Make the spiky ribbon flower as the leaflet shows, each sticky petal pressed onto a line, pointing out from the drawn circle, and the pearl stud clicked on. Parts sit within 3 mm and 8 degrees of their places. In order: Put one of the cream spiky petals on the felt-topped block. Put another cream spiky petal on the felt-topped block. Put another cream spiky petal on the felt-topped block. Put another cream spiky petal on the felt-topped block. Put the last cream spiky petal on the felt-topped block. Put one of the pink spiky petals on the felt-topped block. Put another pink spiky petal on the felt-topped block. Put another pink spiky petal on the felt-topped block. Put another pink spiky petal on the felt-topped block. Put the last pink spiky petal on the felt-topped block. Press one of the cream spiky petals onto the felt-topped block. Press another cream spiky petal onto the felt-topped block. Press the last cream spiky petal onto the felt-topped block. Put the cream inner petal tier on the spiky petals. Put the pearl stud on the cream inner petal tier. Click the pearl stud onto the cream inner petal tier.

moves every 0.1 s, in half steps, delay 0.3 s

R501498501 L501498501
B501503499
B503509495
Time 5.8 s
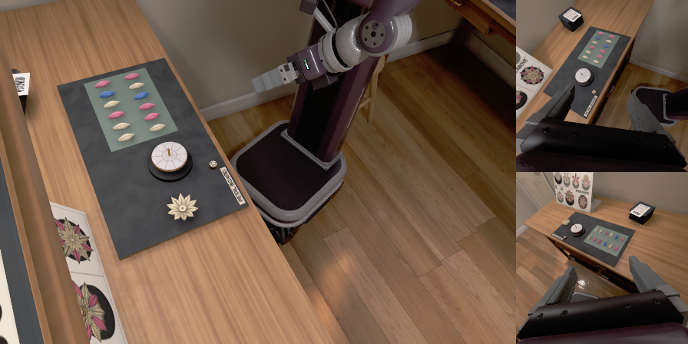C555 R473626507467562429409498541094e492522551 L518634398439573530565525572094e567529408

B506519490
B509529486
B512539481
B514546477
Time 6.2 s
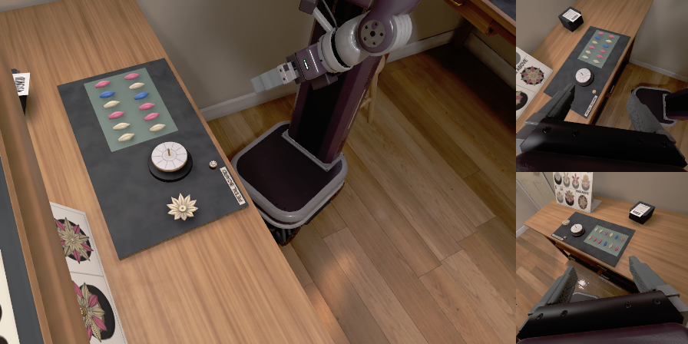C555 R475627505465561429410499543094e494522548 L518633396440573531567525570094e567529405

B517553473
B519559471
B521564468
B521567467
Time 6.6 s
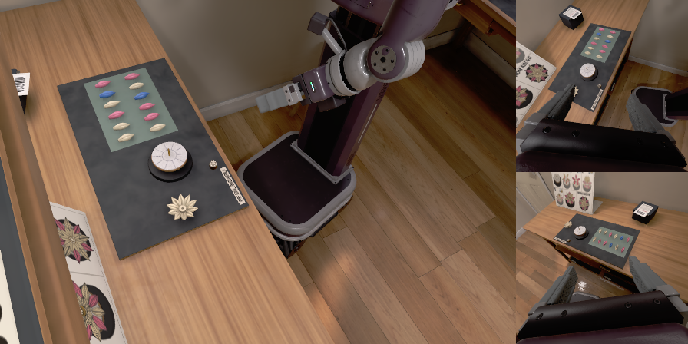C555 R486626492461561432413498549094e506522536 L522633380442573536571525566094e570529388

B522568466
B522568466
R500500500 B522567466
B521564468
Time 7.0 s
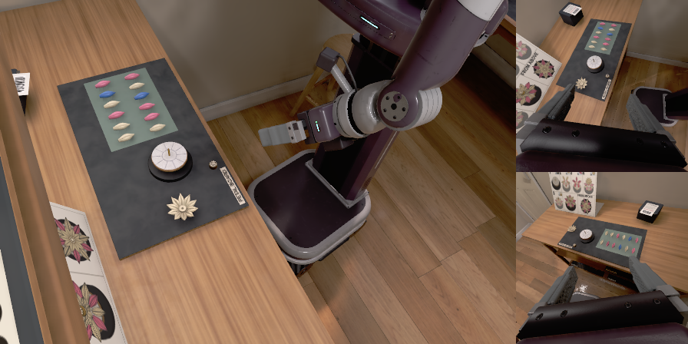C555 R497626476455562435417498556094e523522516 L523633361445573540576524560094e572529363

B519559470
B517554473
B515546477
B512539481
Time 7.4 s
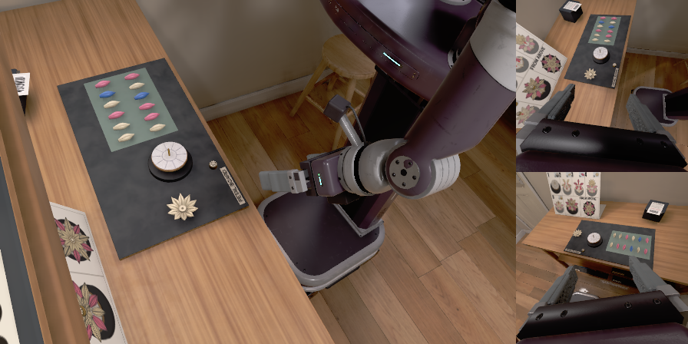C555 R509626455448562440423498564094e537522495 L523634338450573546582524551094e572529338

B509530485
L500498506 B506520490
B503510495
hold
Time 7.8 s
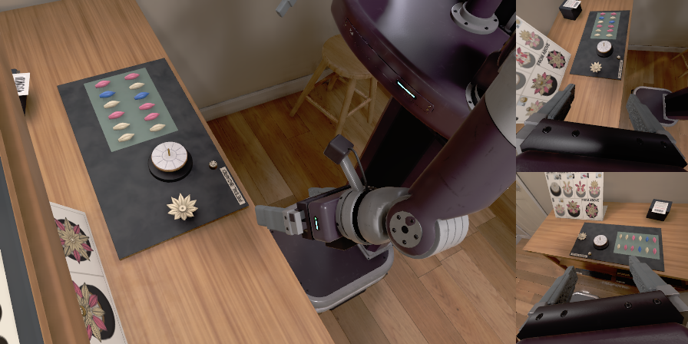C555 R513626445446562443427498568094e545522481 L522634327452573548585524547094e571529322

hold
hold
hold
hold
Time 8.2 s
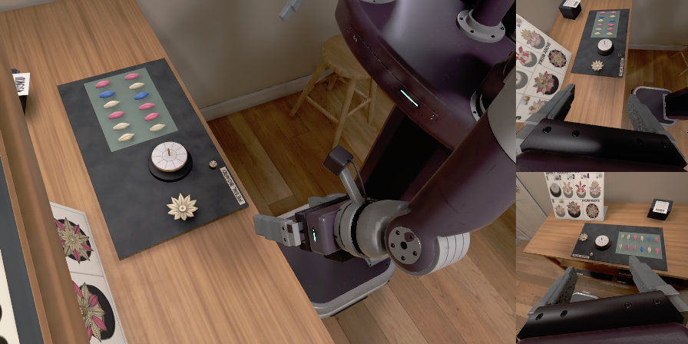C555 R514627444445562443427498569094e546522479 L521634326452573549585524547094e570529320

hold
hold
hold
R483514495501502499460e483512486 L514498480500492500500e499500499
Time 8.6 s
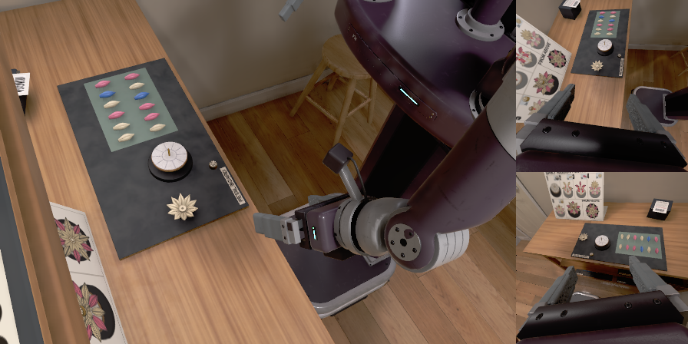C555 R514626444445562443427498568094e546522479 L522634326452573549585524547094e570529320

R461530482501504499460 L527498454500484500500
R440546470503506497460 L542500427500474500500
R426556465503508497478 L549500414500470500500
R419562463503508497500 L549500420500472500500
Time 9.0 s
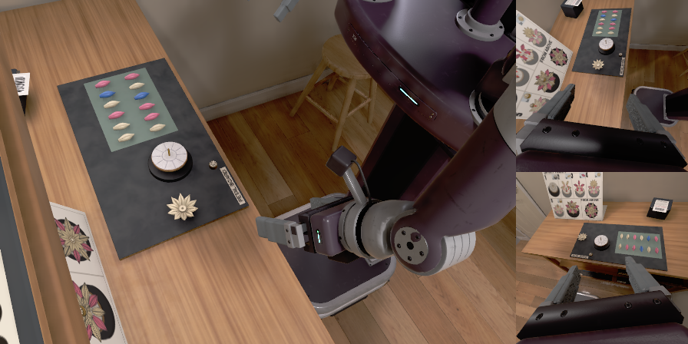C555 R510630442445562444428499569054e541525477 L524633322450573546582525551094e573529318

R417562465504508496500 L540500436500478500500
R417562465504510496500e443552429 L527500457500484500500e515502487
R416560463504510496500 L518500473499490499500
R419558463503510497500 L510500487
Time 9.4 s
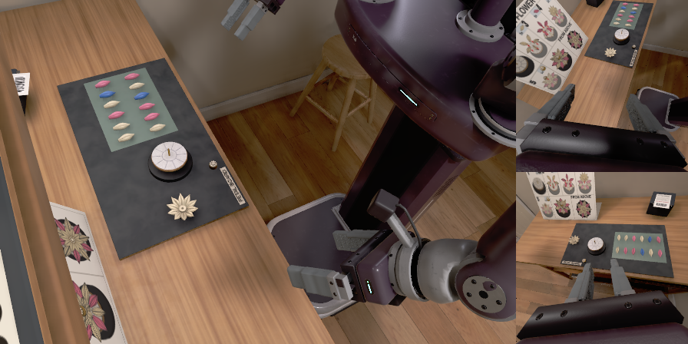C555 R492644434445566449432500573032e523536468 L534633305441573535570525567094e582529312

R416558463504510496500 L504498496500498500500
R416560463504510496500
R416558463504508496500
R416556463504508496500
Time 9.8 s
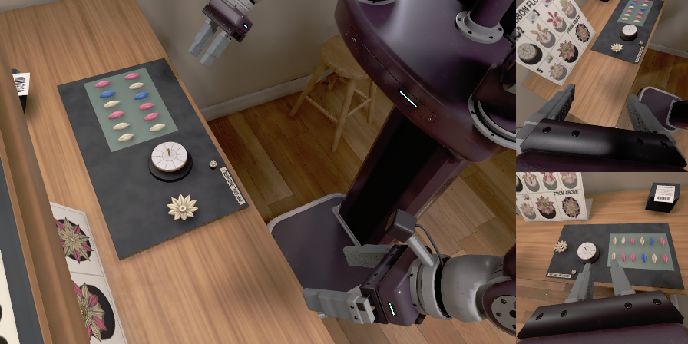C555 R474657426444569454436500577032e512547455 L535634302440573533568524570094e584529310

R414556465504510496500
R414558465504510496500
R416558463503510497500
R420560465504508499500e479574461 Le497500497
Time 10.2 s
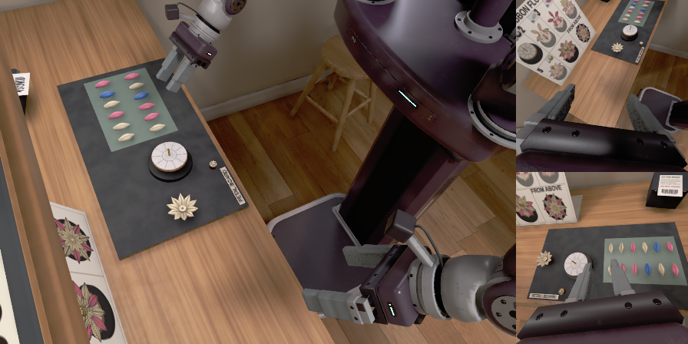C555 R456670418445572459441501581032e503559444 L535634302440573533567524570094e584529310

R424564466506508497500
R442560474503508497500
R459552482501506499500
R477540492
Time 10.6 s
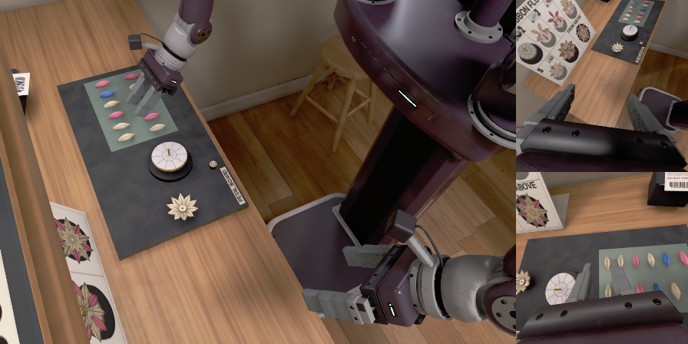C555 R440684411445575464445500584032e497574437 L535634302440573533567524570094e584529310

R490526499
R500514503
hold
hold
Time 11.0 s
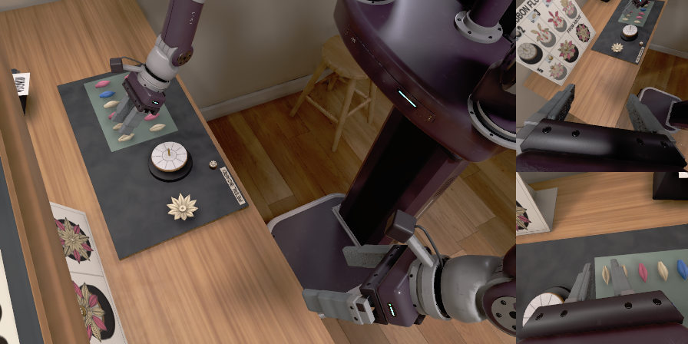C555 R436691409445575465447500585032e495584434 L535634302440573533568524570094e584529310

hold
hold
hold
R501496501 L503496503
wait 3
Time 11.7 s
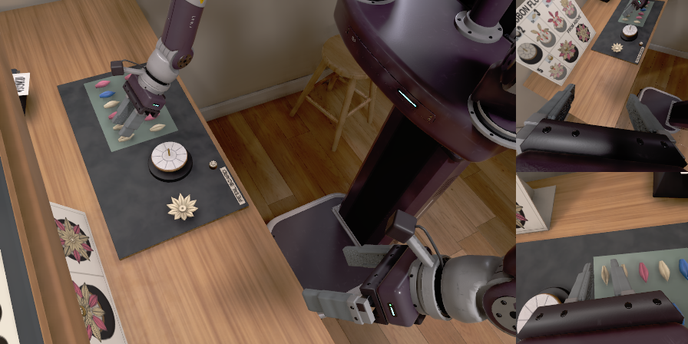C555 R436692409444575465447500585032e495585434 L535634302440573533568524570094e584529310

R503508503
R503516506
R503524506500498500500
R500526503
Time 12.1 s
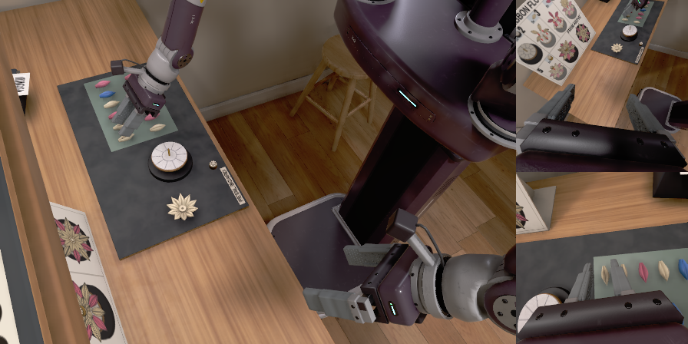C555 R436692409444575465447500585032e495585434 L535633302440573533568524570094e584529310

R501522501
R501514501
R504508501
R501504501
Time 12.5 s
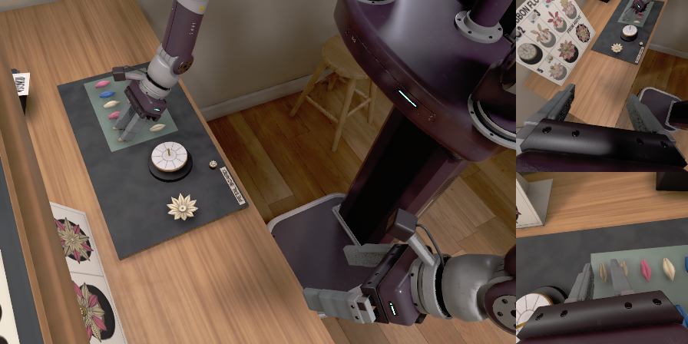C555 R436698410445575464446500584032e495590435 L535633302440573533568524570094e584529310

R501502501
hold
hold
R501498501500500500482
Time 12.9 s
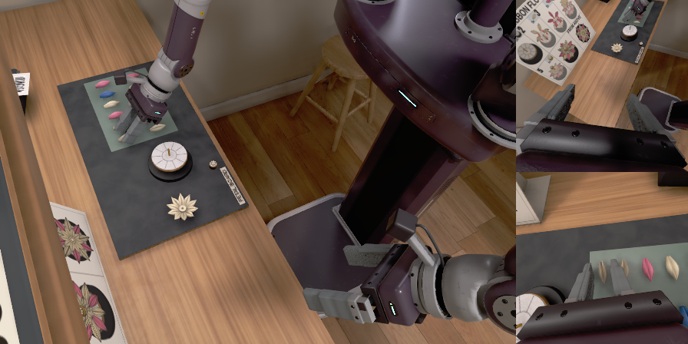C555 R436699410445575465446500584032e495592435 L535633302440573533568524570094e584529310

hold
hold
R501498501500500500497
hold
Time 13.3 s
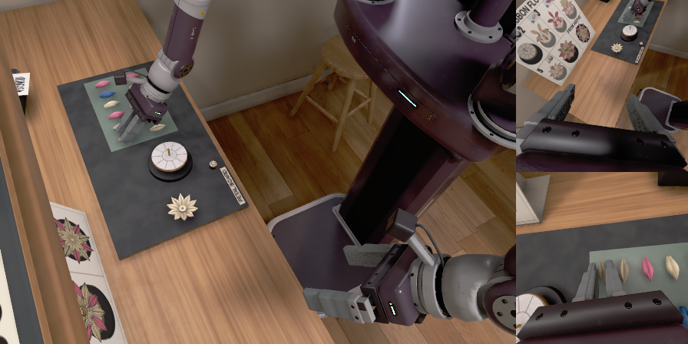C555 R436699410445575465446500584016e495592435 L535633302440573533568524570094e584529310

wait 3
R511480497500498500500
R524462492500496500500
R548452485500492500500
R569452477500488500500
R582456473500486500500
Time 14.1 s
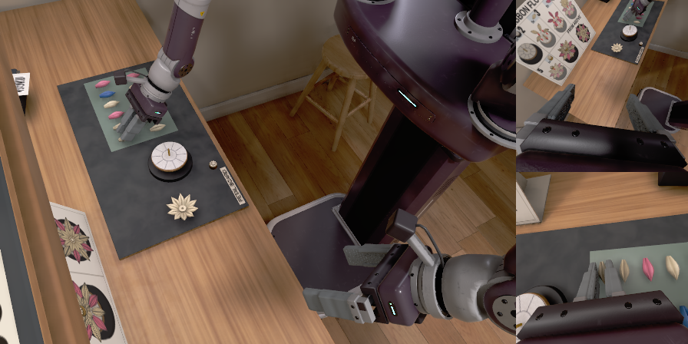C555 R437697409445575464446500584016e495588434 L535633302440573533568524570094e584529310

R587464470500484500500
R588474469499482499500
R588482469499482499500
R577492474499484499500
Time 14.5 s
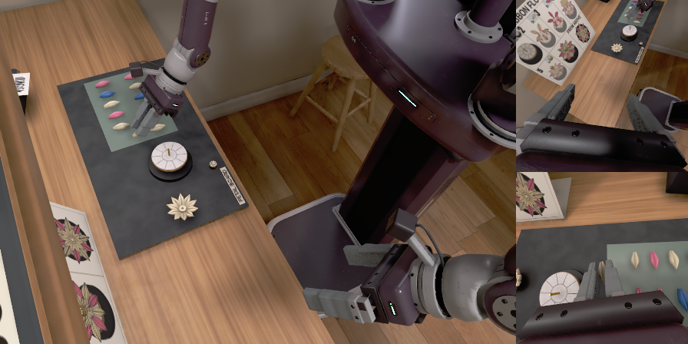C555 R451688405448575461439499579016e500576432 L535633302440573533568524570094e584529310

R565500479500488500500
R544506486500492500500
R524510492
R510508498
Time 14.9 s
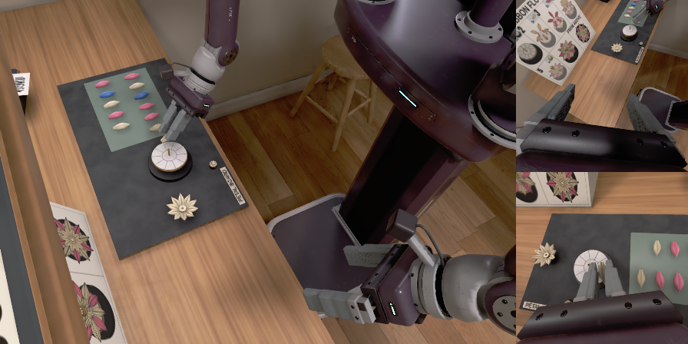C555 R469685399453576455430499572016e504573428 L535633302440573533568524570094e584529310

R504502501499498499500
hold
R501498501
hold
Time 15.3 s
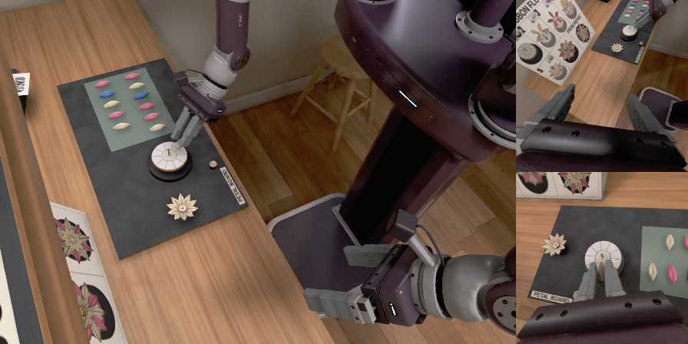C555 R472686398454576454429500570016e505574427 L535633302440573533568524570094e584529310

R500502503
R500504506
R500508506
R501510504
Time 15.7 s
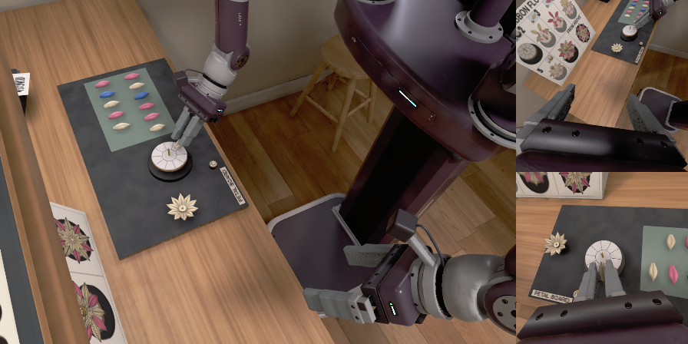C555 R472687398454576453429500570016e505574428 L535633302440573533568524570094e584529310

R501512504
R500510503
R501508501
R501506501500500500507
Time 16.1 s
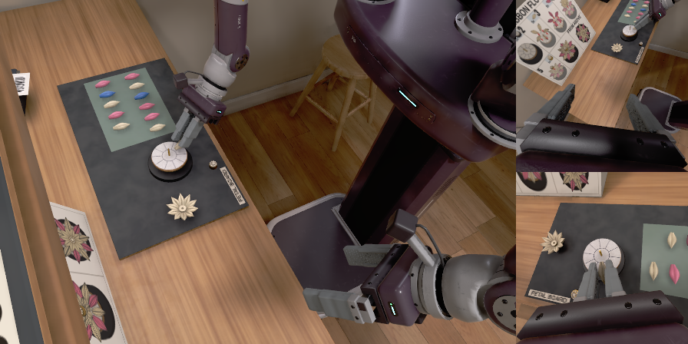C555 R472689399454576453429500570016e504576428 L535633302440573533568524570094e584529310

R501502501
R501496501
R501486501
R501476501
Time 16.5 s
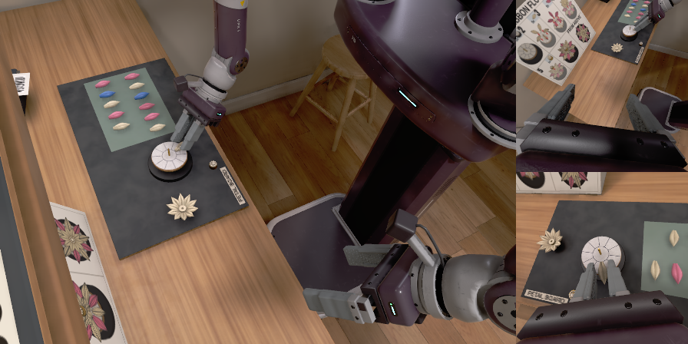C555 R472691399454576453429500570023e504578428 L535633302440573533568524570094e584529310

R499480499
R497492497499500501483
R496500496
R496500496500500500500
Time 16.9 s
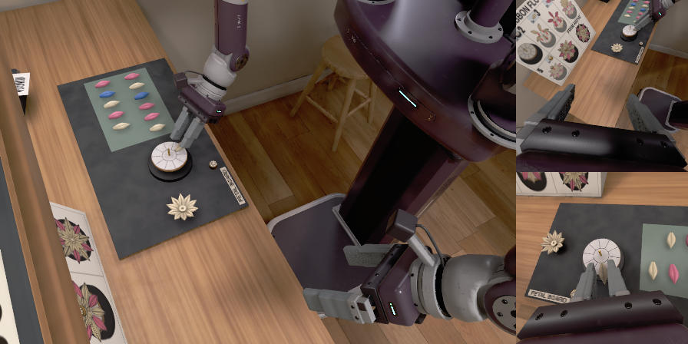C555 R472687398454576453429500570023e504575428 L535633302440573533568524570094e584529310

hold
hold
hold
hold
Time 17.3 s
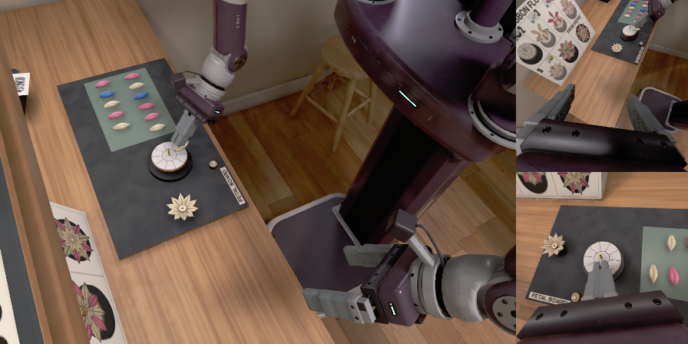C555 R470687397454575453429500570002e504575427 L535633302440573533568524570094e584529310

hold
R500504503
R500508503
R501508501
R501506501
hold
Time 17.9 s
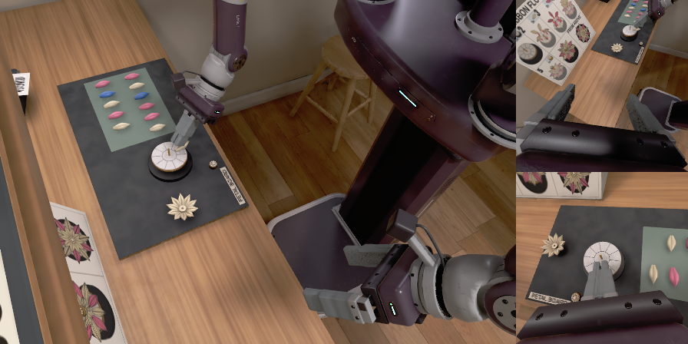C555 R470688398454576453429500570002e504576428 L535633302440573533568524570094e584529310

hold
hold
R495488509
R482472522501502499530
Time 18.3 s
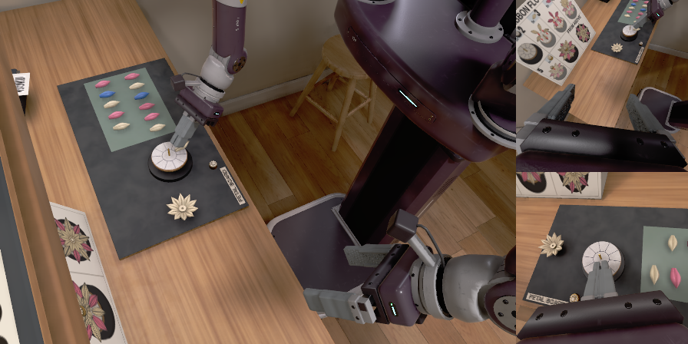C555 R470689397454575453429500570002e504577428 L535633302440573533568524570094e584529310

R455466538503506497500
R436474555504510496500
R423486565504512496500
R422498567506512494500
R422506567506512494500
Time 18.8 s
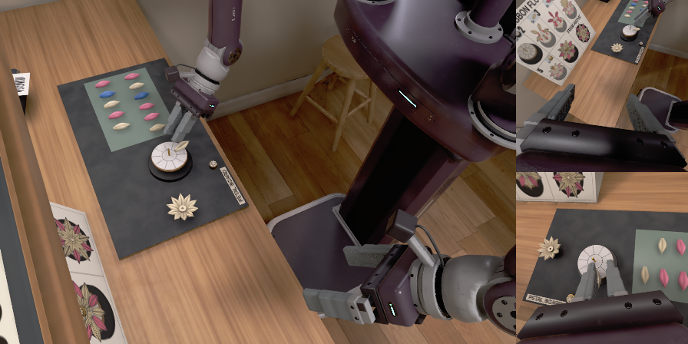C555 R464684403454576455431500572032e502571433 L535633302440573533568524570094e584529310

R422510567504512496500
R423514565504512496500
R423518565506512497500
R425522564506512497500
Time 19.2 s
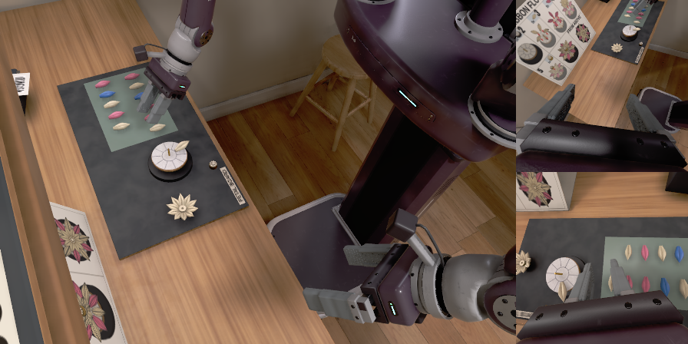C555 R445685417453580462437501578032e496573442 L535633302440573533568524570094e584529310

R428526561504510496500
R439528552504510496500
R454526542503508497500
R471520525503506500500
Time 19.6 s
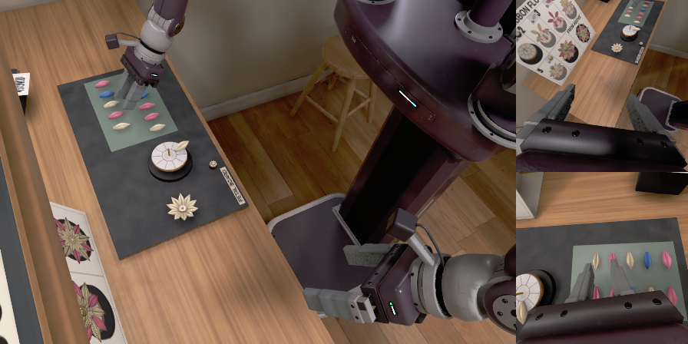C555 R431689429453582467443501582032e490581448 L535633302440573533568524570094e584529310

R485514513
R494506503
R500502500
R501500499500500500500
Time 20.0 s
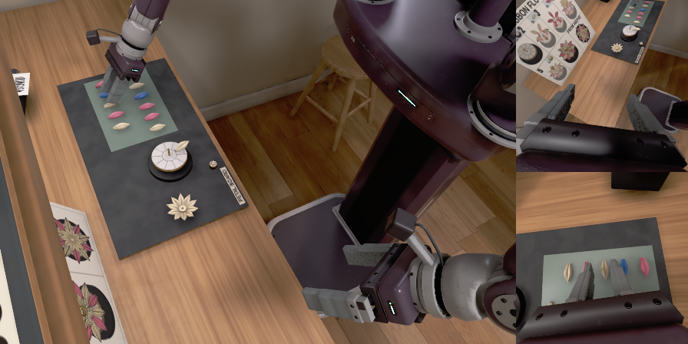C555 R422695436454584471447500585032e487588451 L535633303440573533568524570094e584529310

hold
R503498500
hold
hold
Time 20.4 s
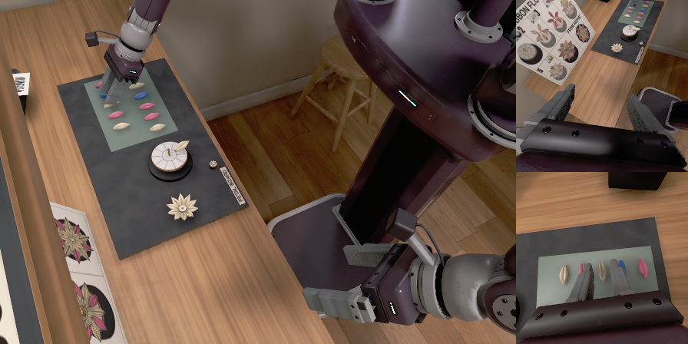C555 R422695436454584471447500585032e487589451 L535633302440573533568524570094e584529310

hold
R504498499
hold
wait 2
R501502499500502500500
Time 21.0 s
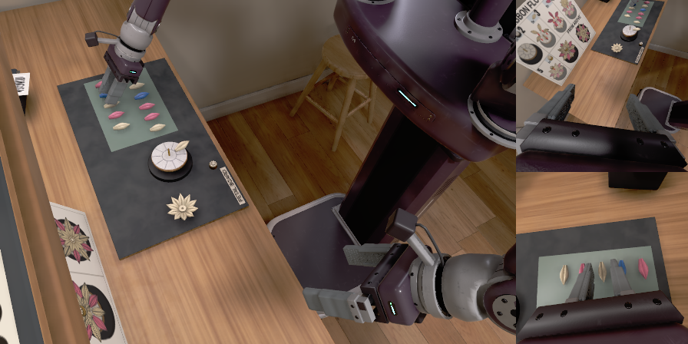C555 R422695436454584471447500585032e487589451 L535633302440573533568524570094e584529310

R500506497500504500500
R500514497500506500500
R501518499
R503516500
R501510501
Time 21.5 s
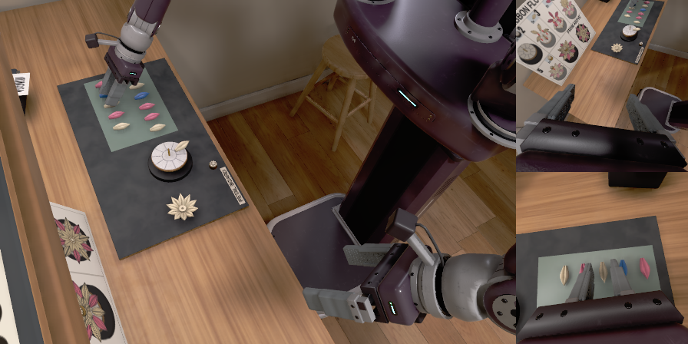C555 R422697436453584472449500586032e487591450 L535633302440573533568524570094e584529310

hold
hold
hold
R503498500500502500482
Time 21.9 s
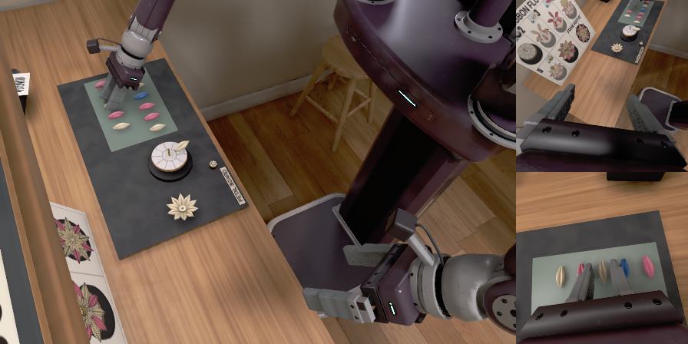C555 R422700436453584473450500586032e488594450 L535633302440573533568524570094e584529310

hold
hold
hold
hold
hold
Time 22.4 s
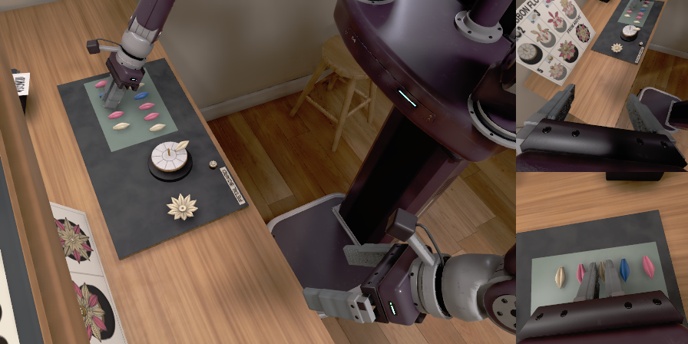C555 R422700436453584473450500587016e488594450 L535633302440573533568524570094e584529310

R511480491500490500500
R521462481500478500500
R533454468499464501500
R546458461500454500500
R551462455500448500500
R553466454500446500500
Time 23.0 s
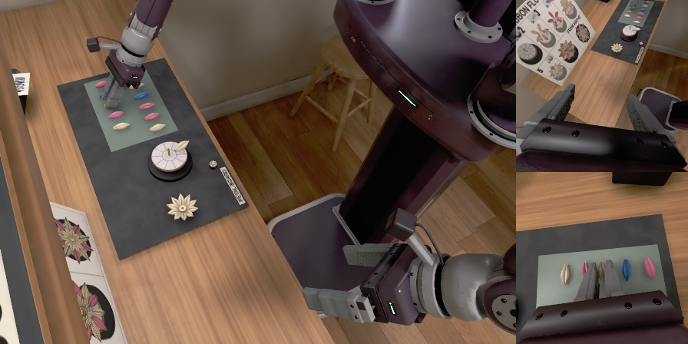C555 R424695433456584469442500581016e488587450 L535633302440573533568524570094e584529310

R553472454499446499500
R551476455500446497500
R551478455500446500500
R553480457500446500500
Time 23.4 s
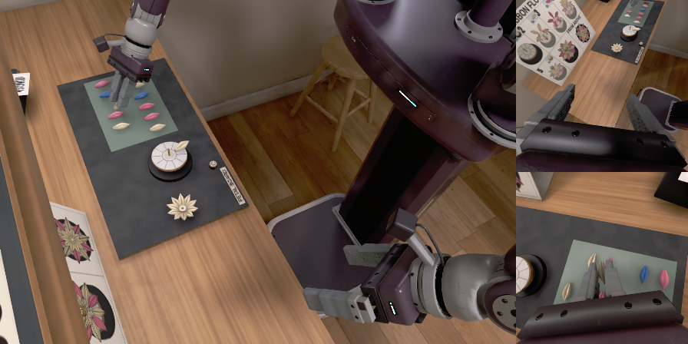C555 R434688424469584455417499556016e488579449 L535633302440573533568524570094e584529310

R553482457499446499500
R552484458500446497500
R552488458501446499500
R552492458500446500500
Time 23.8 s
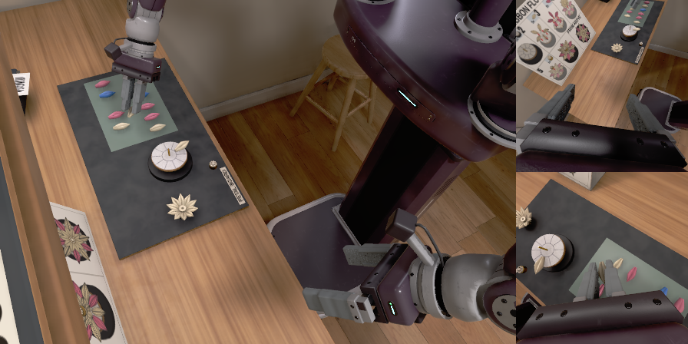C555 R444684415488584447402499522016e487576446 L535633302440573533568524570094e584529310

R552498458499446499500
R550504459499448499500
R543514467500456500500
R535522475500466500500
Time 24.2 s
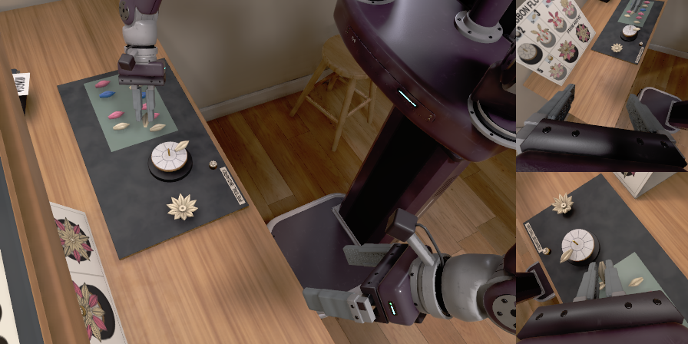C555 R454682407508584446401500484016e487576440 L535633302440573533568524570094e584529310

R522522485500478500500
R511520494
R504512499
R503504500500500500500
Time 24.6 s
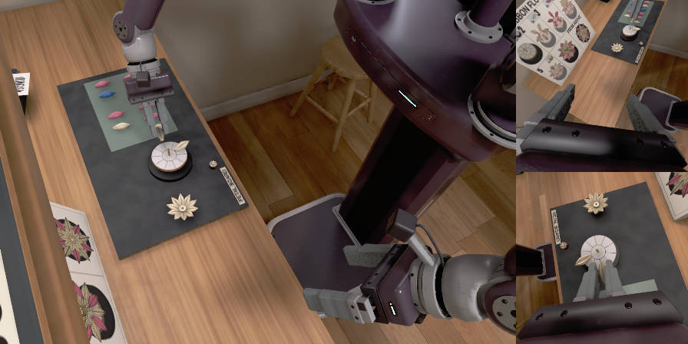C555 R462686400524584451410500456016e487581434 L535633302440573533568524570094e584529310

hold
hold
hold
hold
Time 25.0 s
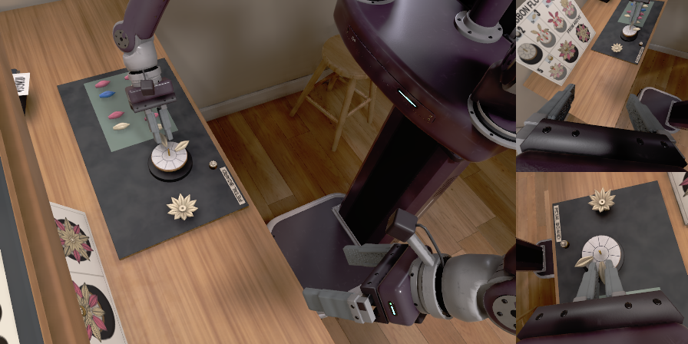C555 R463688400525584452411500454016e487583434 L535633302440573533568524570094e584529310

R500498503
hold
R500498503
hold
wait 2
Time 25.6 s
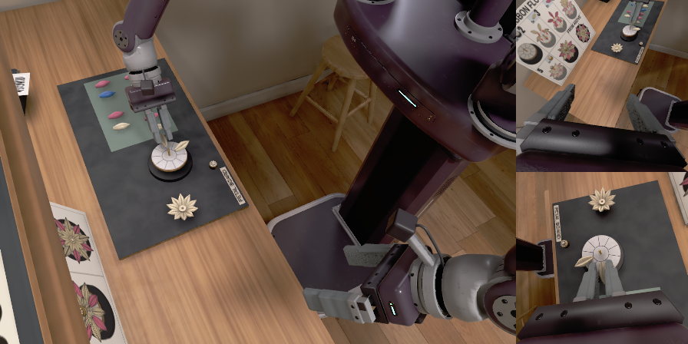C555 R463688400525584452411500454016e487583434 L535633302440573533568524570094e584529310

R504504499
R504508499
R504510499
R501508499
R500506500
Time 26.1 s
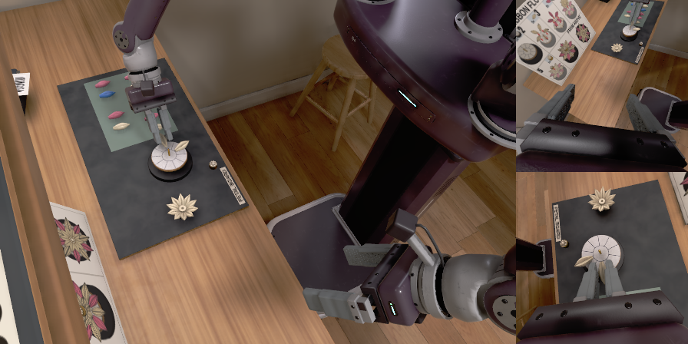C555 R463689400525584452411500454016e487584434 L535633302440573533568524570094e584529310

R501504501500500500507
hold
R501496501
R501484501
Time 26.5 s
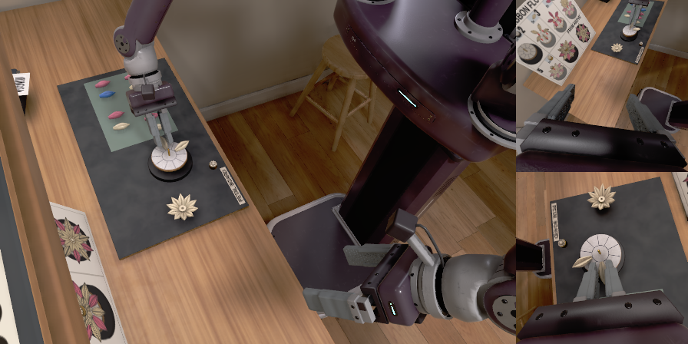C555 R463691399525584452411500454023e487585434 L535633302440573533568524570094e584529310

R501476501
R504480499
R504492496500500500483
R506498494
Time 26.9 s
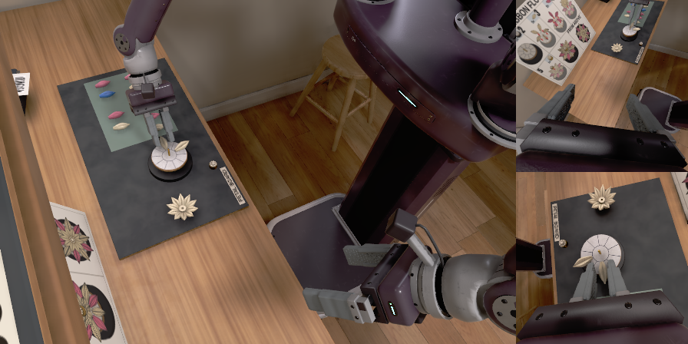C555 R463689399525584452411500454023e487583434 L535633302440573533568524570094e584529310

R504500493
hold
hold
hold
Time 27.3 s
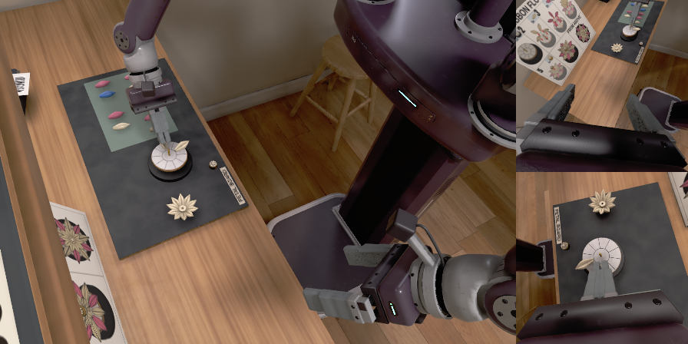C555 R464688398525584452411500454002e488582433 L535633302440573533568524570094e584529310

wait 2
R501502501
R501506501
R501508501
R501508501
hold
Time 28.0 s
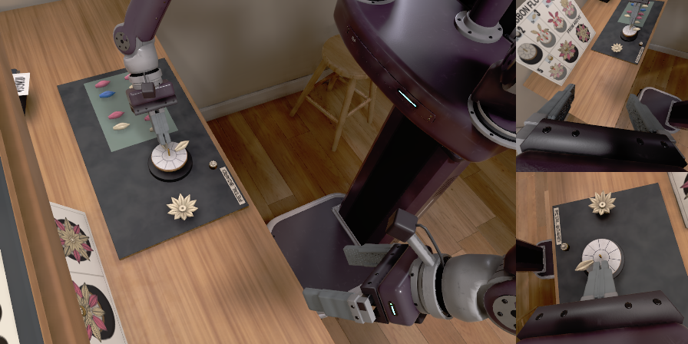C555 R464689398525584452411500454002e488583433 L535633302440573533568524570094e584529310

hold
hold
R494494506499510499500
R487480510497524500530
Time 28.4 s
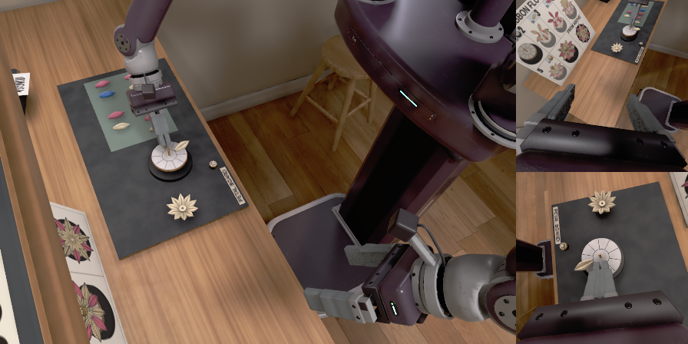C555 R464689398525584452411500454002e487584433 L536633302440573533568524570094e584529310

R475476517497538500500
R468478522496550499500
R464486523496554499500
R462490525494556500500
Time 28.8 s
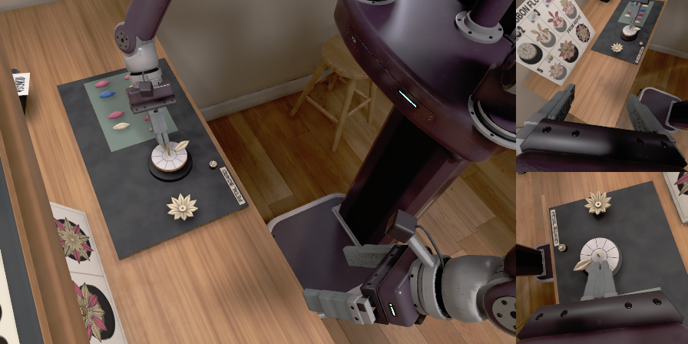C555 R461686399518583447405500468032e487580436 L535633302440573533568524570094e584529310

R464496523494556500500
R464498523496556501500
R462500525496554501500
R462502525494556503500
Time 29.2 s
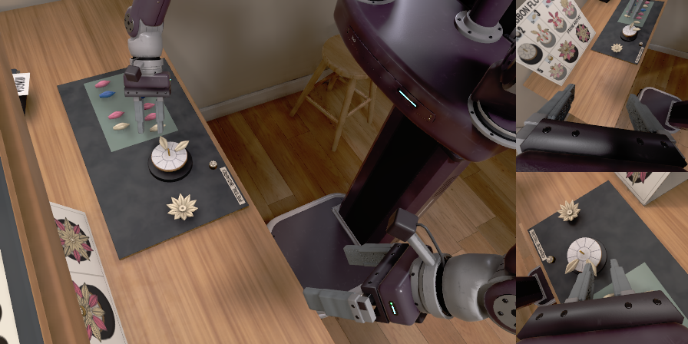C555 R454685404499581442400500503032e488577441 L535633302440573533568524570094e584529310

R462504525494556503500
R465508525496556504500e504504496
R464508526496556504500
R465512525497556503500
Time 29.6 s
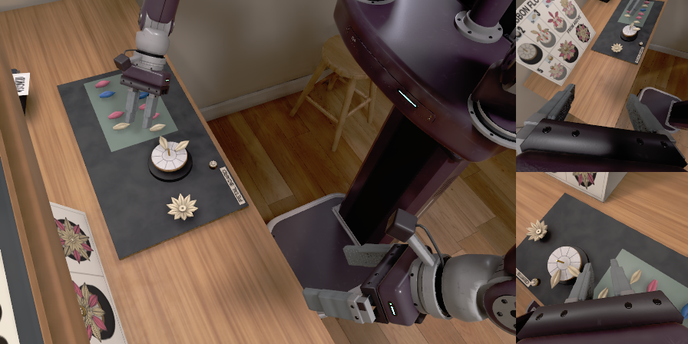C555 R445685408475579444409501541032e489577443 L535633302440573533568524570094e584529310

R464516526499556504500
R465518525497554506500
R472520523497546506500
R478522517499536504500
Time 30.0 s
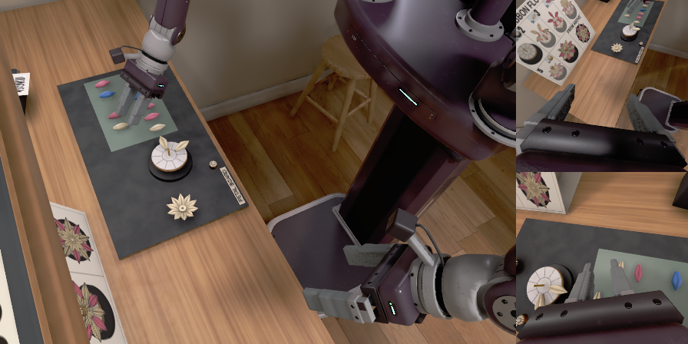C555 R437689414452577459436501577032e491579440 L535633302440573533568524570094e584529310

R486520512500524503500
R493518504501514501500
R499512501501506501500
hold
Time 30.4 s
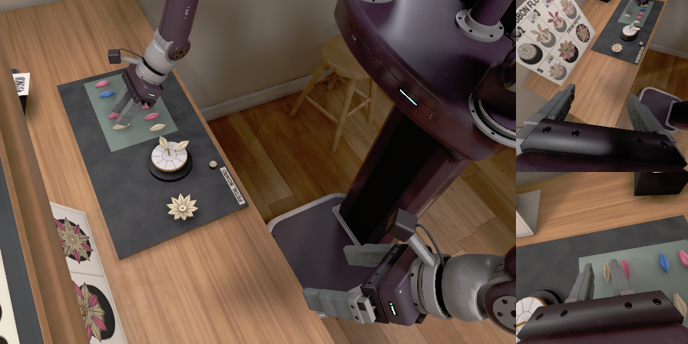C555 R432693418441576473459501591032e492585438 L535633302440573533568524570094e584529310

hold
hold
R500502500
R499506501
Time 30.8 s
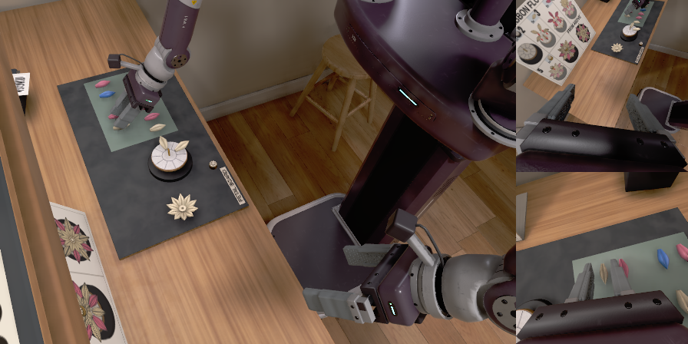C555 R431695418440576475461500592032e492587437 L535633302440573533568524570094e584529310

R501514501
R501518501499498501500
R503516500
R501508501
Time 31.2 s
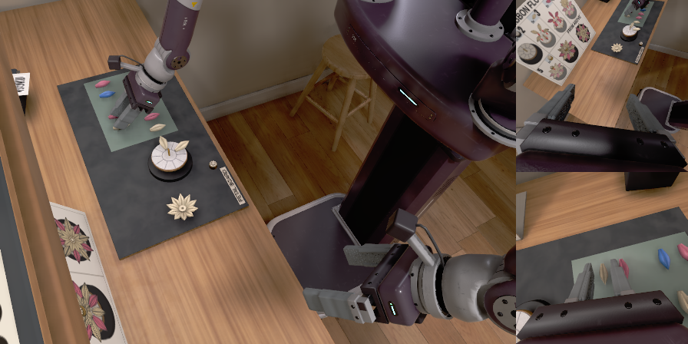C555 R431698418440576475461500592032e492589437 L535633302440573533568524570094e584529310

R501504501
hold
hold
R501496501500500500482
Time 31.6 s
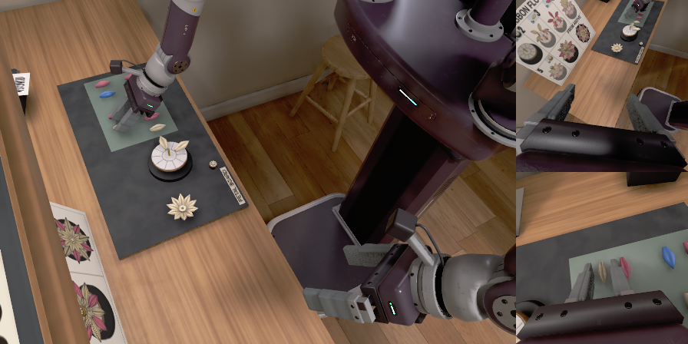C555 R431700418440575474460500592032e492592437 L535633302440573533568524570094e584529310

hold
hold
hold
R503498500500500500497
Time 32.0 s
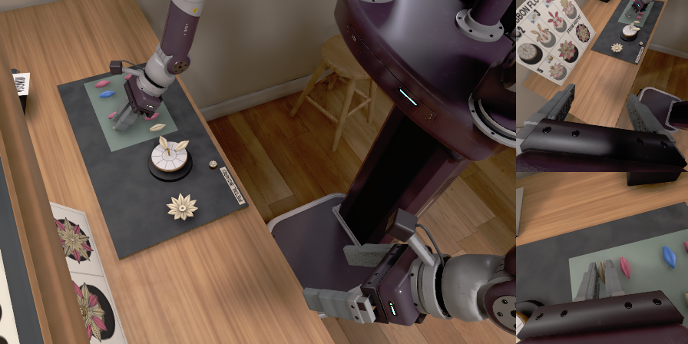C555 R431700418440575474460500592016e492592437 L535633302440573533568524570094e584529310

hold
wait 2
R511478494503506494500
R520460485504512490500
R518462481503514491500e536466474
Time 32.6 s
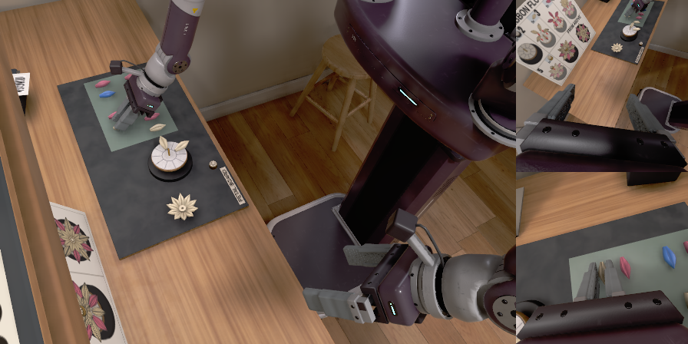C555 R431700418440575474460500592016e492592437 L535633302440573533568524570094e584529310

R521478484501512493500e570502484
R521484487503512494500e588522493 Le500504503
R522482488503512494500e586526497 Le499502499
R522484488501510493500e578528497 Le496500496
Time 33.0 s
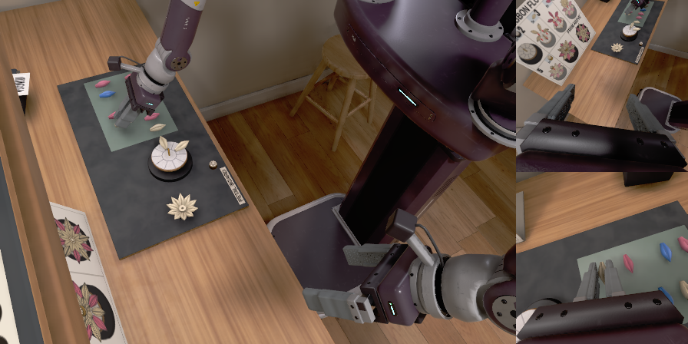C555 R435694415442579480469501595016e500586433 L535633302440573533568524570094e584529310

R521484490501510493500e568530499 Le496500496
R520484488501510496500e548516496
R521484487500510494500e525498491
R522482485501514496500e521490487
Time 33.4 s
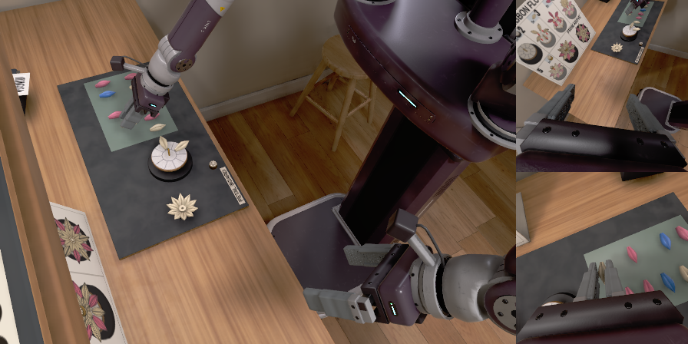C555 R439690413445582486476500597016e516591432 L535633302440573533568524570094e584529310

R528482482501518499500e508472477 Le500500500
R533480477500522500500e502460469 Le501502504
R536476471499522501500e504456467 Le501502504
R540476472499524501500e508462466 Le501502504
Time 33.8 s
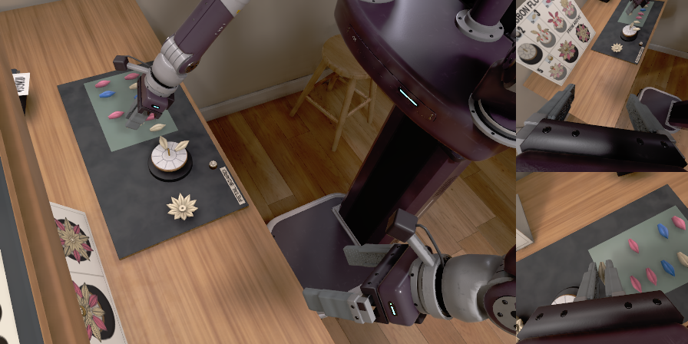C555 R444687410446584493486499599016e521589430 L535633302440573533568524570094e584529309

R556476462499534504500e517462453 Le501502504
R577476449499544507500e526464436 Le501502504
R588484440502550513500e531478419
R589496442503552514500e527494409 Le500500500
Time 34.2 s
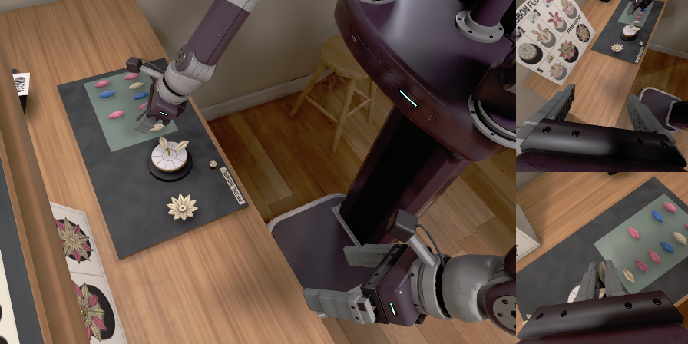C555 R452682403444583502504500600016e524581423 L535633302440573533568524570094e584529310

R575518453503544511500e518518418
R555536466504530507500e514540439 Le499502499
R531538485503516503500
R513528496500508500500
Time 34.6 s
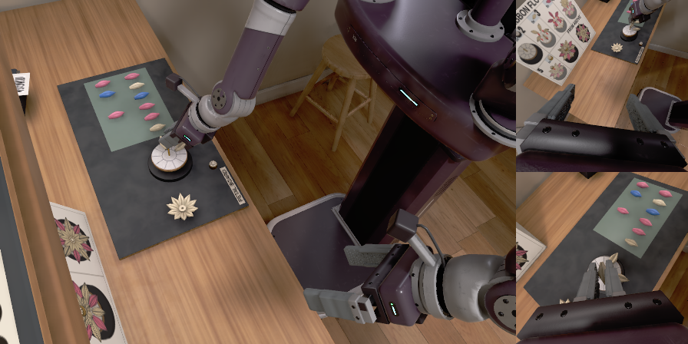C555 R469681392440577523537501593016e530579406 L536634302440573533568524570094e584529311

R506518503
hold
R501498501
hold
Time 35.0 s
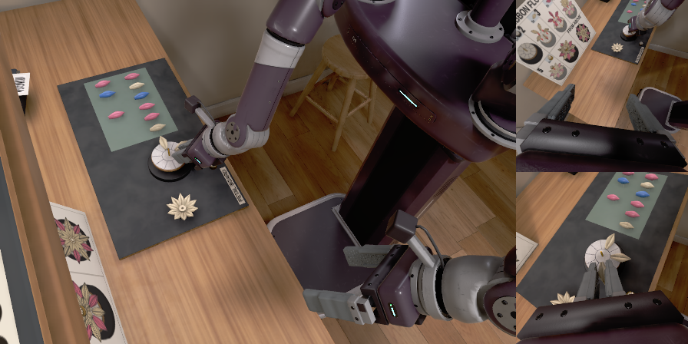C555 R473688390441575530545500589016e531586402 L535633302440573533568524570094e584529311

hold
R499504504
R497508506
R499510507
R501510504
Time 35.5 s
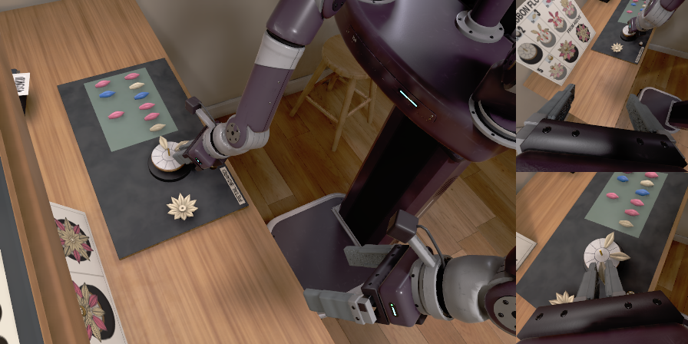C555 R473688389441576529545500589016e531586402 L535633302440573533568524570094e584529310

hold
R501504501500500500507
hold
hold
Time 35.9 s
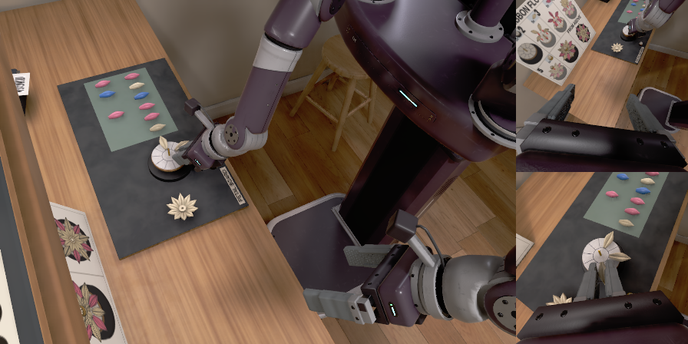C555 R473690390441576529545500589016e530588402 L535633302440573533568524570094e584529310

hold
hold
R500488503
R500478503
R499480504
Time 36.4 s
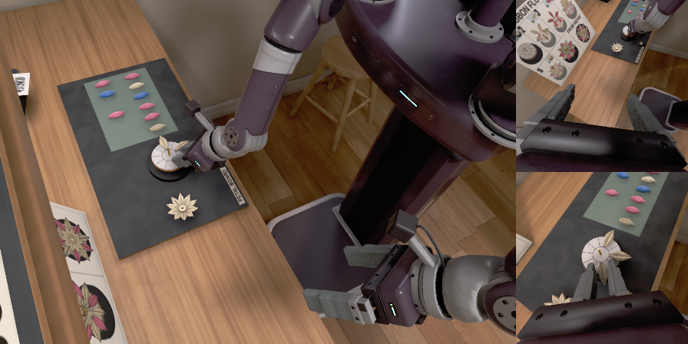C555 R473690390441576529545500589023e530588401 L535633302440573533568524570094e584529310

R497490506500500500483
R494498506
R494500506
R496500504
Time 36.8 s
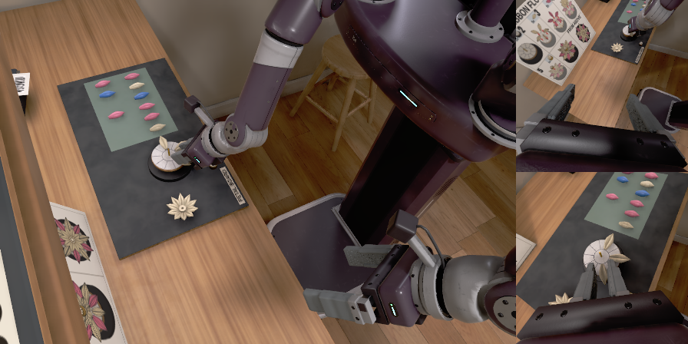C555 R472687391441576529545500589002e530585402 L535633302440573533568524570094e584529310

hold
hold
hold
hold
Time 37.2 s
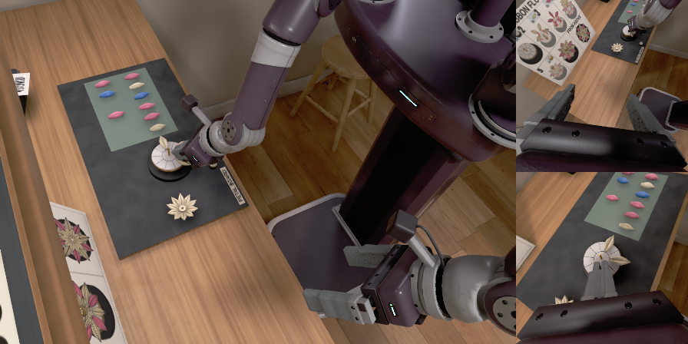C555 R471688391442576529545500589002e530586402 L535633302440573533568524570094e584529310

R500502503
R500506503
R500508503
R503508503
R503506503
hold
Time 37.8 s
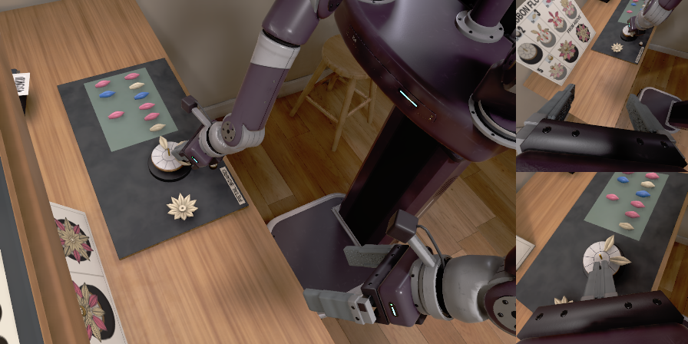C555 R471689391442576530545500589002e529587402 L535633302440573533568524570094e584529310

hold
R501504504
hold
hold
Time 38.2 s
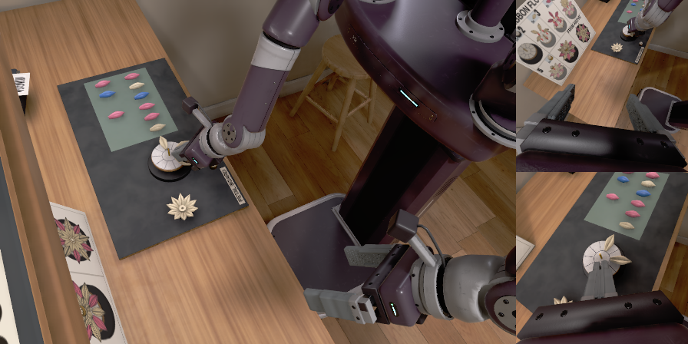C555 R471689391441575529545500589002e529587402 L535633302440573533568524570094e584529310

R499484513497496497500
R491464527496490493530
R473456551494480486500e477432547 Le501500501
R463466576494472480500e457428562 Le503502503
R457482591494466475500
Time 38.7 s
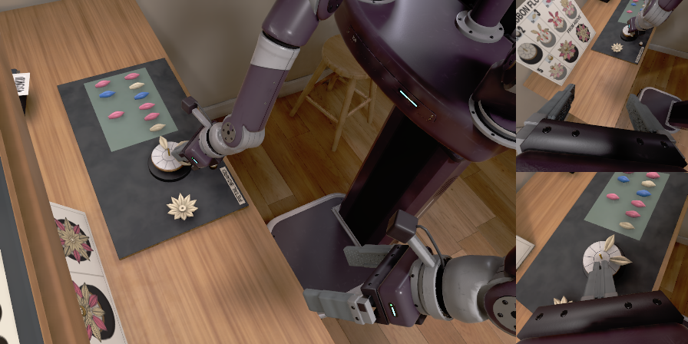C555 R470686393442577526542501591002e529583405 L535634302440573533568524570094e584529310

R455494596494464472500
R454504594495464473500
R455508590497464475500
R463510579500468477500
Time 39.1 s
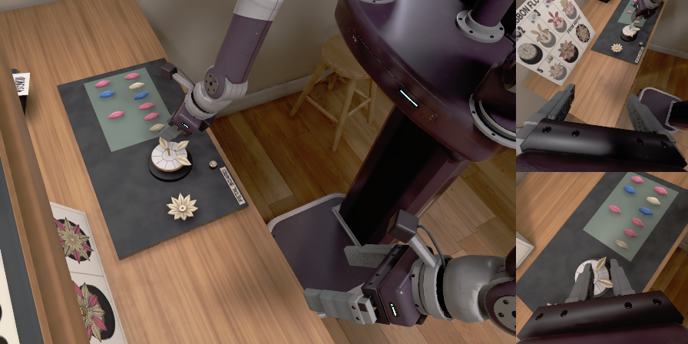C555 R462682409452587510520500598032e519571420 L535633302440573533568524570094e584529311

R469510564500474480500
R473510557501478482500
R478508546503482486500
R484504531503488491500
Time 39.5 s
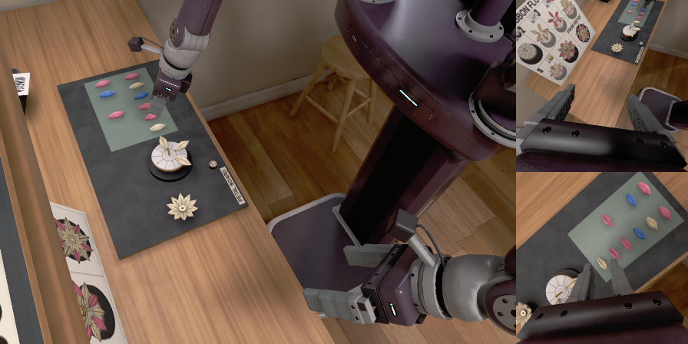C555 R453684425467594498496500600032e503567432 L535633302440573533568524570094e584529311

R485502522501492496500
R483500520501492496500
R489502520501492496500
R490504519499492496500
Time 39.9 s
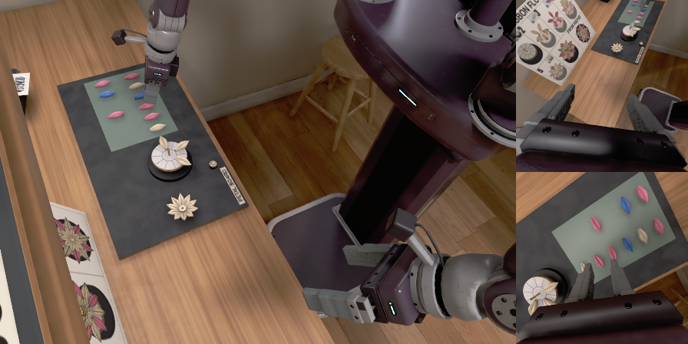C555 R450686432475597497487500599032e490566438 L535633302440573533568524570094e584529311

R489504520500492494500
R488502521501492493500
R489504523503492491500e502518513 Le503508508
R478510537507486487500e503534520
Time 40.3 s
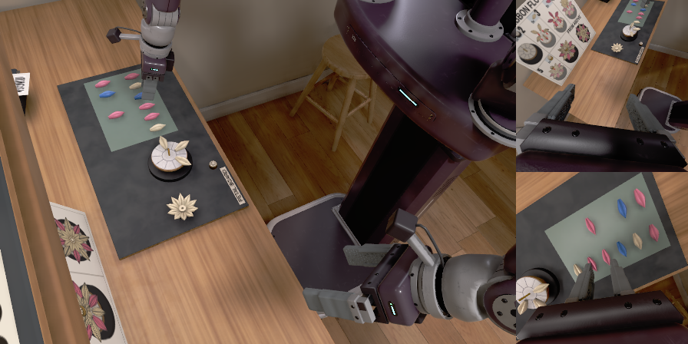C555 R448687436478597494480501598032e486566441 L535633302440573533568524569094e583528309

R470522568511474480500e501560537
R465524583509470479500e497574544
R467528571508472480500e494578535 Le496496493
R480528550507480487500
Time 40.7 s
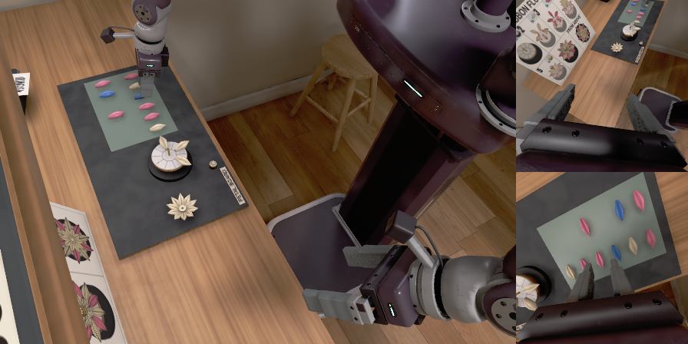C555 R444690444488599496469500595032e486573447 L535634302440573533567524570094e585530312

R486518529506488494500
R496514513503494497500
hold
hold
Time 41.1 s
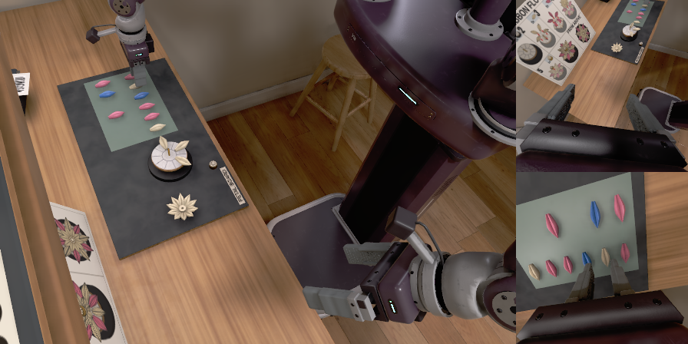C555 R438696456500600499455500589032e486587452 L535633302440573532568524570094e584529311

hold
hold
hold
hold
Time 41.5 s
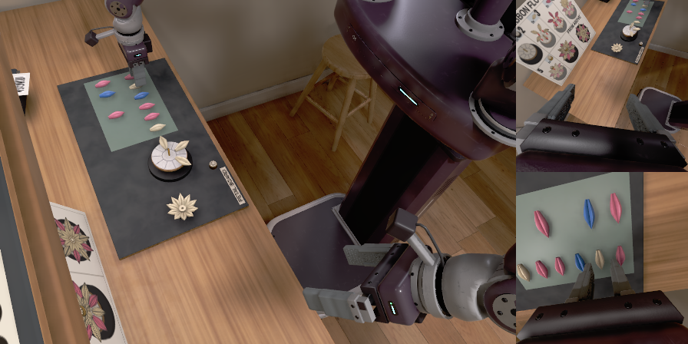C555 R438697456500600500454500589032e486589452 L535633303440573533568524570094e584529311

R501498499
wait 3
R504502499
R506506497
R504516499
R501520499
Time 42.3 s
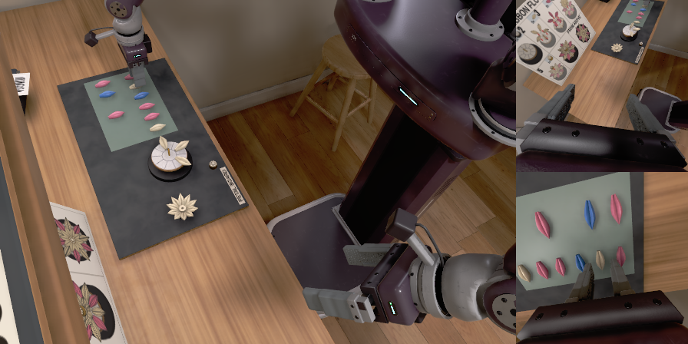C555 R438698456500600500454500589032e486589452 L535633303440573533568524570094e584529311

R503518500
R500508500
R501502501
hold
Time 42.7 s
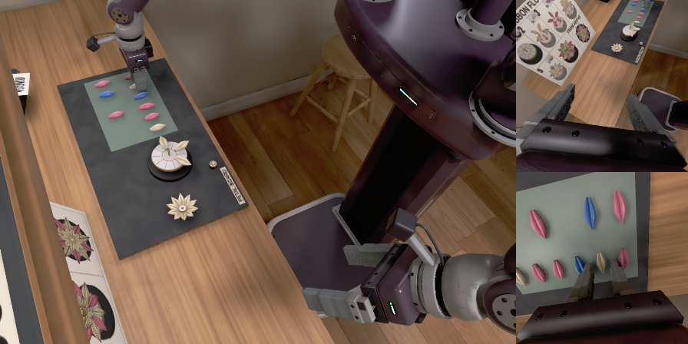C555 R438701456500600500454500589032e486593452 L535633303440573533568524570094e584529311

R503498500
R503498500500500500482
hold
hold
hold
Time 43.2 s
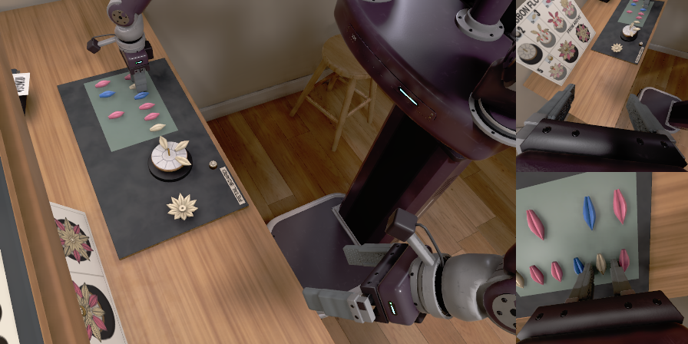C555 R438702456500600500454500589026e486594452 L535633303440573533568524570094e584529311

hold
R503498500500500500497
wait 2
R504478487500486500500
R508458472500470500500
R512448450501446501500
R518454432500426500500
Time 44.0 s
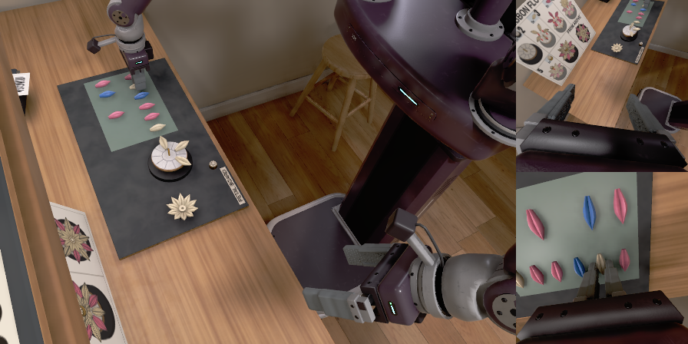C555 R439702455500600500453500589016e486592451 L535633303440573533568524570094e584529311

R521464423500416500500
R523470422500414500500
R523476425501414499500
R523480425500412497500
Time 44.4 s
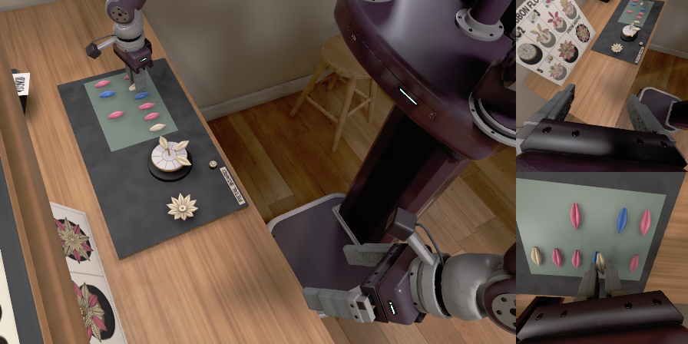C555 R441692442499600500417499555016e485579444 L535633302440573533568524570094e584529311

R523482427500412497500
R524484429500414500500
R524488432500414500500
R523490433500414500500
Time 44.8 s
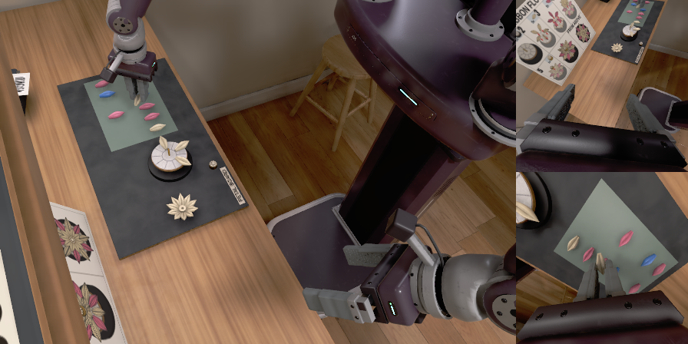C555 R446687427500600500400500496016e486574433 L535633302440573533568524570094e584529311

R521490435500414500500
R521492437500416500500
R520496439500416497500
R519498440500414497500
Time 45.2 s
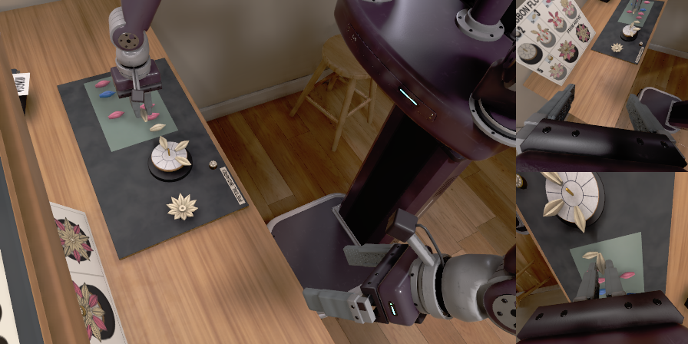C555 R450685413499600500421500439016e489571424 L535633302440573533568524570094e584529311

R516502440500414500500
R514506442500418500500
R512510450500430500500
R509512462499444501500
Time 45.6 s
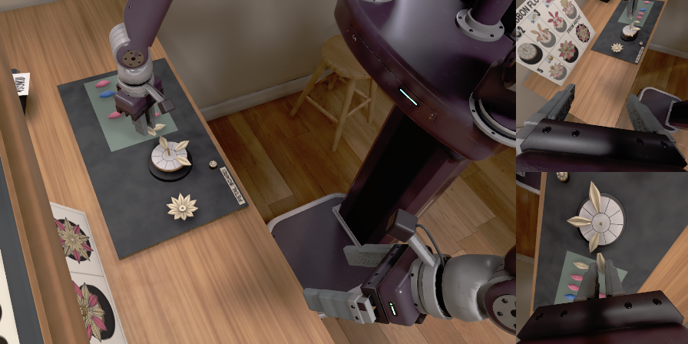C555 R454685400500600500471500404016e492571415 L535633302440573533568524570094e584529311

R507516476499462501500
R504516487500478500500
R501510496
hold
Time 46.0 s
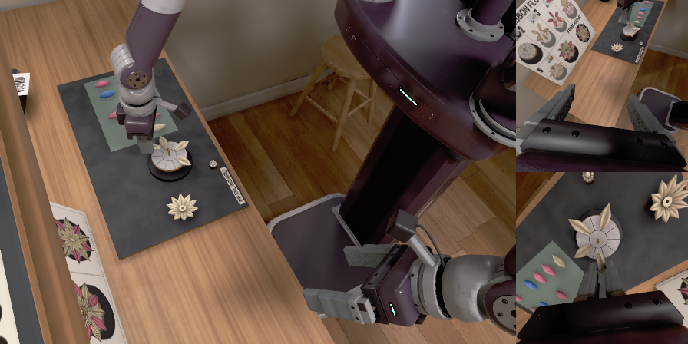C555 R456688392500600500510500401016e493575410 L535633302440573533568524570094e584529311

hold
hold
hold
hold
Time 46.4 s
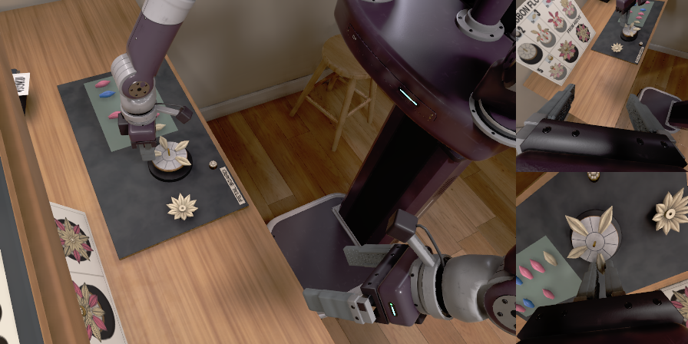C555 R456690391500600500516500401016e493577410 L535633302440573533568524570094e584529311

R501498504
hold
R501498504
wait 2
R501504504
R502508507
R502512507
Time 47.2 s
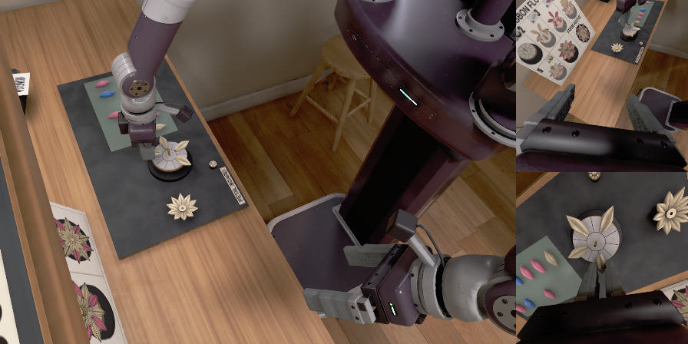C555 R456690391500600500516500401016e493577410 L535633302440573533568524570094e584529311

R500510503
R501506501
R501504501499500501507
hold
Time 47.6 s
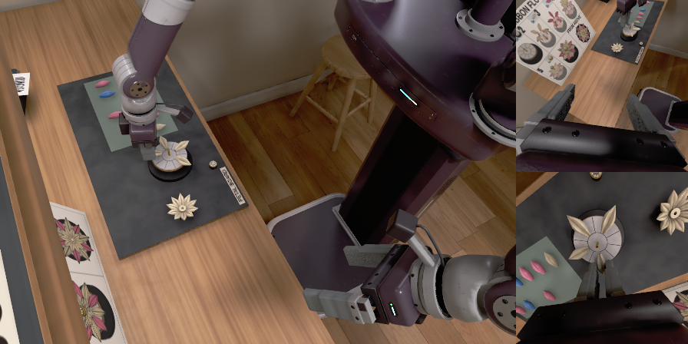C555 R456692392500600500516500401016e493579410 L535633302440573533568524570094e584529311

hold
hold
R501496501
R501486501
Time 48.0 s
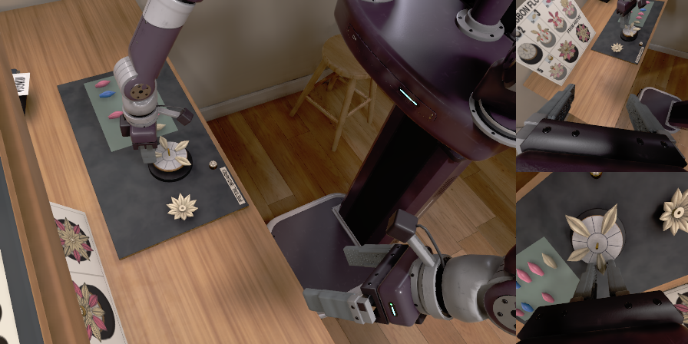C555 R456693392500600500516500401023e493579410 L535633302440573533568524570094e584529311

R504478501
R513482504
R523492505501498499483
R528498505
R526500505500500500500
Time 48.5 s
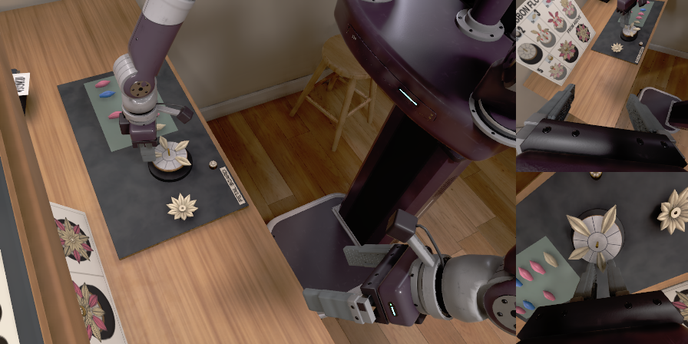C555 R456690392499600500516500401023e493576410 L535633302440573533568524570094e584529311

R517500505
hold
hold
hold
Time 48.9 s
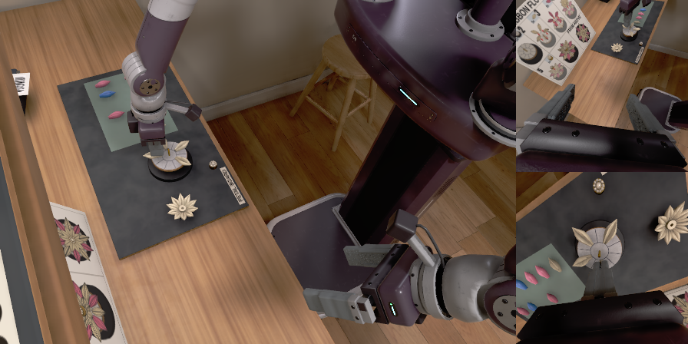C555 R461690393499600500517500401002e494573409 L535633302440573533568524570094e584529311

R501498501
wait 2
R501502501
R501508501
R501510501
R501508501
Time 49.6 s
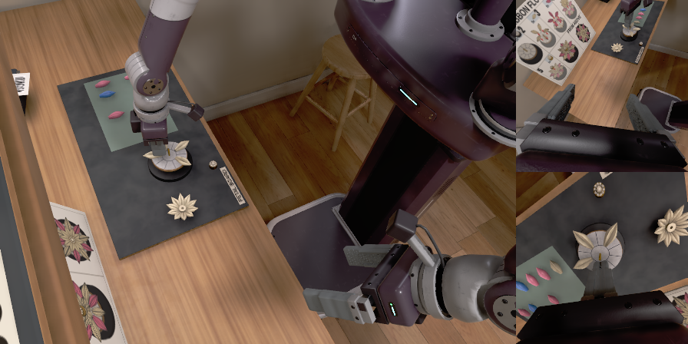C555 R461690393500600500517500401002e494573409 L535633302440573533568524570094e584529311

hold
hold
hold
R502492507499516499500
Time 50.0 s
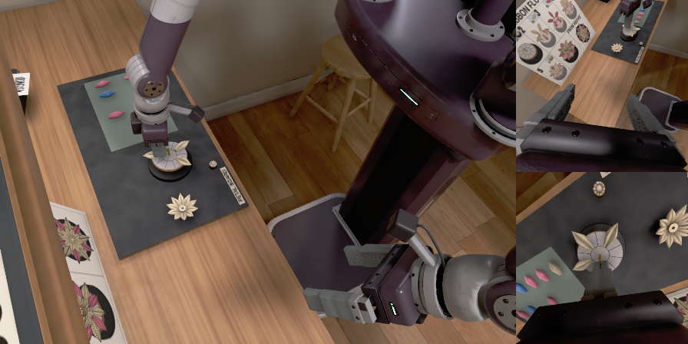C555 R461691393499600500517500401002e494574409 L536633302440573533568524570094e584529311

R503478511499536499530
R500468517499558499500
R502470521499576499500
R502476524500584500500
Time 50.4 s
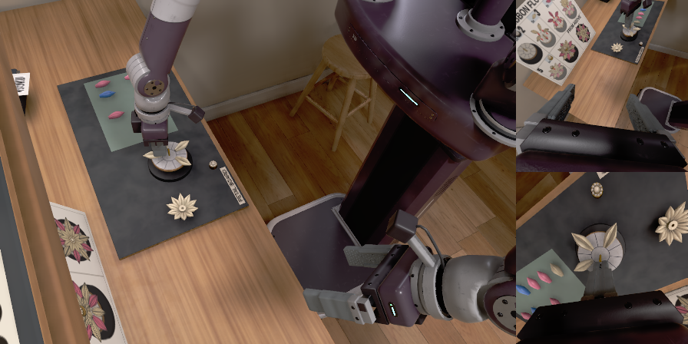C555 R461689393500600500505500400004e494572410 L535634302440573533568524570094e584529311

R500482525500584500500
R498488526499584499500
R496492527499584499500
R496494527500584500500
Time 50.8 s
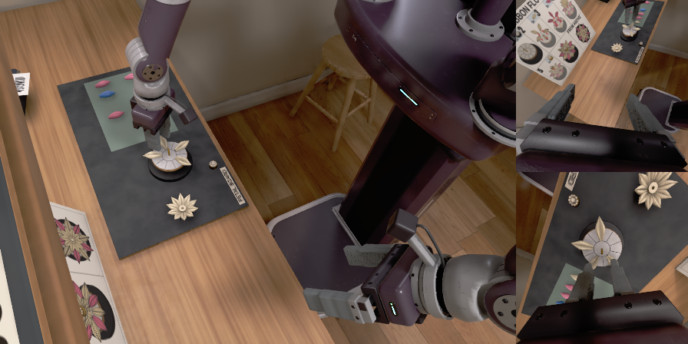C555 R461684398500600500444500417032e494567413 L535633302440573533568524570094e584529311

R495494528500584500500
R494496530500586500500
R495500531500586500500
R494504533500584500500
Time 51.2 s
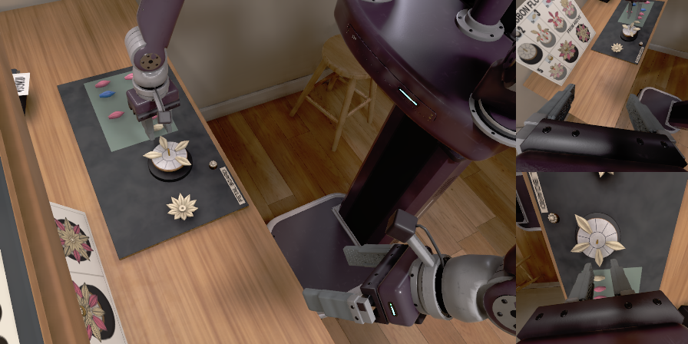C555 R460683404500600500407500465032e493566416 L535633302440573533568524570094e584529311

R495506534499584501500
R494510535499584501500
R494514538500584500500
R495520540499584499500
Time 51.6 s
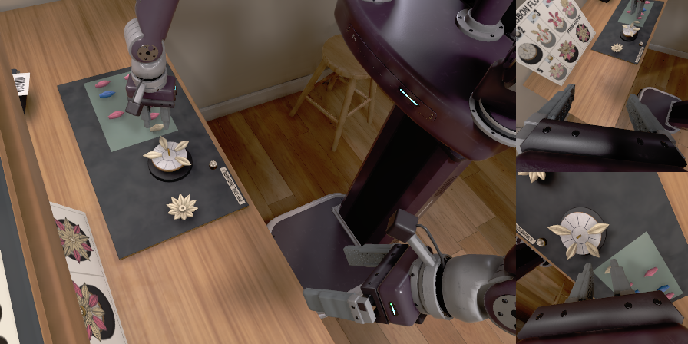C555 R458684409500600500402500517032e491566421 L535633302440573533568524570094e584529311

R497528538499582501500
R498538534499570501500
R498542526500552500500
R499536516500530500500
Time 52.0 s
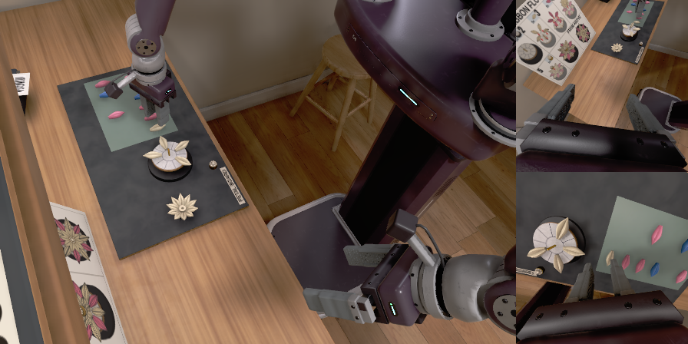C555 R457690418500600500434500575032e489570426 L535633302440573533568524570094e584529311

R500526508501514501500
R501512504
hold
R503498500
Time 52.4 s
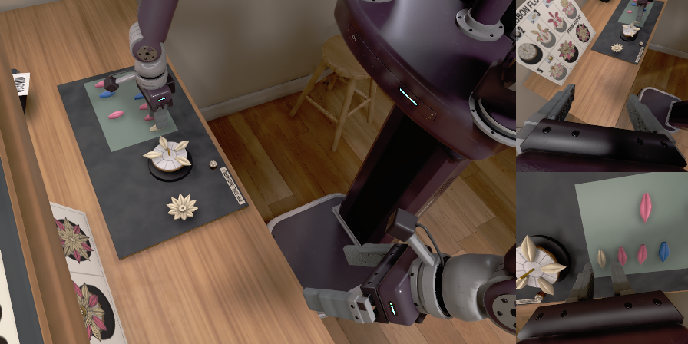C555 R457697421500600500450500587032e488577428 L535633302440573533568524570094e584529311

hold
hold
hold
R501502501500502500500
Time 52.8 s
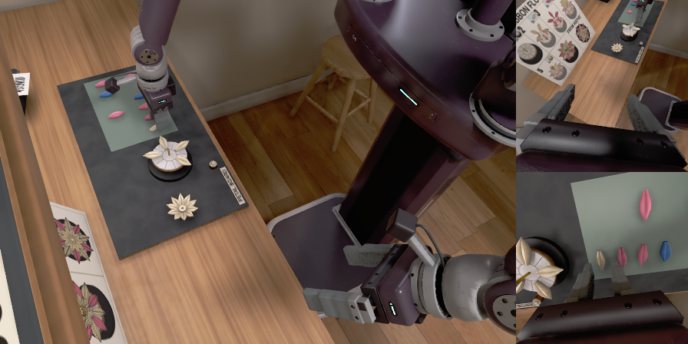C555 R457697421500600500450500587032e488577428 L535633302440573533568524570094e584529311

R503508500500504500500
R503514500500504500500
R501518501499504501500
R500514503
R501510501
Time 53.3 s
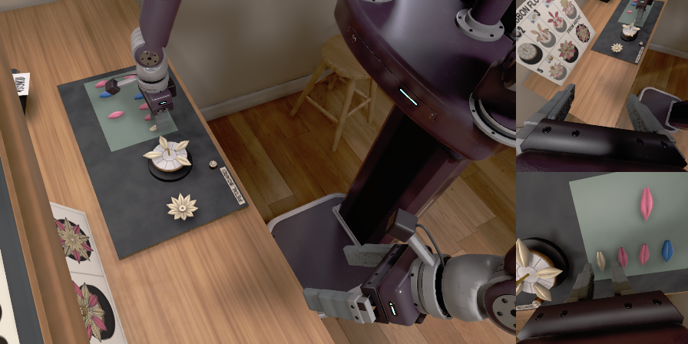C555 R457699421500600500452500588032e488579428 L535633302440573533568524570094e584529311

R500502500500500500500
hold
R501498501
R501498501500500500482
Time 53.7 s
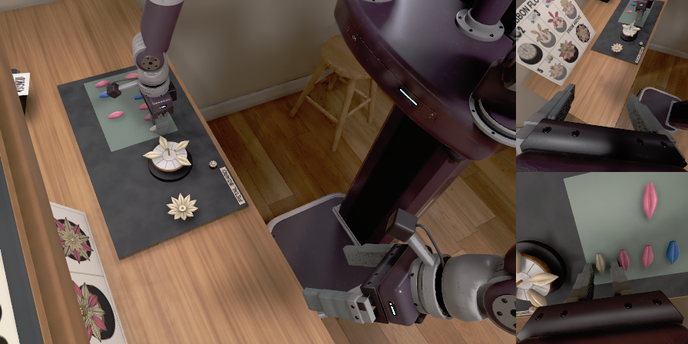C555 R457701421500600500453500588032e488582428 L535633302440573533568524570094e584529311

hold
hold
hold
hold
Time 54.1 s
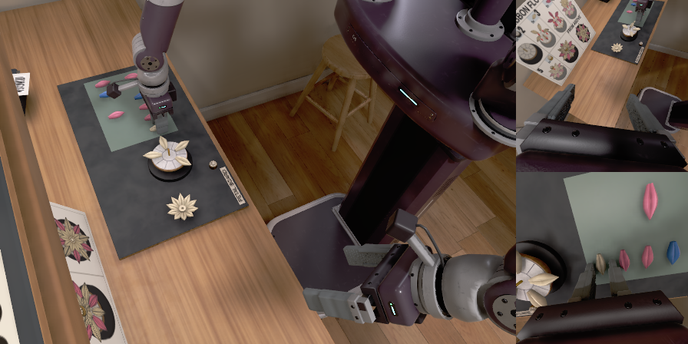C555 R457701421500600500453500588016e488582428 L535633302440573533568524570094e584529311

R501498501500500500497
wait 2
R504474496500490500500
R504448490500476500500
R507434479500452500500
R512438467500428500500
R513450463500416500500
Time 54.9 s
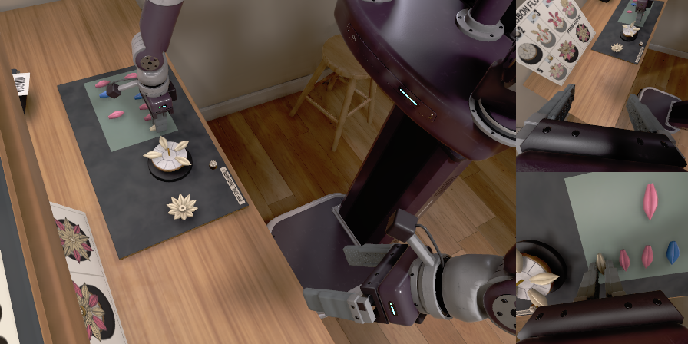C555 R457696420500600500446500584016e488577427 L535633302440573533568524570094e584529311

R513462463501414499500
R515472464501414499500
R513476466500414500500
R515480467500412500500
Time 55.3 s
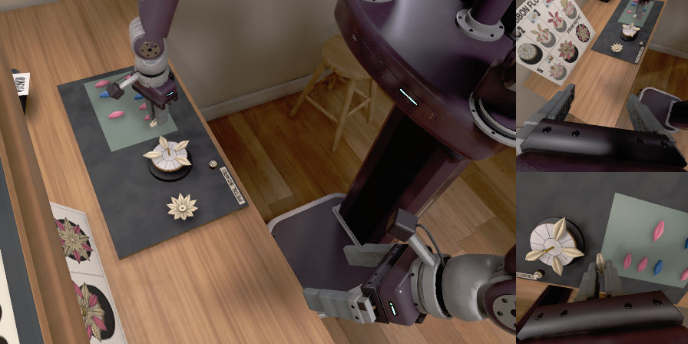C555 R459686413500600500410500543016e491567423 L535633302440573533568524570094e584529311

R515482470500414500500
R518486473501414499500
R515488473500414500500
R514490474500414500500
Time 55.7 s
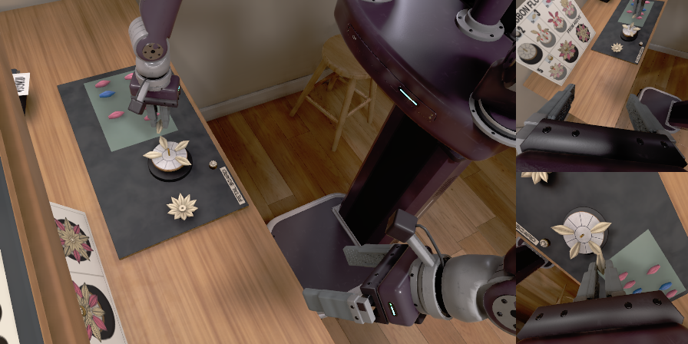C555 R461682406499600500401500489016e493563418 L535633302440573533568524570094e584529311

R512492476500412500500
R512494479500412500500
R509496479500414500500
R508496480500416500500
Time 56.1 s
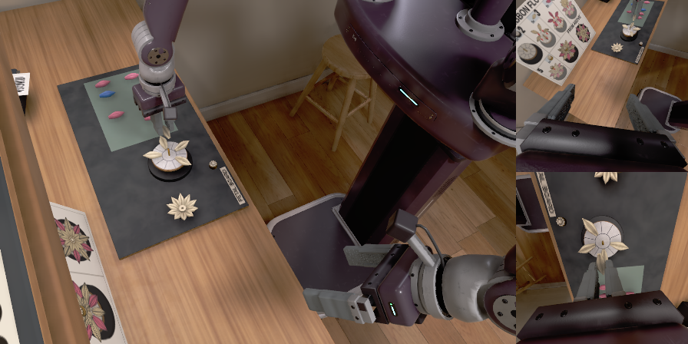C555 R464680400500600500426500433016e495561414 L535633302440573533568524570094e584529311

R507498481500414500500
R505500480501414501500
R502502480501414501500
R502504480500414500500
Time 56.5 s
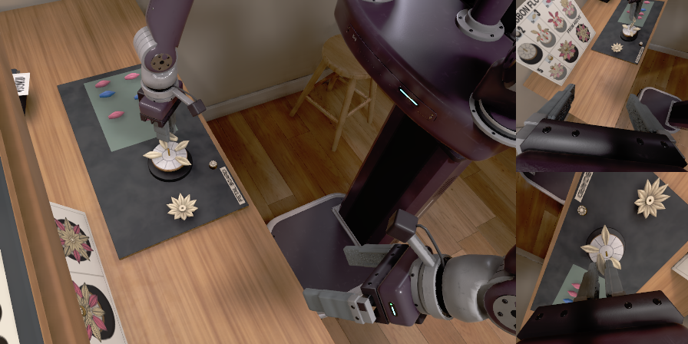C555 R466679395500600499486499401016e497561411 L535633302440573533568524570094e584529311

R501504479500412500500
R501508479501414501500
R498510479501414501500
R497514477500414500500
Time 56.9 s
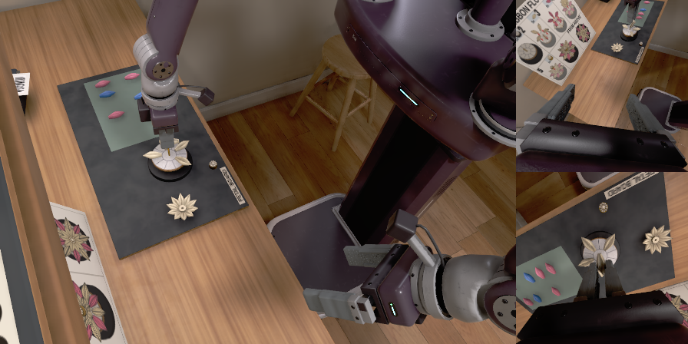C555 R466681391500600500547500412016e498563408 L535633302440573533568524570094e584529311

R495520476500416500500
R497524480500428500500
R498526484499442501500
R498524490499462501500
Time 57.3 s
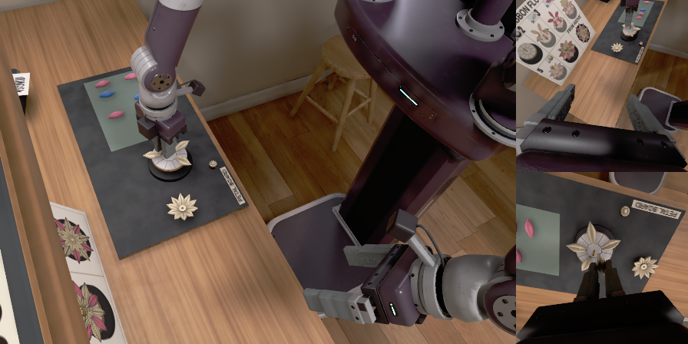C555 R466683386501600500586500449016e498568405 L535633302440573533568524570094e584529311

R500522494500480503500
R500512500
R501504501500498500500
hold
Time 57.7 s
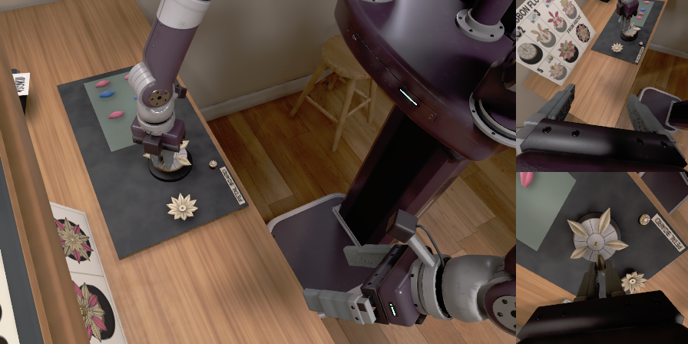C555 R465689383500600500599500484016e498574404 L535633302440573533568524570094e584529311

hold
R500502503
R499508504
R499510504
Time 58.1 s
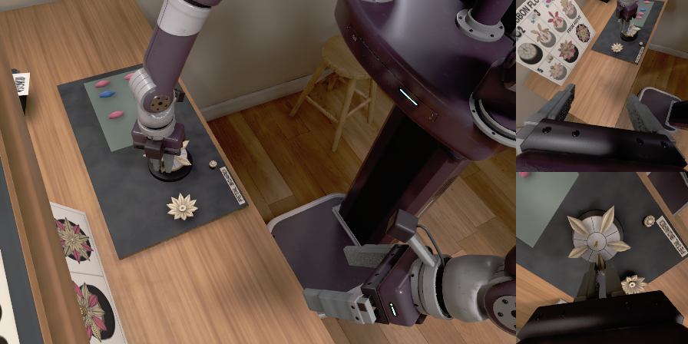C555 R465690383500600500599500485016e498575404 L535633302440573533568524570094e584529311

R500508503
R503506503
R503504503500500500507
hold
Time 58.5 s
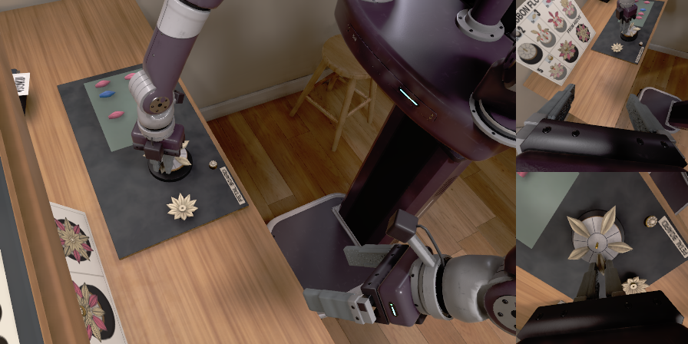C555 R465692383500600500599500485016e498577404 L535633302440573533568524570094e584529311

hold
hold
R501496501
R501486501
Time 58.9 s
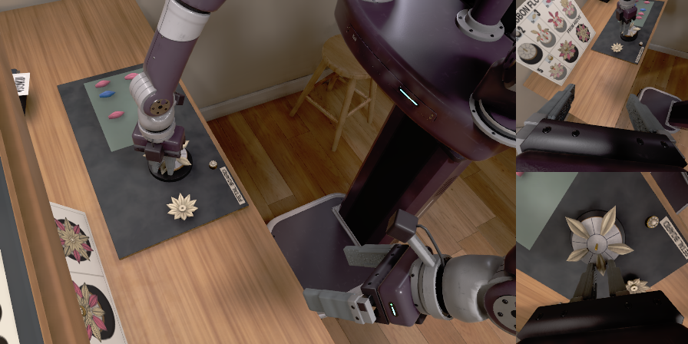C555 R465693383500600500599500485023e498577404 L535633302440573533568524570094e584529311

R501478504
R503482511
R505492521500500500483
R506500528
R505500527
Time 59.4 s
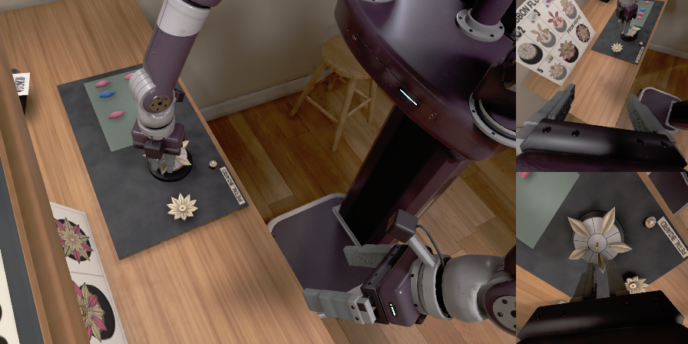C555 R465690384500600500599500485023e498574404 L535633302440573533568524570094e584529311

R503500517
hold
hold
R501498501
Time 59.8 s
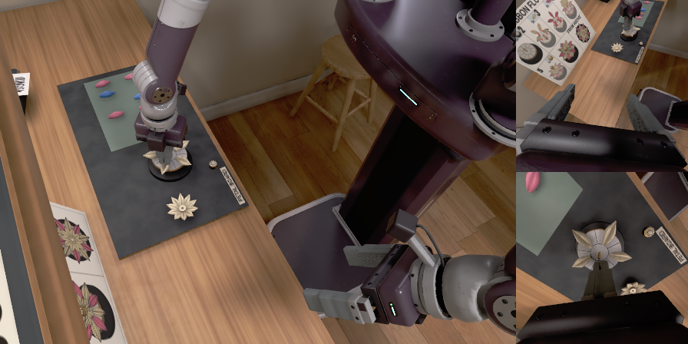C555 R466690388500600500599500485002e497573406 L535633302440573533568524570094e584529311

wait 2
R501502501
R501506501
R501508501
R500508503
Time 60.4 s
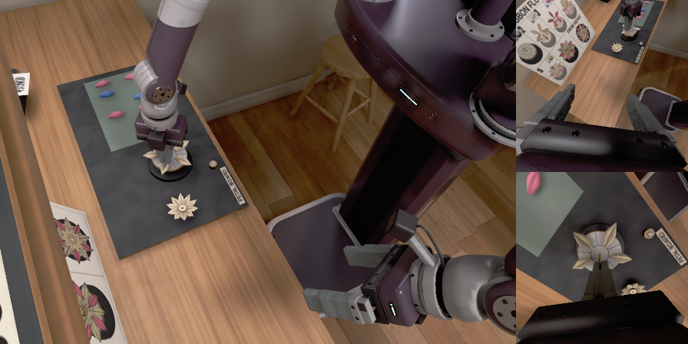C555 R466690388500600500599500485002e497573406 L535633302440573533568524570094e584529311

hold
hold
hold
R503492508500516500500
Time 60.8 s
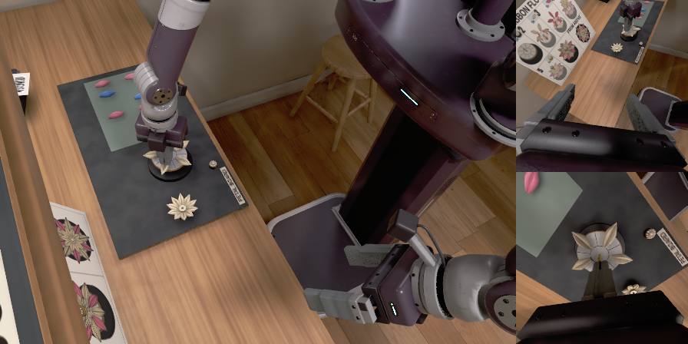C555 R466691388500600500599500485002e497574406 L536633302440573533568524570094e584529311

R503476517500534500530
R503468525500558500500
R505472530500574500500
R506480531500582500500
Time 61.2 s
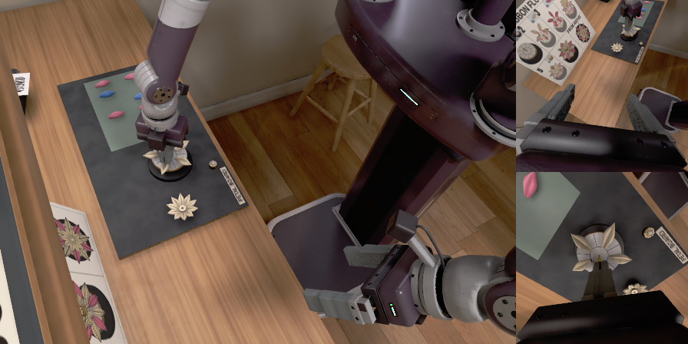C555 R466688390500600500595500469026e497572407 L535634302440573533568524570094e584529311

R503486531499584499500
R502492530499586499500
R499494527499584499500
R499498527500584500500
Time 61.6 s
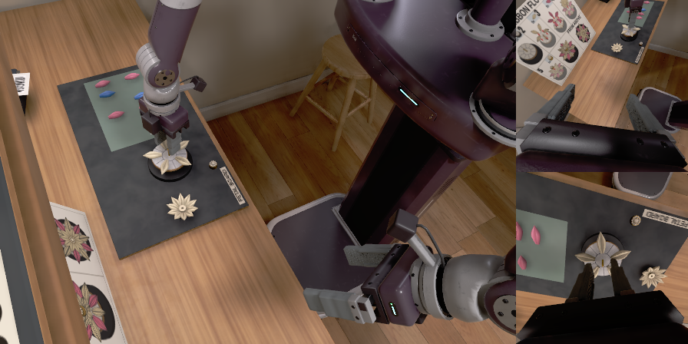C555 R467685395500600500568500426032e496566411 L535633302440573533568524570094e584529311

R499498527500584500500
R496498527499584499500
R493500527499586499500e486498514 Le500500500
R493502527500584500500
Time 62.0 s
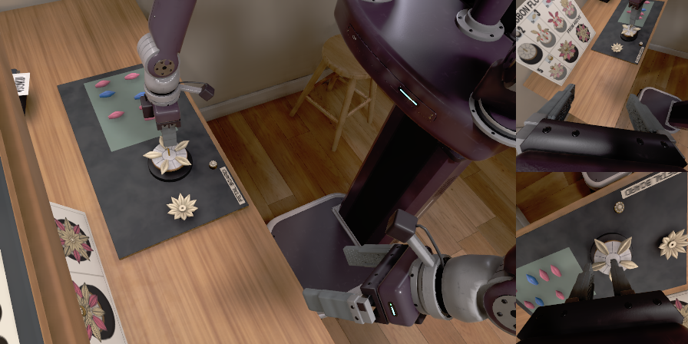C555 R466684401500600500505500400032e495565414 L535633302440573533568524570094e584529311

R493504527500584500500
R491504527500584500500
R489502529499584501500
R489504531499584501500
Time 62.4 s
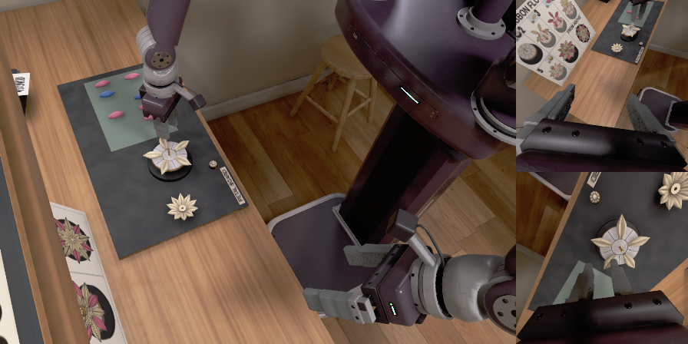C555 R464685406500600500447500415032e493565417 L535633302440573533568524570094e584529311

R488506533500584500500
R485506533499584499500
R485508533499586501500
R487508534499584501500
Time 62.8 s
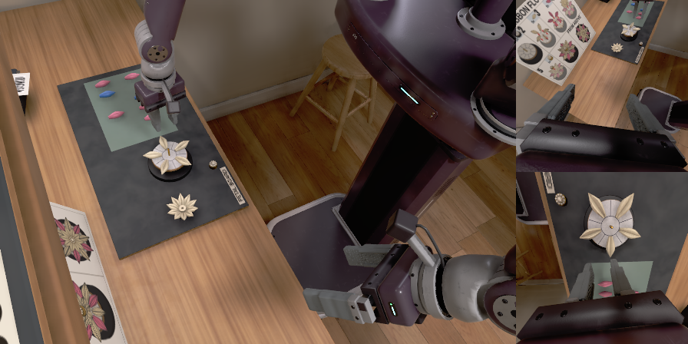C555 R462686412500600500411500454032e491566422 L535633302440573533568524570094e584529311

R487510537500584500500
R487510537500584500500
R487514540500584500500
R487516540499584501500
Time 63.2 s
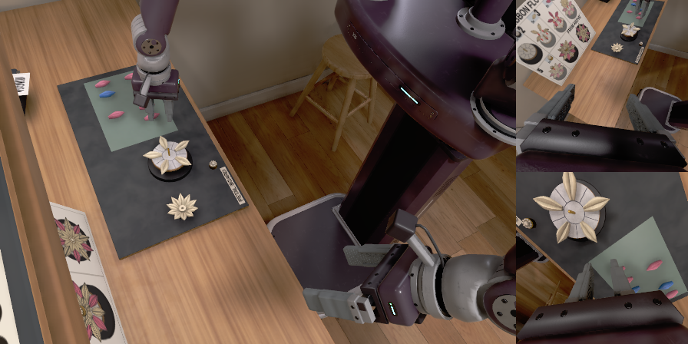C555 R458689420500600500402500521032e489569427 L535633302440573533568524570094e584529311

R488518541499582501500
R489520537500570500500
R494520530500556500500
R496518521501538501500
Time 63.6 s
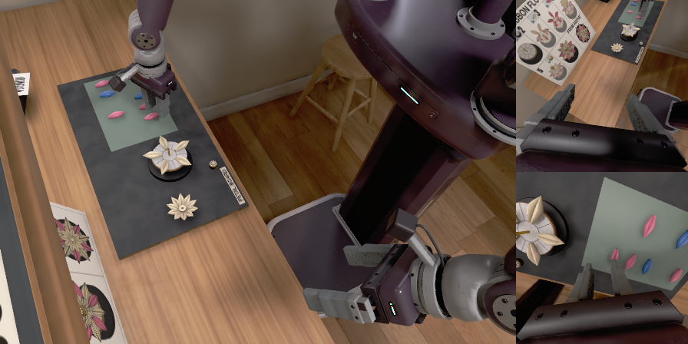C555 R455693428500600499431501572032e488573433 L535633302440573533568524570094e584529311

R500516511501522501500
R501510504
hold
hold
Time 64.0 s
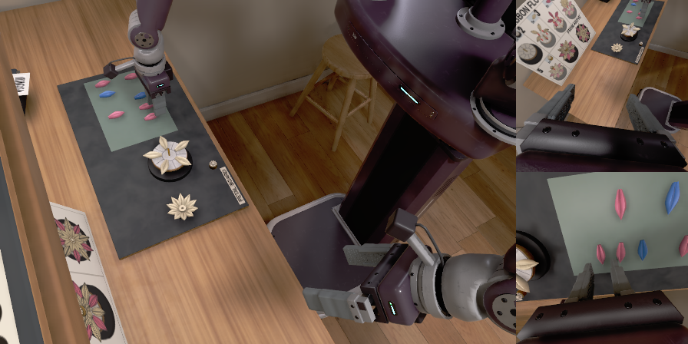C555 R454697431500600500450500587032e487577435 L535633302440573533568524570094e584529311

R501498501
hold
R501502501500498500500
R504508501500496500500
R504516501500496500500
R503520500500496500500
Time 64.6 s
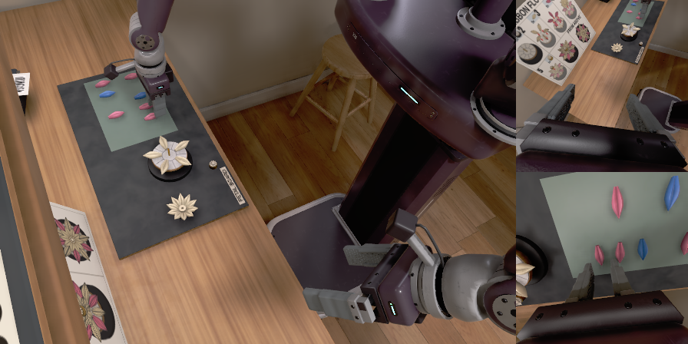C555 R454697431500600500450500587032e487578436 L535633302440573533568524570094e584529311

R501516501
R501508501
R501504501
hold
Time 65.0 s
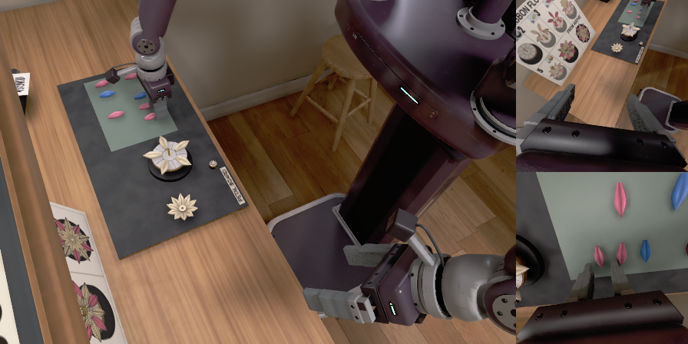C555 R454701431500600500448500585032e487582435 L535633302440573533568524570094e584529311

hold
R500496500499500501482
hold
R501498501
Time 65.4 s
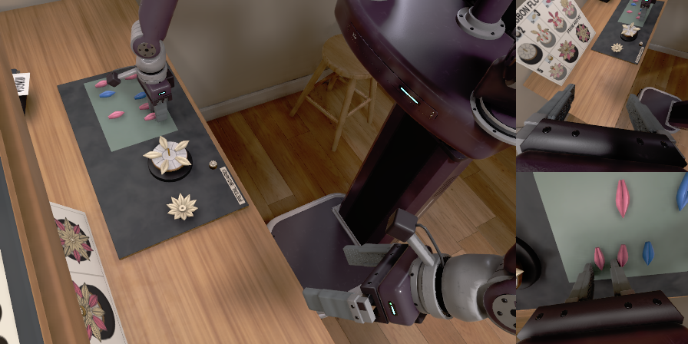C555 R454702431500600500448500585032e487583436 L535633302440573533568524570094e584529311

hold
hold
hold
hold
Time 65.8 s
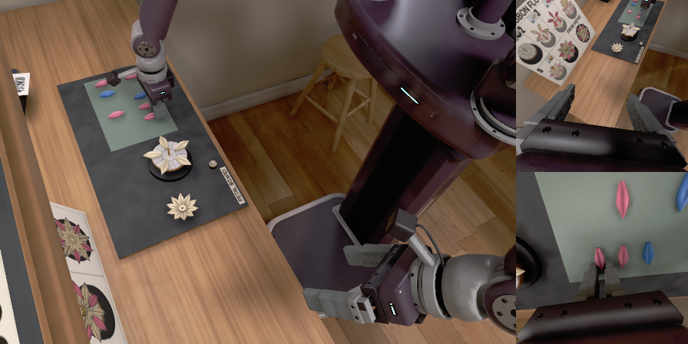C555 R454702431500600500448500585016e487582436 L535633302440573533568524570094e584529311

hold
R501498499
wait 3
R503480491500484500500
R502462480500466500500
R501456467500444500500
R502460458501428499500
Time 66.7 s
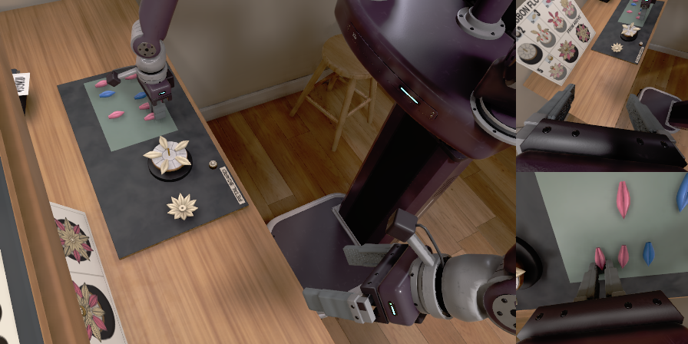C555 R454700430500600500444500583016e487581435 L535633302440573533568524570094e584529311

R502464452501420499500
R501470453500420500500
R503476456500420500500
R502478458500420500500
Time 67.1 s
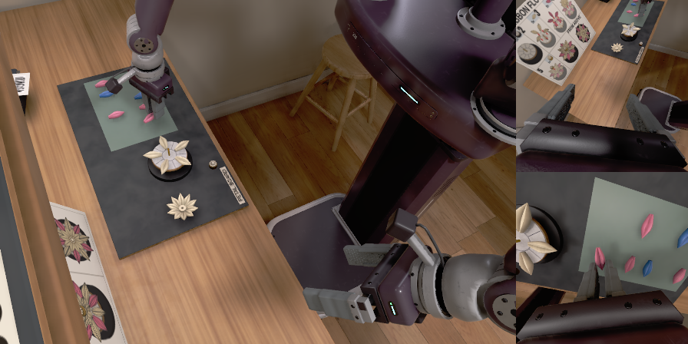C555 R454692422500600500412500548016e488574429 L535633302440573533568524570094e584529311

R503480459500418500500
R503482459500418500500
R503486462500420500500
R502488463500420500500
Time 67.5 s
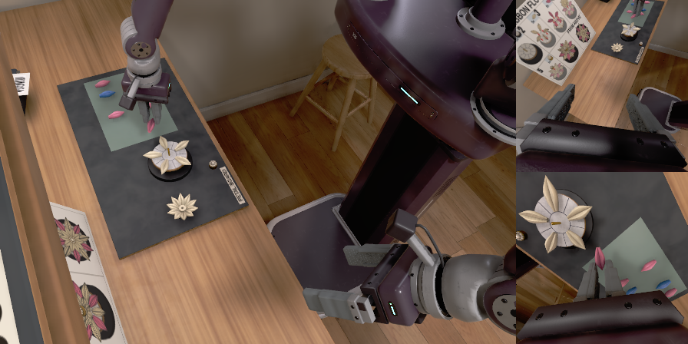C555 R455687412500600500401500484016e490571423 L535633302440573533568524570094e584529311

R501492465500418500500
R499498466500422500500
R499504472500432500500
R501508479500446500500
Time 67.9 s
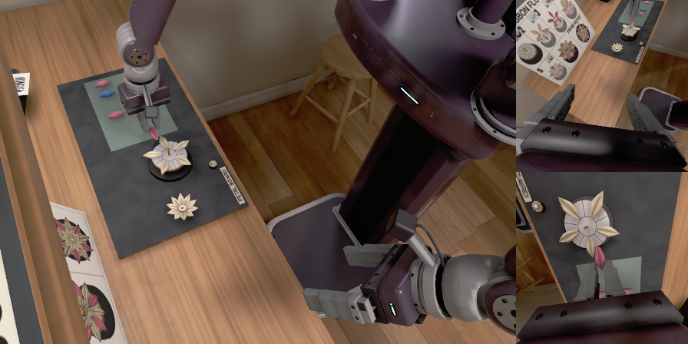C555 R455686404500600500427500432016e492570419 L535633302440573533568524570094e584529311

R501514487500464500500
R501516493500482500500
R501510499500492500500
hold
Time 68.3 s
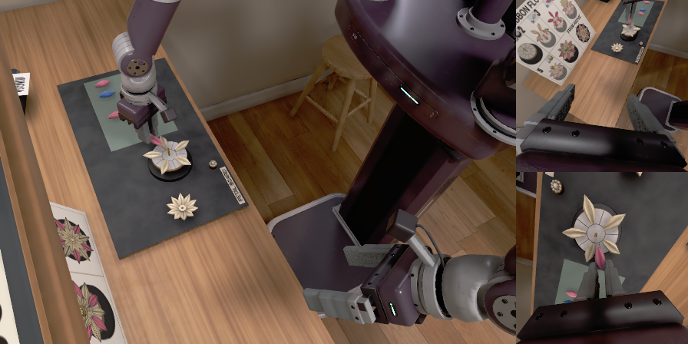C555 R454688400500600500454500411016e492573416 L535633302440573533568524570094e584529311

R501498501499500501500
hold
hold
R500502503
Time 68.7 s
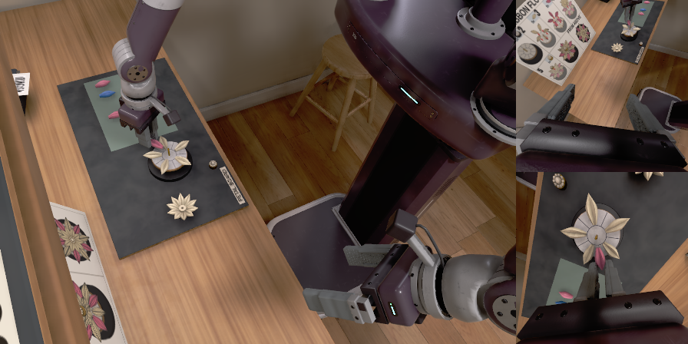C555 R454689399500600500456500410016e492575415 L535633302440573533568524570094e584529311

R500506503
R501508501
R501508501
R501510501
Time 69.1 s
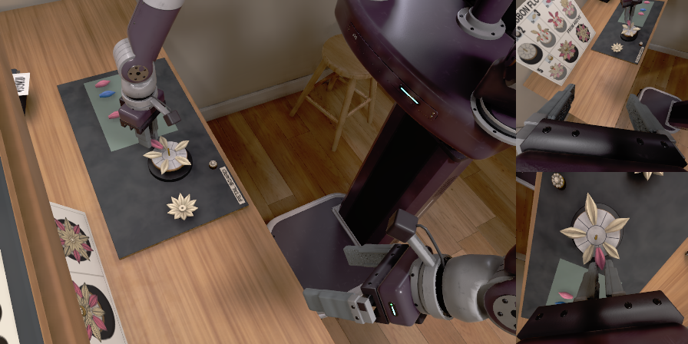C555 R454690400500600500456500410016e492576415 L535633302440573533568524570094e584529311

R501510501
R501508501
R501504501500500500503
hold
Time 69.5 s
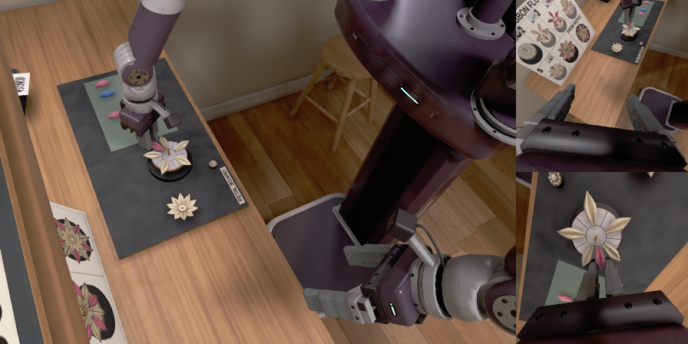C555 R454692400500600500455500410016e492578415 L535633302440573533568524570094e584529311

R501498501
R501486501
R504478501
R517482494
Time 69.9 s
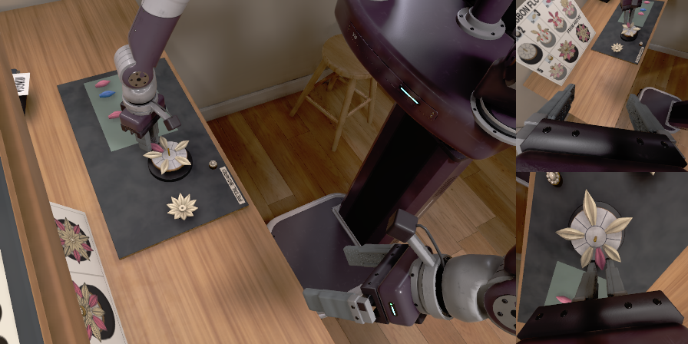C555 R454693399500600500455500410019e492578415 L535633302440573533568524570094e584529311

R529492487500500500487
R535498481
R535500484
R521500490
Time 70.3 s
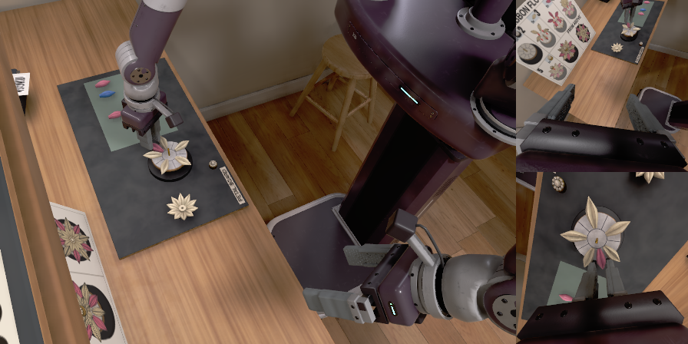C555 R457690398500600500455500410004e493574414 L535633302440573533568524570094e584529311

hold
hold
R501498501
hold
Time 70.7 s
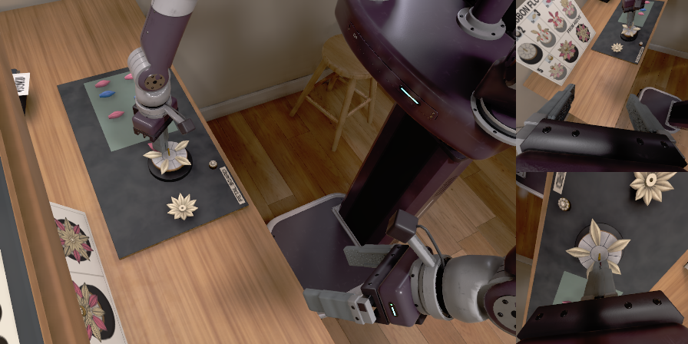C555 R462690396500600500455500410002e494573411 L535633302440573533568524570094e584529311

R501502501
R501506501
R501508501
R501508501
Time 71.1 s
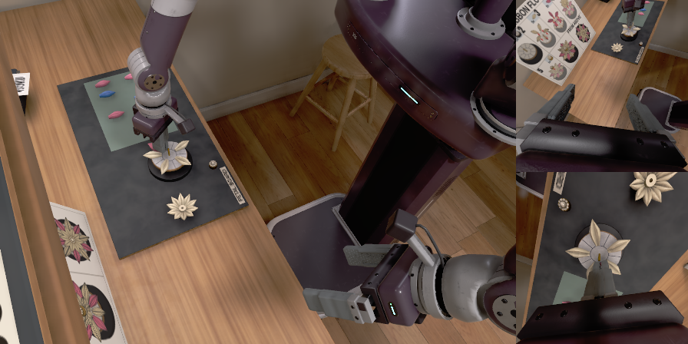C555 R462691396500600500455500410002e494573411 L535633302440573533568524570094e584529311

hold
hold
hold
R499494513499516499500
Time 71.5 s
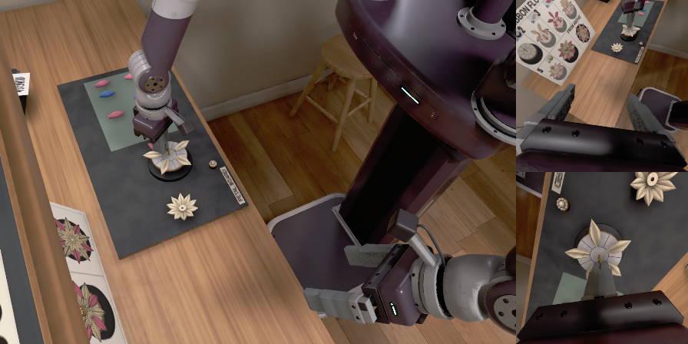C555 R462691396500600500455500411002e494574411 L536633302440573533568524570094e584529311

R496480524499536499530
R492474537499560499500
R490478548500576500500
R488488553500584500500
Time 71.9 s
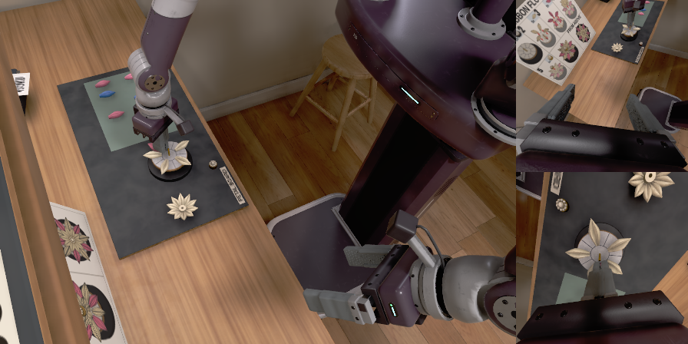C555 R461690397500600500445500416014e494572413 L535634302440573533568524570094e584529311

R486492555500586500500
R484498557500588500500
R484502557500588500500
R486504558500586500500
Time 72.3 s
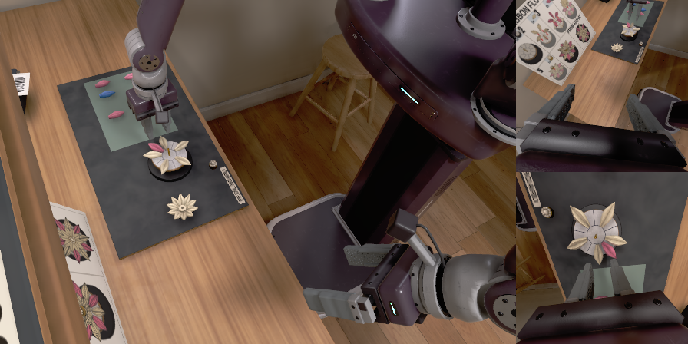C555 R458687409500600500405500467032e492569420 L535633302440573533568524570094e584529311

R484506560499586501500
R484508563499586501500
R486512564500586500500
R487516565500586500500
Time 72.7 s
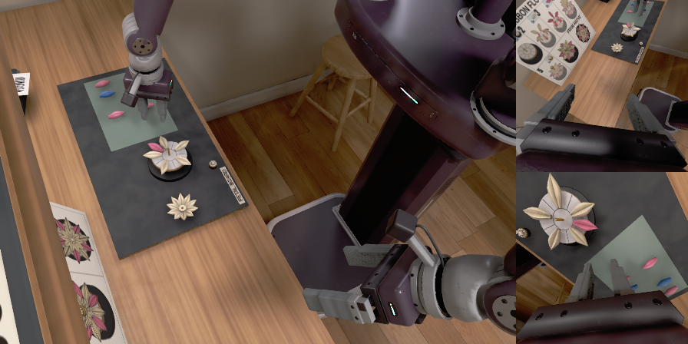C555 R454688421500600499404500530032e489570428 L535633302440573533568524570094e584529311

R486520564500584500500
R490522557500572500500
R492524545501556501500
R496524530501536501500
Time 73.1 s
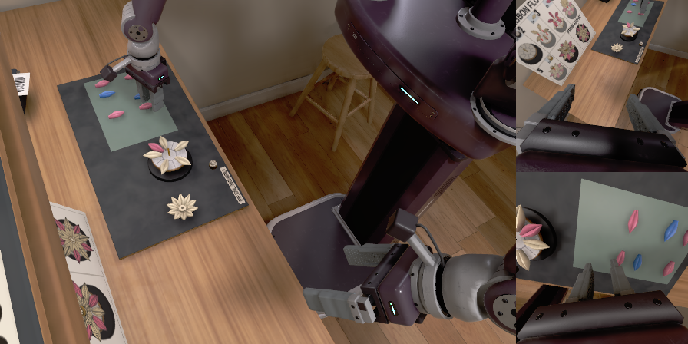C555 R451692434500600499439501579032e487574437 L535633302440573533568524570094e584529311

R500522517501520501500
hold
R501502501500502500500
hold
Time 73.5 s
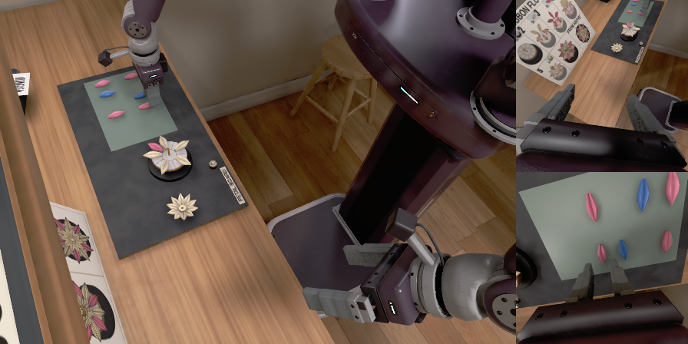C555 R450697439500600500458500591032e487580441 L535633303440573533568524570094e584529311

hold
R503502500
R503508500500502500500
R503516500
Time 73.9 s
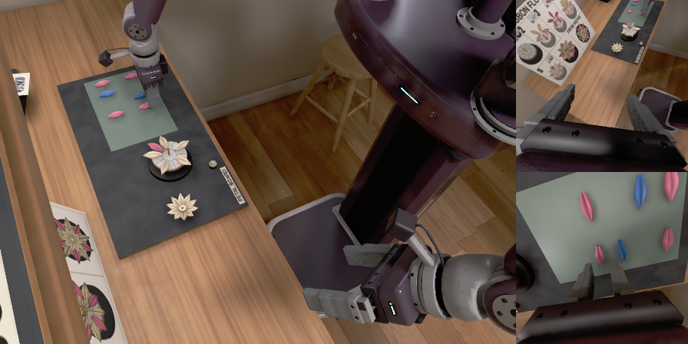C555 R450697439500600500459500591032e487581441 L535633302440573533568524570094e584529311

R503520500
R503516500
R501508501
R501502501
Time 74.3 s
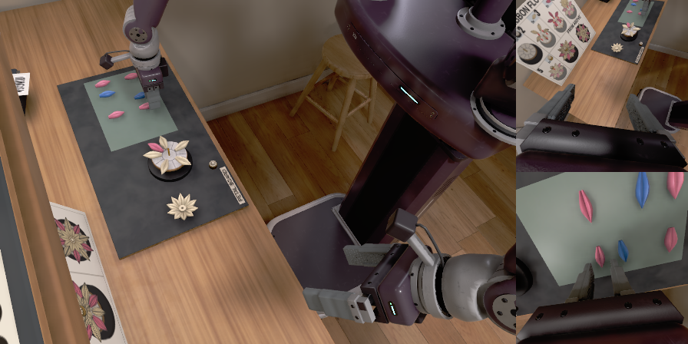C555 R450700439501600500460500592032e487584441 L535633302440573533568524570094e584529311

hold
R503498500499500501482
hold
hold
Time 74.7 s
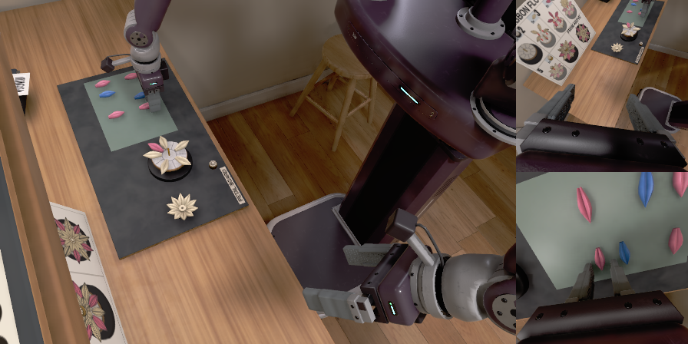C555 R450702439500600500460500592032e487585441 L535633302440573533568524570094e584529311

hold
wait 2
R503480491501486501500
R502462480501470501500
R505452463500448500500
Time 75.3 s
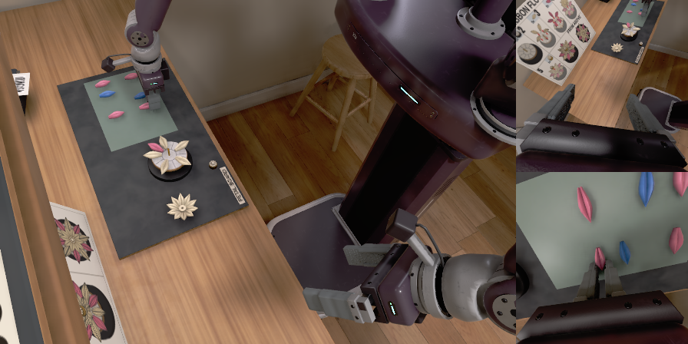C555 R450702439500600499460501592016e487585441 L535633302440573533568524570094e584529311

R508456452501430499500
R509464447501422499500
R512472447501420499500
R510476449500420500500
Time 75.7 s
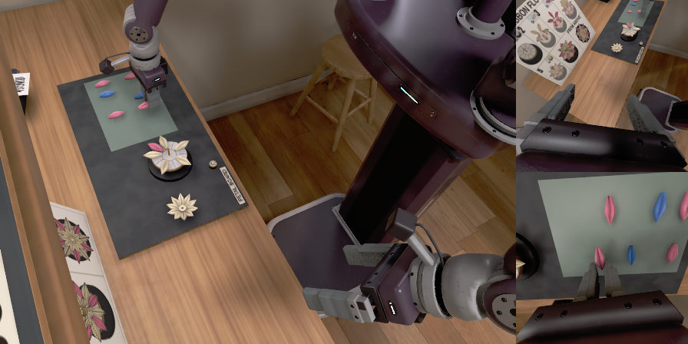C555 R451693431500600500426499568016e487576437 L535633302440573533568524570094e584529311

R512478450500420500500
R512480453500420500500
R512482453499420499500
R512484456499420499500
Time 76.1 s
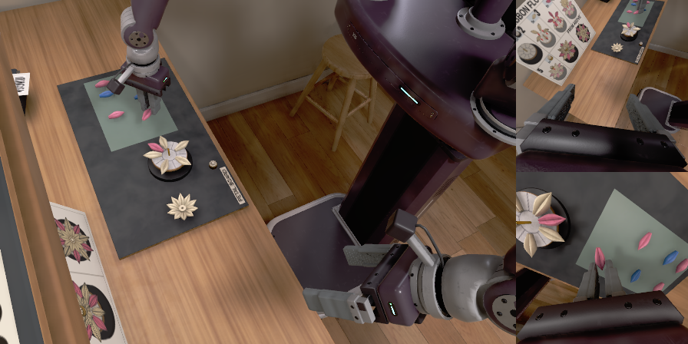C555 R453688421499600500403499523016e489572429 L535633302440573533568524570094e584529311

R510484457500420500500
R510486457500420500500
R510488457500422500500
R511490460500422500500
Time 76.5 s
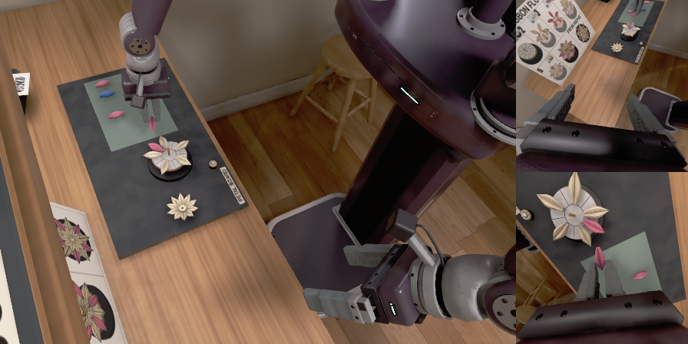C555 R455685412500600500406500466016e491569423 L535633302440573533568524570094e584529311

R509492462500420500500
R508492463500420500500
R506494465500420500500
R504494465501420501500
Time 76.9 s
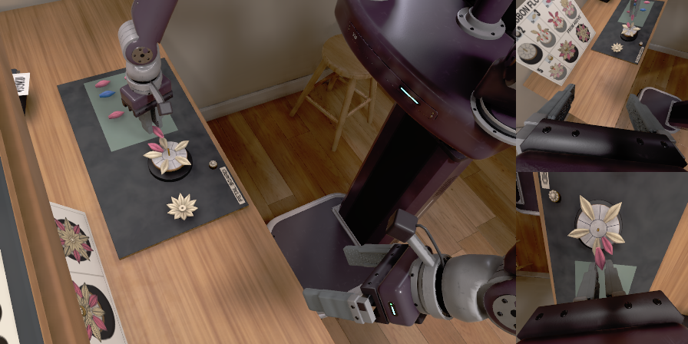C555 R457683402500600500446500416016e493568418 L535633302440573533568524570094e584529311

R504496465501420501500
R502498463500420500500
R501502465500420500500
R498506465500420500500
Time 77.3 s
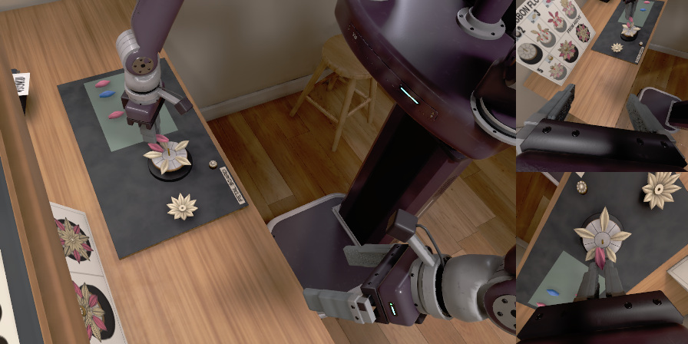C555 R458682395500600500500500400016e495568413 L535633302440573533568524570094e584529311

R499512466500422500500
R498516470500432500500
R498520476500446500500
R498522484499466501500
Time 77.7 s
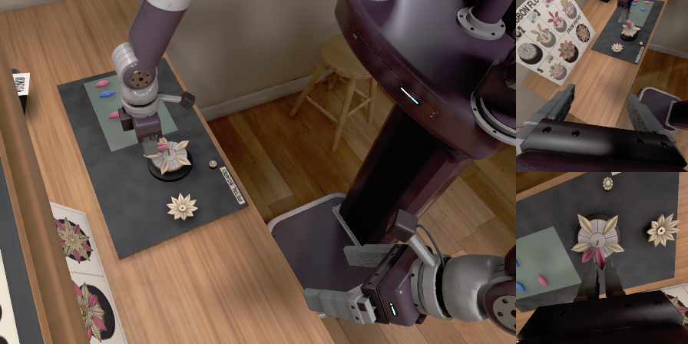C555 R457684388500600500549500413016e496572409 L535633302440573533568524570094e584529311

R501520493499484501500
R501512499499494501500
hold
hold
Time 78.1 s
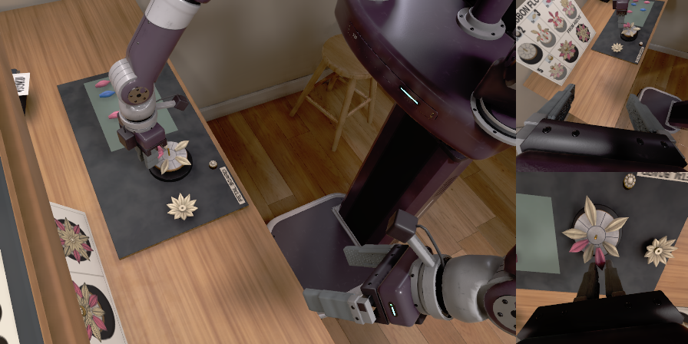C555 R457689384500600500571500429016e496578407 L535633302440573533568524570094e584529311

hold
R500500503
R500504503
R501506501
R501508501
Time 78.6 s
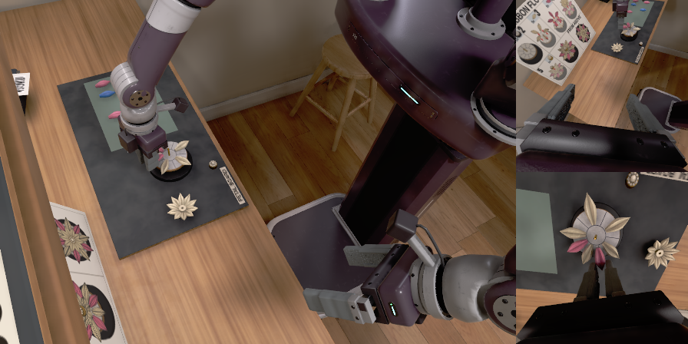C555 R457690384500600499571500430016e496579407 L535633302440573533568524570094e584529311

R501508501
R501510501
R501506501
R501504501500498500503
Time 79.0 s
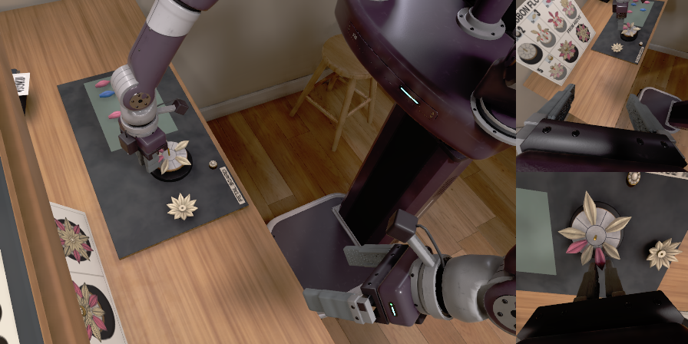C555 R457691384500600499571500430016e496581407 L535633302440573533568524570094e584529311

hold
R501498501
R500486503
R503478506
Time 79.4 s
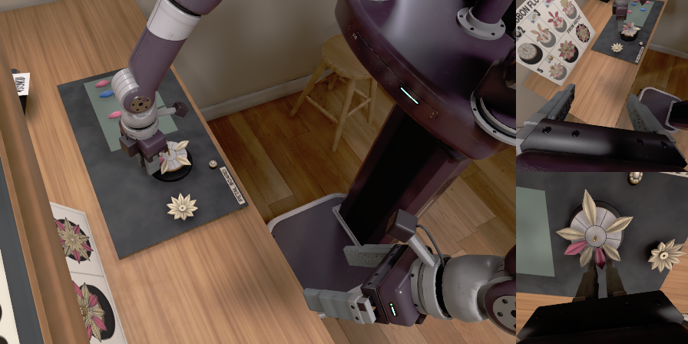C555 R457693384500600500572500430019e496582407 L535633302440573533568524570094e584529311

R513482512
R526492522500500500487
R530498529
R529500528
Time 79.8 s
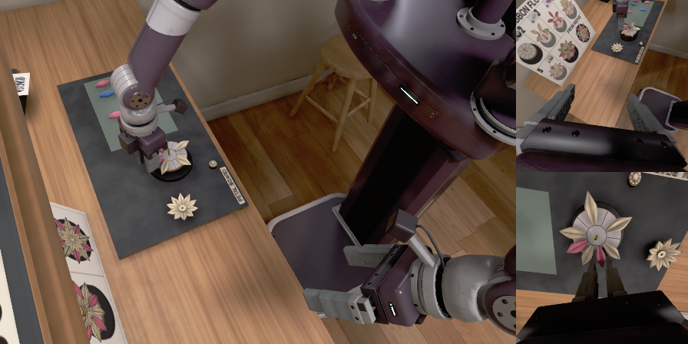C555 R458690385500600499572500430018e496579407 L535633302440573533568524570094e584529311

R519500518
hold
hold
hold
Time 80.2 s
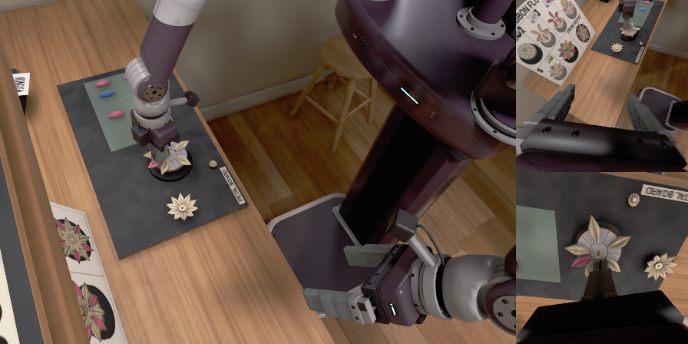C555 R463690389500600499572500430002e497574408 L535633302440573533568524570094e584529311

R501502501
R501506501
R500510503
R500508503
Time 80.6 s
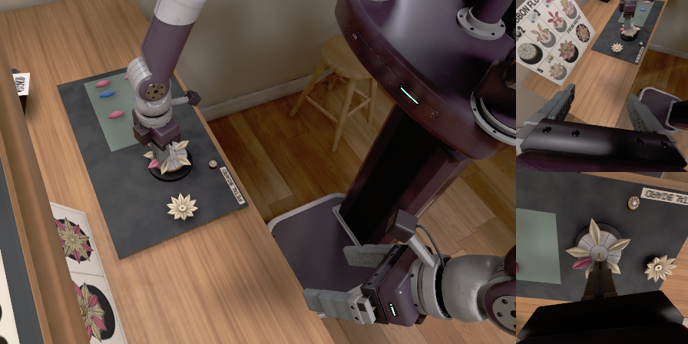C555 R463691389500600500572500430002e496574408 L535633302440573533568524570094e584529311

hold
hold
hold
R499488510503512497500
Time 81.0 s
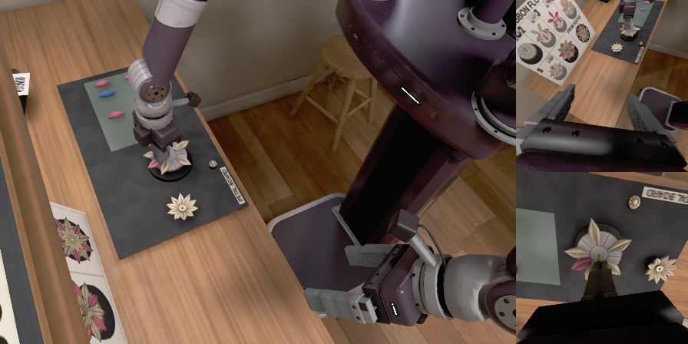C555 R463691389500600499572500430002e496576408 L536633302440573533568524570094e584529311

R498472520504524496530
R495464528506538494500
R494468535505548491500
R491476538504554490500
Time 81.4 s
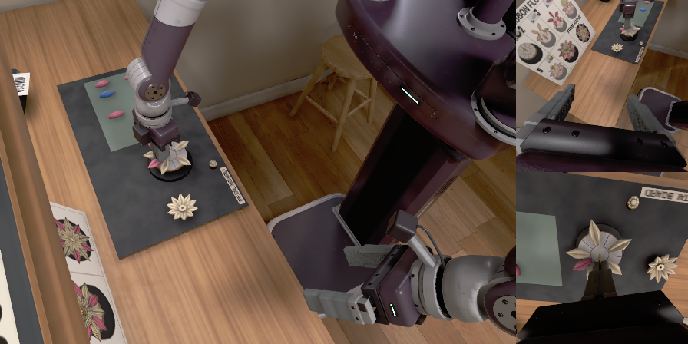C555 R462688392502600501563500423023e496573409 L535634302440573533568524570094e584529311

R491484541504556490500
R489490540503556489500
R487492540503556489500
R487494540501556487500
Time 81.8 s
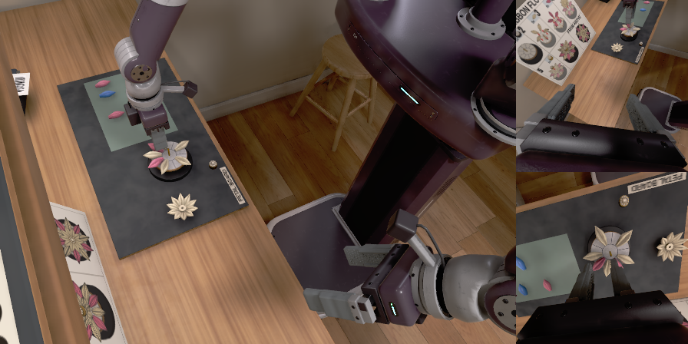C555 R460684398508600503534500406032e494571414 L535633302440573533568524570094e584529311

R488496538501556487500
R487498537500556489500
R487500540497556489500
R484500540496556490500
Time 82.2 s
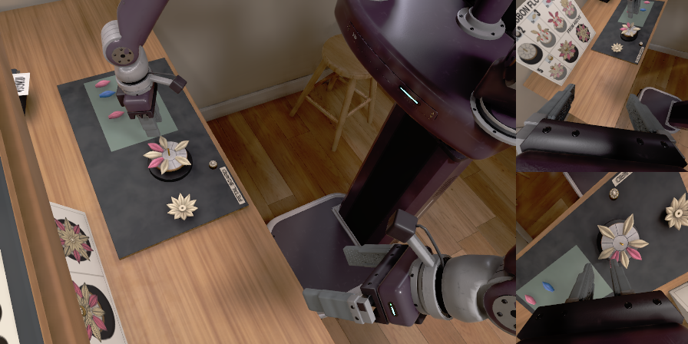C555 R457683406518598499493500400032e491574421 L535633302440573533568524570094e584529311

R484500540496556490500
R485500538493556490500
R484502540491556492500
R482502541491556492500
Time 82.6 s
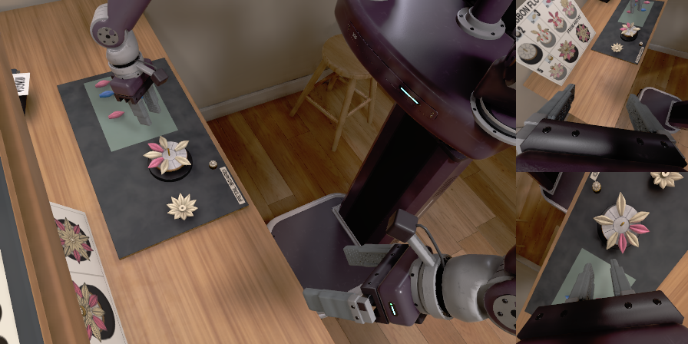C555 R454683414523597489454500411032e488577430 L535633302440573533568524570094e584529311

R482504541491556492500
R482504541491556495500
R482504541490556496500
R484504543490556496500
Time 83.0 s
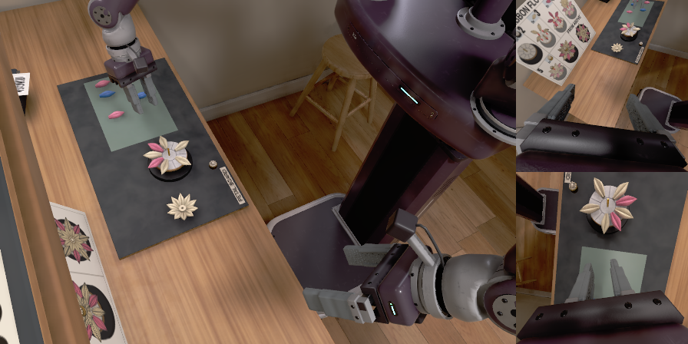C555 R450684422522594474423500437032e486581440 L535633302440573533568524570094e584529311

R482504544489556497500
R481506543489556497500
R481506546487556499500
R482508544489556500500
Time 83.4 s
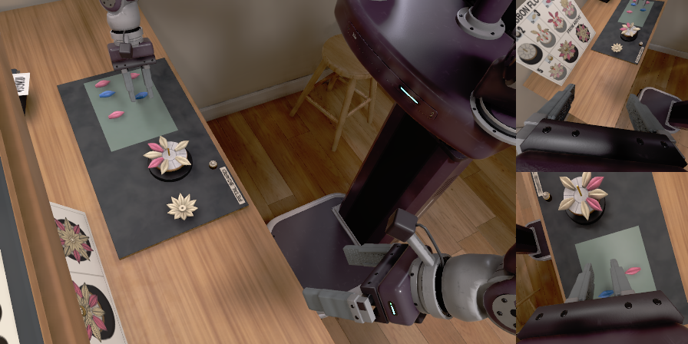C555 R446685430511591461404500472032e487582451 L535633302440573533568524570094e584529311

R481506546489556503500e504496542
R481508546489556503500
R483508547489556503500
R484510546489556506500
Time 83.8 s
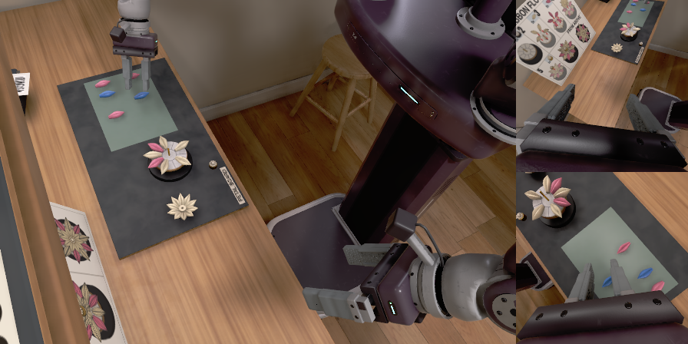C555 R441687439494587452401500513032e488582460 L535633303440573533568524570094e584529311

R483508547490556507500
R483510547490556507500
R485510547490556507500
R485512547492556509500
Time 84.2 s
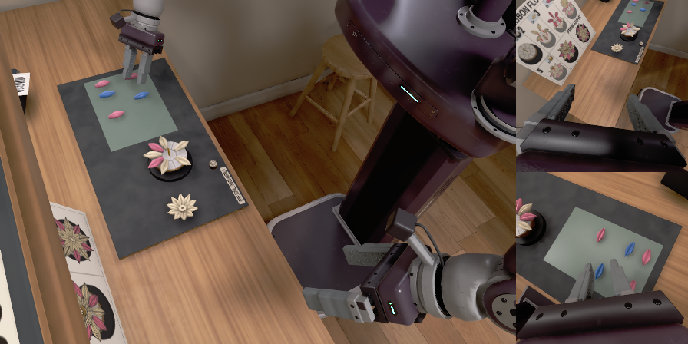C555 R437689449471583452414500551032e490583467 L535633303440573533568524570094e584529311

R485512547493556510500
R488514541496548510500
R491512533499538507500
R493512521499526504500
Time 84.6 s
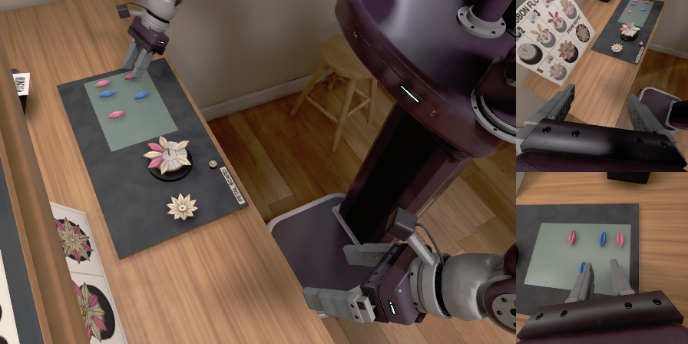C555 R433692459450578463441501581032e493585470 L535633303440573533568524570094e584529311

R497510511499516504500
R499506504
hold
hold
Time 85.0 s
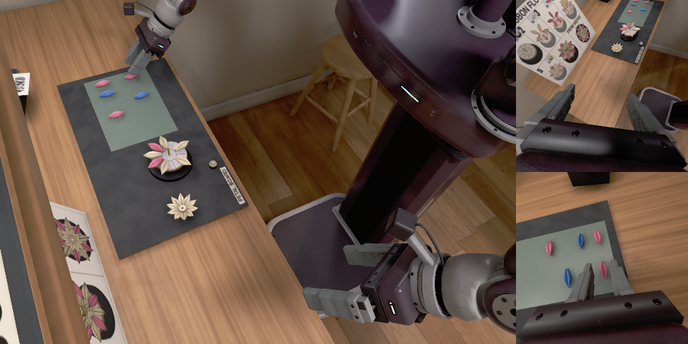C555 R432695464440576473460501592032e494589470 L535633303440573533568524570094e584529311

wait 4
R501496499
hold
hold
hold
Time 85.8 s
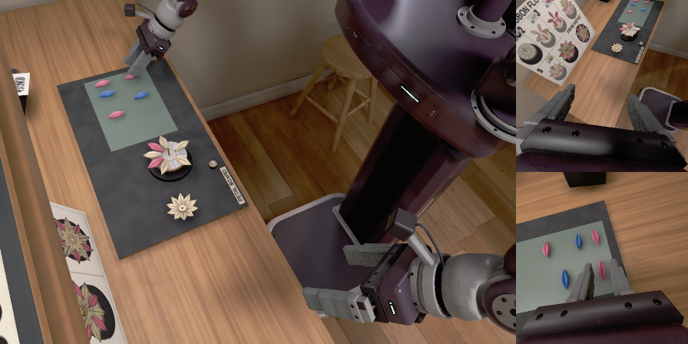C555 R431695464440575474460500592032e494589470 L535633303440573533568524570094e584529311

R503502497500498500500
R503508497
R503514497500496500500
R501518499
R503516500
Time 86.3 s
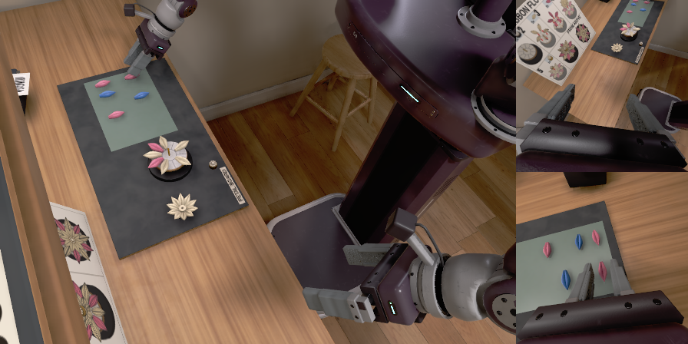C555 R432696463440576473459500591032e494590470 L535633303440573533568524570094e584529311

R503508500
hold
hold
R500498500500500500482
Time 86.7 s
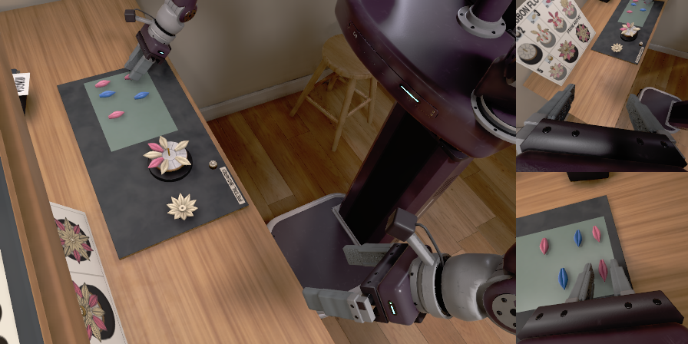C555 R432700463441576472458500591032e495593470 L535633303440573533568524570094e584529311

hold
hold
R503498500
hold
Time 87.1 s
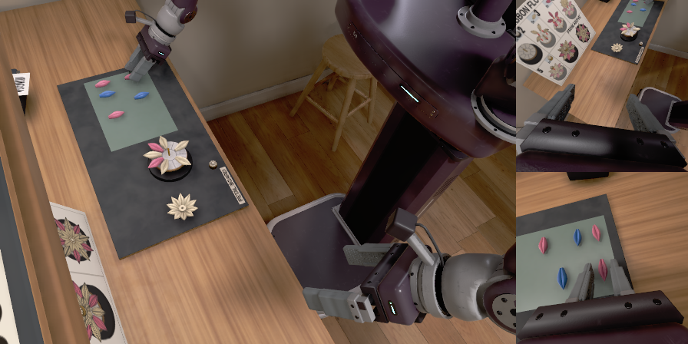C555 R431700463441576472458500591016e495594470 L535633303440573533568524570094e584529311

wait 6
R510478490500494500500
R516458474500488500500
R530448446501476501500
R547452420500464500500
R555458406500456500500
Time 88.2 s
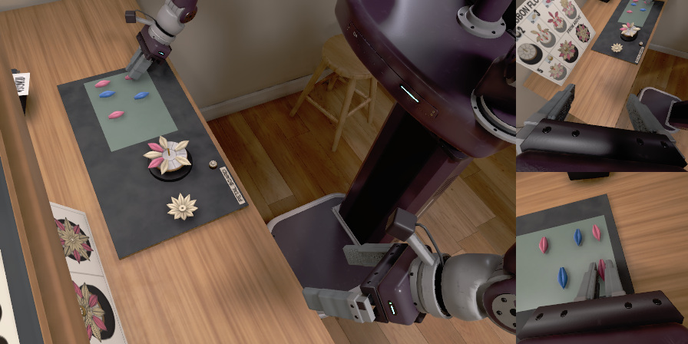C555 R433696461442576470455500589016e494589470 L535633303440573533568524570094e584529311

R557468400500454500500
R559476398499452499500
R560482397499452499500
R563486397499452499500
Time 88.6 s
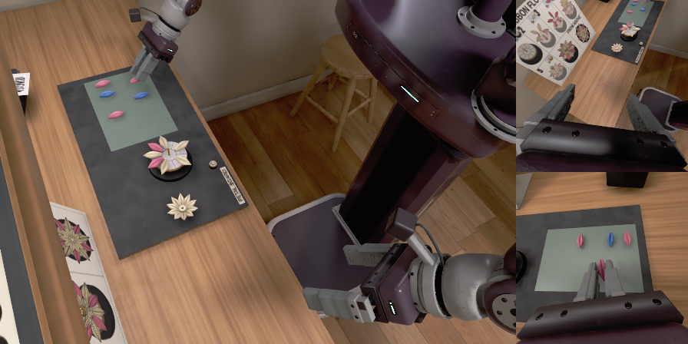C555 R443687443452576456432499573016e494578464 L535633303440573533568524570094e584529311

R563488397497452500500
R563492397497450500500
R560498400500452500500
R552504417500460500500
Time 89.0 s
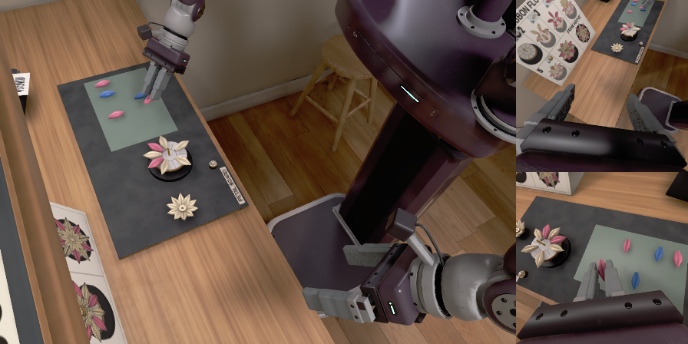C555 R454685425466576444414500551016e493574454 L535633303440573533568524570094e584529311

R543506433499468499500
R530510457499478499500
R518510476499488499500
R508506491
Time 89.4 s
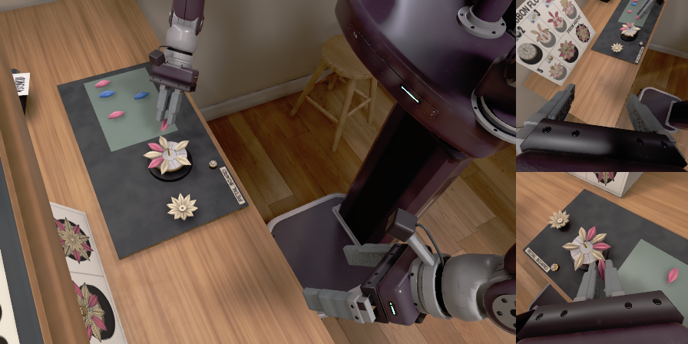C555 R466685405486576436402500520016e492575444 L535633302440573533568524570094e584529311

R501502499499498501500
hold
R501498501
hold
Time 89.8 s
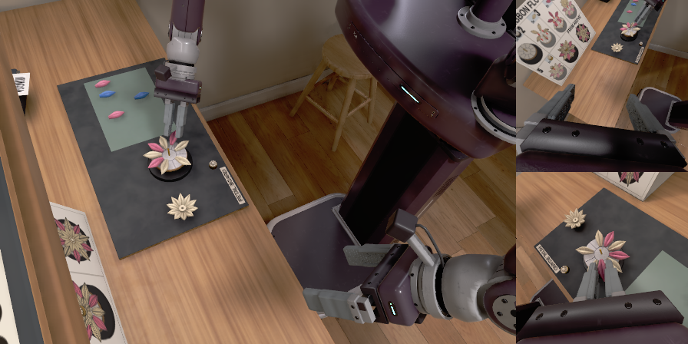C555 R468687402490576435401500515016e492577441 L535633302440573533568524570094e584529311

R503500500e491500497 Le500500500
R501504499
R501508499
R500510500
R501512501
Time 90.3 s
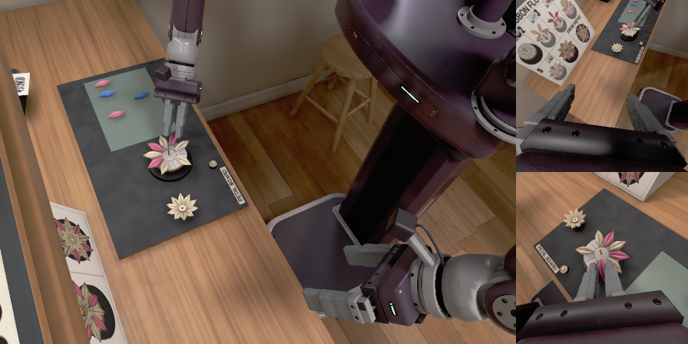C555 R468688402490575435401500515016e491577441 L535633302440573533568524570094e584529311

R501510501500502500500
R501506501
R503504503500500500503
hold
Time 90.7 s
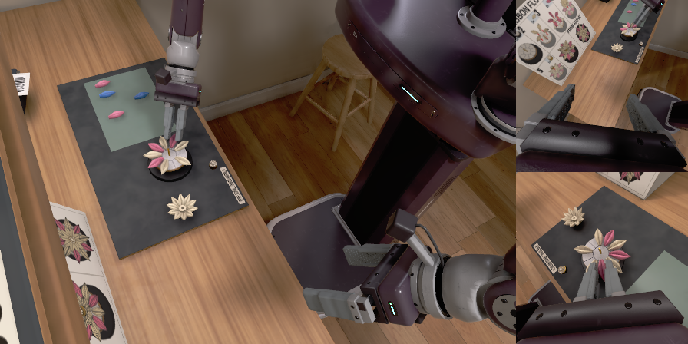C555 R468690401490575435401500515016e491579441 L535633302440573533568524570094e584529311

R503498500
R503488500
R501476499
R501480496
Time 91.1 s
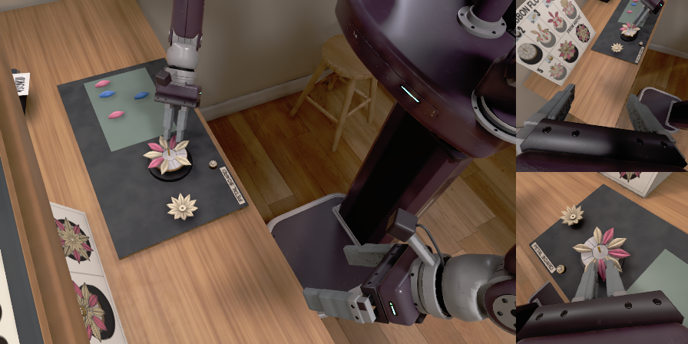C555 R468690402490575435401500515019e491580441 L535633302440573533568524570094e584529311

R498490490500500500487
R498498487
R498500487
R500500492
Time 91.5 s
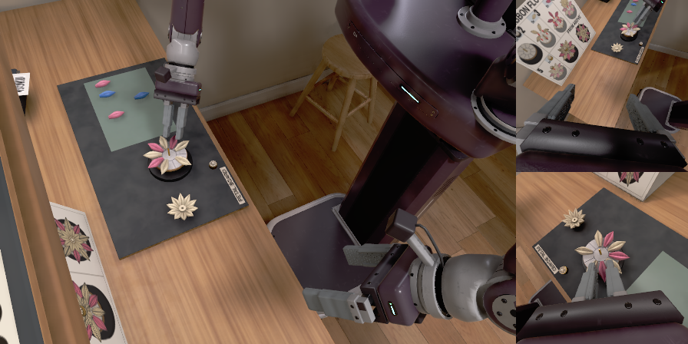C555 R468687401490575435401500515019e491577440 L535633302440573533568524570094e584529311

hold
hold
hold
hold
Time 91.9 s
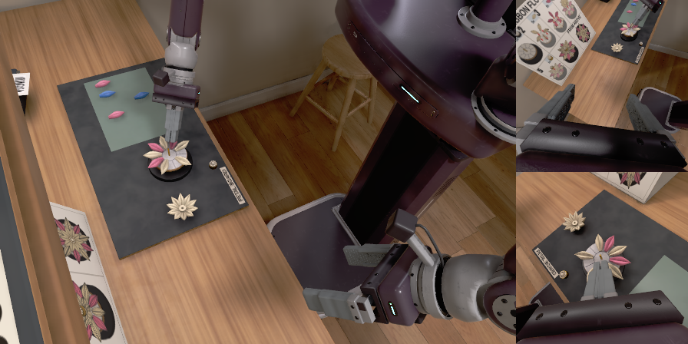C555 R467688399490575435401500515001e491577439 L535633302440573533568524570094e584529311

hold
R501502501
R501506501
R501508501
R501508501
R504508501
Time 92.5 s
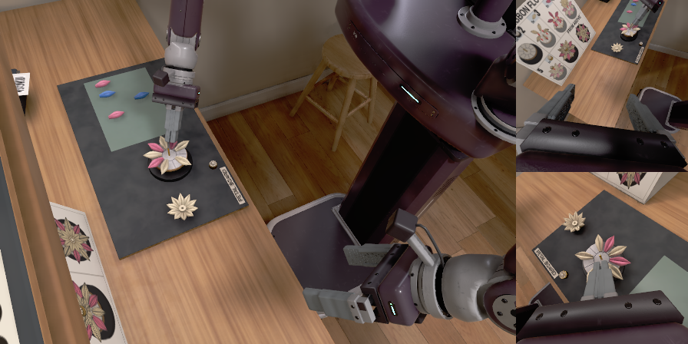C555 R467688399490575435401500515001e491578439 L535633302440573533568524570094e584529311

hold
hold
hold
R490488516501506499500
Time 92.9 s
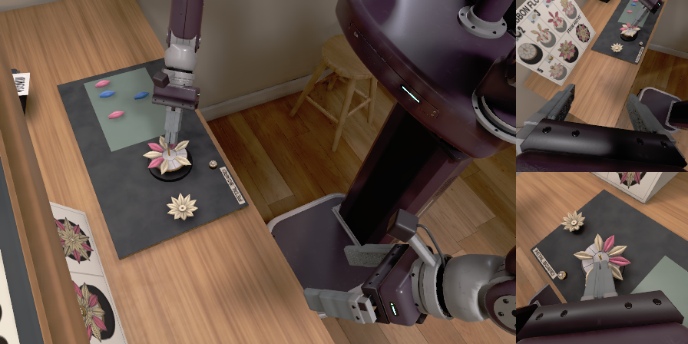C555 R467689398490575435401500515001e491579439 L536633302440573533568524570094e584529311

R477472533501514499531
R449466556500526500500
R431474578500536500500
R418486588500542500500
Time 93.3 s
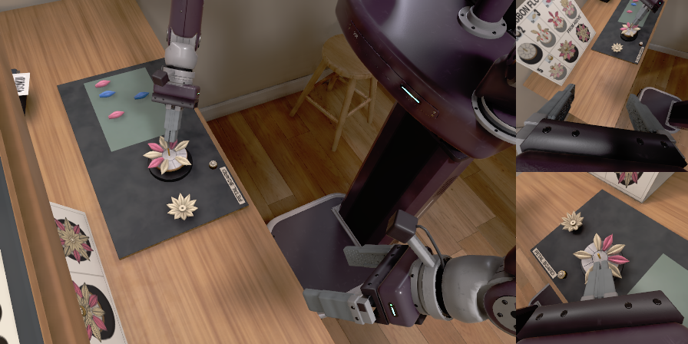C555 R463686403486575436402500522026e491576441 L535633302440573533568524570094e584529311

R415498591500544500500
R414506592501544501500
R414510592501544501500
R417514592501546501500
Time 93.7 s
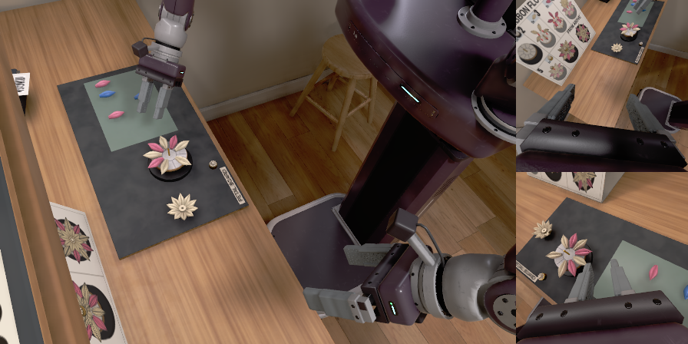C555 R446684420468575442413501549032e490575451 L535633303440573533568524570094e584529311

R417518592501546501500
R417522592501544501500
R420526589501542501500
R431526575501538501500
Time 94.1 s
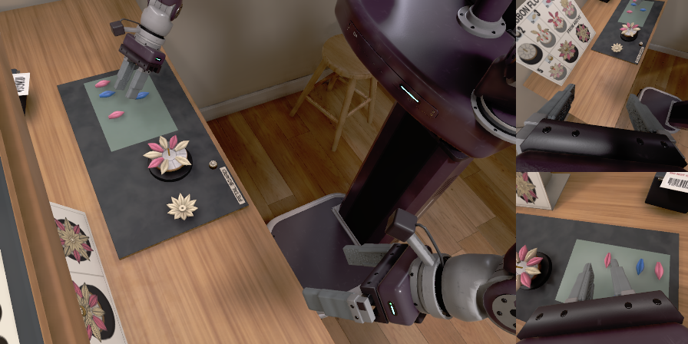C555 R431687436454575453429501571032e490582459 L535633302440573533568524570094e584529311

R446524559501530501500
R467520537501520501500
R482516522501512501500
R493508510
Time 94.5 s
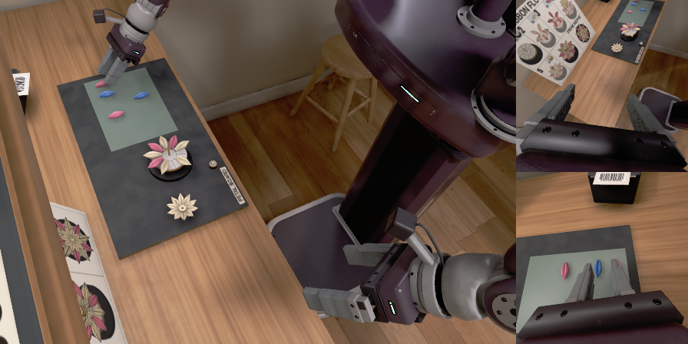C555 R416693452444576466449501586032e490593463 L535633303440573533568524570094e584529311

hold
R500498500
hold
hold
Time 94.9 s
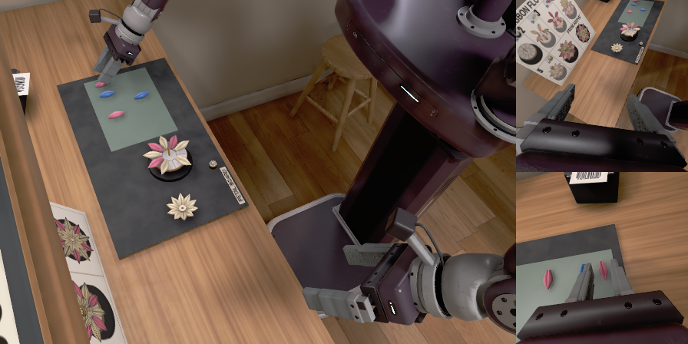C555 R414695455442576470454500589032e490597463 L535633303440573533568524570094e584529311

R501502499499494501500
R501506499499488501500
R501514499500486500500
R503518500500488500500
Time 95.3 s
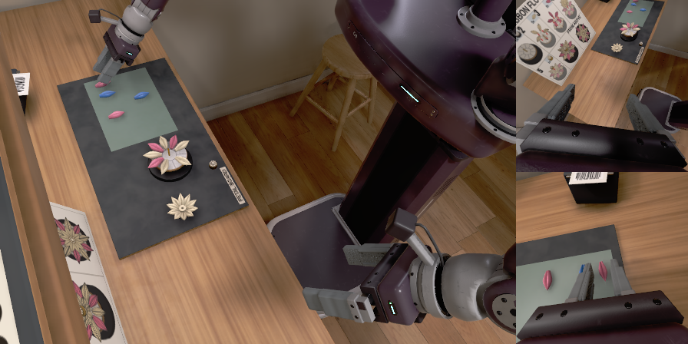C555 R413695455442575469453500588032e490598463 L535633303440573533568524570094e584529311

R504516499
R503510500
R501502499501500501500
hold
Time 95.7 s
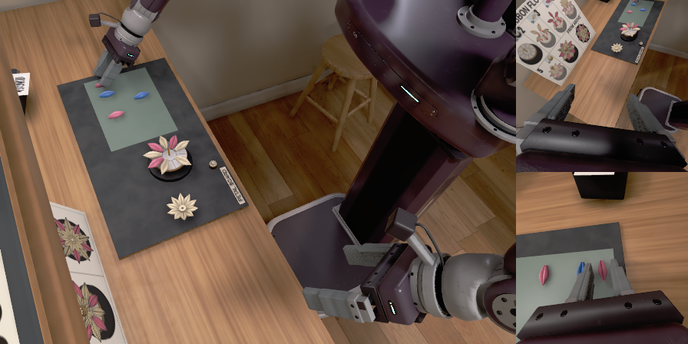C555 R414699454445575464446501584032e492605464 L535633303440573533568524570094e584529311

hold
R503498500500500500482
hold
hold
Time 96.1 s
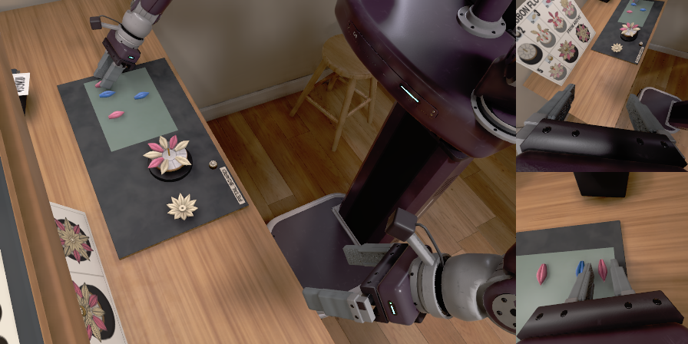C555 R414700454445576464446500584032e492606464 L535633303440573533568524570094e584529311

R503496500500500500497
hold
hold
hold
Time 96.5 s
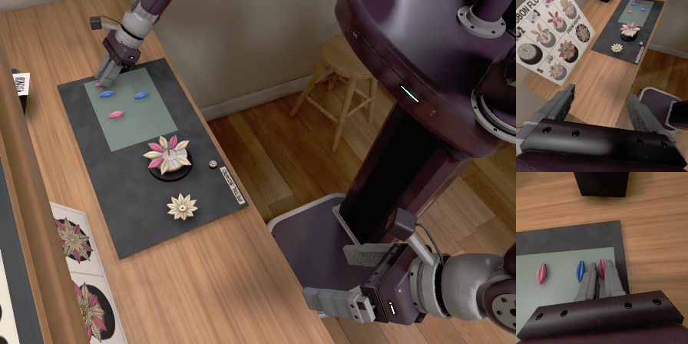C555 R414700454445576464446500584016e492606464 L535633303440573533568524570094e584529311

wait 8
R508478491500506500500
R517458480501516499500
R530446457503528494500
R548448438504540490500
R559452427503548489500e620488404
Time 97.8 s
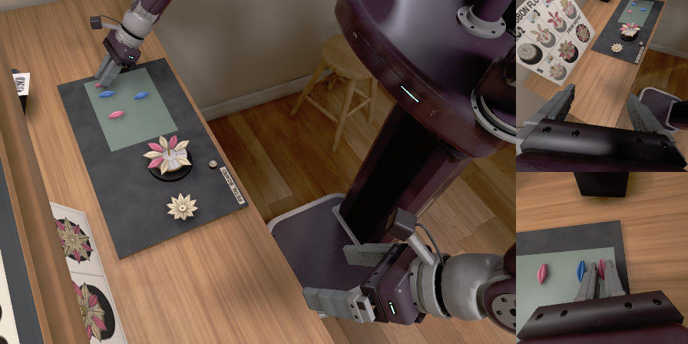C555 R415696453443576467450500587016e490598462 L535633303440573533568524570094e584529311

R565460421503552489500e645514404 Le501502504
R573454418503562494500
R579440412504570501500
R579456409501566504500
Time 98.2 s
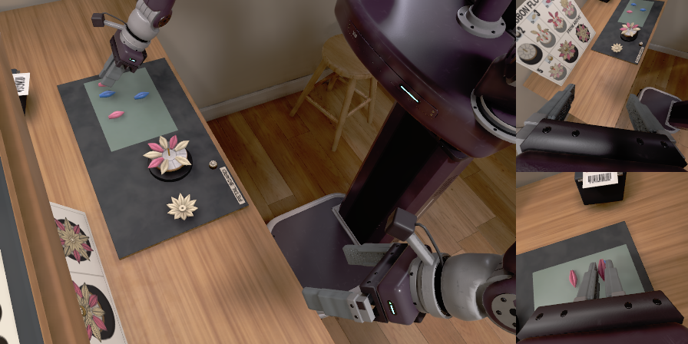C555 R423690440444581482472502596016e499589449 L535634302440573533568524570094e584529311

R569476417499558501500e531468419 Le500502500
R564486422500554500500e511470419 Le501502501
R561486425501552501500e510480421
R565488424501554501500e514494419
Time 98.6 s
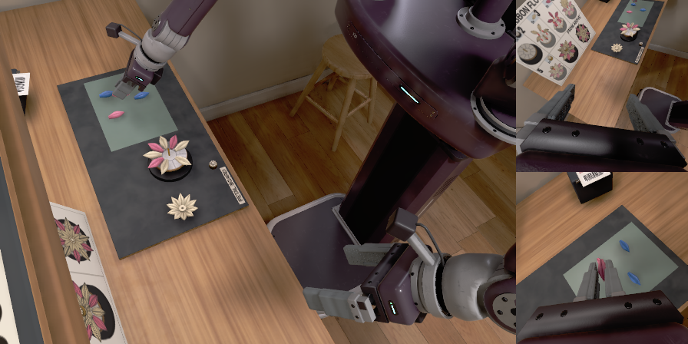C555 R438681423442580510518501598016e517583431 L536633302440573533568524570094e584530311

R568492424501554501500e510500418
R569496422501554501500e508514419 Le499502499
R569500422503554503500
R568510421503554503500
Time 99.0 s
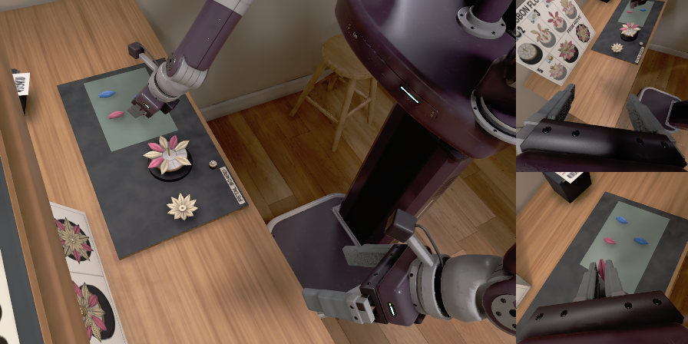C555 R449679410446579530549501587016e520581414 L535633302440573533568524570094e585530312

R566520425503552500500
R557530441503542500500e499558438 Le497502497
R543536458501530499500e498556453 Le496500496
R525534477501516499500e497546475 Le497500494
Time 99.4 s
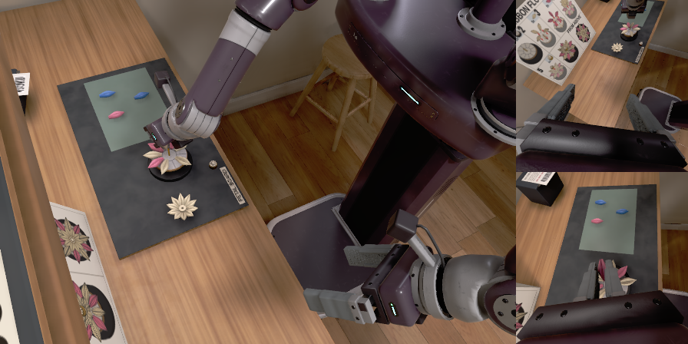C555 R464680392461576552581501559016e522589399 L535633302440573533568524570094e585530311

R513526490499508499500
R506514500
hold
hold
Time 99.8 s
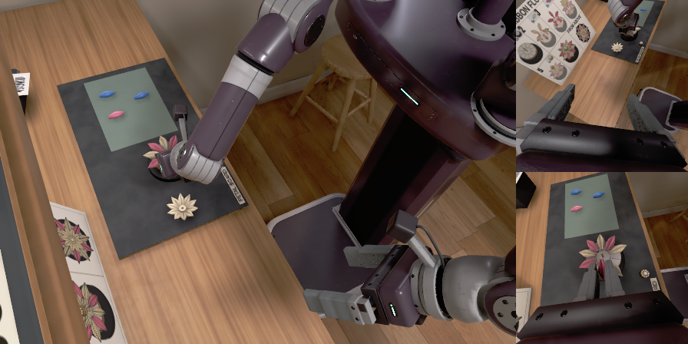C555 R470686385469575558589500546016e522598392 L535633302440573533568524570094e584529311

hold
hold
hold
R500500503
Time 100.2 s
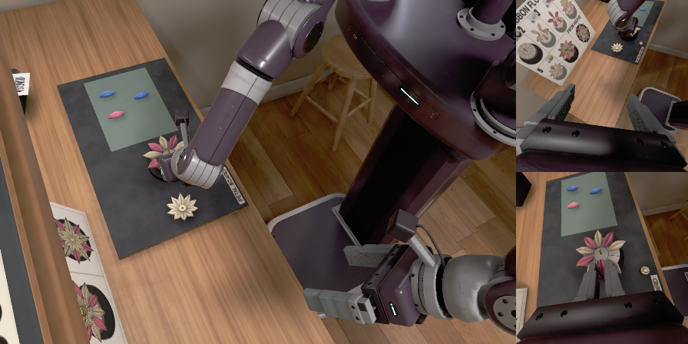C555 R470687385470576558589500546016e522599392 L535633302440573533568524570094e584529311

R499500504
hold
R500498503
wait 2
R503502503
R503504503
R500508503
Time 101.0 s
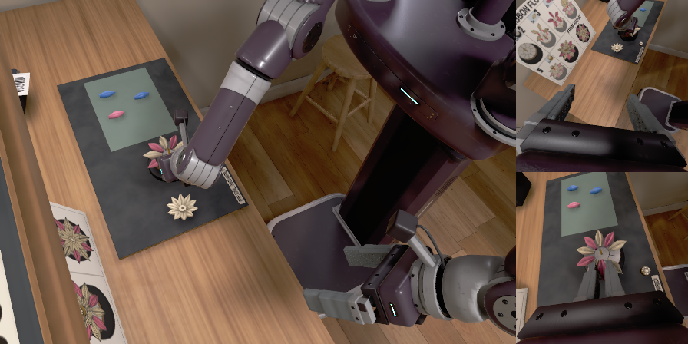C555 R470687385470576558589500546016e521599392 L535633302440573533568524570094e584529311

R500510503
R500510503e497506494
R501508501e496502493
R503506503e497502494 Le499502501
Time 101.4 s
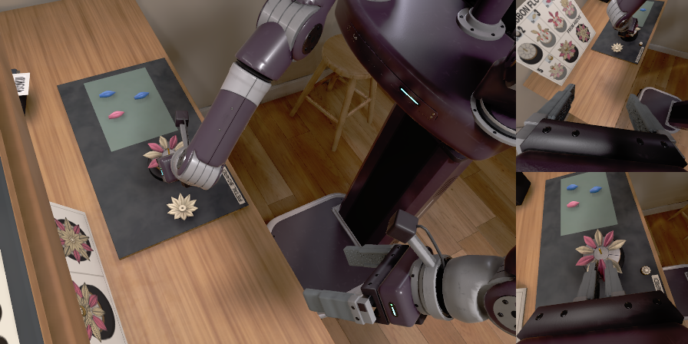C555 R470689386470576558589500546016e521600392 L535633302440573533568524570094e584529311

R501504501500500500503
hold
R500496503
R501486504
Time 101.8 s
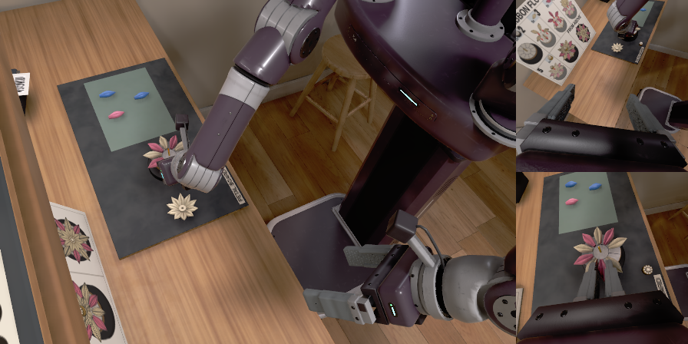C555 R470691386470576558589500546016e521601391 L535633302440573533568524570094e584529311

R500476503
R499480507
R497490514500500500487
R495498517
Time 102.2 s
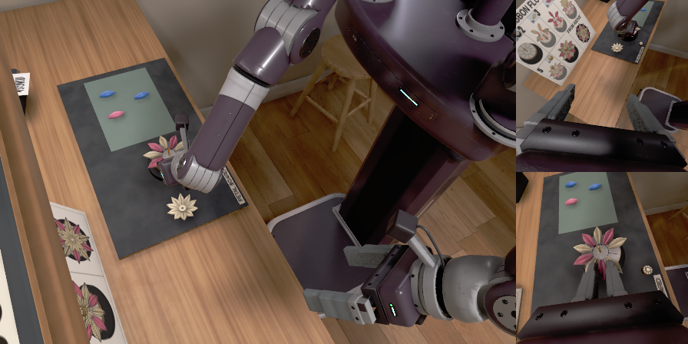C555 R470688385470576558589500546019e521599391 L535633302440573533568524570094e584529311

R495500514
R497500511
R500500506
hold
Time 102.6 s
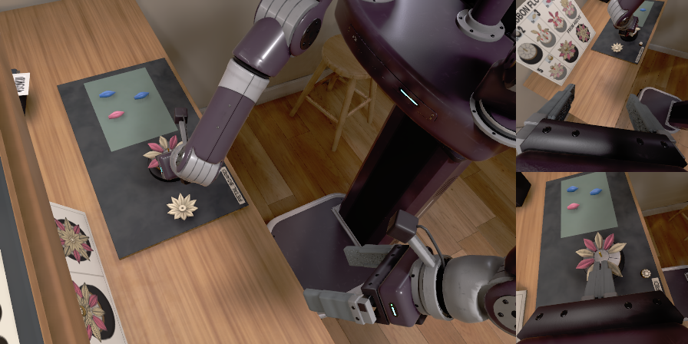C555 R469688388470576558589500546001e520597393 L535633302440573533568524570094e584529311

hold
R501502501
R500506503
R500508503
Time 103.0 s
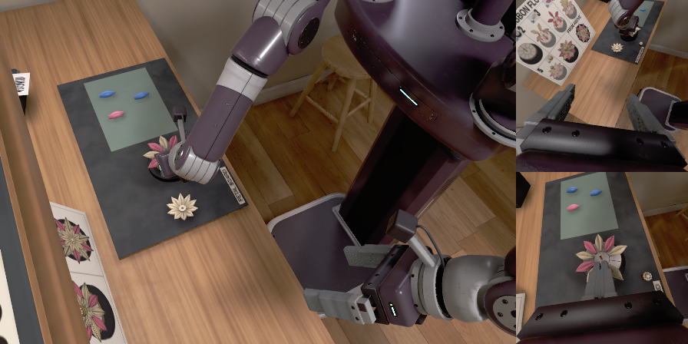C555 R469688388470576558589500546001e520597393 L535633302440573533568524570094e584529311

R500506503
R503506503
hold
hold
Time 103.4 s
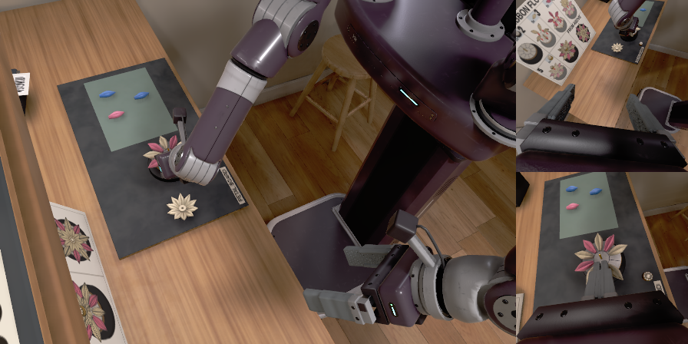C555 R468689388470575558589500546001e520598393 L535633302440573533568524570094e584529311

hold
R495484509499492499500
R485464519499482499531
R468454533496468499500
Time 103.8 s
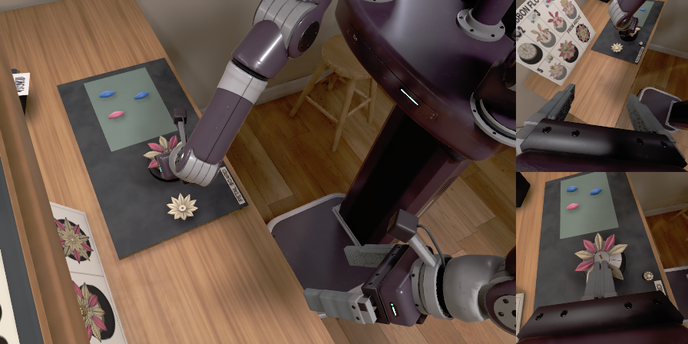C555 R469689388469575558589500546001e520599393 L535633302440573533568524570094e584529311

R458464546496456499500
R452478553496448496500
R450490552499444496500
R451498550499444496500
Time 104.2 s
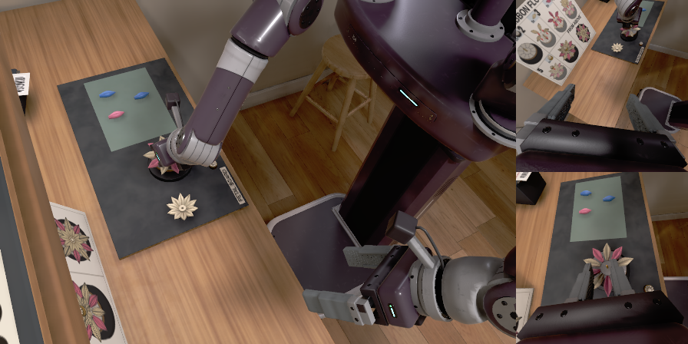C555 R463682394459577549577501564032e519586398 L535633302440573533568524570094e584529311

R450504549497446497500
R451508550497446497500
R451510550499444496500
R451512550499444496500
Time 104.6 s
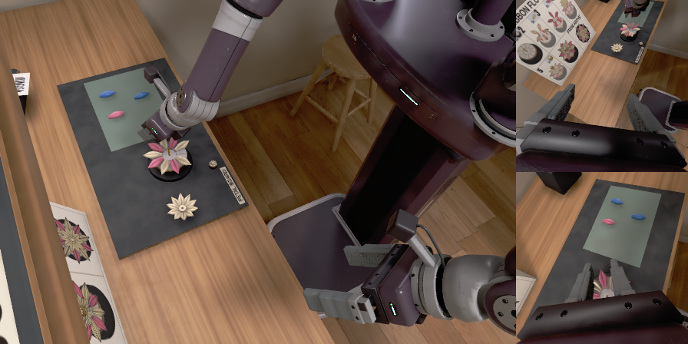C555 R452682404446580528546500589032e517580411 L535633302440573533568524570094e584529311

R451516548499446496500
R453520549500446497500
R453520549500444497500
R454524550500444497500
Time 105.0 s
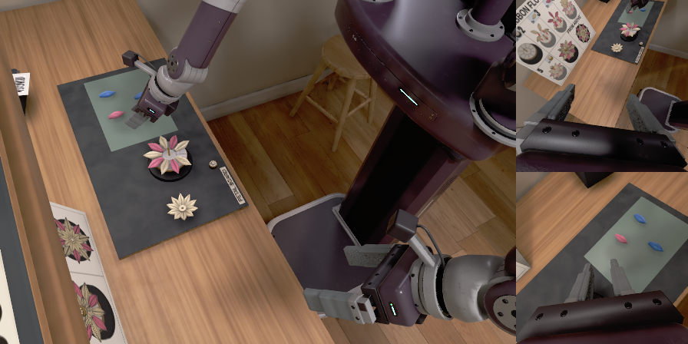C555 R441686414443582502503500600032e514582425 L535633302440573533568524570094e584529311

R454524550501446499500
R461526543501454499500e470550549 Le497500497
R470524535500464500500e467540537 Le496500496
R478520523500476503500e475532526 Le496500496
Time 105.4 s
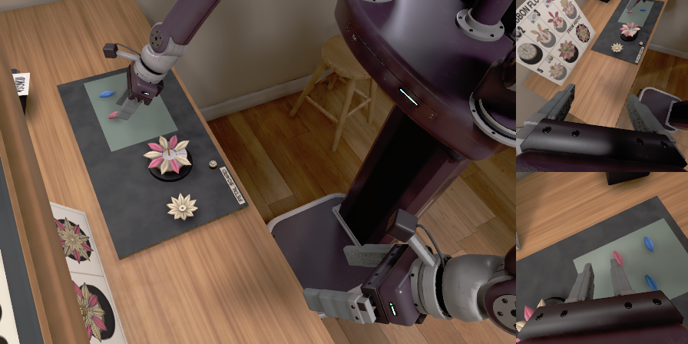C555 R432691424449584481465500594032e510592438 L535633302440573533568524570094e584529311

R486516514500486503500
hold
hold
hold
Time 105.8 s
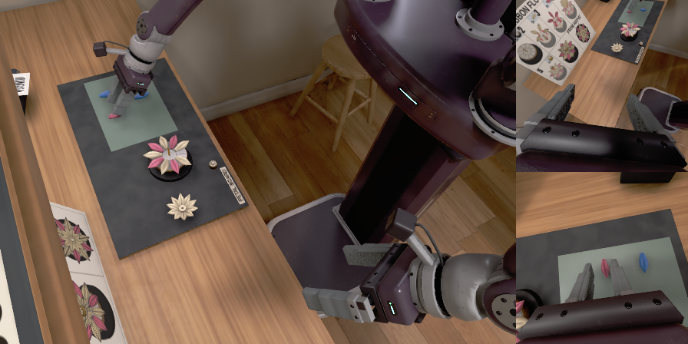C555 R428696428453584473451500587032e505598444 L535633302440573533568524570094e584529310

hold
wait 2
R503498500
hold
hold
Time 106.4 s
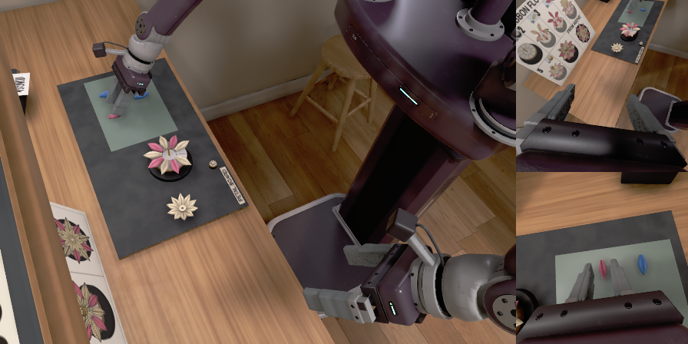C555 R428696428452584473451500587032e505599444 L535633302440573533568524570094e584529311

hold
R501504501
R504510501
R504516501
R501518501e492512500 Le497500497
R501516501e489510500
R501510501e492506500
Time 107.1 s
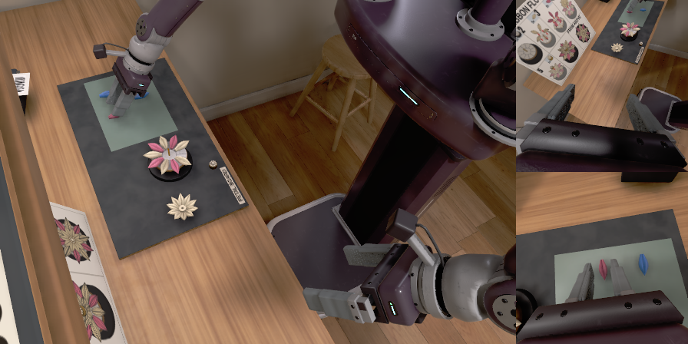C555 R428697428453584473451500587032e505600444 L535633302440573533568524570094e584529311

hold
hold
hold
R501498501500500500482
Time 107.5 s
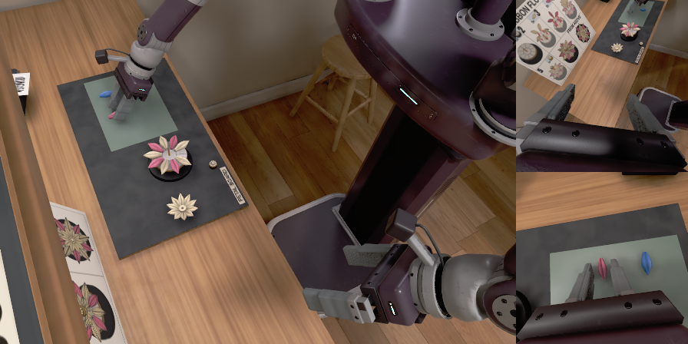C555 R428700428453584473451500587032e504602445 L535633302440573533568524570094e584529311

hold
hold
hold
hold
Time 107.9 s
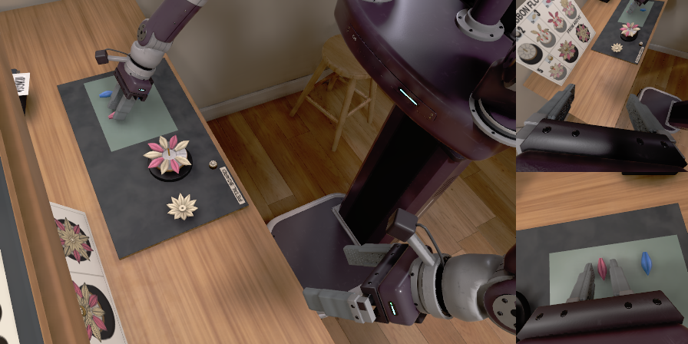C555 R428700428453584473451500587016e503602444 L535633302440573533568524570094e584529311

R503498500
hold
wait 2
R511480494501502499500
R524462484501506496500
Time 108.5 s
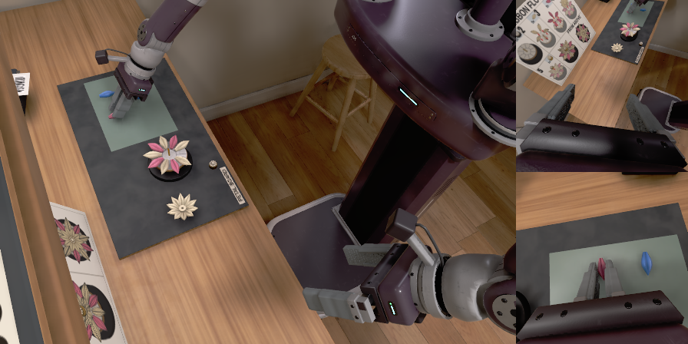C555 R428700428453584473451500587016e504602444 L535633302440573533568524570094e584529311

R545450468504510493500
R563452455505512489500
R575454445505514489500
R577460443503516489500
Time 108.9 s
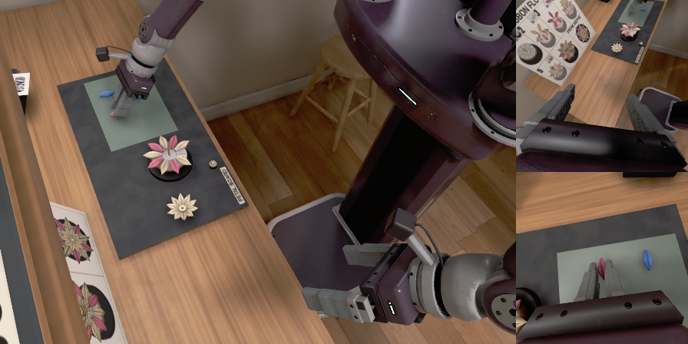C555 R434693424454586477455500589016e505593442 L535633303440573533568524570094e584529311

R581468442501516490500
R582474443501516493500
R582478443500516497500
R581482445500516500500
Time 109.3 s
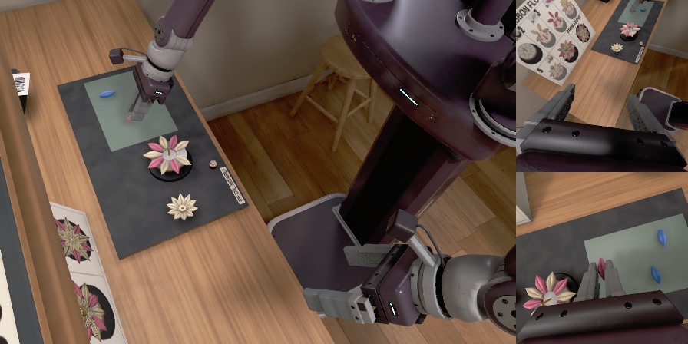C555 R448686413457589484464500593016e512578432 L535633302440573533568524570094e584529310

R564490459500514503500e540482470
R543496472499508504500e521488476
R531500477497506506500e510490481 Le500502503
R531500480497506506500e512494481
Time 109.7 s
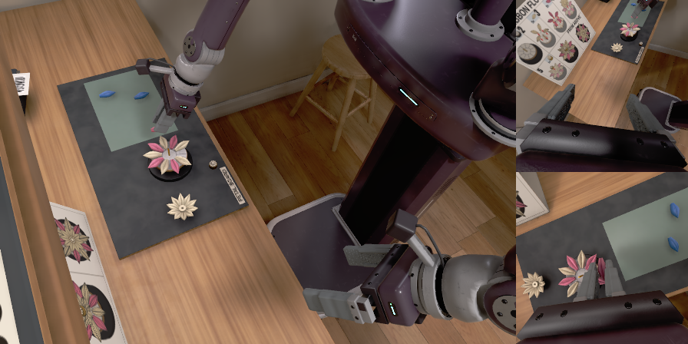C555 R463682403455589489475499597016e523572425 L536633302440573533568524570094e584529310

R531498480496506507500e517496483
R532504478496506507500e515502481
R538518475497506509500e514514471
R534522480499506507500e508518472
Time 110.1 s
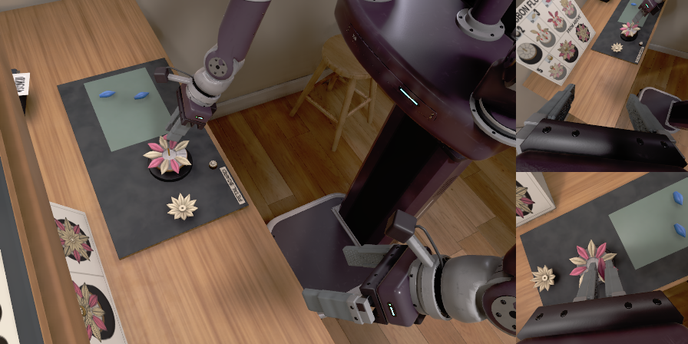C555 R470682398450586490480500598016e526571421 L535633302440573533568524570094e584529310

R520522488499504504500e500516477
R508516497
hold
hold
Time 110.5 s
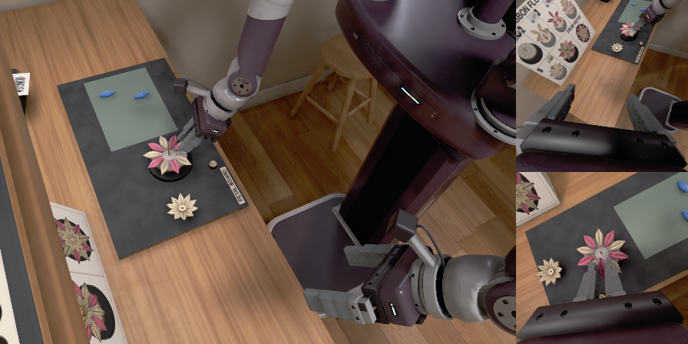C555 R475686394446584491483500599016e527574416 L535633302440573533568524570094e584529310

hold
hold
hold
hold
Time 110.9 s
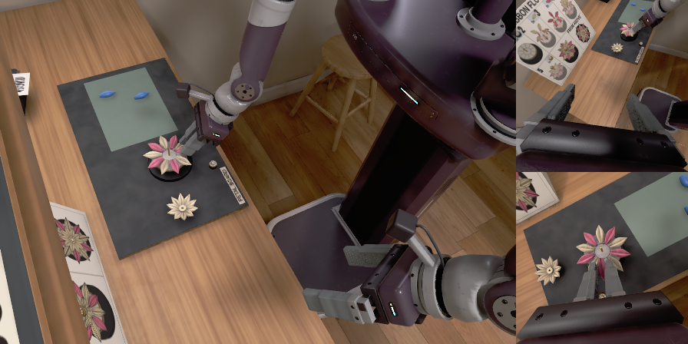C555 R475687394446584491483500599016e527574415 L535633302440573533568524570094e584529310

R500500503
hold
hold
R500498503
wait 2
R499502504
R499506507
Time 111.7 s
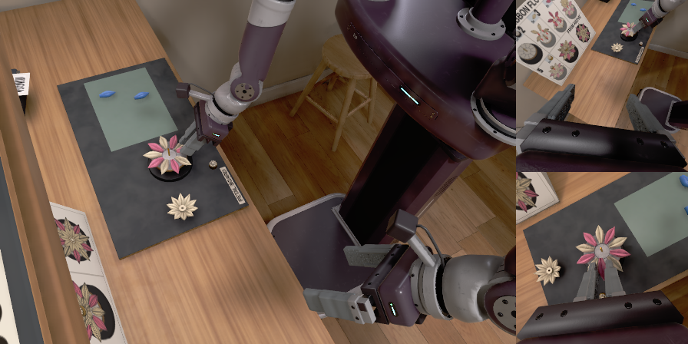C555 R475687394446584491483500599016e527575415 L535633302440573533568524570094e584529310

R500508506e491508497
R501510504e490508493
R501512501e489506492
R501510501e490508493
R501508501e493504493
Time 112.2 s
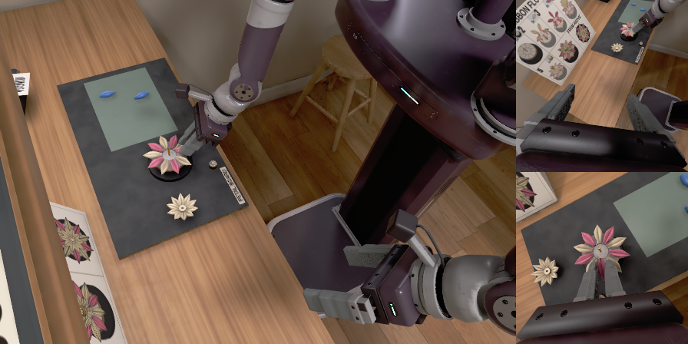C555 R475689395446584491483500599016e526576415 L535633302440573533568524570094e584529310

R501504501500500500503e494502494
R501502501
R500500503
R500490503
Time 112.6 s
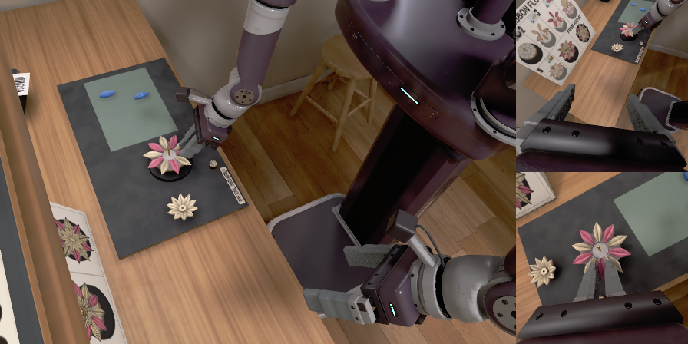C555 R475691395446584491483500599016e524577414 L535633302440573533568524570094e584529310

R499478504
R494480503
R489490500499500501487
R486498500
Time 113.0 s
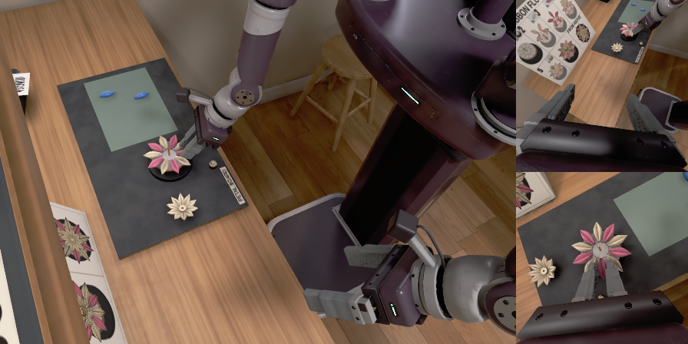C555 R475690395446584491483500599019e524575414 L535634302440573533568524570094e584529310

R486500500
hold
R496498501
hold
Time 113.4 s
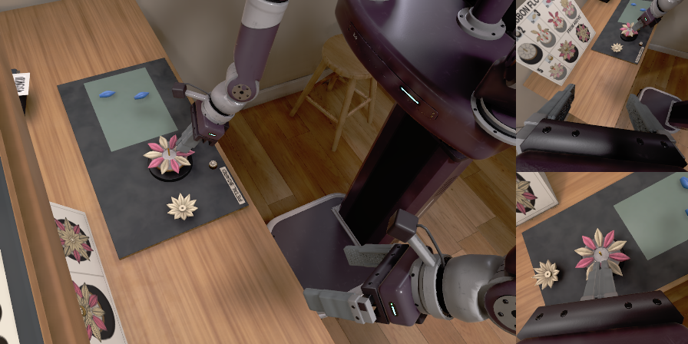C555 R472688395446584491483500599002e523575414 L535633302440573533568524570094e584529310

hold
hold
hold
R501502501
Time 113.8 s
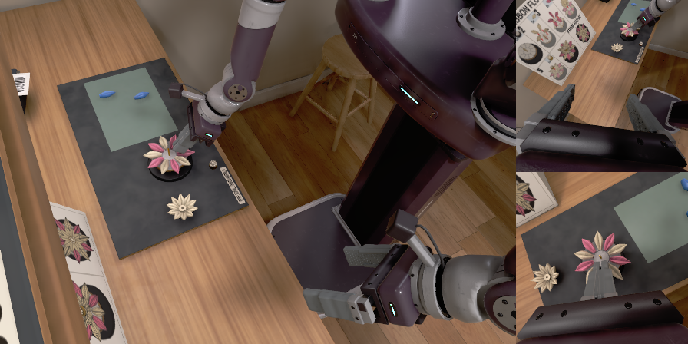C555 R472688395446584491483500599002e523575414 L535633302440573533568524570094e584529310

R501506501
R501508501
R501508501
R503506503
hold
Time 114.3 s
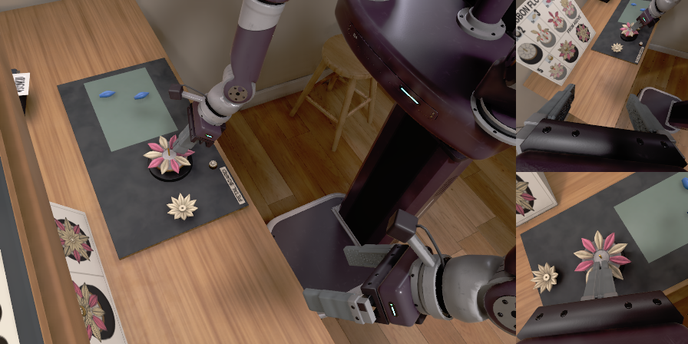C555 R471689394446584491483500599002e523576414 L535633302440573533568524570094e584529310

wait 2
R504500504
R503494506
R499488510
R495486517
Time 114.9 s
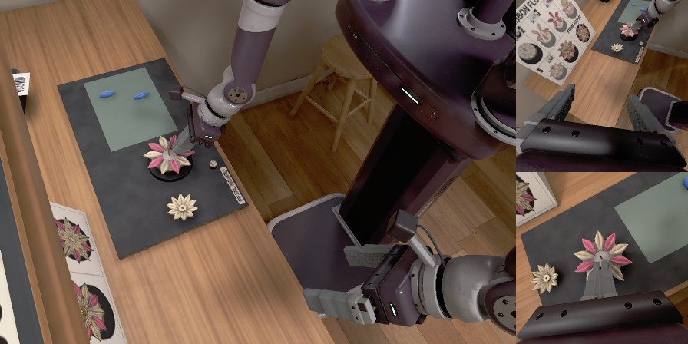C555 R471689394445583491483500599002e523576414 L535633302440573533568524570094e584529310

R492492523
R491498524
R492504520
R496508510
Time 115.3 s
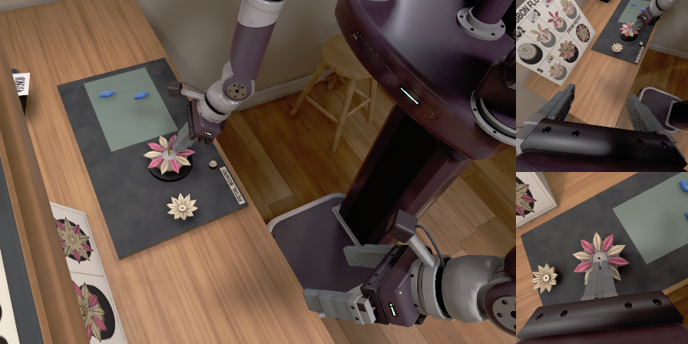C555 R471688396446584491483500599002e522574416 L535633302440573533568524570094e584529310

R500512506
R500512503
hold
hold
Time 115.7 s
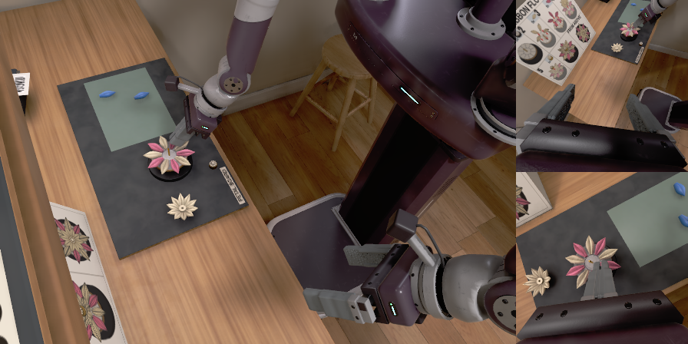C555 R469689399446584491483500599002e522576418 L535633302440573533568524570094e584529310

hold
R500502503
R499494504
R487490504
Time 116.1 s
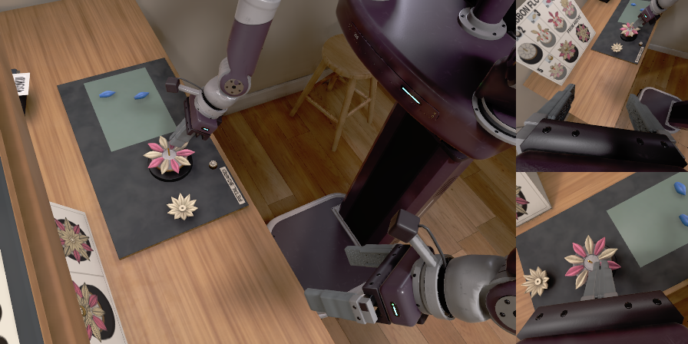C555 R469689399446583491483500599002e522576418 L536633302440573533568524570094e584529310

R473486508
R461490509
R455498509
R466504506
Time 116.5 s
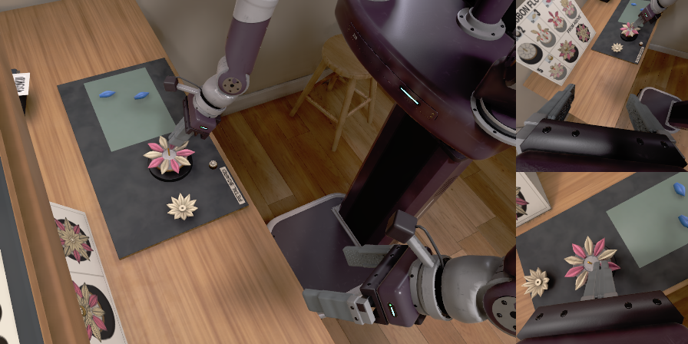C555 R467688400446584491483500599002e520575419 L535633302440573533568524570094e584529310

R482508505
R494510503
R501510501
R503508503
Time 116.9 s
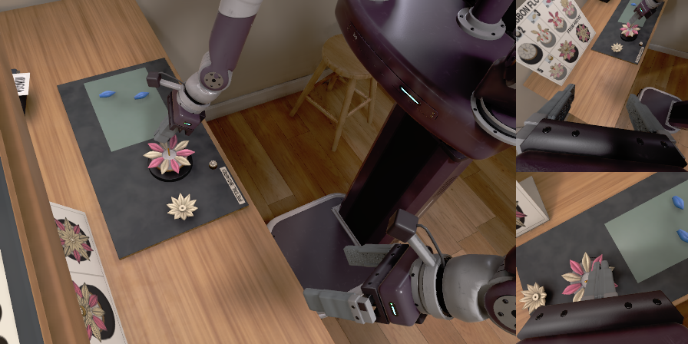C555 R459689401446584491483500599002e517578420 L535633302440573533568524570094e584529310

hold
hold
R503502503
R503494500
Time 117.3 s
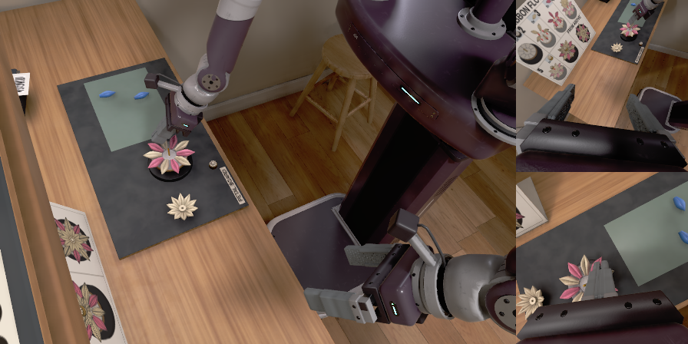C555 R459689401446583490483500599002e516579420 L536633302440573533568524570094e584529310

R497490489
R490486476
R484492465
R481498459
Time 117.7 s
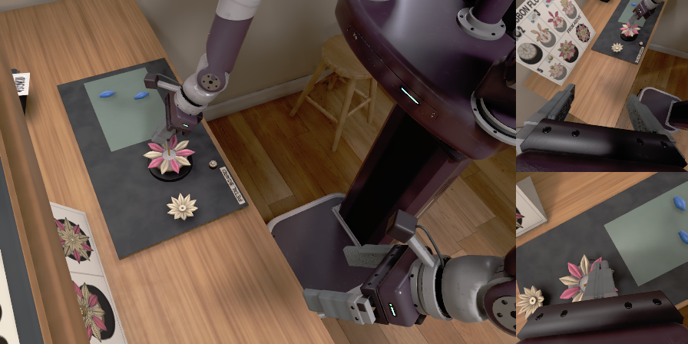C555 R458689400446584491483500599002e516578419 L535633302440573533568524570094e584529310

R485504469
R493508485500500500500
R499510496
R500508500
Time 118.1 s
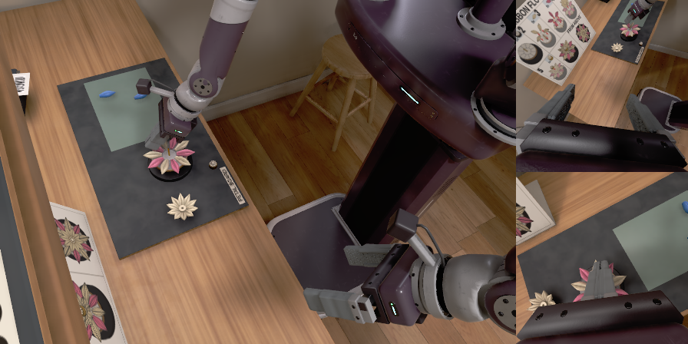C555 R455688393446584491483500599002e513578414 L535633302440573533568524570094e584529310

R501508501
hold
hold
R501500501
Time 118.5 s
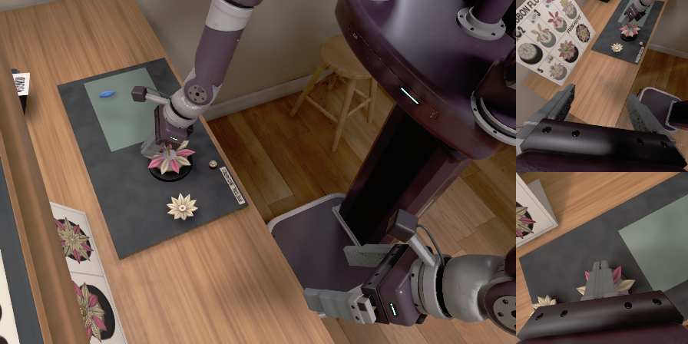C555 R454689392446583491483500599002e513580413 L536633302440573533568525570094e584529310

R503494500
R513490493
R522486483
R533492474
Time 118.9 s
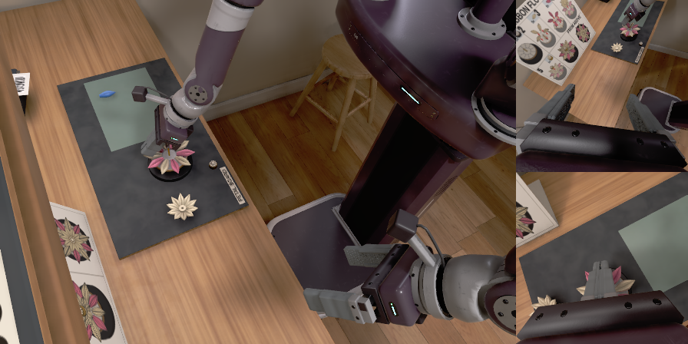C555 R454689392446584491483500599002e513579413 L535634302440573533568524570094e584529310

R535496467
R526506475
R514510488
R506512497
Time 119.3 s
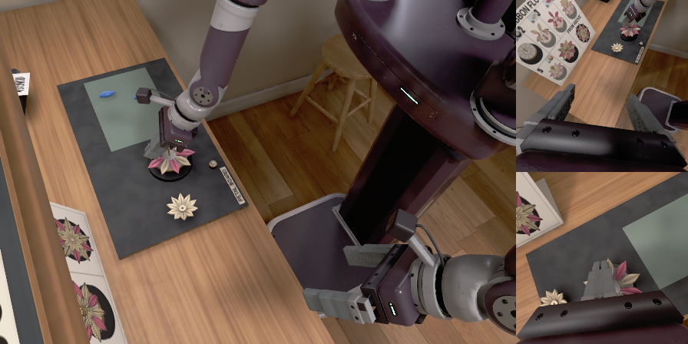C555 R459688387446584491483500599002e516577409 L535633302440573533568524570094e584529310

R501510501
hold
hold
hold
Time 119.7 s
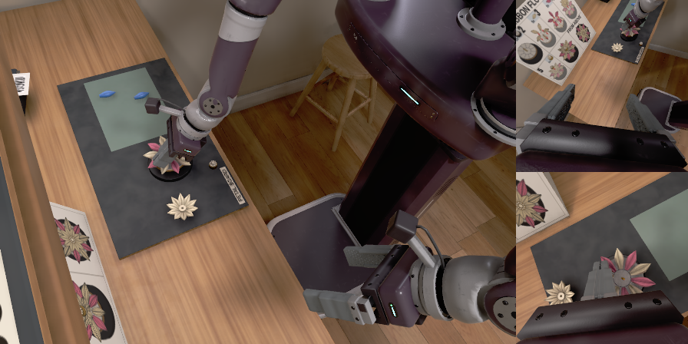C555 R462689384446584491483500599001e517578408 L535633302440573533568524570094e584529310

hold
hold
hold
hold
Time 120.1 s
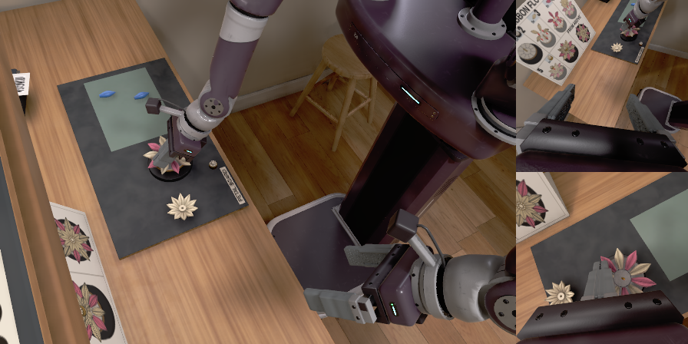C555 R462689384446584491483500599001e517578408 L535633302440573533568524570094e584529310

R500500503
R503494503
R513490510
R527486515
R540490522
R544498523
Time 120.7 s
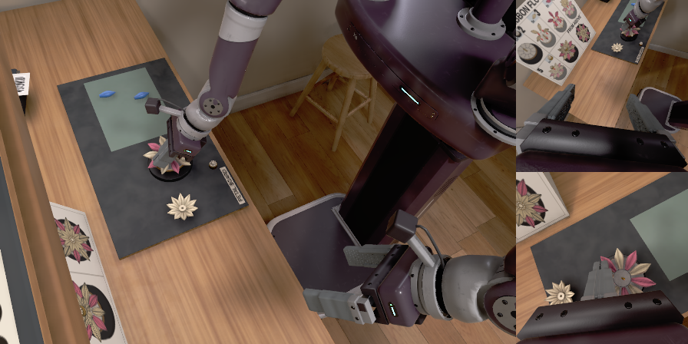C555 R462689384446584491483500599002e517577408 L535634302440573533568524570094e584529310

R531506519e523506514 Le497502497
R516510510e516512510
R506512506e506512503
R503512503e501512501 Le499502501
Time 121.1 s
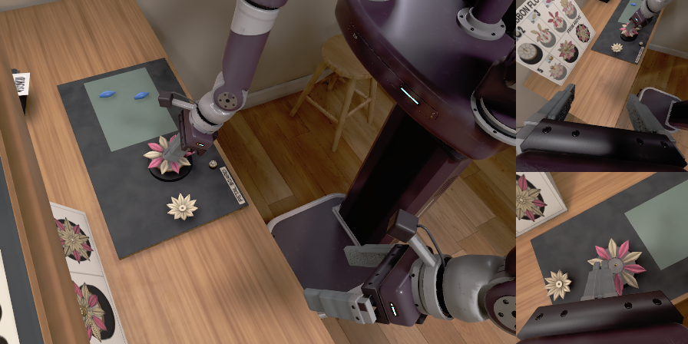C555 R470688389446584491483500599002e522576411 L536633302440573533568524570094e584529310

R501508504
hold
hold
R503490491500504497500
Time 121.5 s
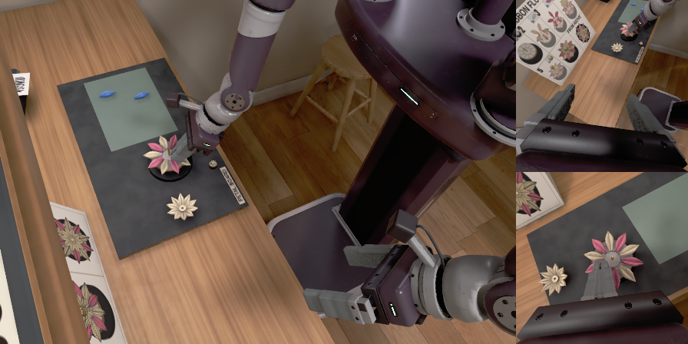C555 R471689389446583491483500599001e523577411 L536633302440573533568524570094e584529310

R505476474500508497540
R507474443500514500540
R513484421500520500540
R515500406500522500540
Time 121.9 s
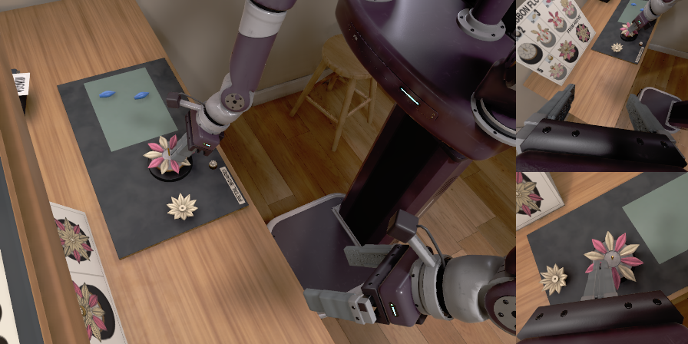C555 R471687386446584492486500599017e523575409 L535633302440573533568524570094e584529310

R515512406500522500528
R514522425500518500500
R512526445499514499500
R506524467497508500500
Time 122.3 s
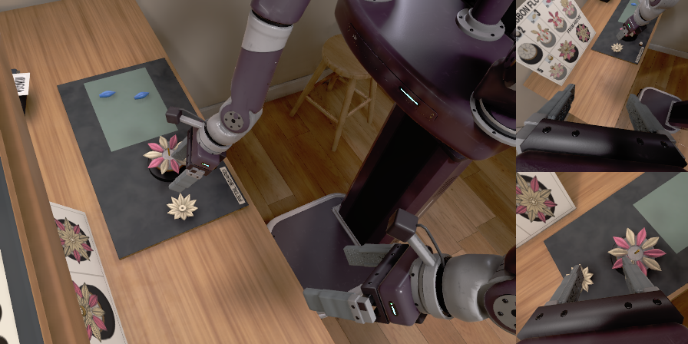C555 R473686371445584500499500600085e524576392 L535633302440573533567524570094e584529311

R503518486497504500500
R501508496
hold
hold
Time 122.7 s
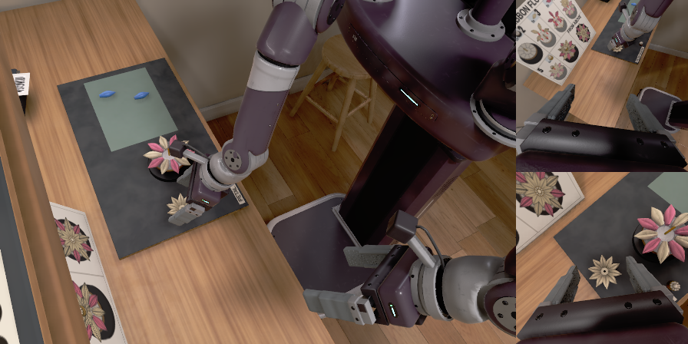C555 R475692360446584505508500600085e525583386 L535633302440573533568524570094e584529311

R500498503500500500500
R500498503
hold
R500498503
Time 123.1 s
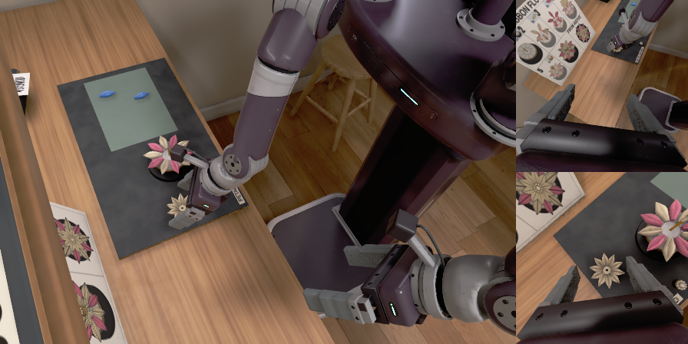C555 R475693360446584504508500600085e525583386 L535633302440573533568524570094e584529311

R500496508
R499496516
R499504513
R500512508
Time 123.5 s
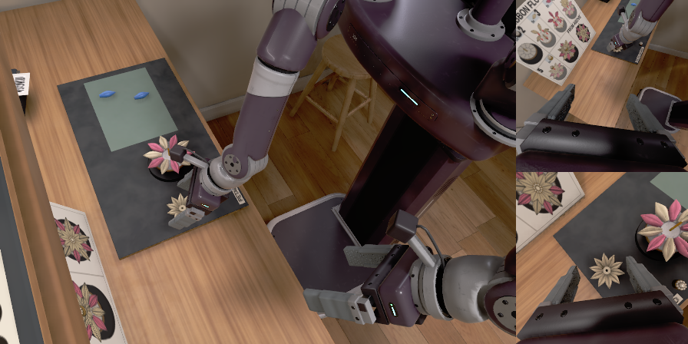C555 R475692360446584505508500600085e525583386 L535633302440573533568524570094e584529310

R500516503
R500518503500500500491
R501516501
R501510501
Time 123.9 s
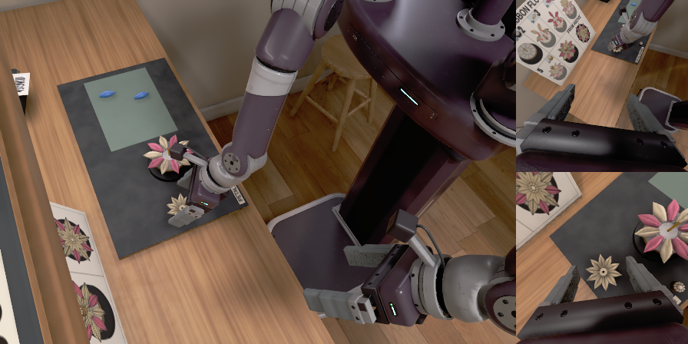C555 R474695362446584505508500600085e525585386 L535633302440573533568524570094e584529310

hold
R501500504
hold
hold
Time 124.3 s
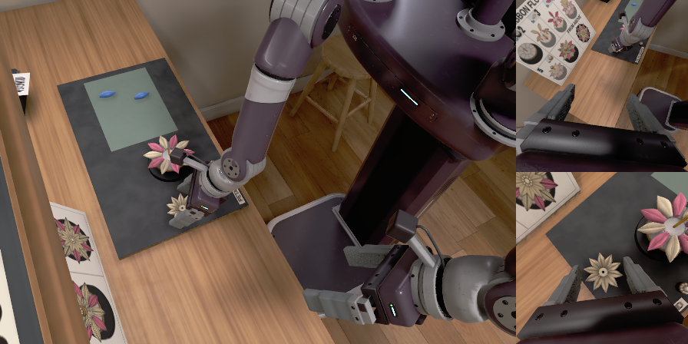C555 R475697362446584505508500600076e525588386 L535633302440573533568524570094e584529310

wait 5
R501498504
hold
hold
hold
R501498501
R501498501500500500497
R501498501
hold
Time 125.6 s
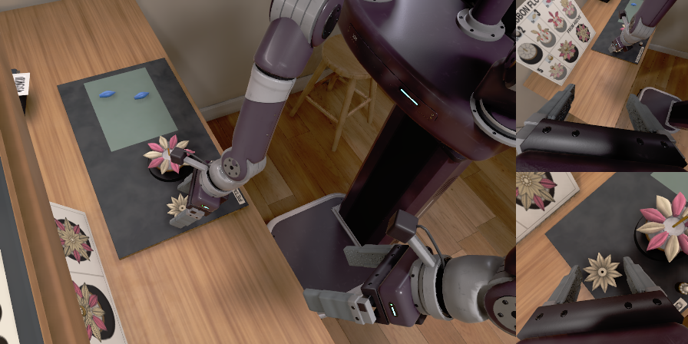C555 R475697362446584505508500600076e525588386 L535633302440573533568524570094e584529310

R501498501499500501497
hold
R500498503500500500497
hold
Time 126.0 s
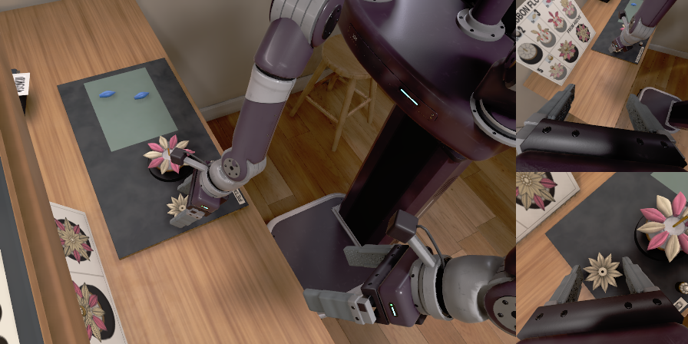C555 R475697362446584505508500600070e525588386 L535633302440573533568524570094e584529310

R500498503500500500497
hold
hold
hold
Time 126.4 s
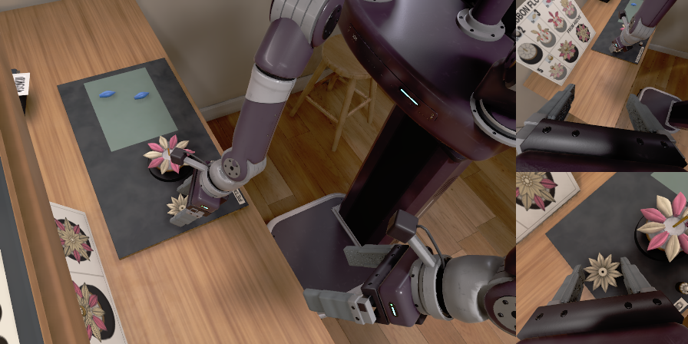C555 R475697362446584505508500600065e525588386 L535633302440573533568524570094e584529310

hold
R505480515
R505460532500502500500
R507444556500504500500
R510440579500506500500
R513442590500506500500
R512448595500508500500
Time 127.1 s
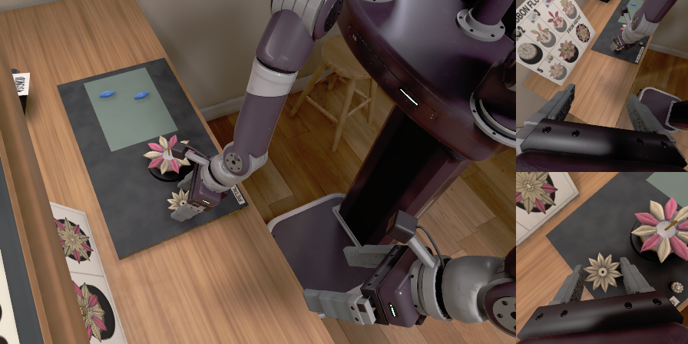C555 R475691367446584505509500600065e525580390 L535633302440573533568524570094e584529310

R512464586
R510478571501506499500
R507494548
R503504528
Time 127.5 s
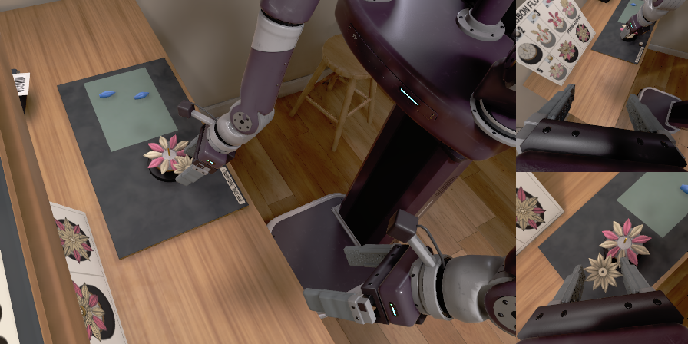C555 R478681383446584506513501599065e526567400 L535633302440573533568524570094e584529310

R503506514501502501500
R502502507
hold
hold
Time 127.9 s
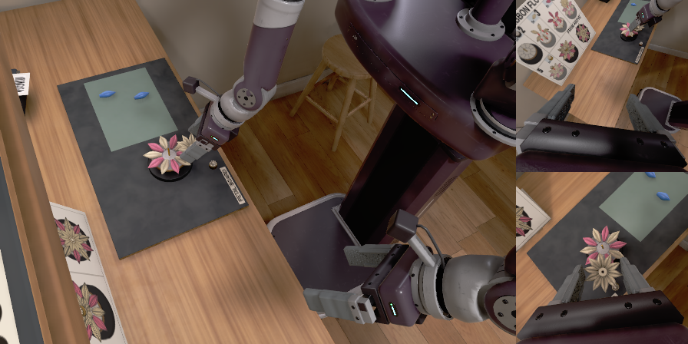C555 R479680392446584508515500599065e526566404 L535633302440573533568524570094e584529310

R479498507
R455498512
R439500514
R441502512
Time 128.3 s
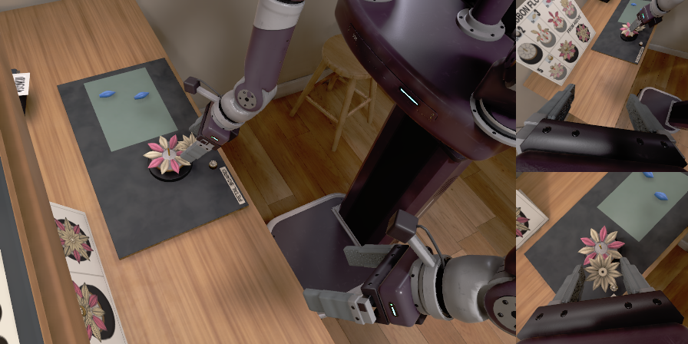C555 R477680392446584509515500599065e525567404 L536633302440573533568524570094e584529310

R456502511
R475500509
R489498506
hold
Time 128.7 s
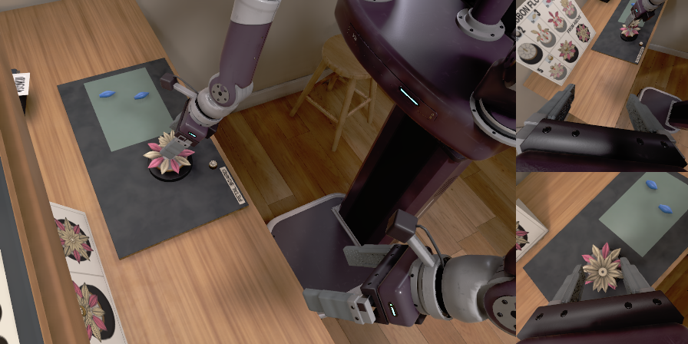C555 R466681394446584508515500599065e518569407 L535633302440573533568524570094e584529310

hold
R501498501
hold
R501500501
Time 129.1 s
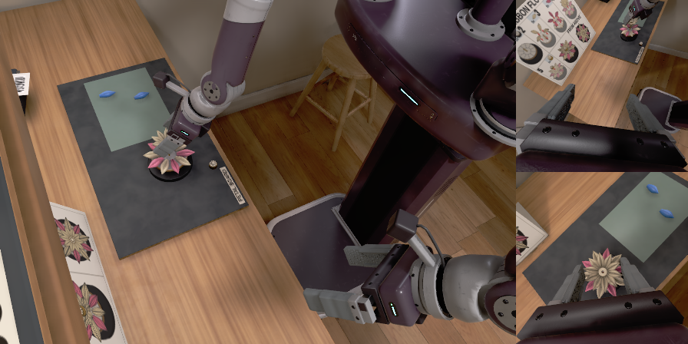C555 R464681394446584508515500599065e517569407 L535633302440573533568524570094e584529310

R501502501500498500500
R501506501
R501510501
R501512501
R501498501
hold
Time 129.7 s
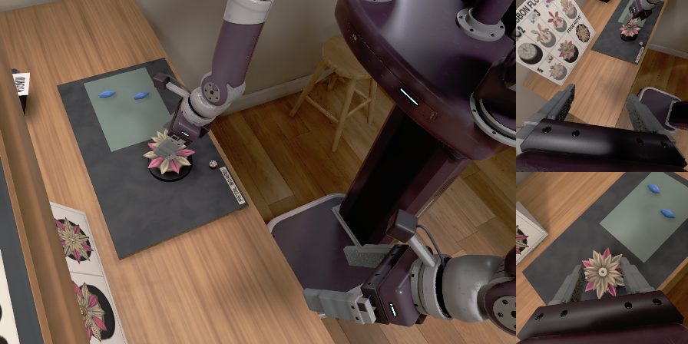C555 R464682394446584508515500599065e517570407 L535633302440573533568524570094e584529310

R500494503
hold
hold
hold
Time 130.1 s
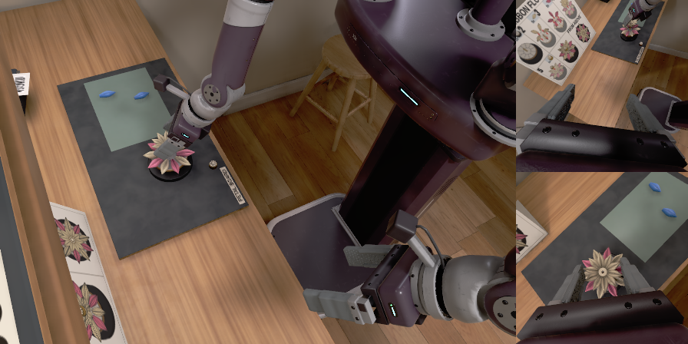C555 R464682394446584508515500599065e517570407 L535633302440573533568524570094e584529310

hold
R501500501
R503502503
hold
R500500503
R500500503
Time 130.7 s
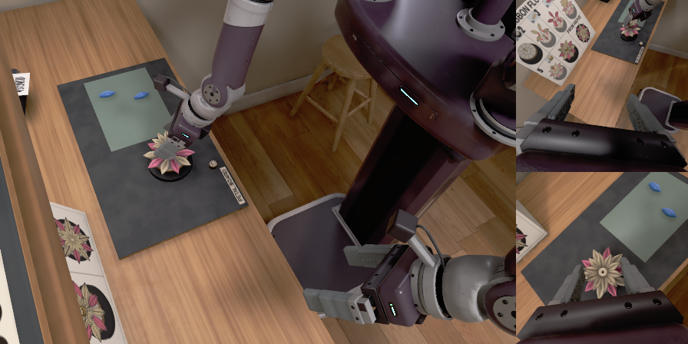C555 R464683394446584508514500599065e517571407 L535633302440573533568524570094e584529310

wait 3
R500500503
R500504503
R500508503
R500510503
R501512504
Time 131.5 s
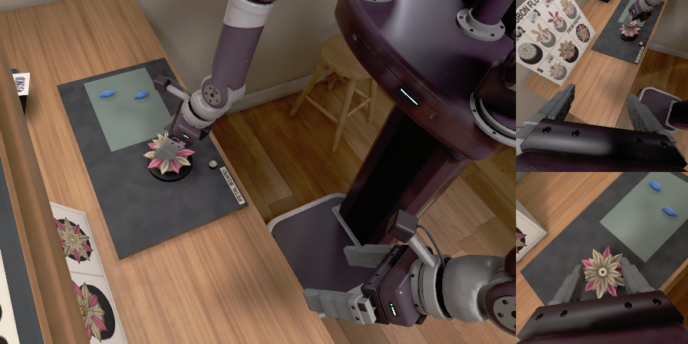C555 R464683394446584508514500599065e517571407 L535633302440573533568524570094e584529310

R501512504
R500512503499500501500
R500512503
R501512504
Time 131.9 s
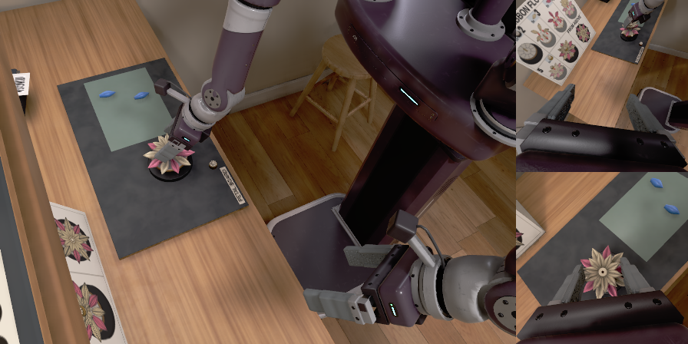C555 R464686394446584508515500599065e517574407 L535633302440573533568524570094e584529310

R500510503
R500510503
R500498503
hold
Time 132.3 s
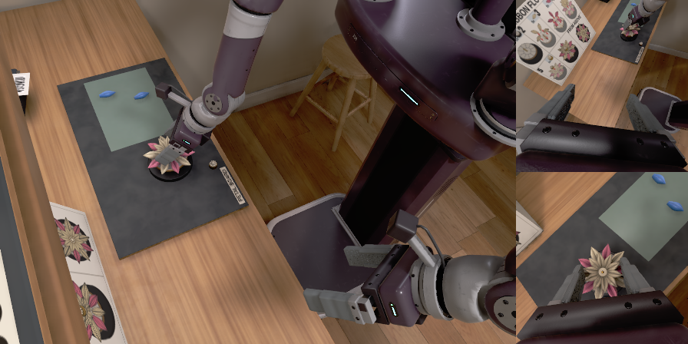C555 R464688394446584508515500599065e517576407 L535633302440573533568524570094e584529310

R500498503
hold
hold
hold
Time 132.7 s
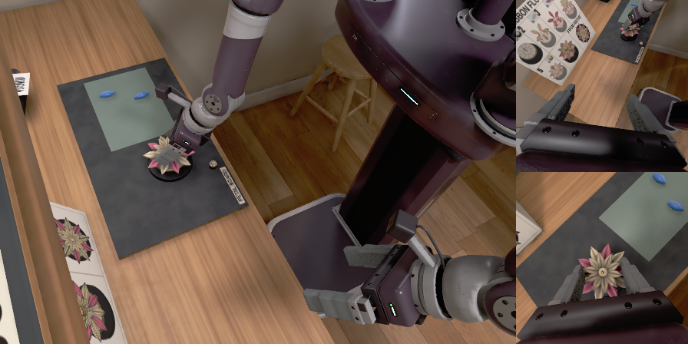C555 R464688394446584508514500599065e517576407 L535633302440573533568524570094e584529310

R501498504500500500508
hold
hold
hold
hold
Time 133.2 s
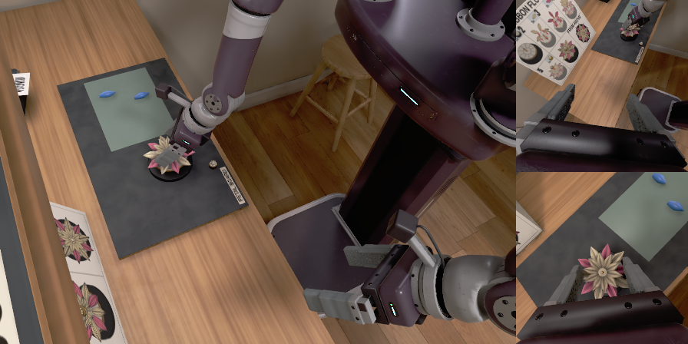C555 R464688394446584508514500599073e517576407 L535633302440573533568524570094e584529310

hold
R511482500501500501500
R527470498501500504465
R554474496502500507500
R579492496500500508500
R588514495502500510500e563516486 Le499500499
R583532494502500510500e559534482
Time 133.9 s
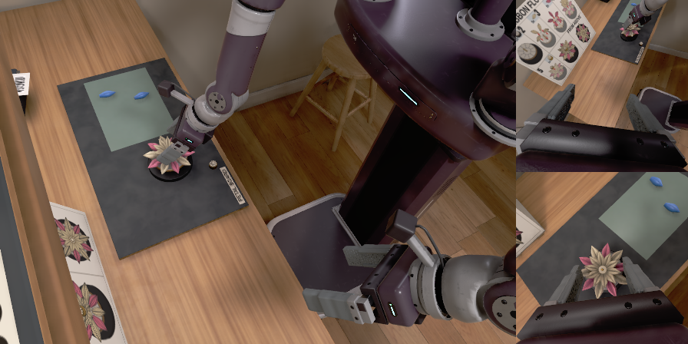C555 R468685394444583508514500599049e522572406 L535633302440573533568524570094e584529310

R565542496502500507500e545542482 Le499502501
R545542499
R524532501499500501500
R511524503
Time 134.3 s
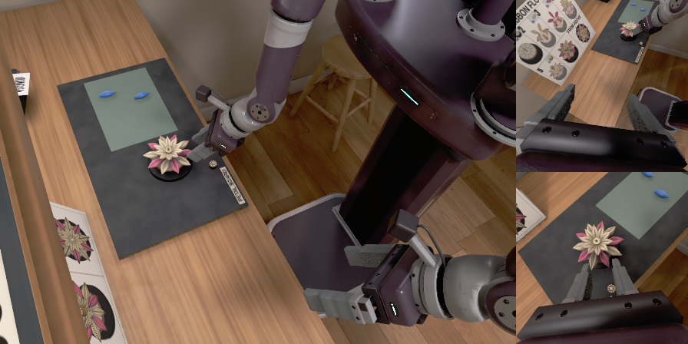C555 R486689392438578509514500599038e533578402 L536633302440573533568524570094e584529311

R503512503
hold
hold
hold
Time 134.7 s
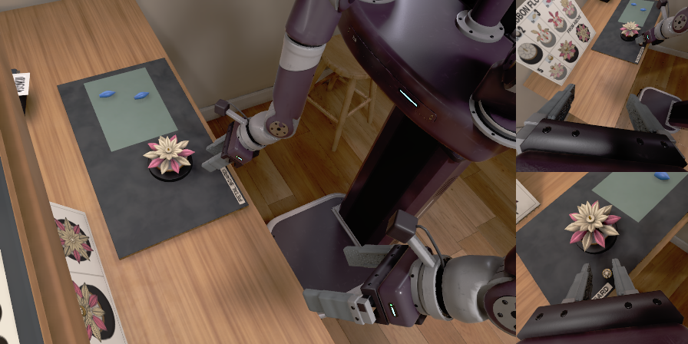C555 R489695392438578509515500599038e535583401 L535633302440573533568524570094e584529311

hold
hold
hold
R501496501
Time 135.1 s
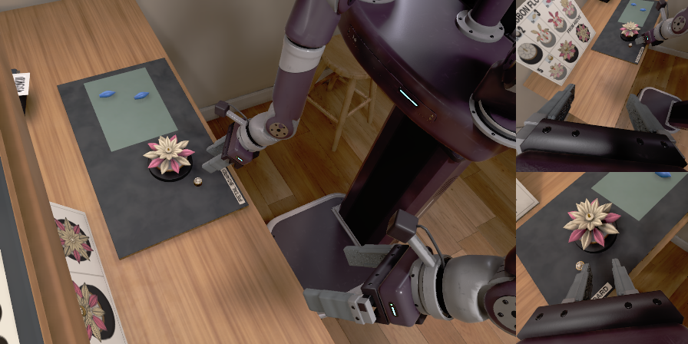C555 R489695392438578509515500599038e535583401 L535633302440573533568524570094e584529311

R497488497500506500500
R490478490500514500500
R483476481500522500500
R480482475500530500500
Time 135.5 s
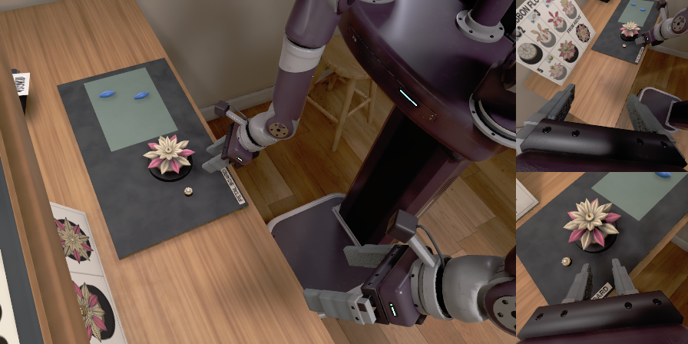C555 R489694392438578510516500599038e535582401 L535633302440573533568524570094e584529311

R478490474500534500500
R478494474500534500500
R478496474500532500500
R478498474500532500500
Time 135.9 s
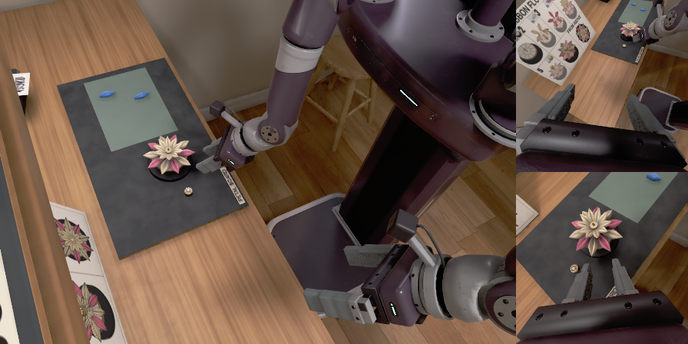C555 R485691388440578520532500595038e532581394 L535633302440573533568524570094e584529311

R478502474500534500500
R481506473500532500500
R485510478500526500500
R488514483497520500500
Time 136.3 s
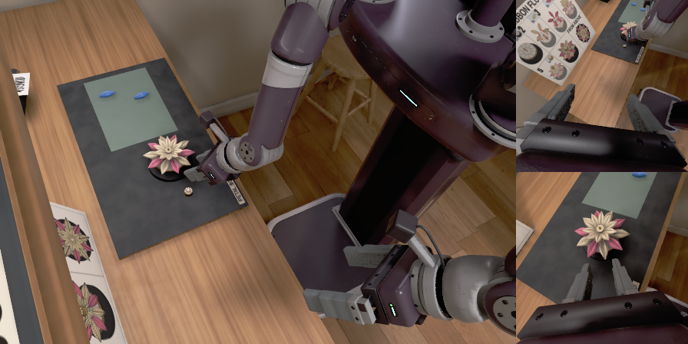C555 R480690381447577534553500585038e528585388 L535633302440573533568524570094e584529311

R490516490497514500500
R494514497499508501500
hold
R501502501
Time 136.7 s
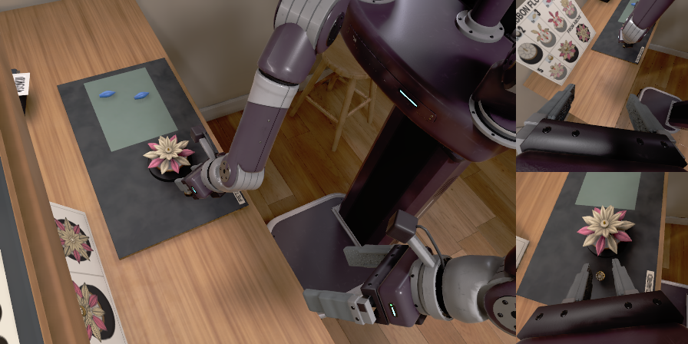C555 R477693377454578543568500573038e526593385 L535633302440573533568524570094e584529311

R501498501500500500500
hold
hold
R499504501
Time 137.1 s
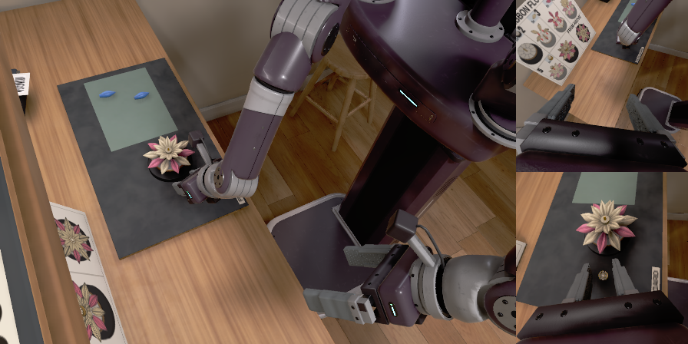C555 R477695376455577544570500572038e526594385 L535633302440573533568524570094e584529311

R497510500
R500516500
R501518501499500499487
R501516501
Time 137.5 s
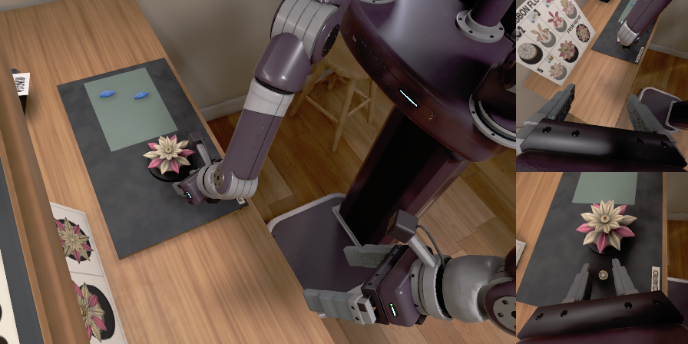C555 R476696376455577544570500572038e526596385 L535633302440573533568524570094e584529311

R500510503
R500504503
hold
hold
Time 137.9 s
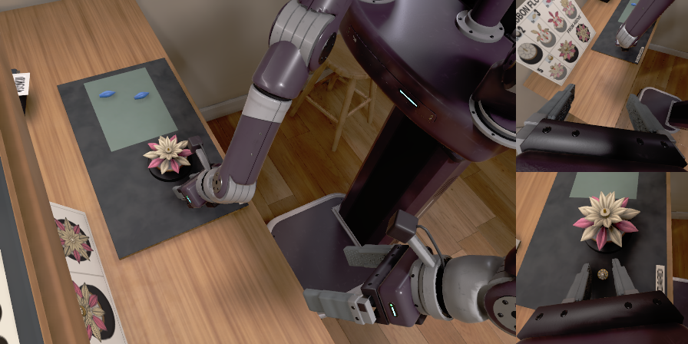C555 R476699376455578544570499571038e526599385 L535633302440573533568524570094e584529311

R501498501499500501486
hold
R501498501500500500500
hold
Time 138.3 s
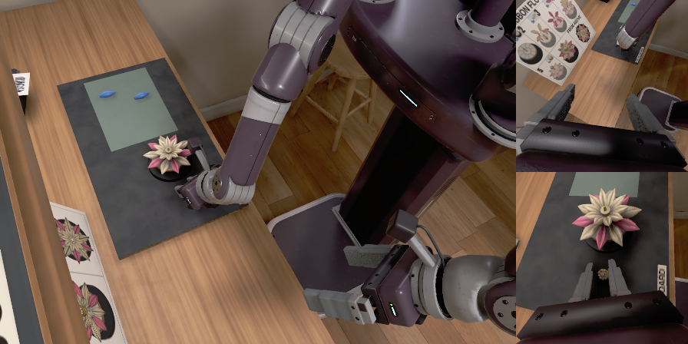C555 R476700376455578544570500572018e526599385 L535633302440573533568524570094e584529311

hold
hold
R500480506
R499460510
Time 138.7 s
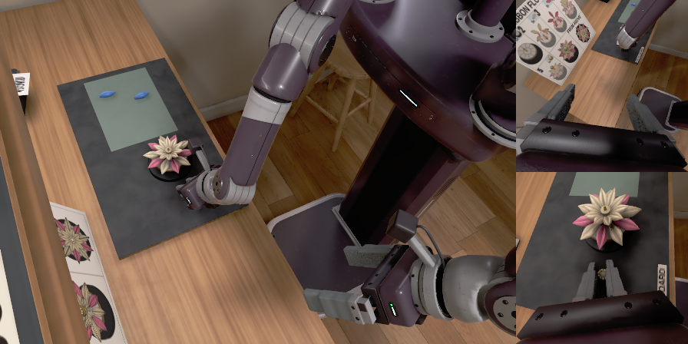C555 R476699376455578544570500572018e526599385 L535633302440573533568524570094e584529311

R493440519
R486430531
R480432544
R476442554
R476462554
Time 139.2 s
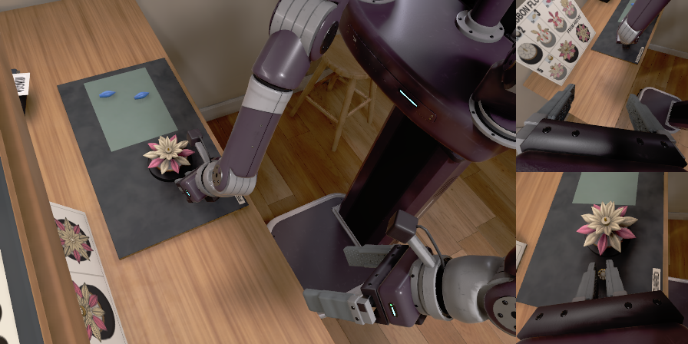C555 R475691378455578543570500572018e524587387 L535633302440573533568524570094e584529311

R480482547
R486500531
R493508516501500501500
R499508507
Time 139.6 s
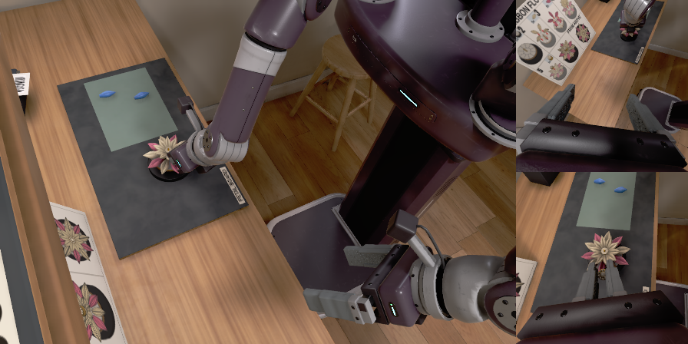C555 R470681388455578543570500572018e521578392 L535633302440573533568524570094e584529311

hold
hold
hold
R486500517
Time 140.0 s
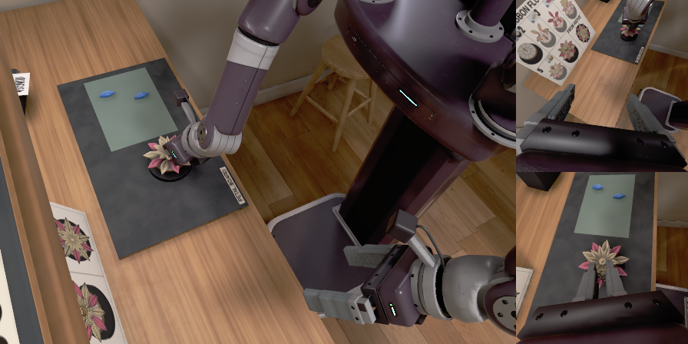C555 R469683391455577544570500572018e520579393 L535633302440573533568524570094e584529311

R474500530
R474502530
R482502522
R490500513
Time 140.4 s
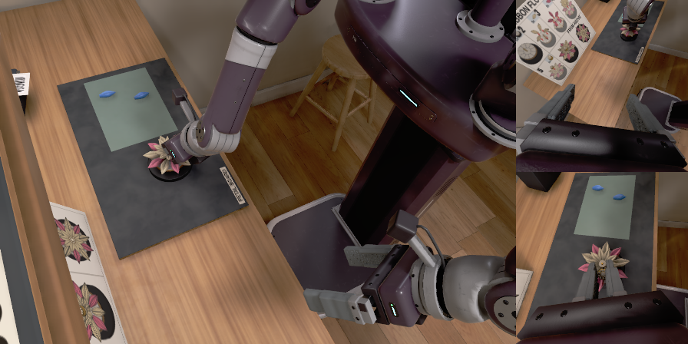C555 R466683394455578544570500572018e518579395 L535633302440573533568524570094e584529311

hold
R501498501
hold
hold
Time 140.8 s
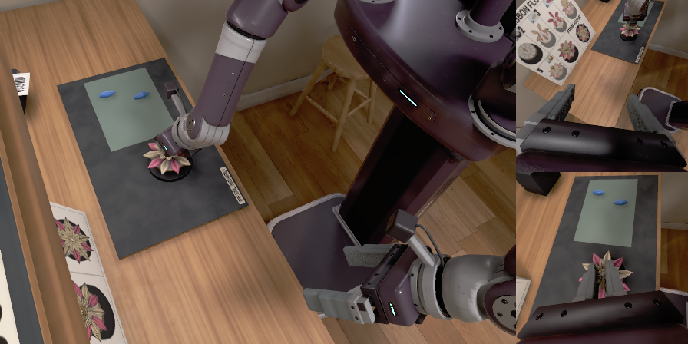C555 R464683396455578544570500572018e516580397 L535633302440573533568524570094e584529311

R501500501
R501502501
R501506501
R500510503
R501510504
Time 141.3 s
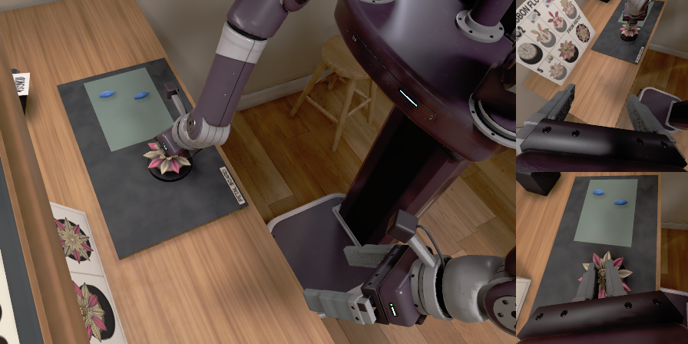C555 R464684396455578544570500572018e517580396 L535633302440573533568524570094e584529311

R501510504
R501512504
R500498503
hold
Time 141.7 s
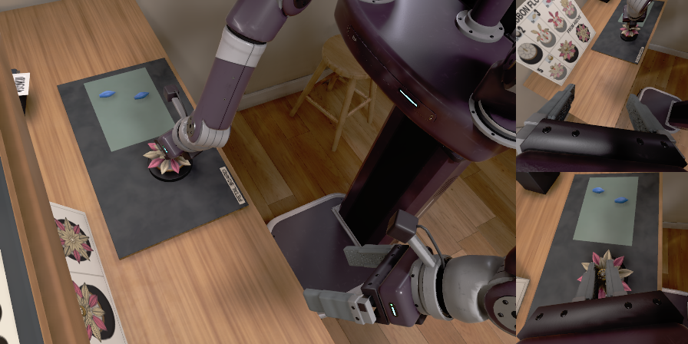C555 R464686396455578544570500572018e516582396 L535633302440573533568524570094e584529311

hold
hold
R501498504
hold
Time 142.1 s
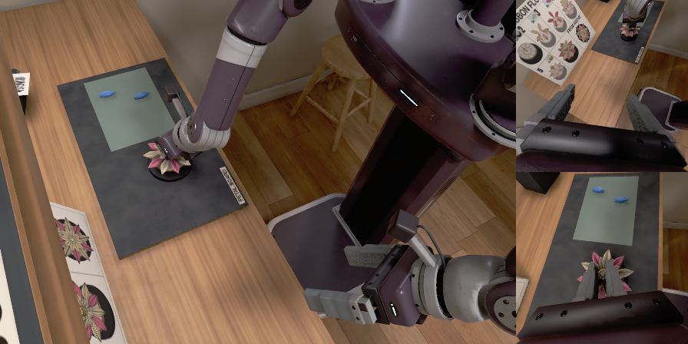C555 R464686396455578544570500572018e516582396 L535634302440573533568524570094e584529311

R501498504500500500510
R501498504500500500505
hold
R501486501
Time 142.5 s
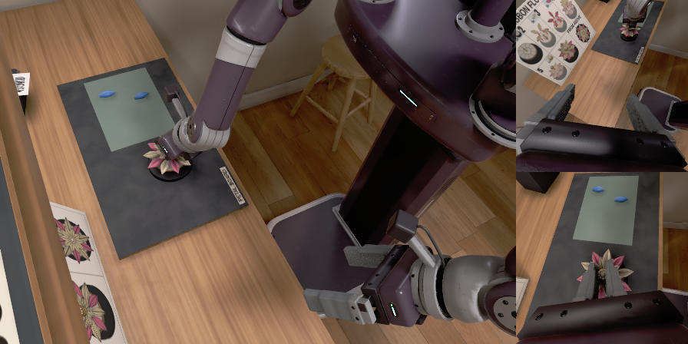C555 R464686396455578544570500572018e516582396 L535633302440573533568524570094e584529311

R504472501
R504474501
R503486503
hold
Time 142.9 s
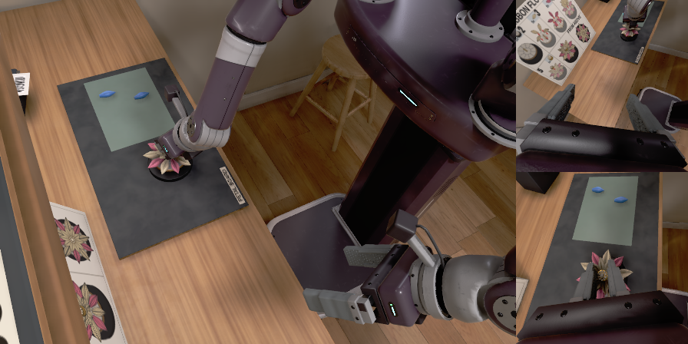C555 R464684396455578544570500572023e517579396 L535633302440573533568524570094e584529311

hold
hold
R501498501499500501486
hold
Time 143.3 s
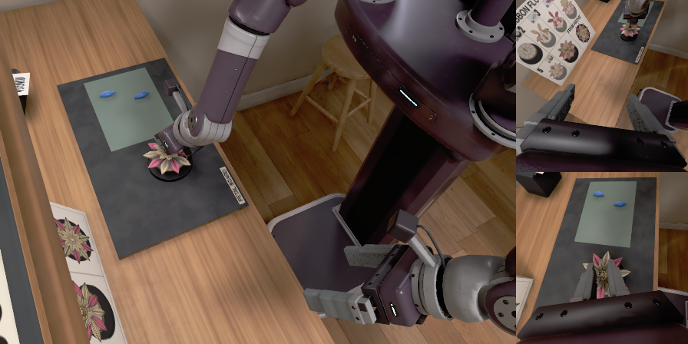C555 R464681396455578544570500572023e517578397 L535633302440573533568524570094e584529311

R501498501500500500500
hold
hold
hold
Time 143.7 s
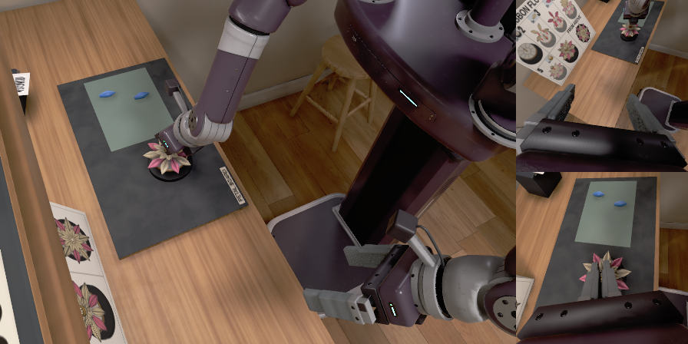C555 R465681396455578544570500572008e517578397 L535633302440573533568524570094e584529311

R501504504
R501510504
R500512503
R501512501
R501516504
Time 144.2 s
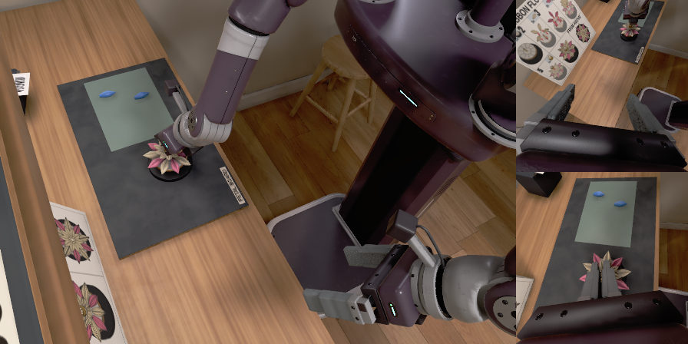C555 R464682396455578544570500572008e517579396 L535633302440573533568524570094e584529311

R501518504
hold
hold
hold
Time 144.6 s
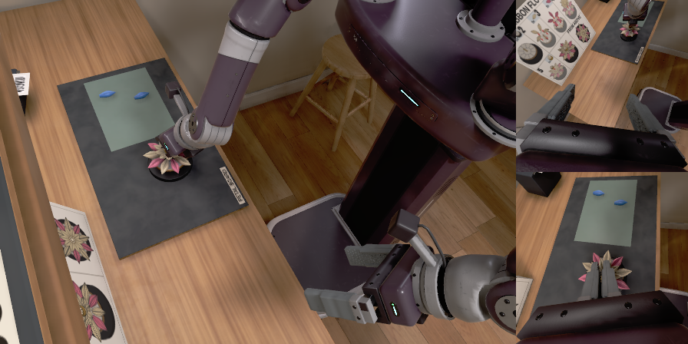C555 R465683396454577544570501571008e517580396 L536633302440573533568524570094e584529310

R500508503
R500500503499500496517
R500496503
R500494503
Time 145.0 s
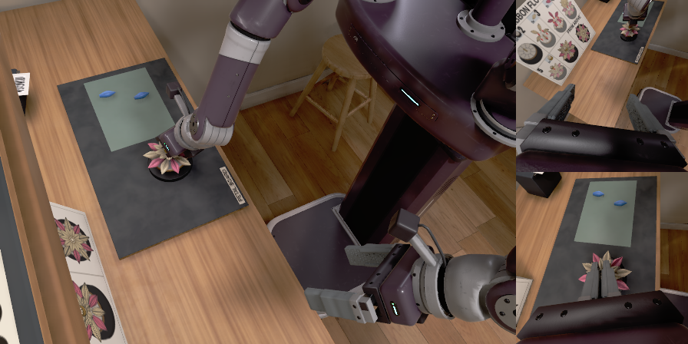C555 R465683396454577544570500571009e517580396 L536633302440573533568524570094e584529310

R503492503
R504496504
R501508504
R499520504
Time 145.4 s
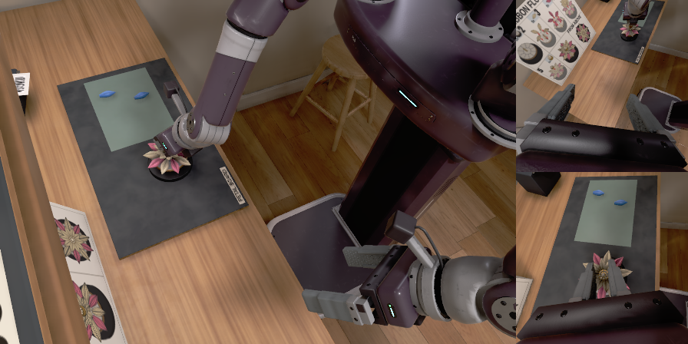C555 R464682396455578544570500571025e517579396 L535633302440573533568524570094e584529311

R499518504
R499510501
hold
hold
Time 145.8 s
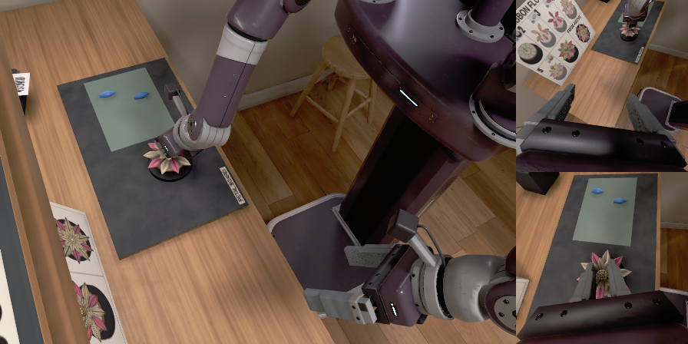C555 R464685396455578544570500571025e516581396 L535633302440573533568524570094e584529311

R501498504499500501491
hold
hold
hold
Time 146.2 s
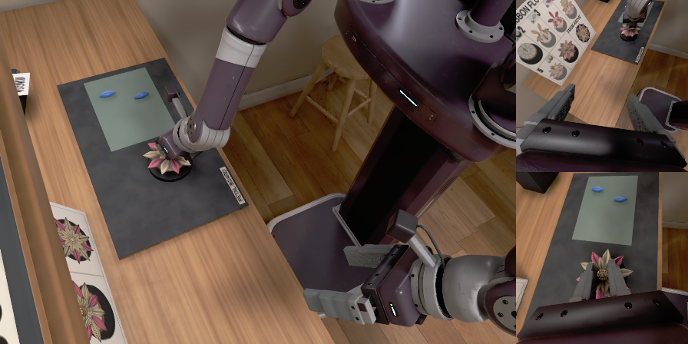C555 R464685396455578544570500571018e516582396 L535633302440573533568524570094e584529311

R501500504500500500496
hold
hold
R501498504
R501496504
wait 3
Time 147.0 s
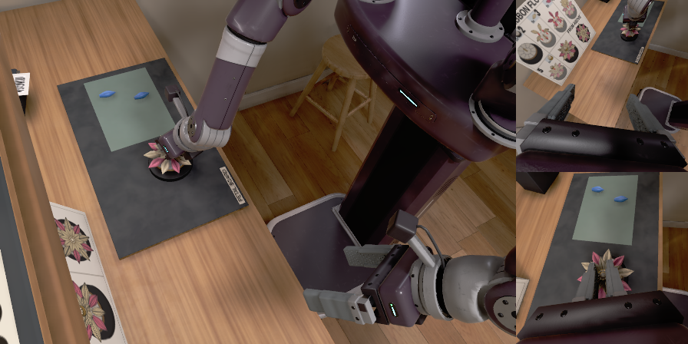C555 R464686396455578544570501571018e517582397 L535633302440573533568524570094e584529311

R503498503
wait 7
R500498503500500500510
R500498503500500500505
hold
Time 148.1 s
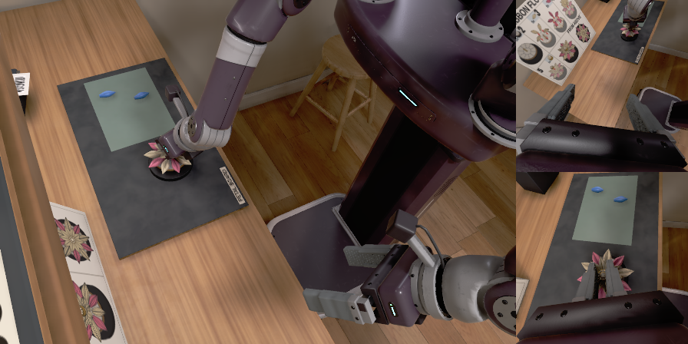C555 R464686396455578544570501571018e517582396 L535633302440573533568524570094e584529311

hold
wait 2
R503492500
R507472496
R515448490500498500537
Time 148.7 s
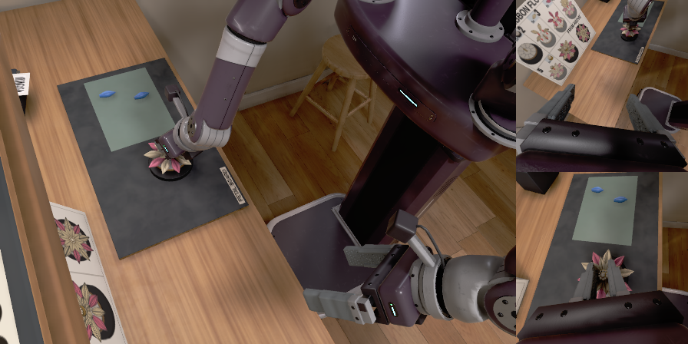C555 R464685396455578544570500571023e516582396 L535633302440573533568524570094e584529311

R529428475
R539420465
R540430464
R535450470
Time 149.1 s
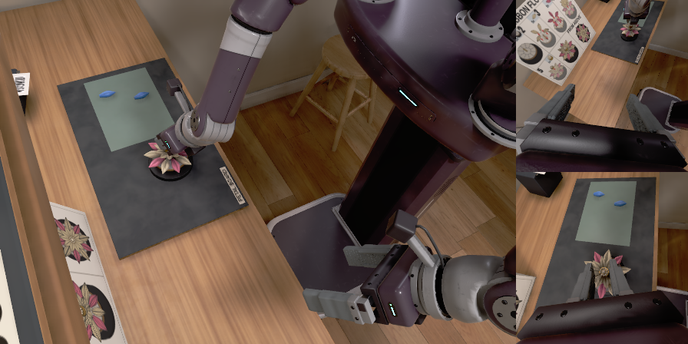C555 R468674392454578543569501572060e520573396 L535633302440573533568524570094e584529311

R525478480
R514498488
R507504496
hold
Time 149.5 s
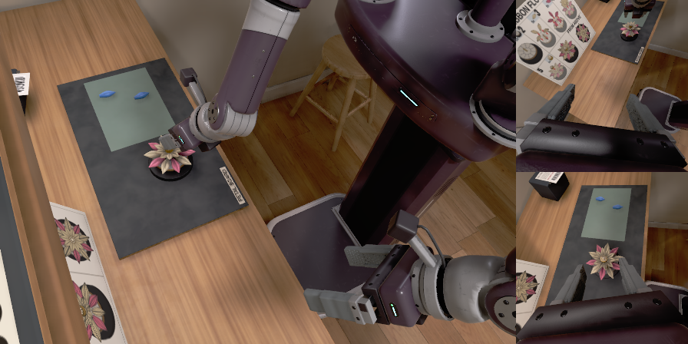C555 R474666387454577543569501572060e525564393 L536633302440573533568524570094e584529311

hold
hold
hold
hold
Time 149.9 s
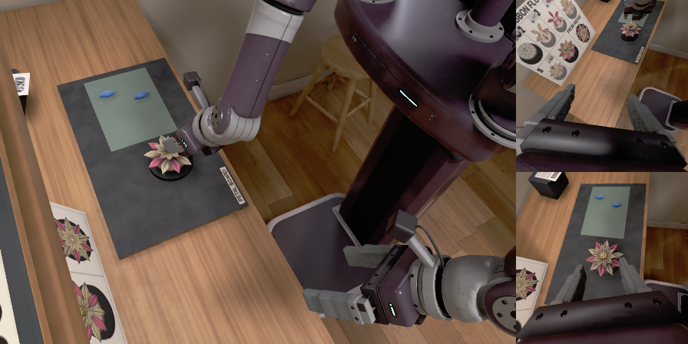C555 R475667386454577544569500572060e526565392 L535633302440573533568524570094e584529311

hold
hold
hold
hold
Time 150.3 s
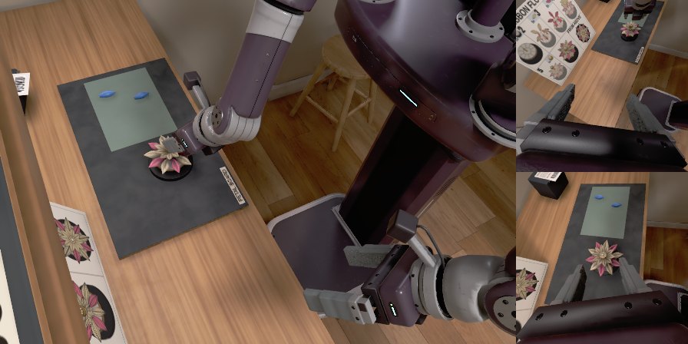C555 R475667386454578544569500572060e526565392 L535633302440573533568524570094e584529311

hold
hold
hold
hold
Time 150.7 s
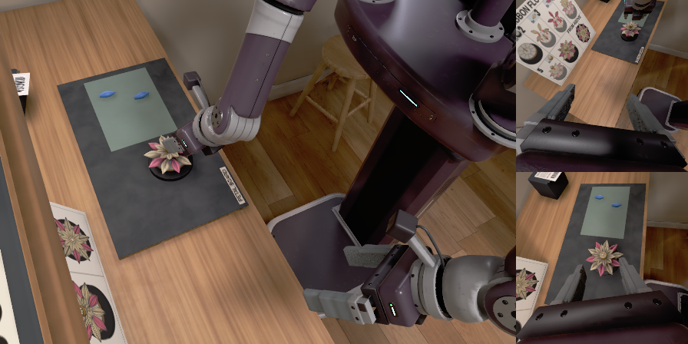C555 R475667386454578544569500572060e526565392 L535633302440573533568524570094e584529311

done
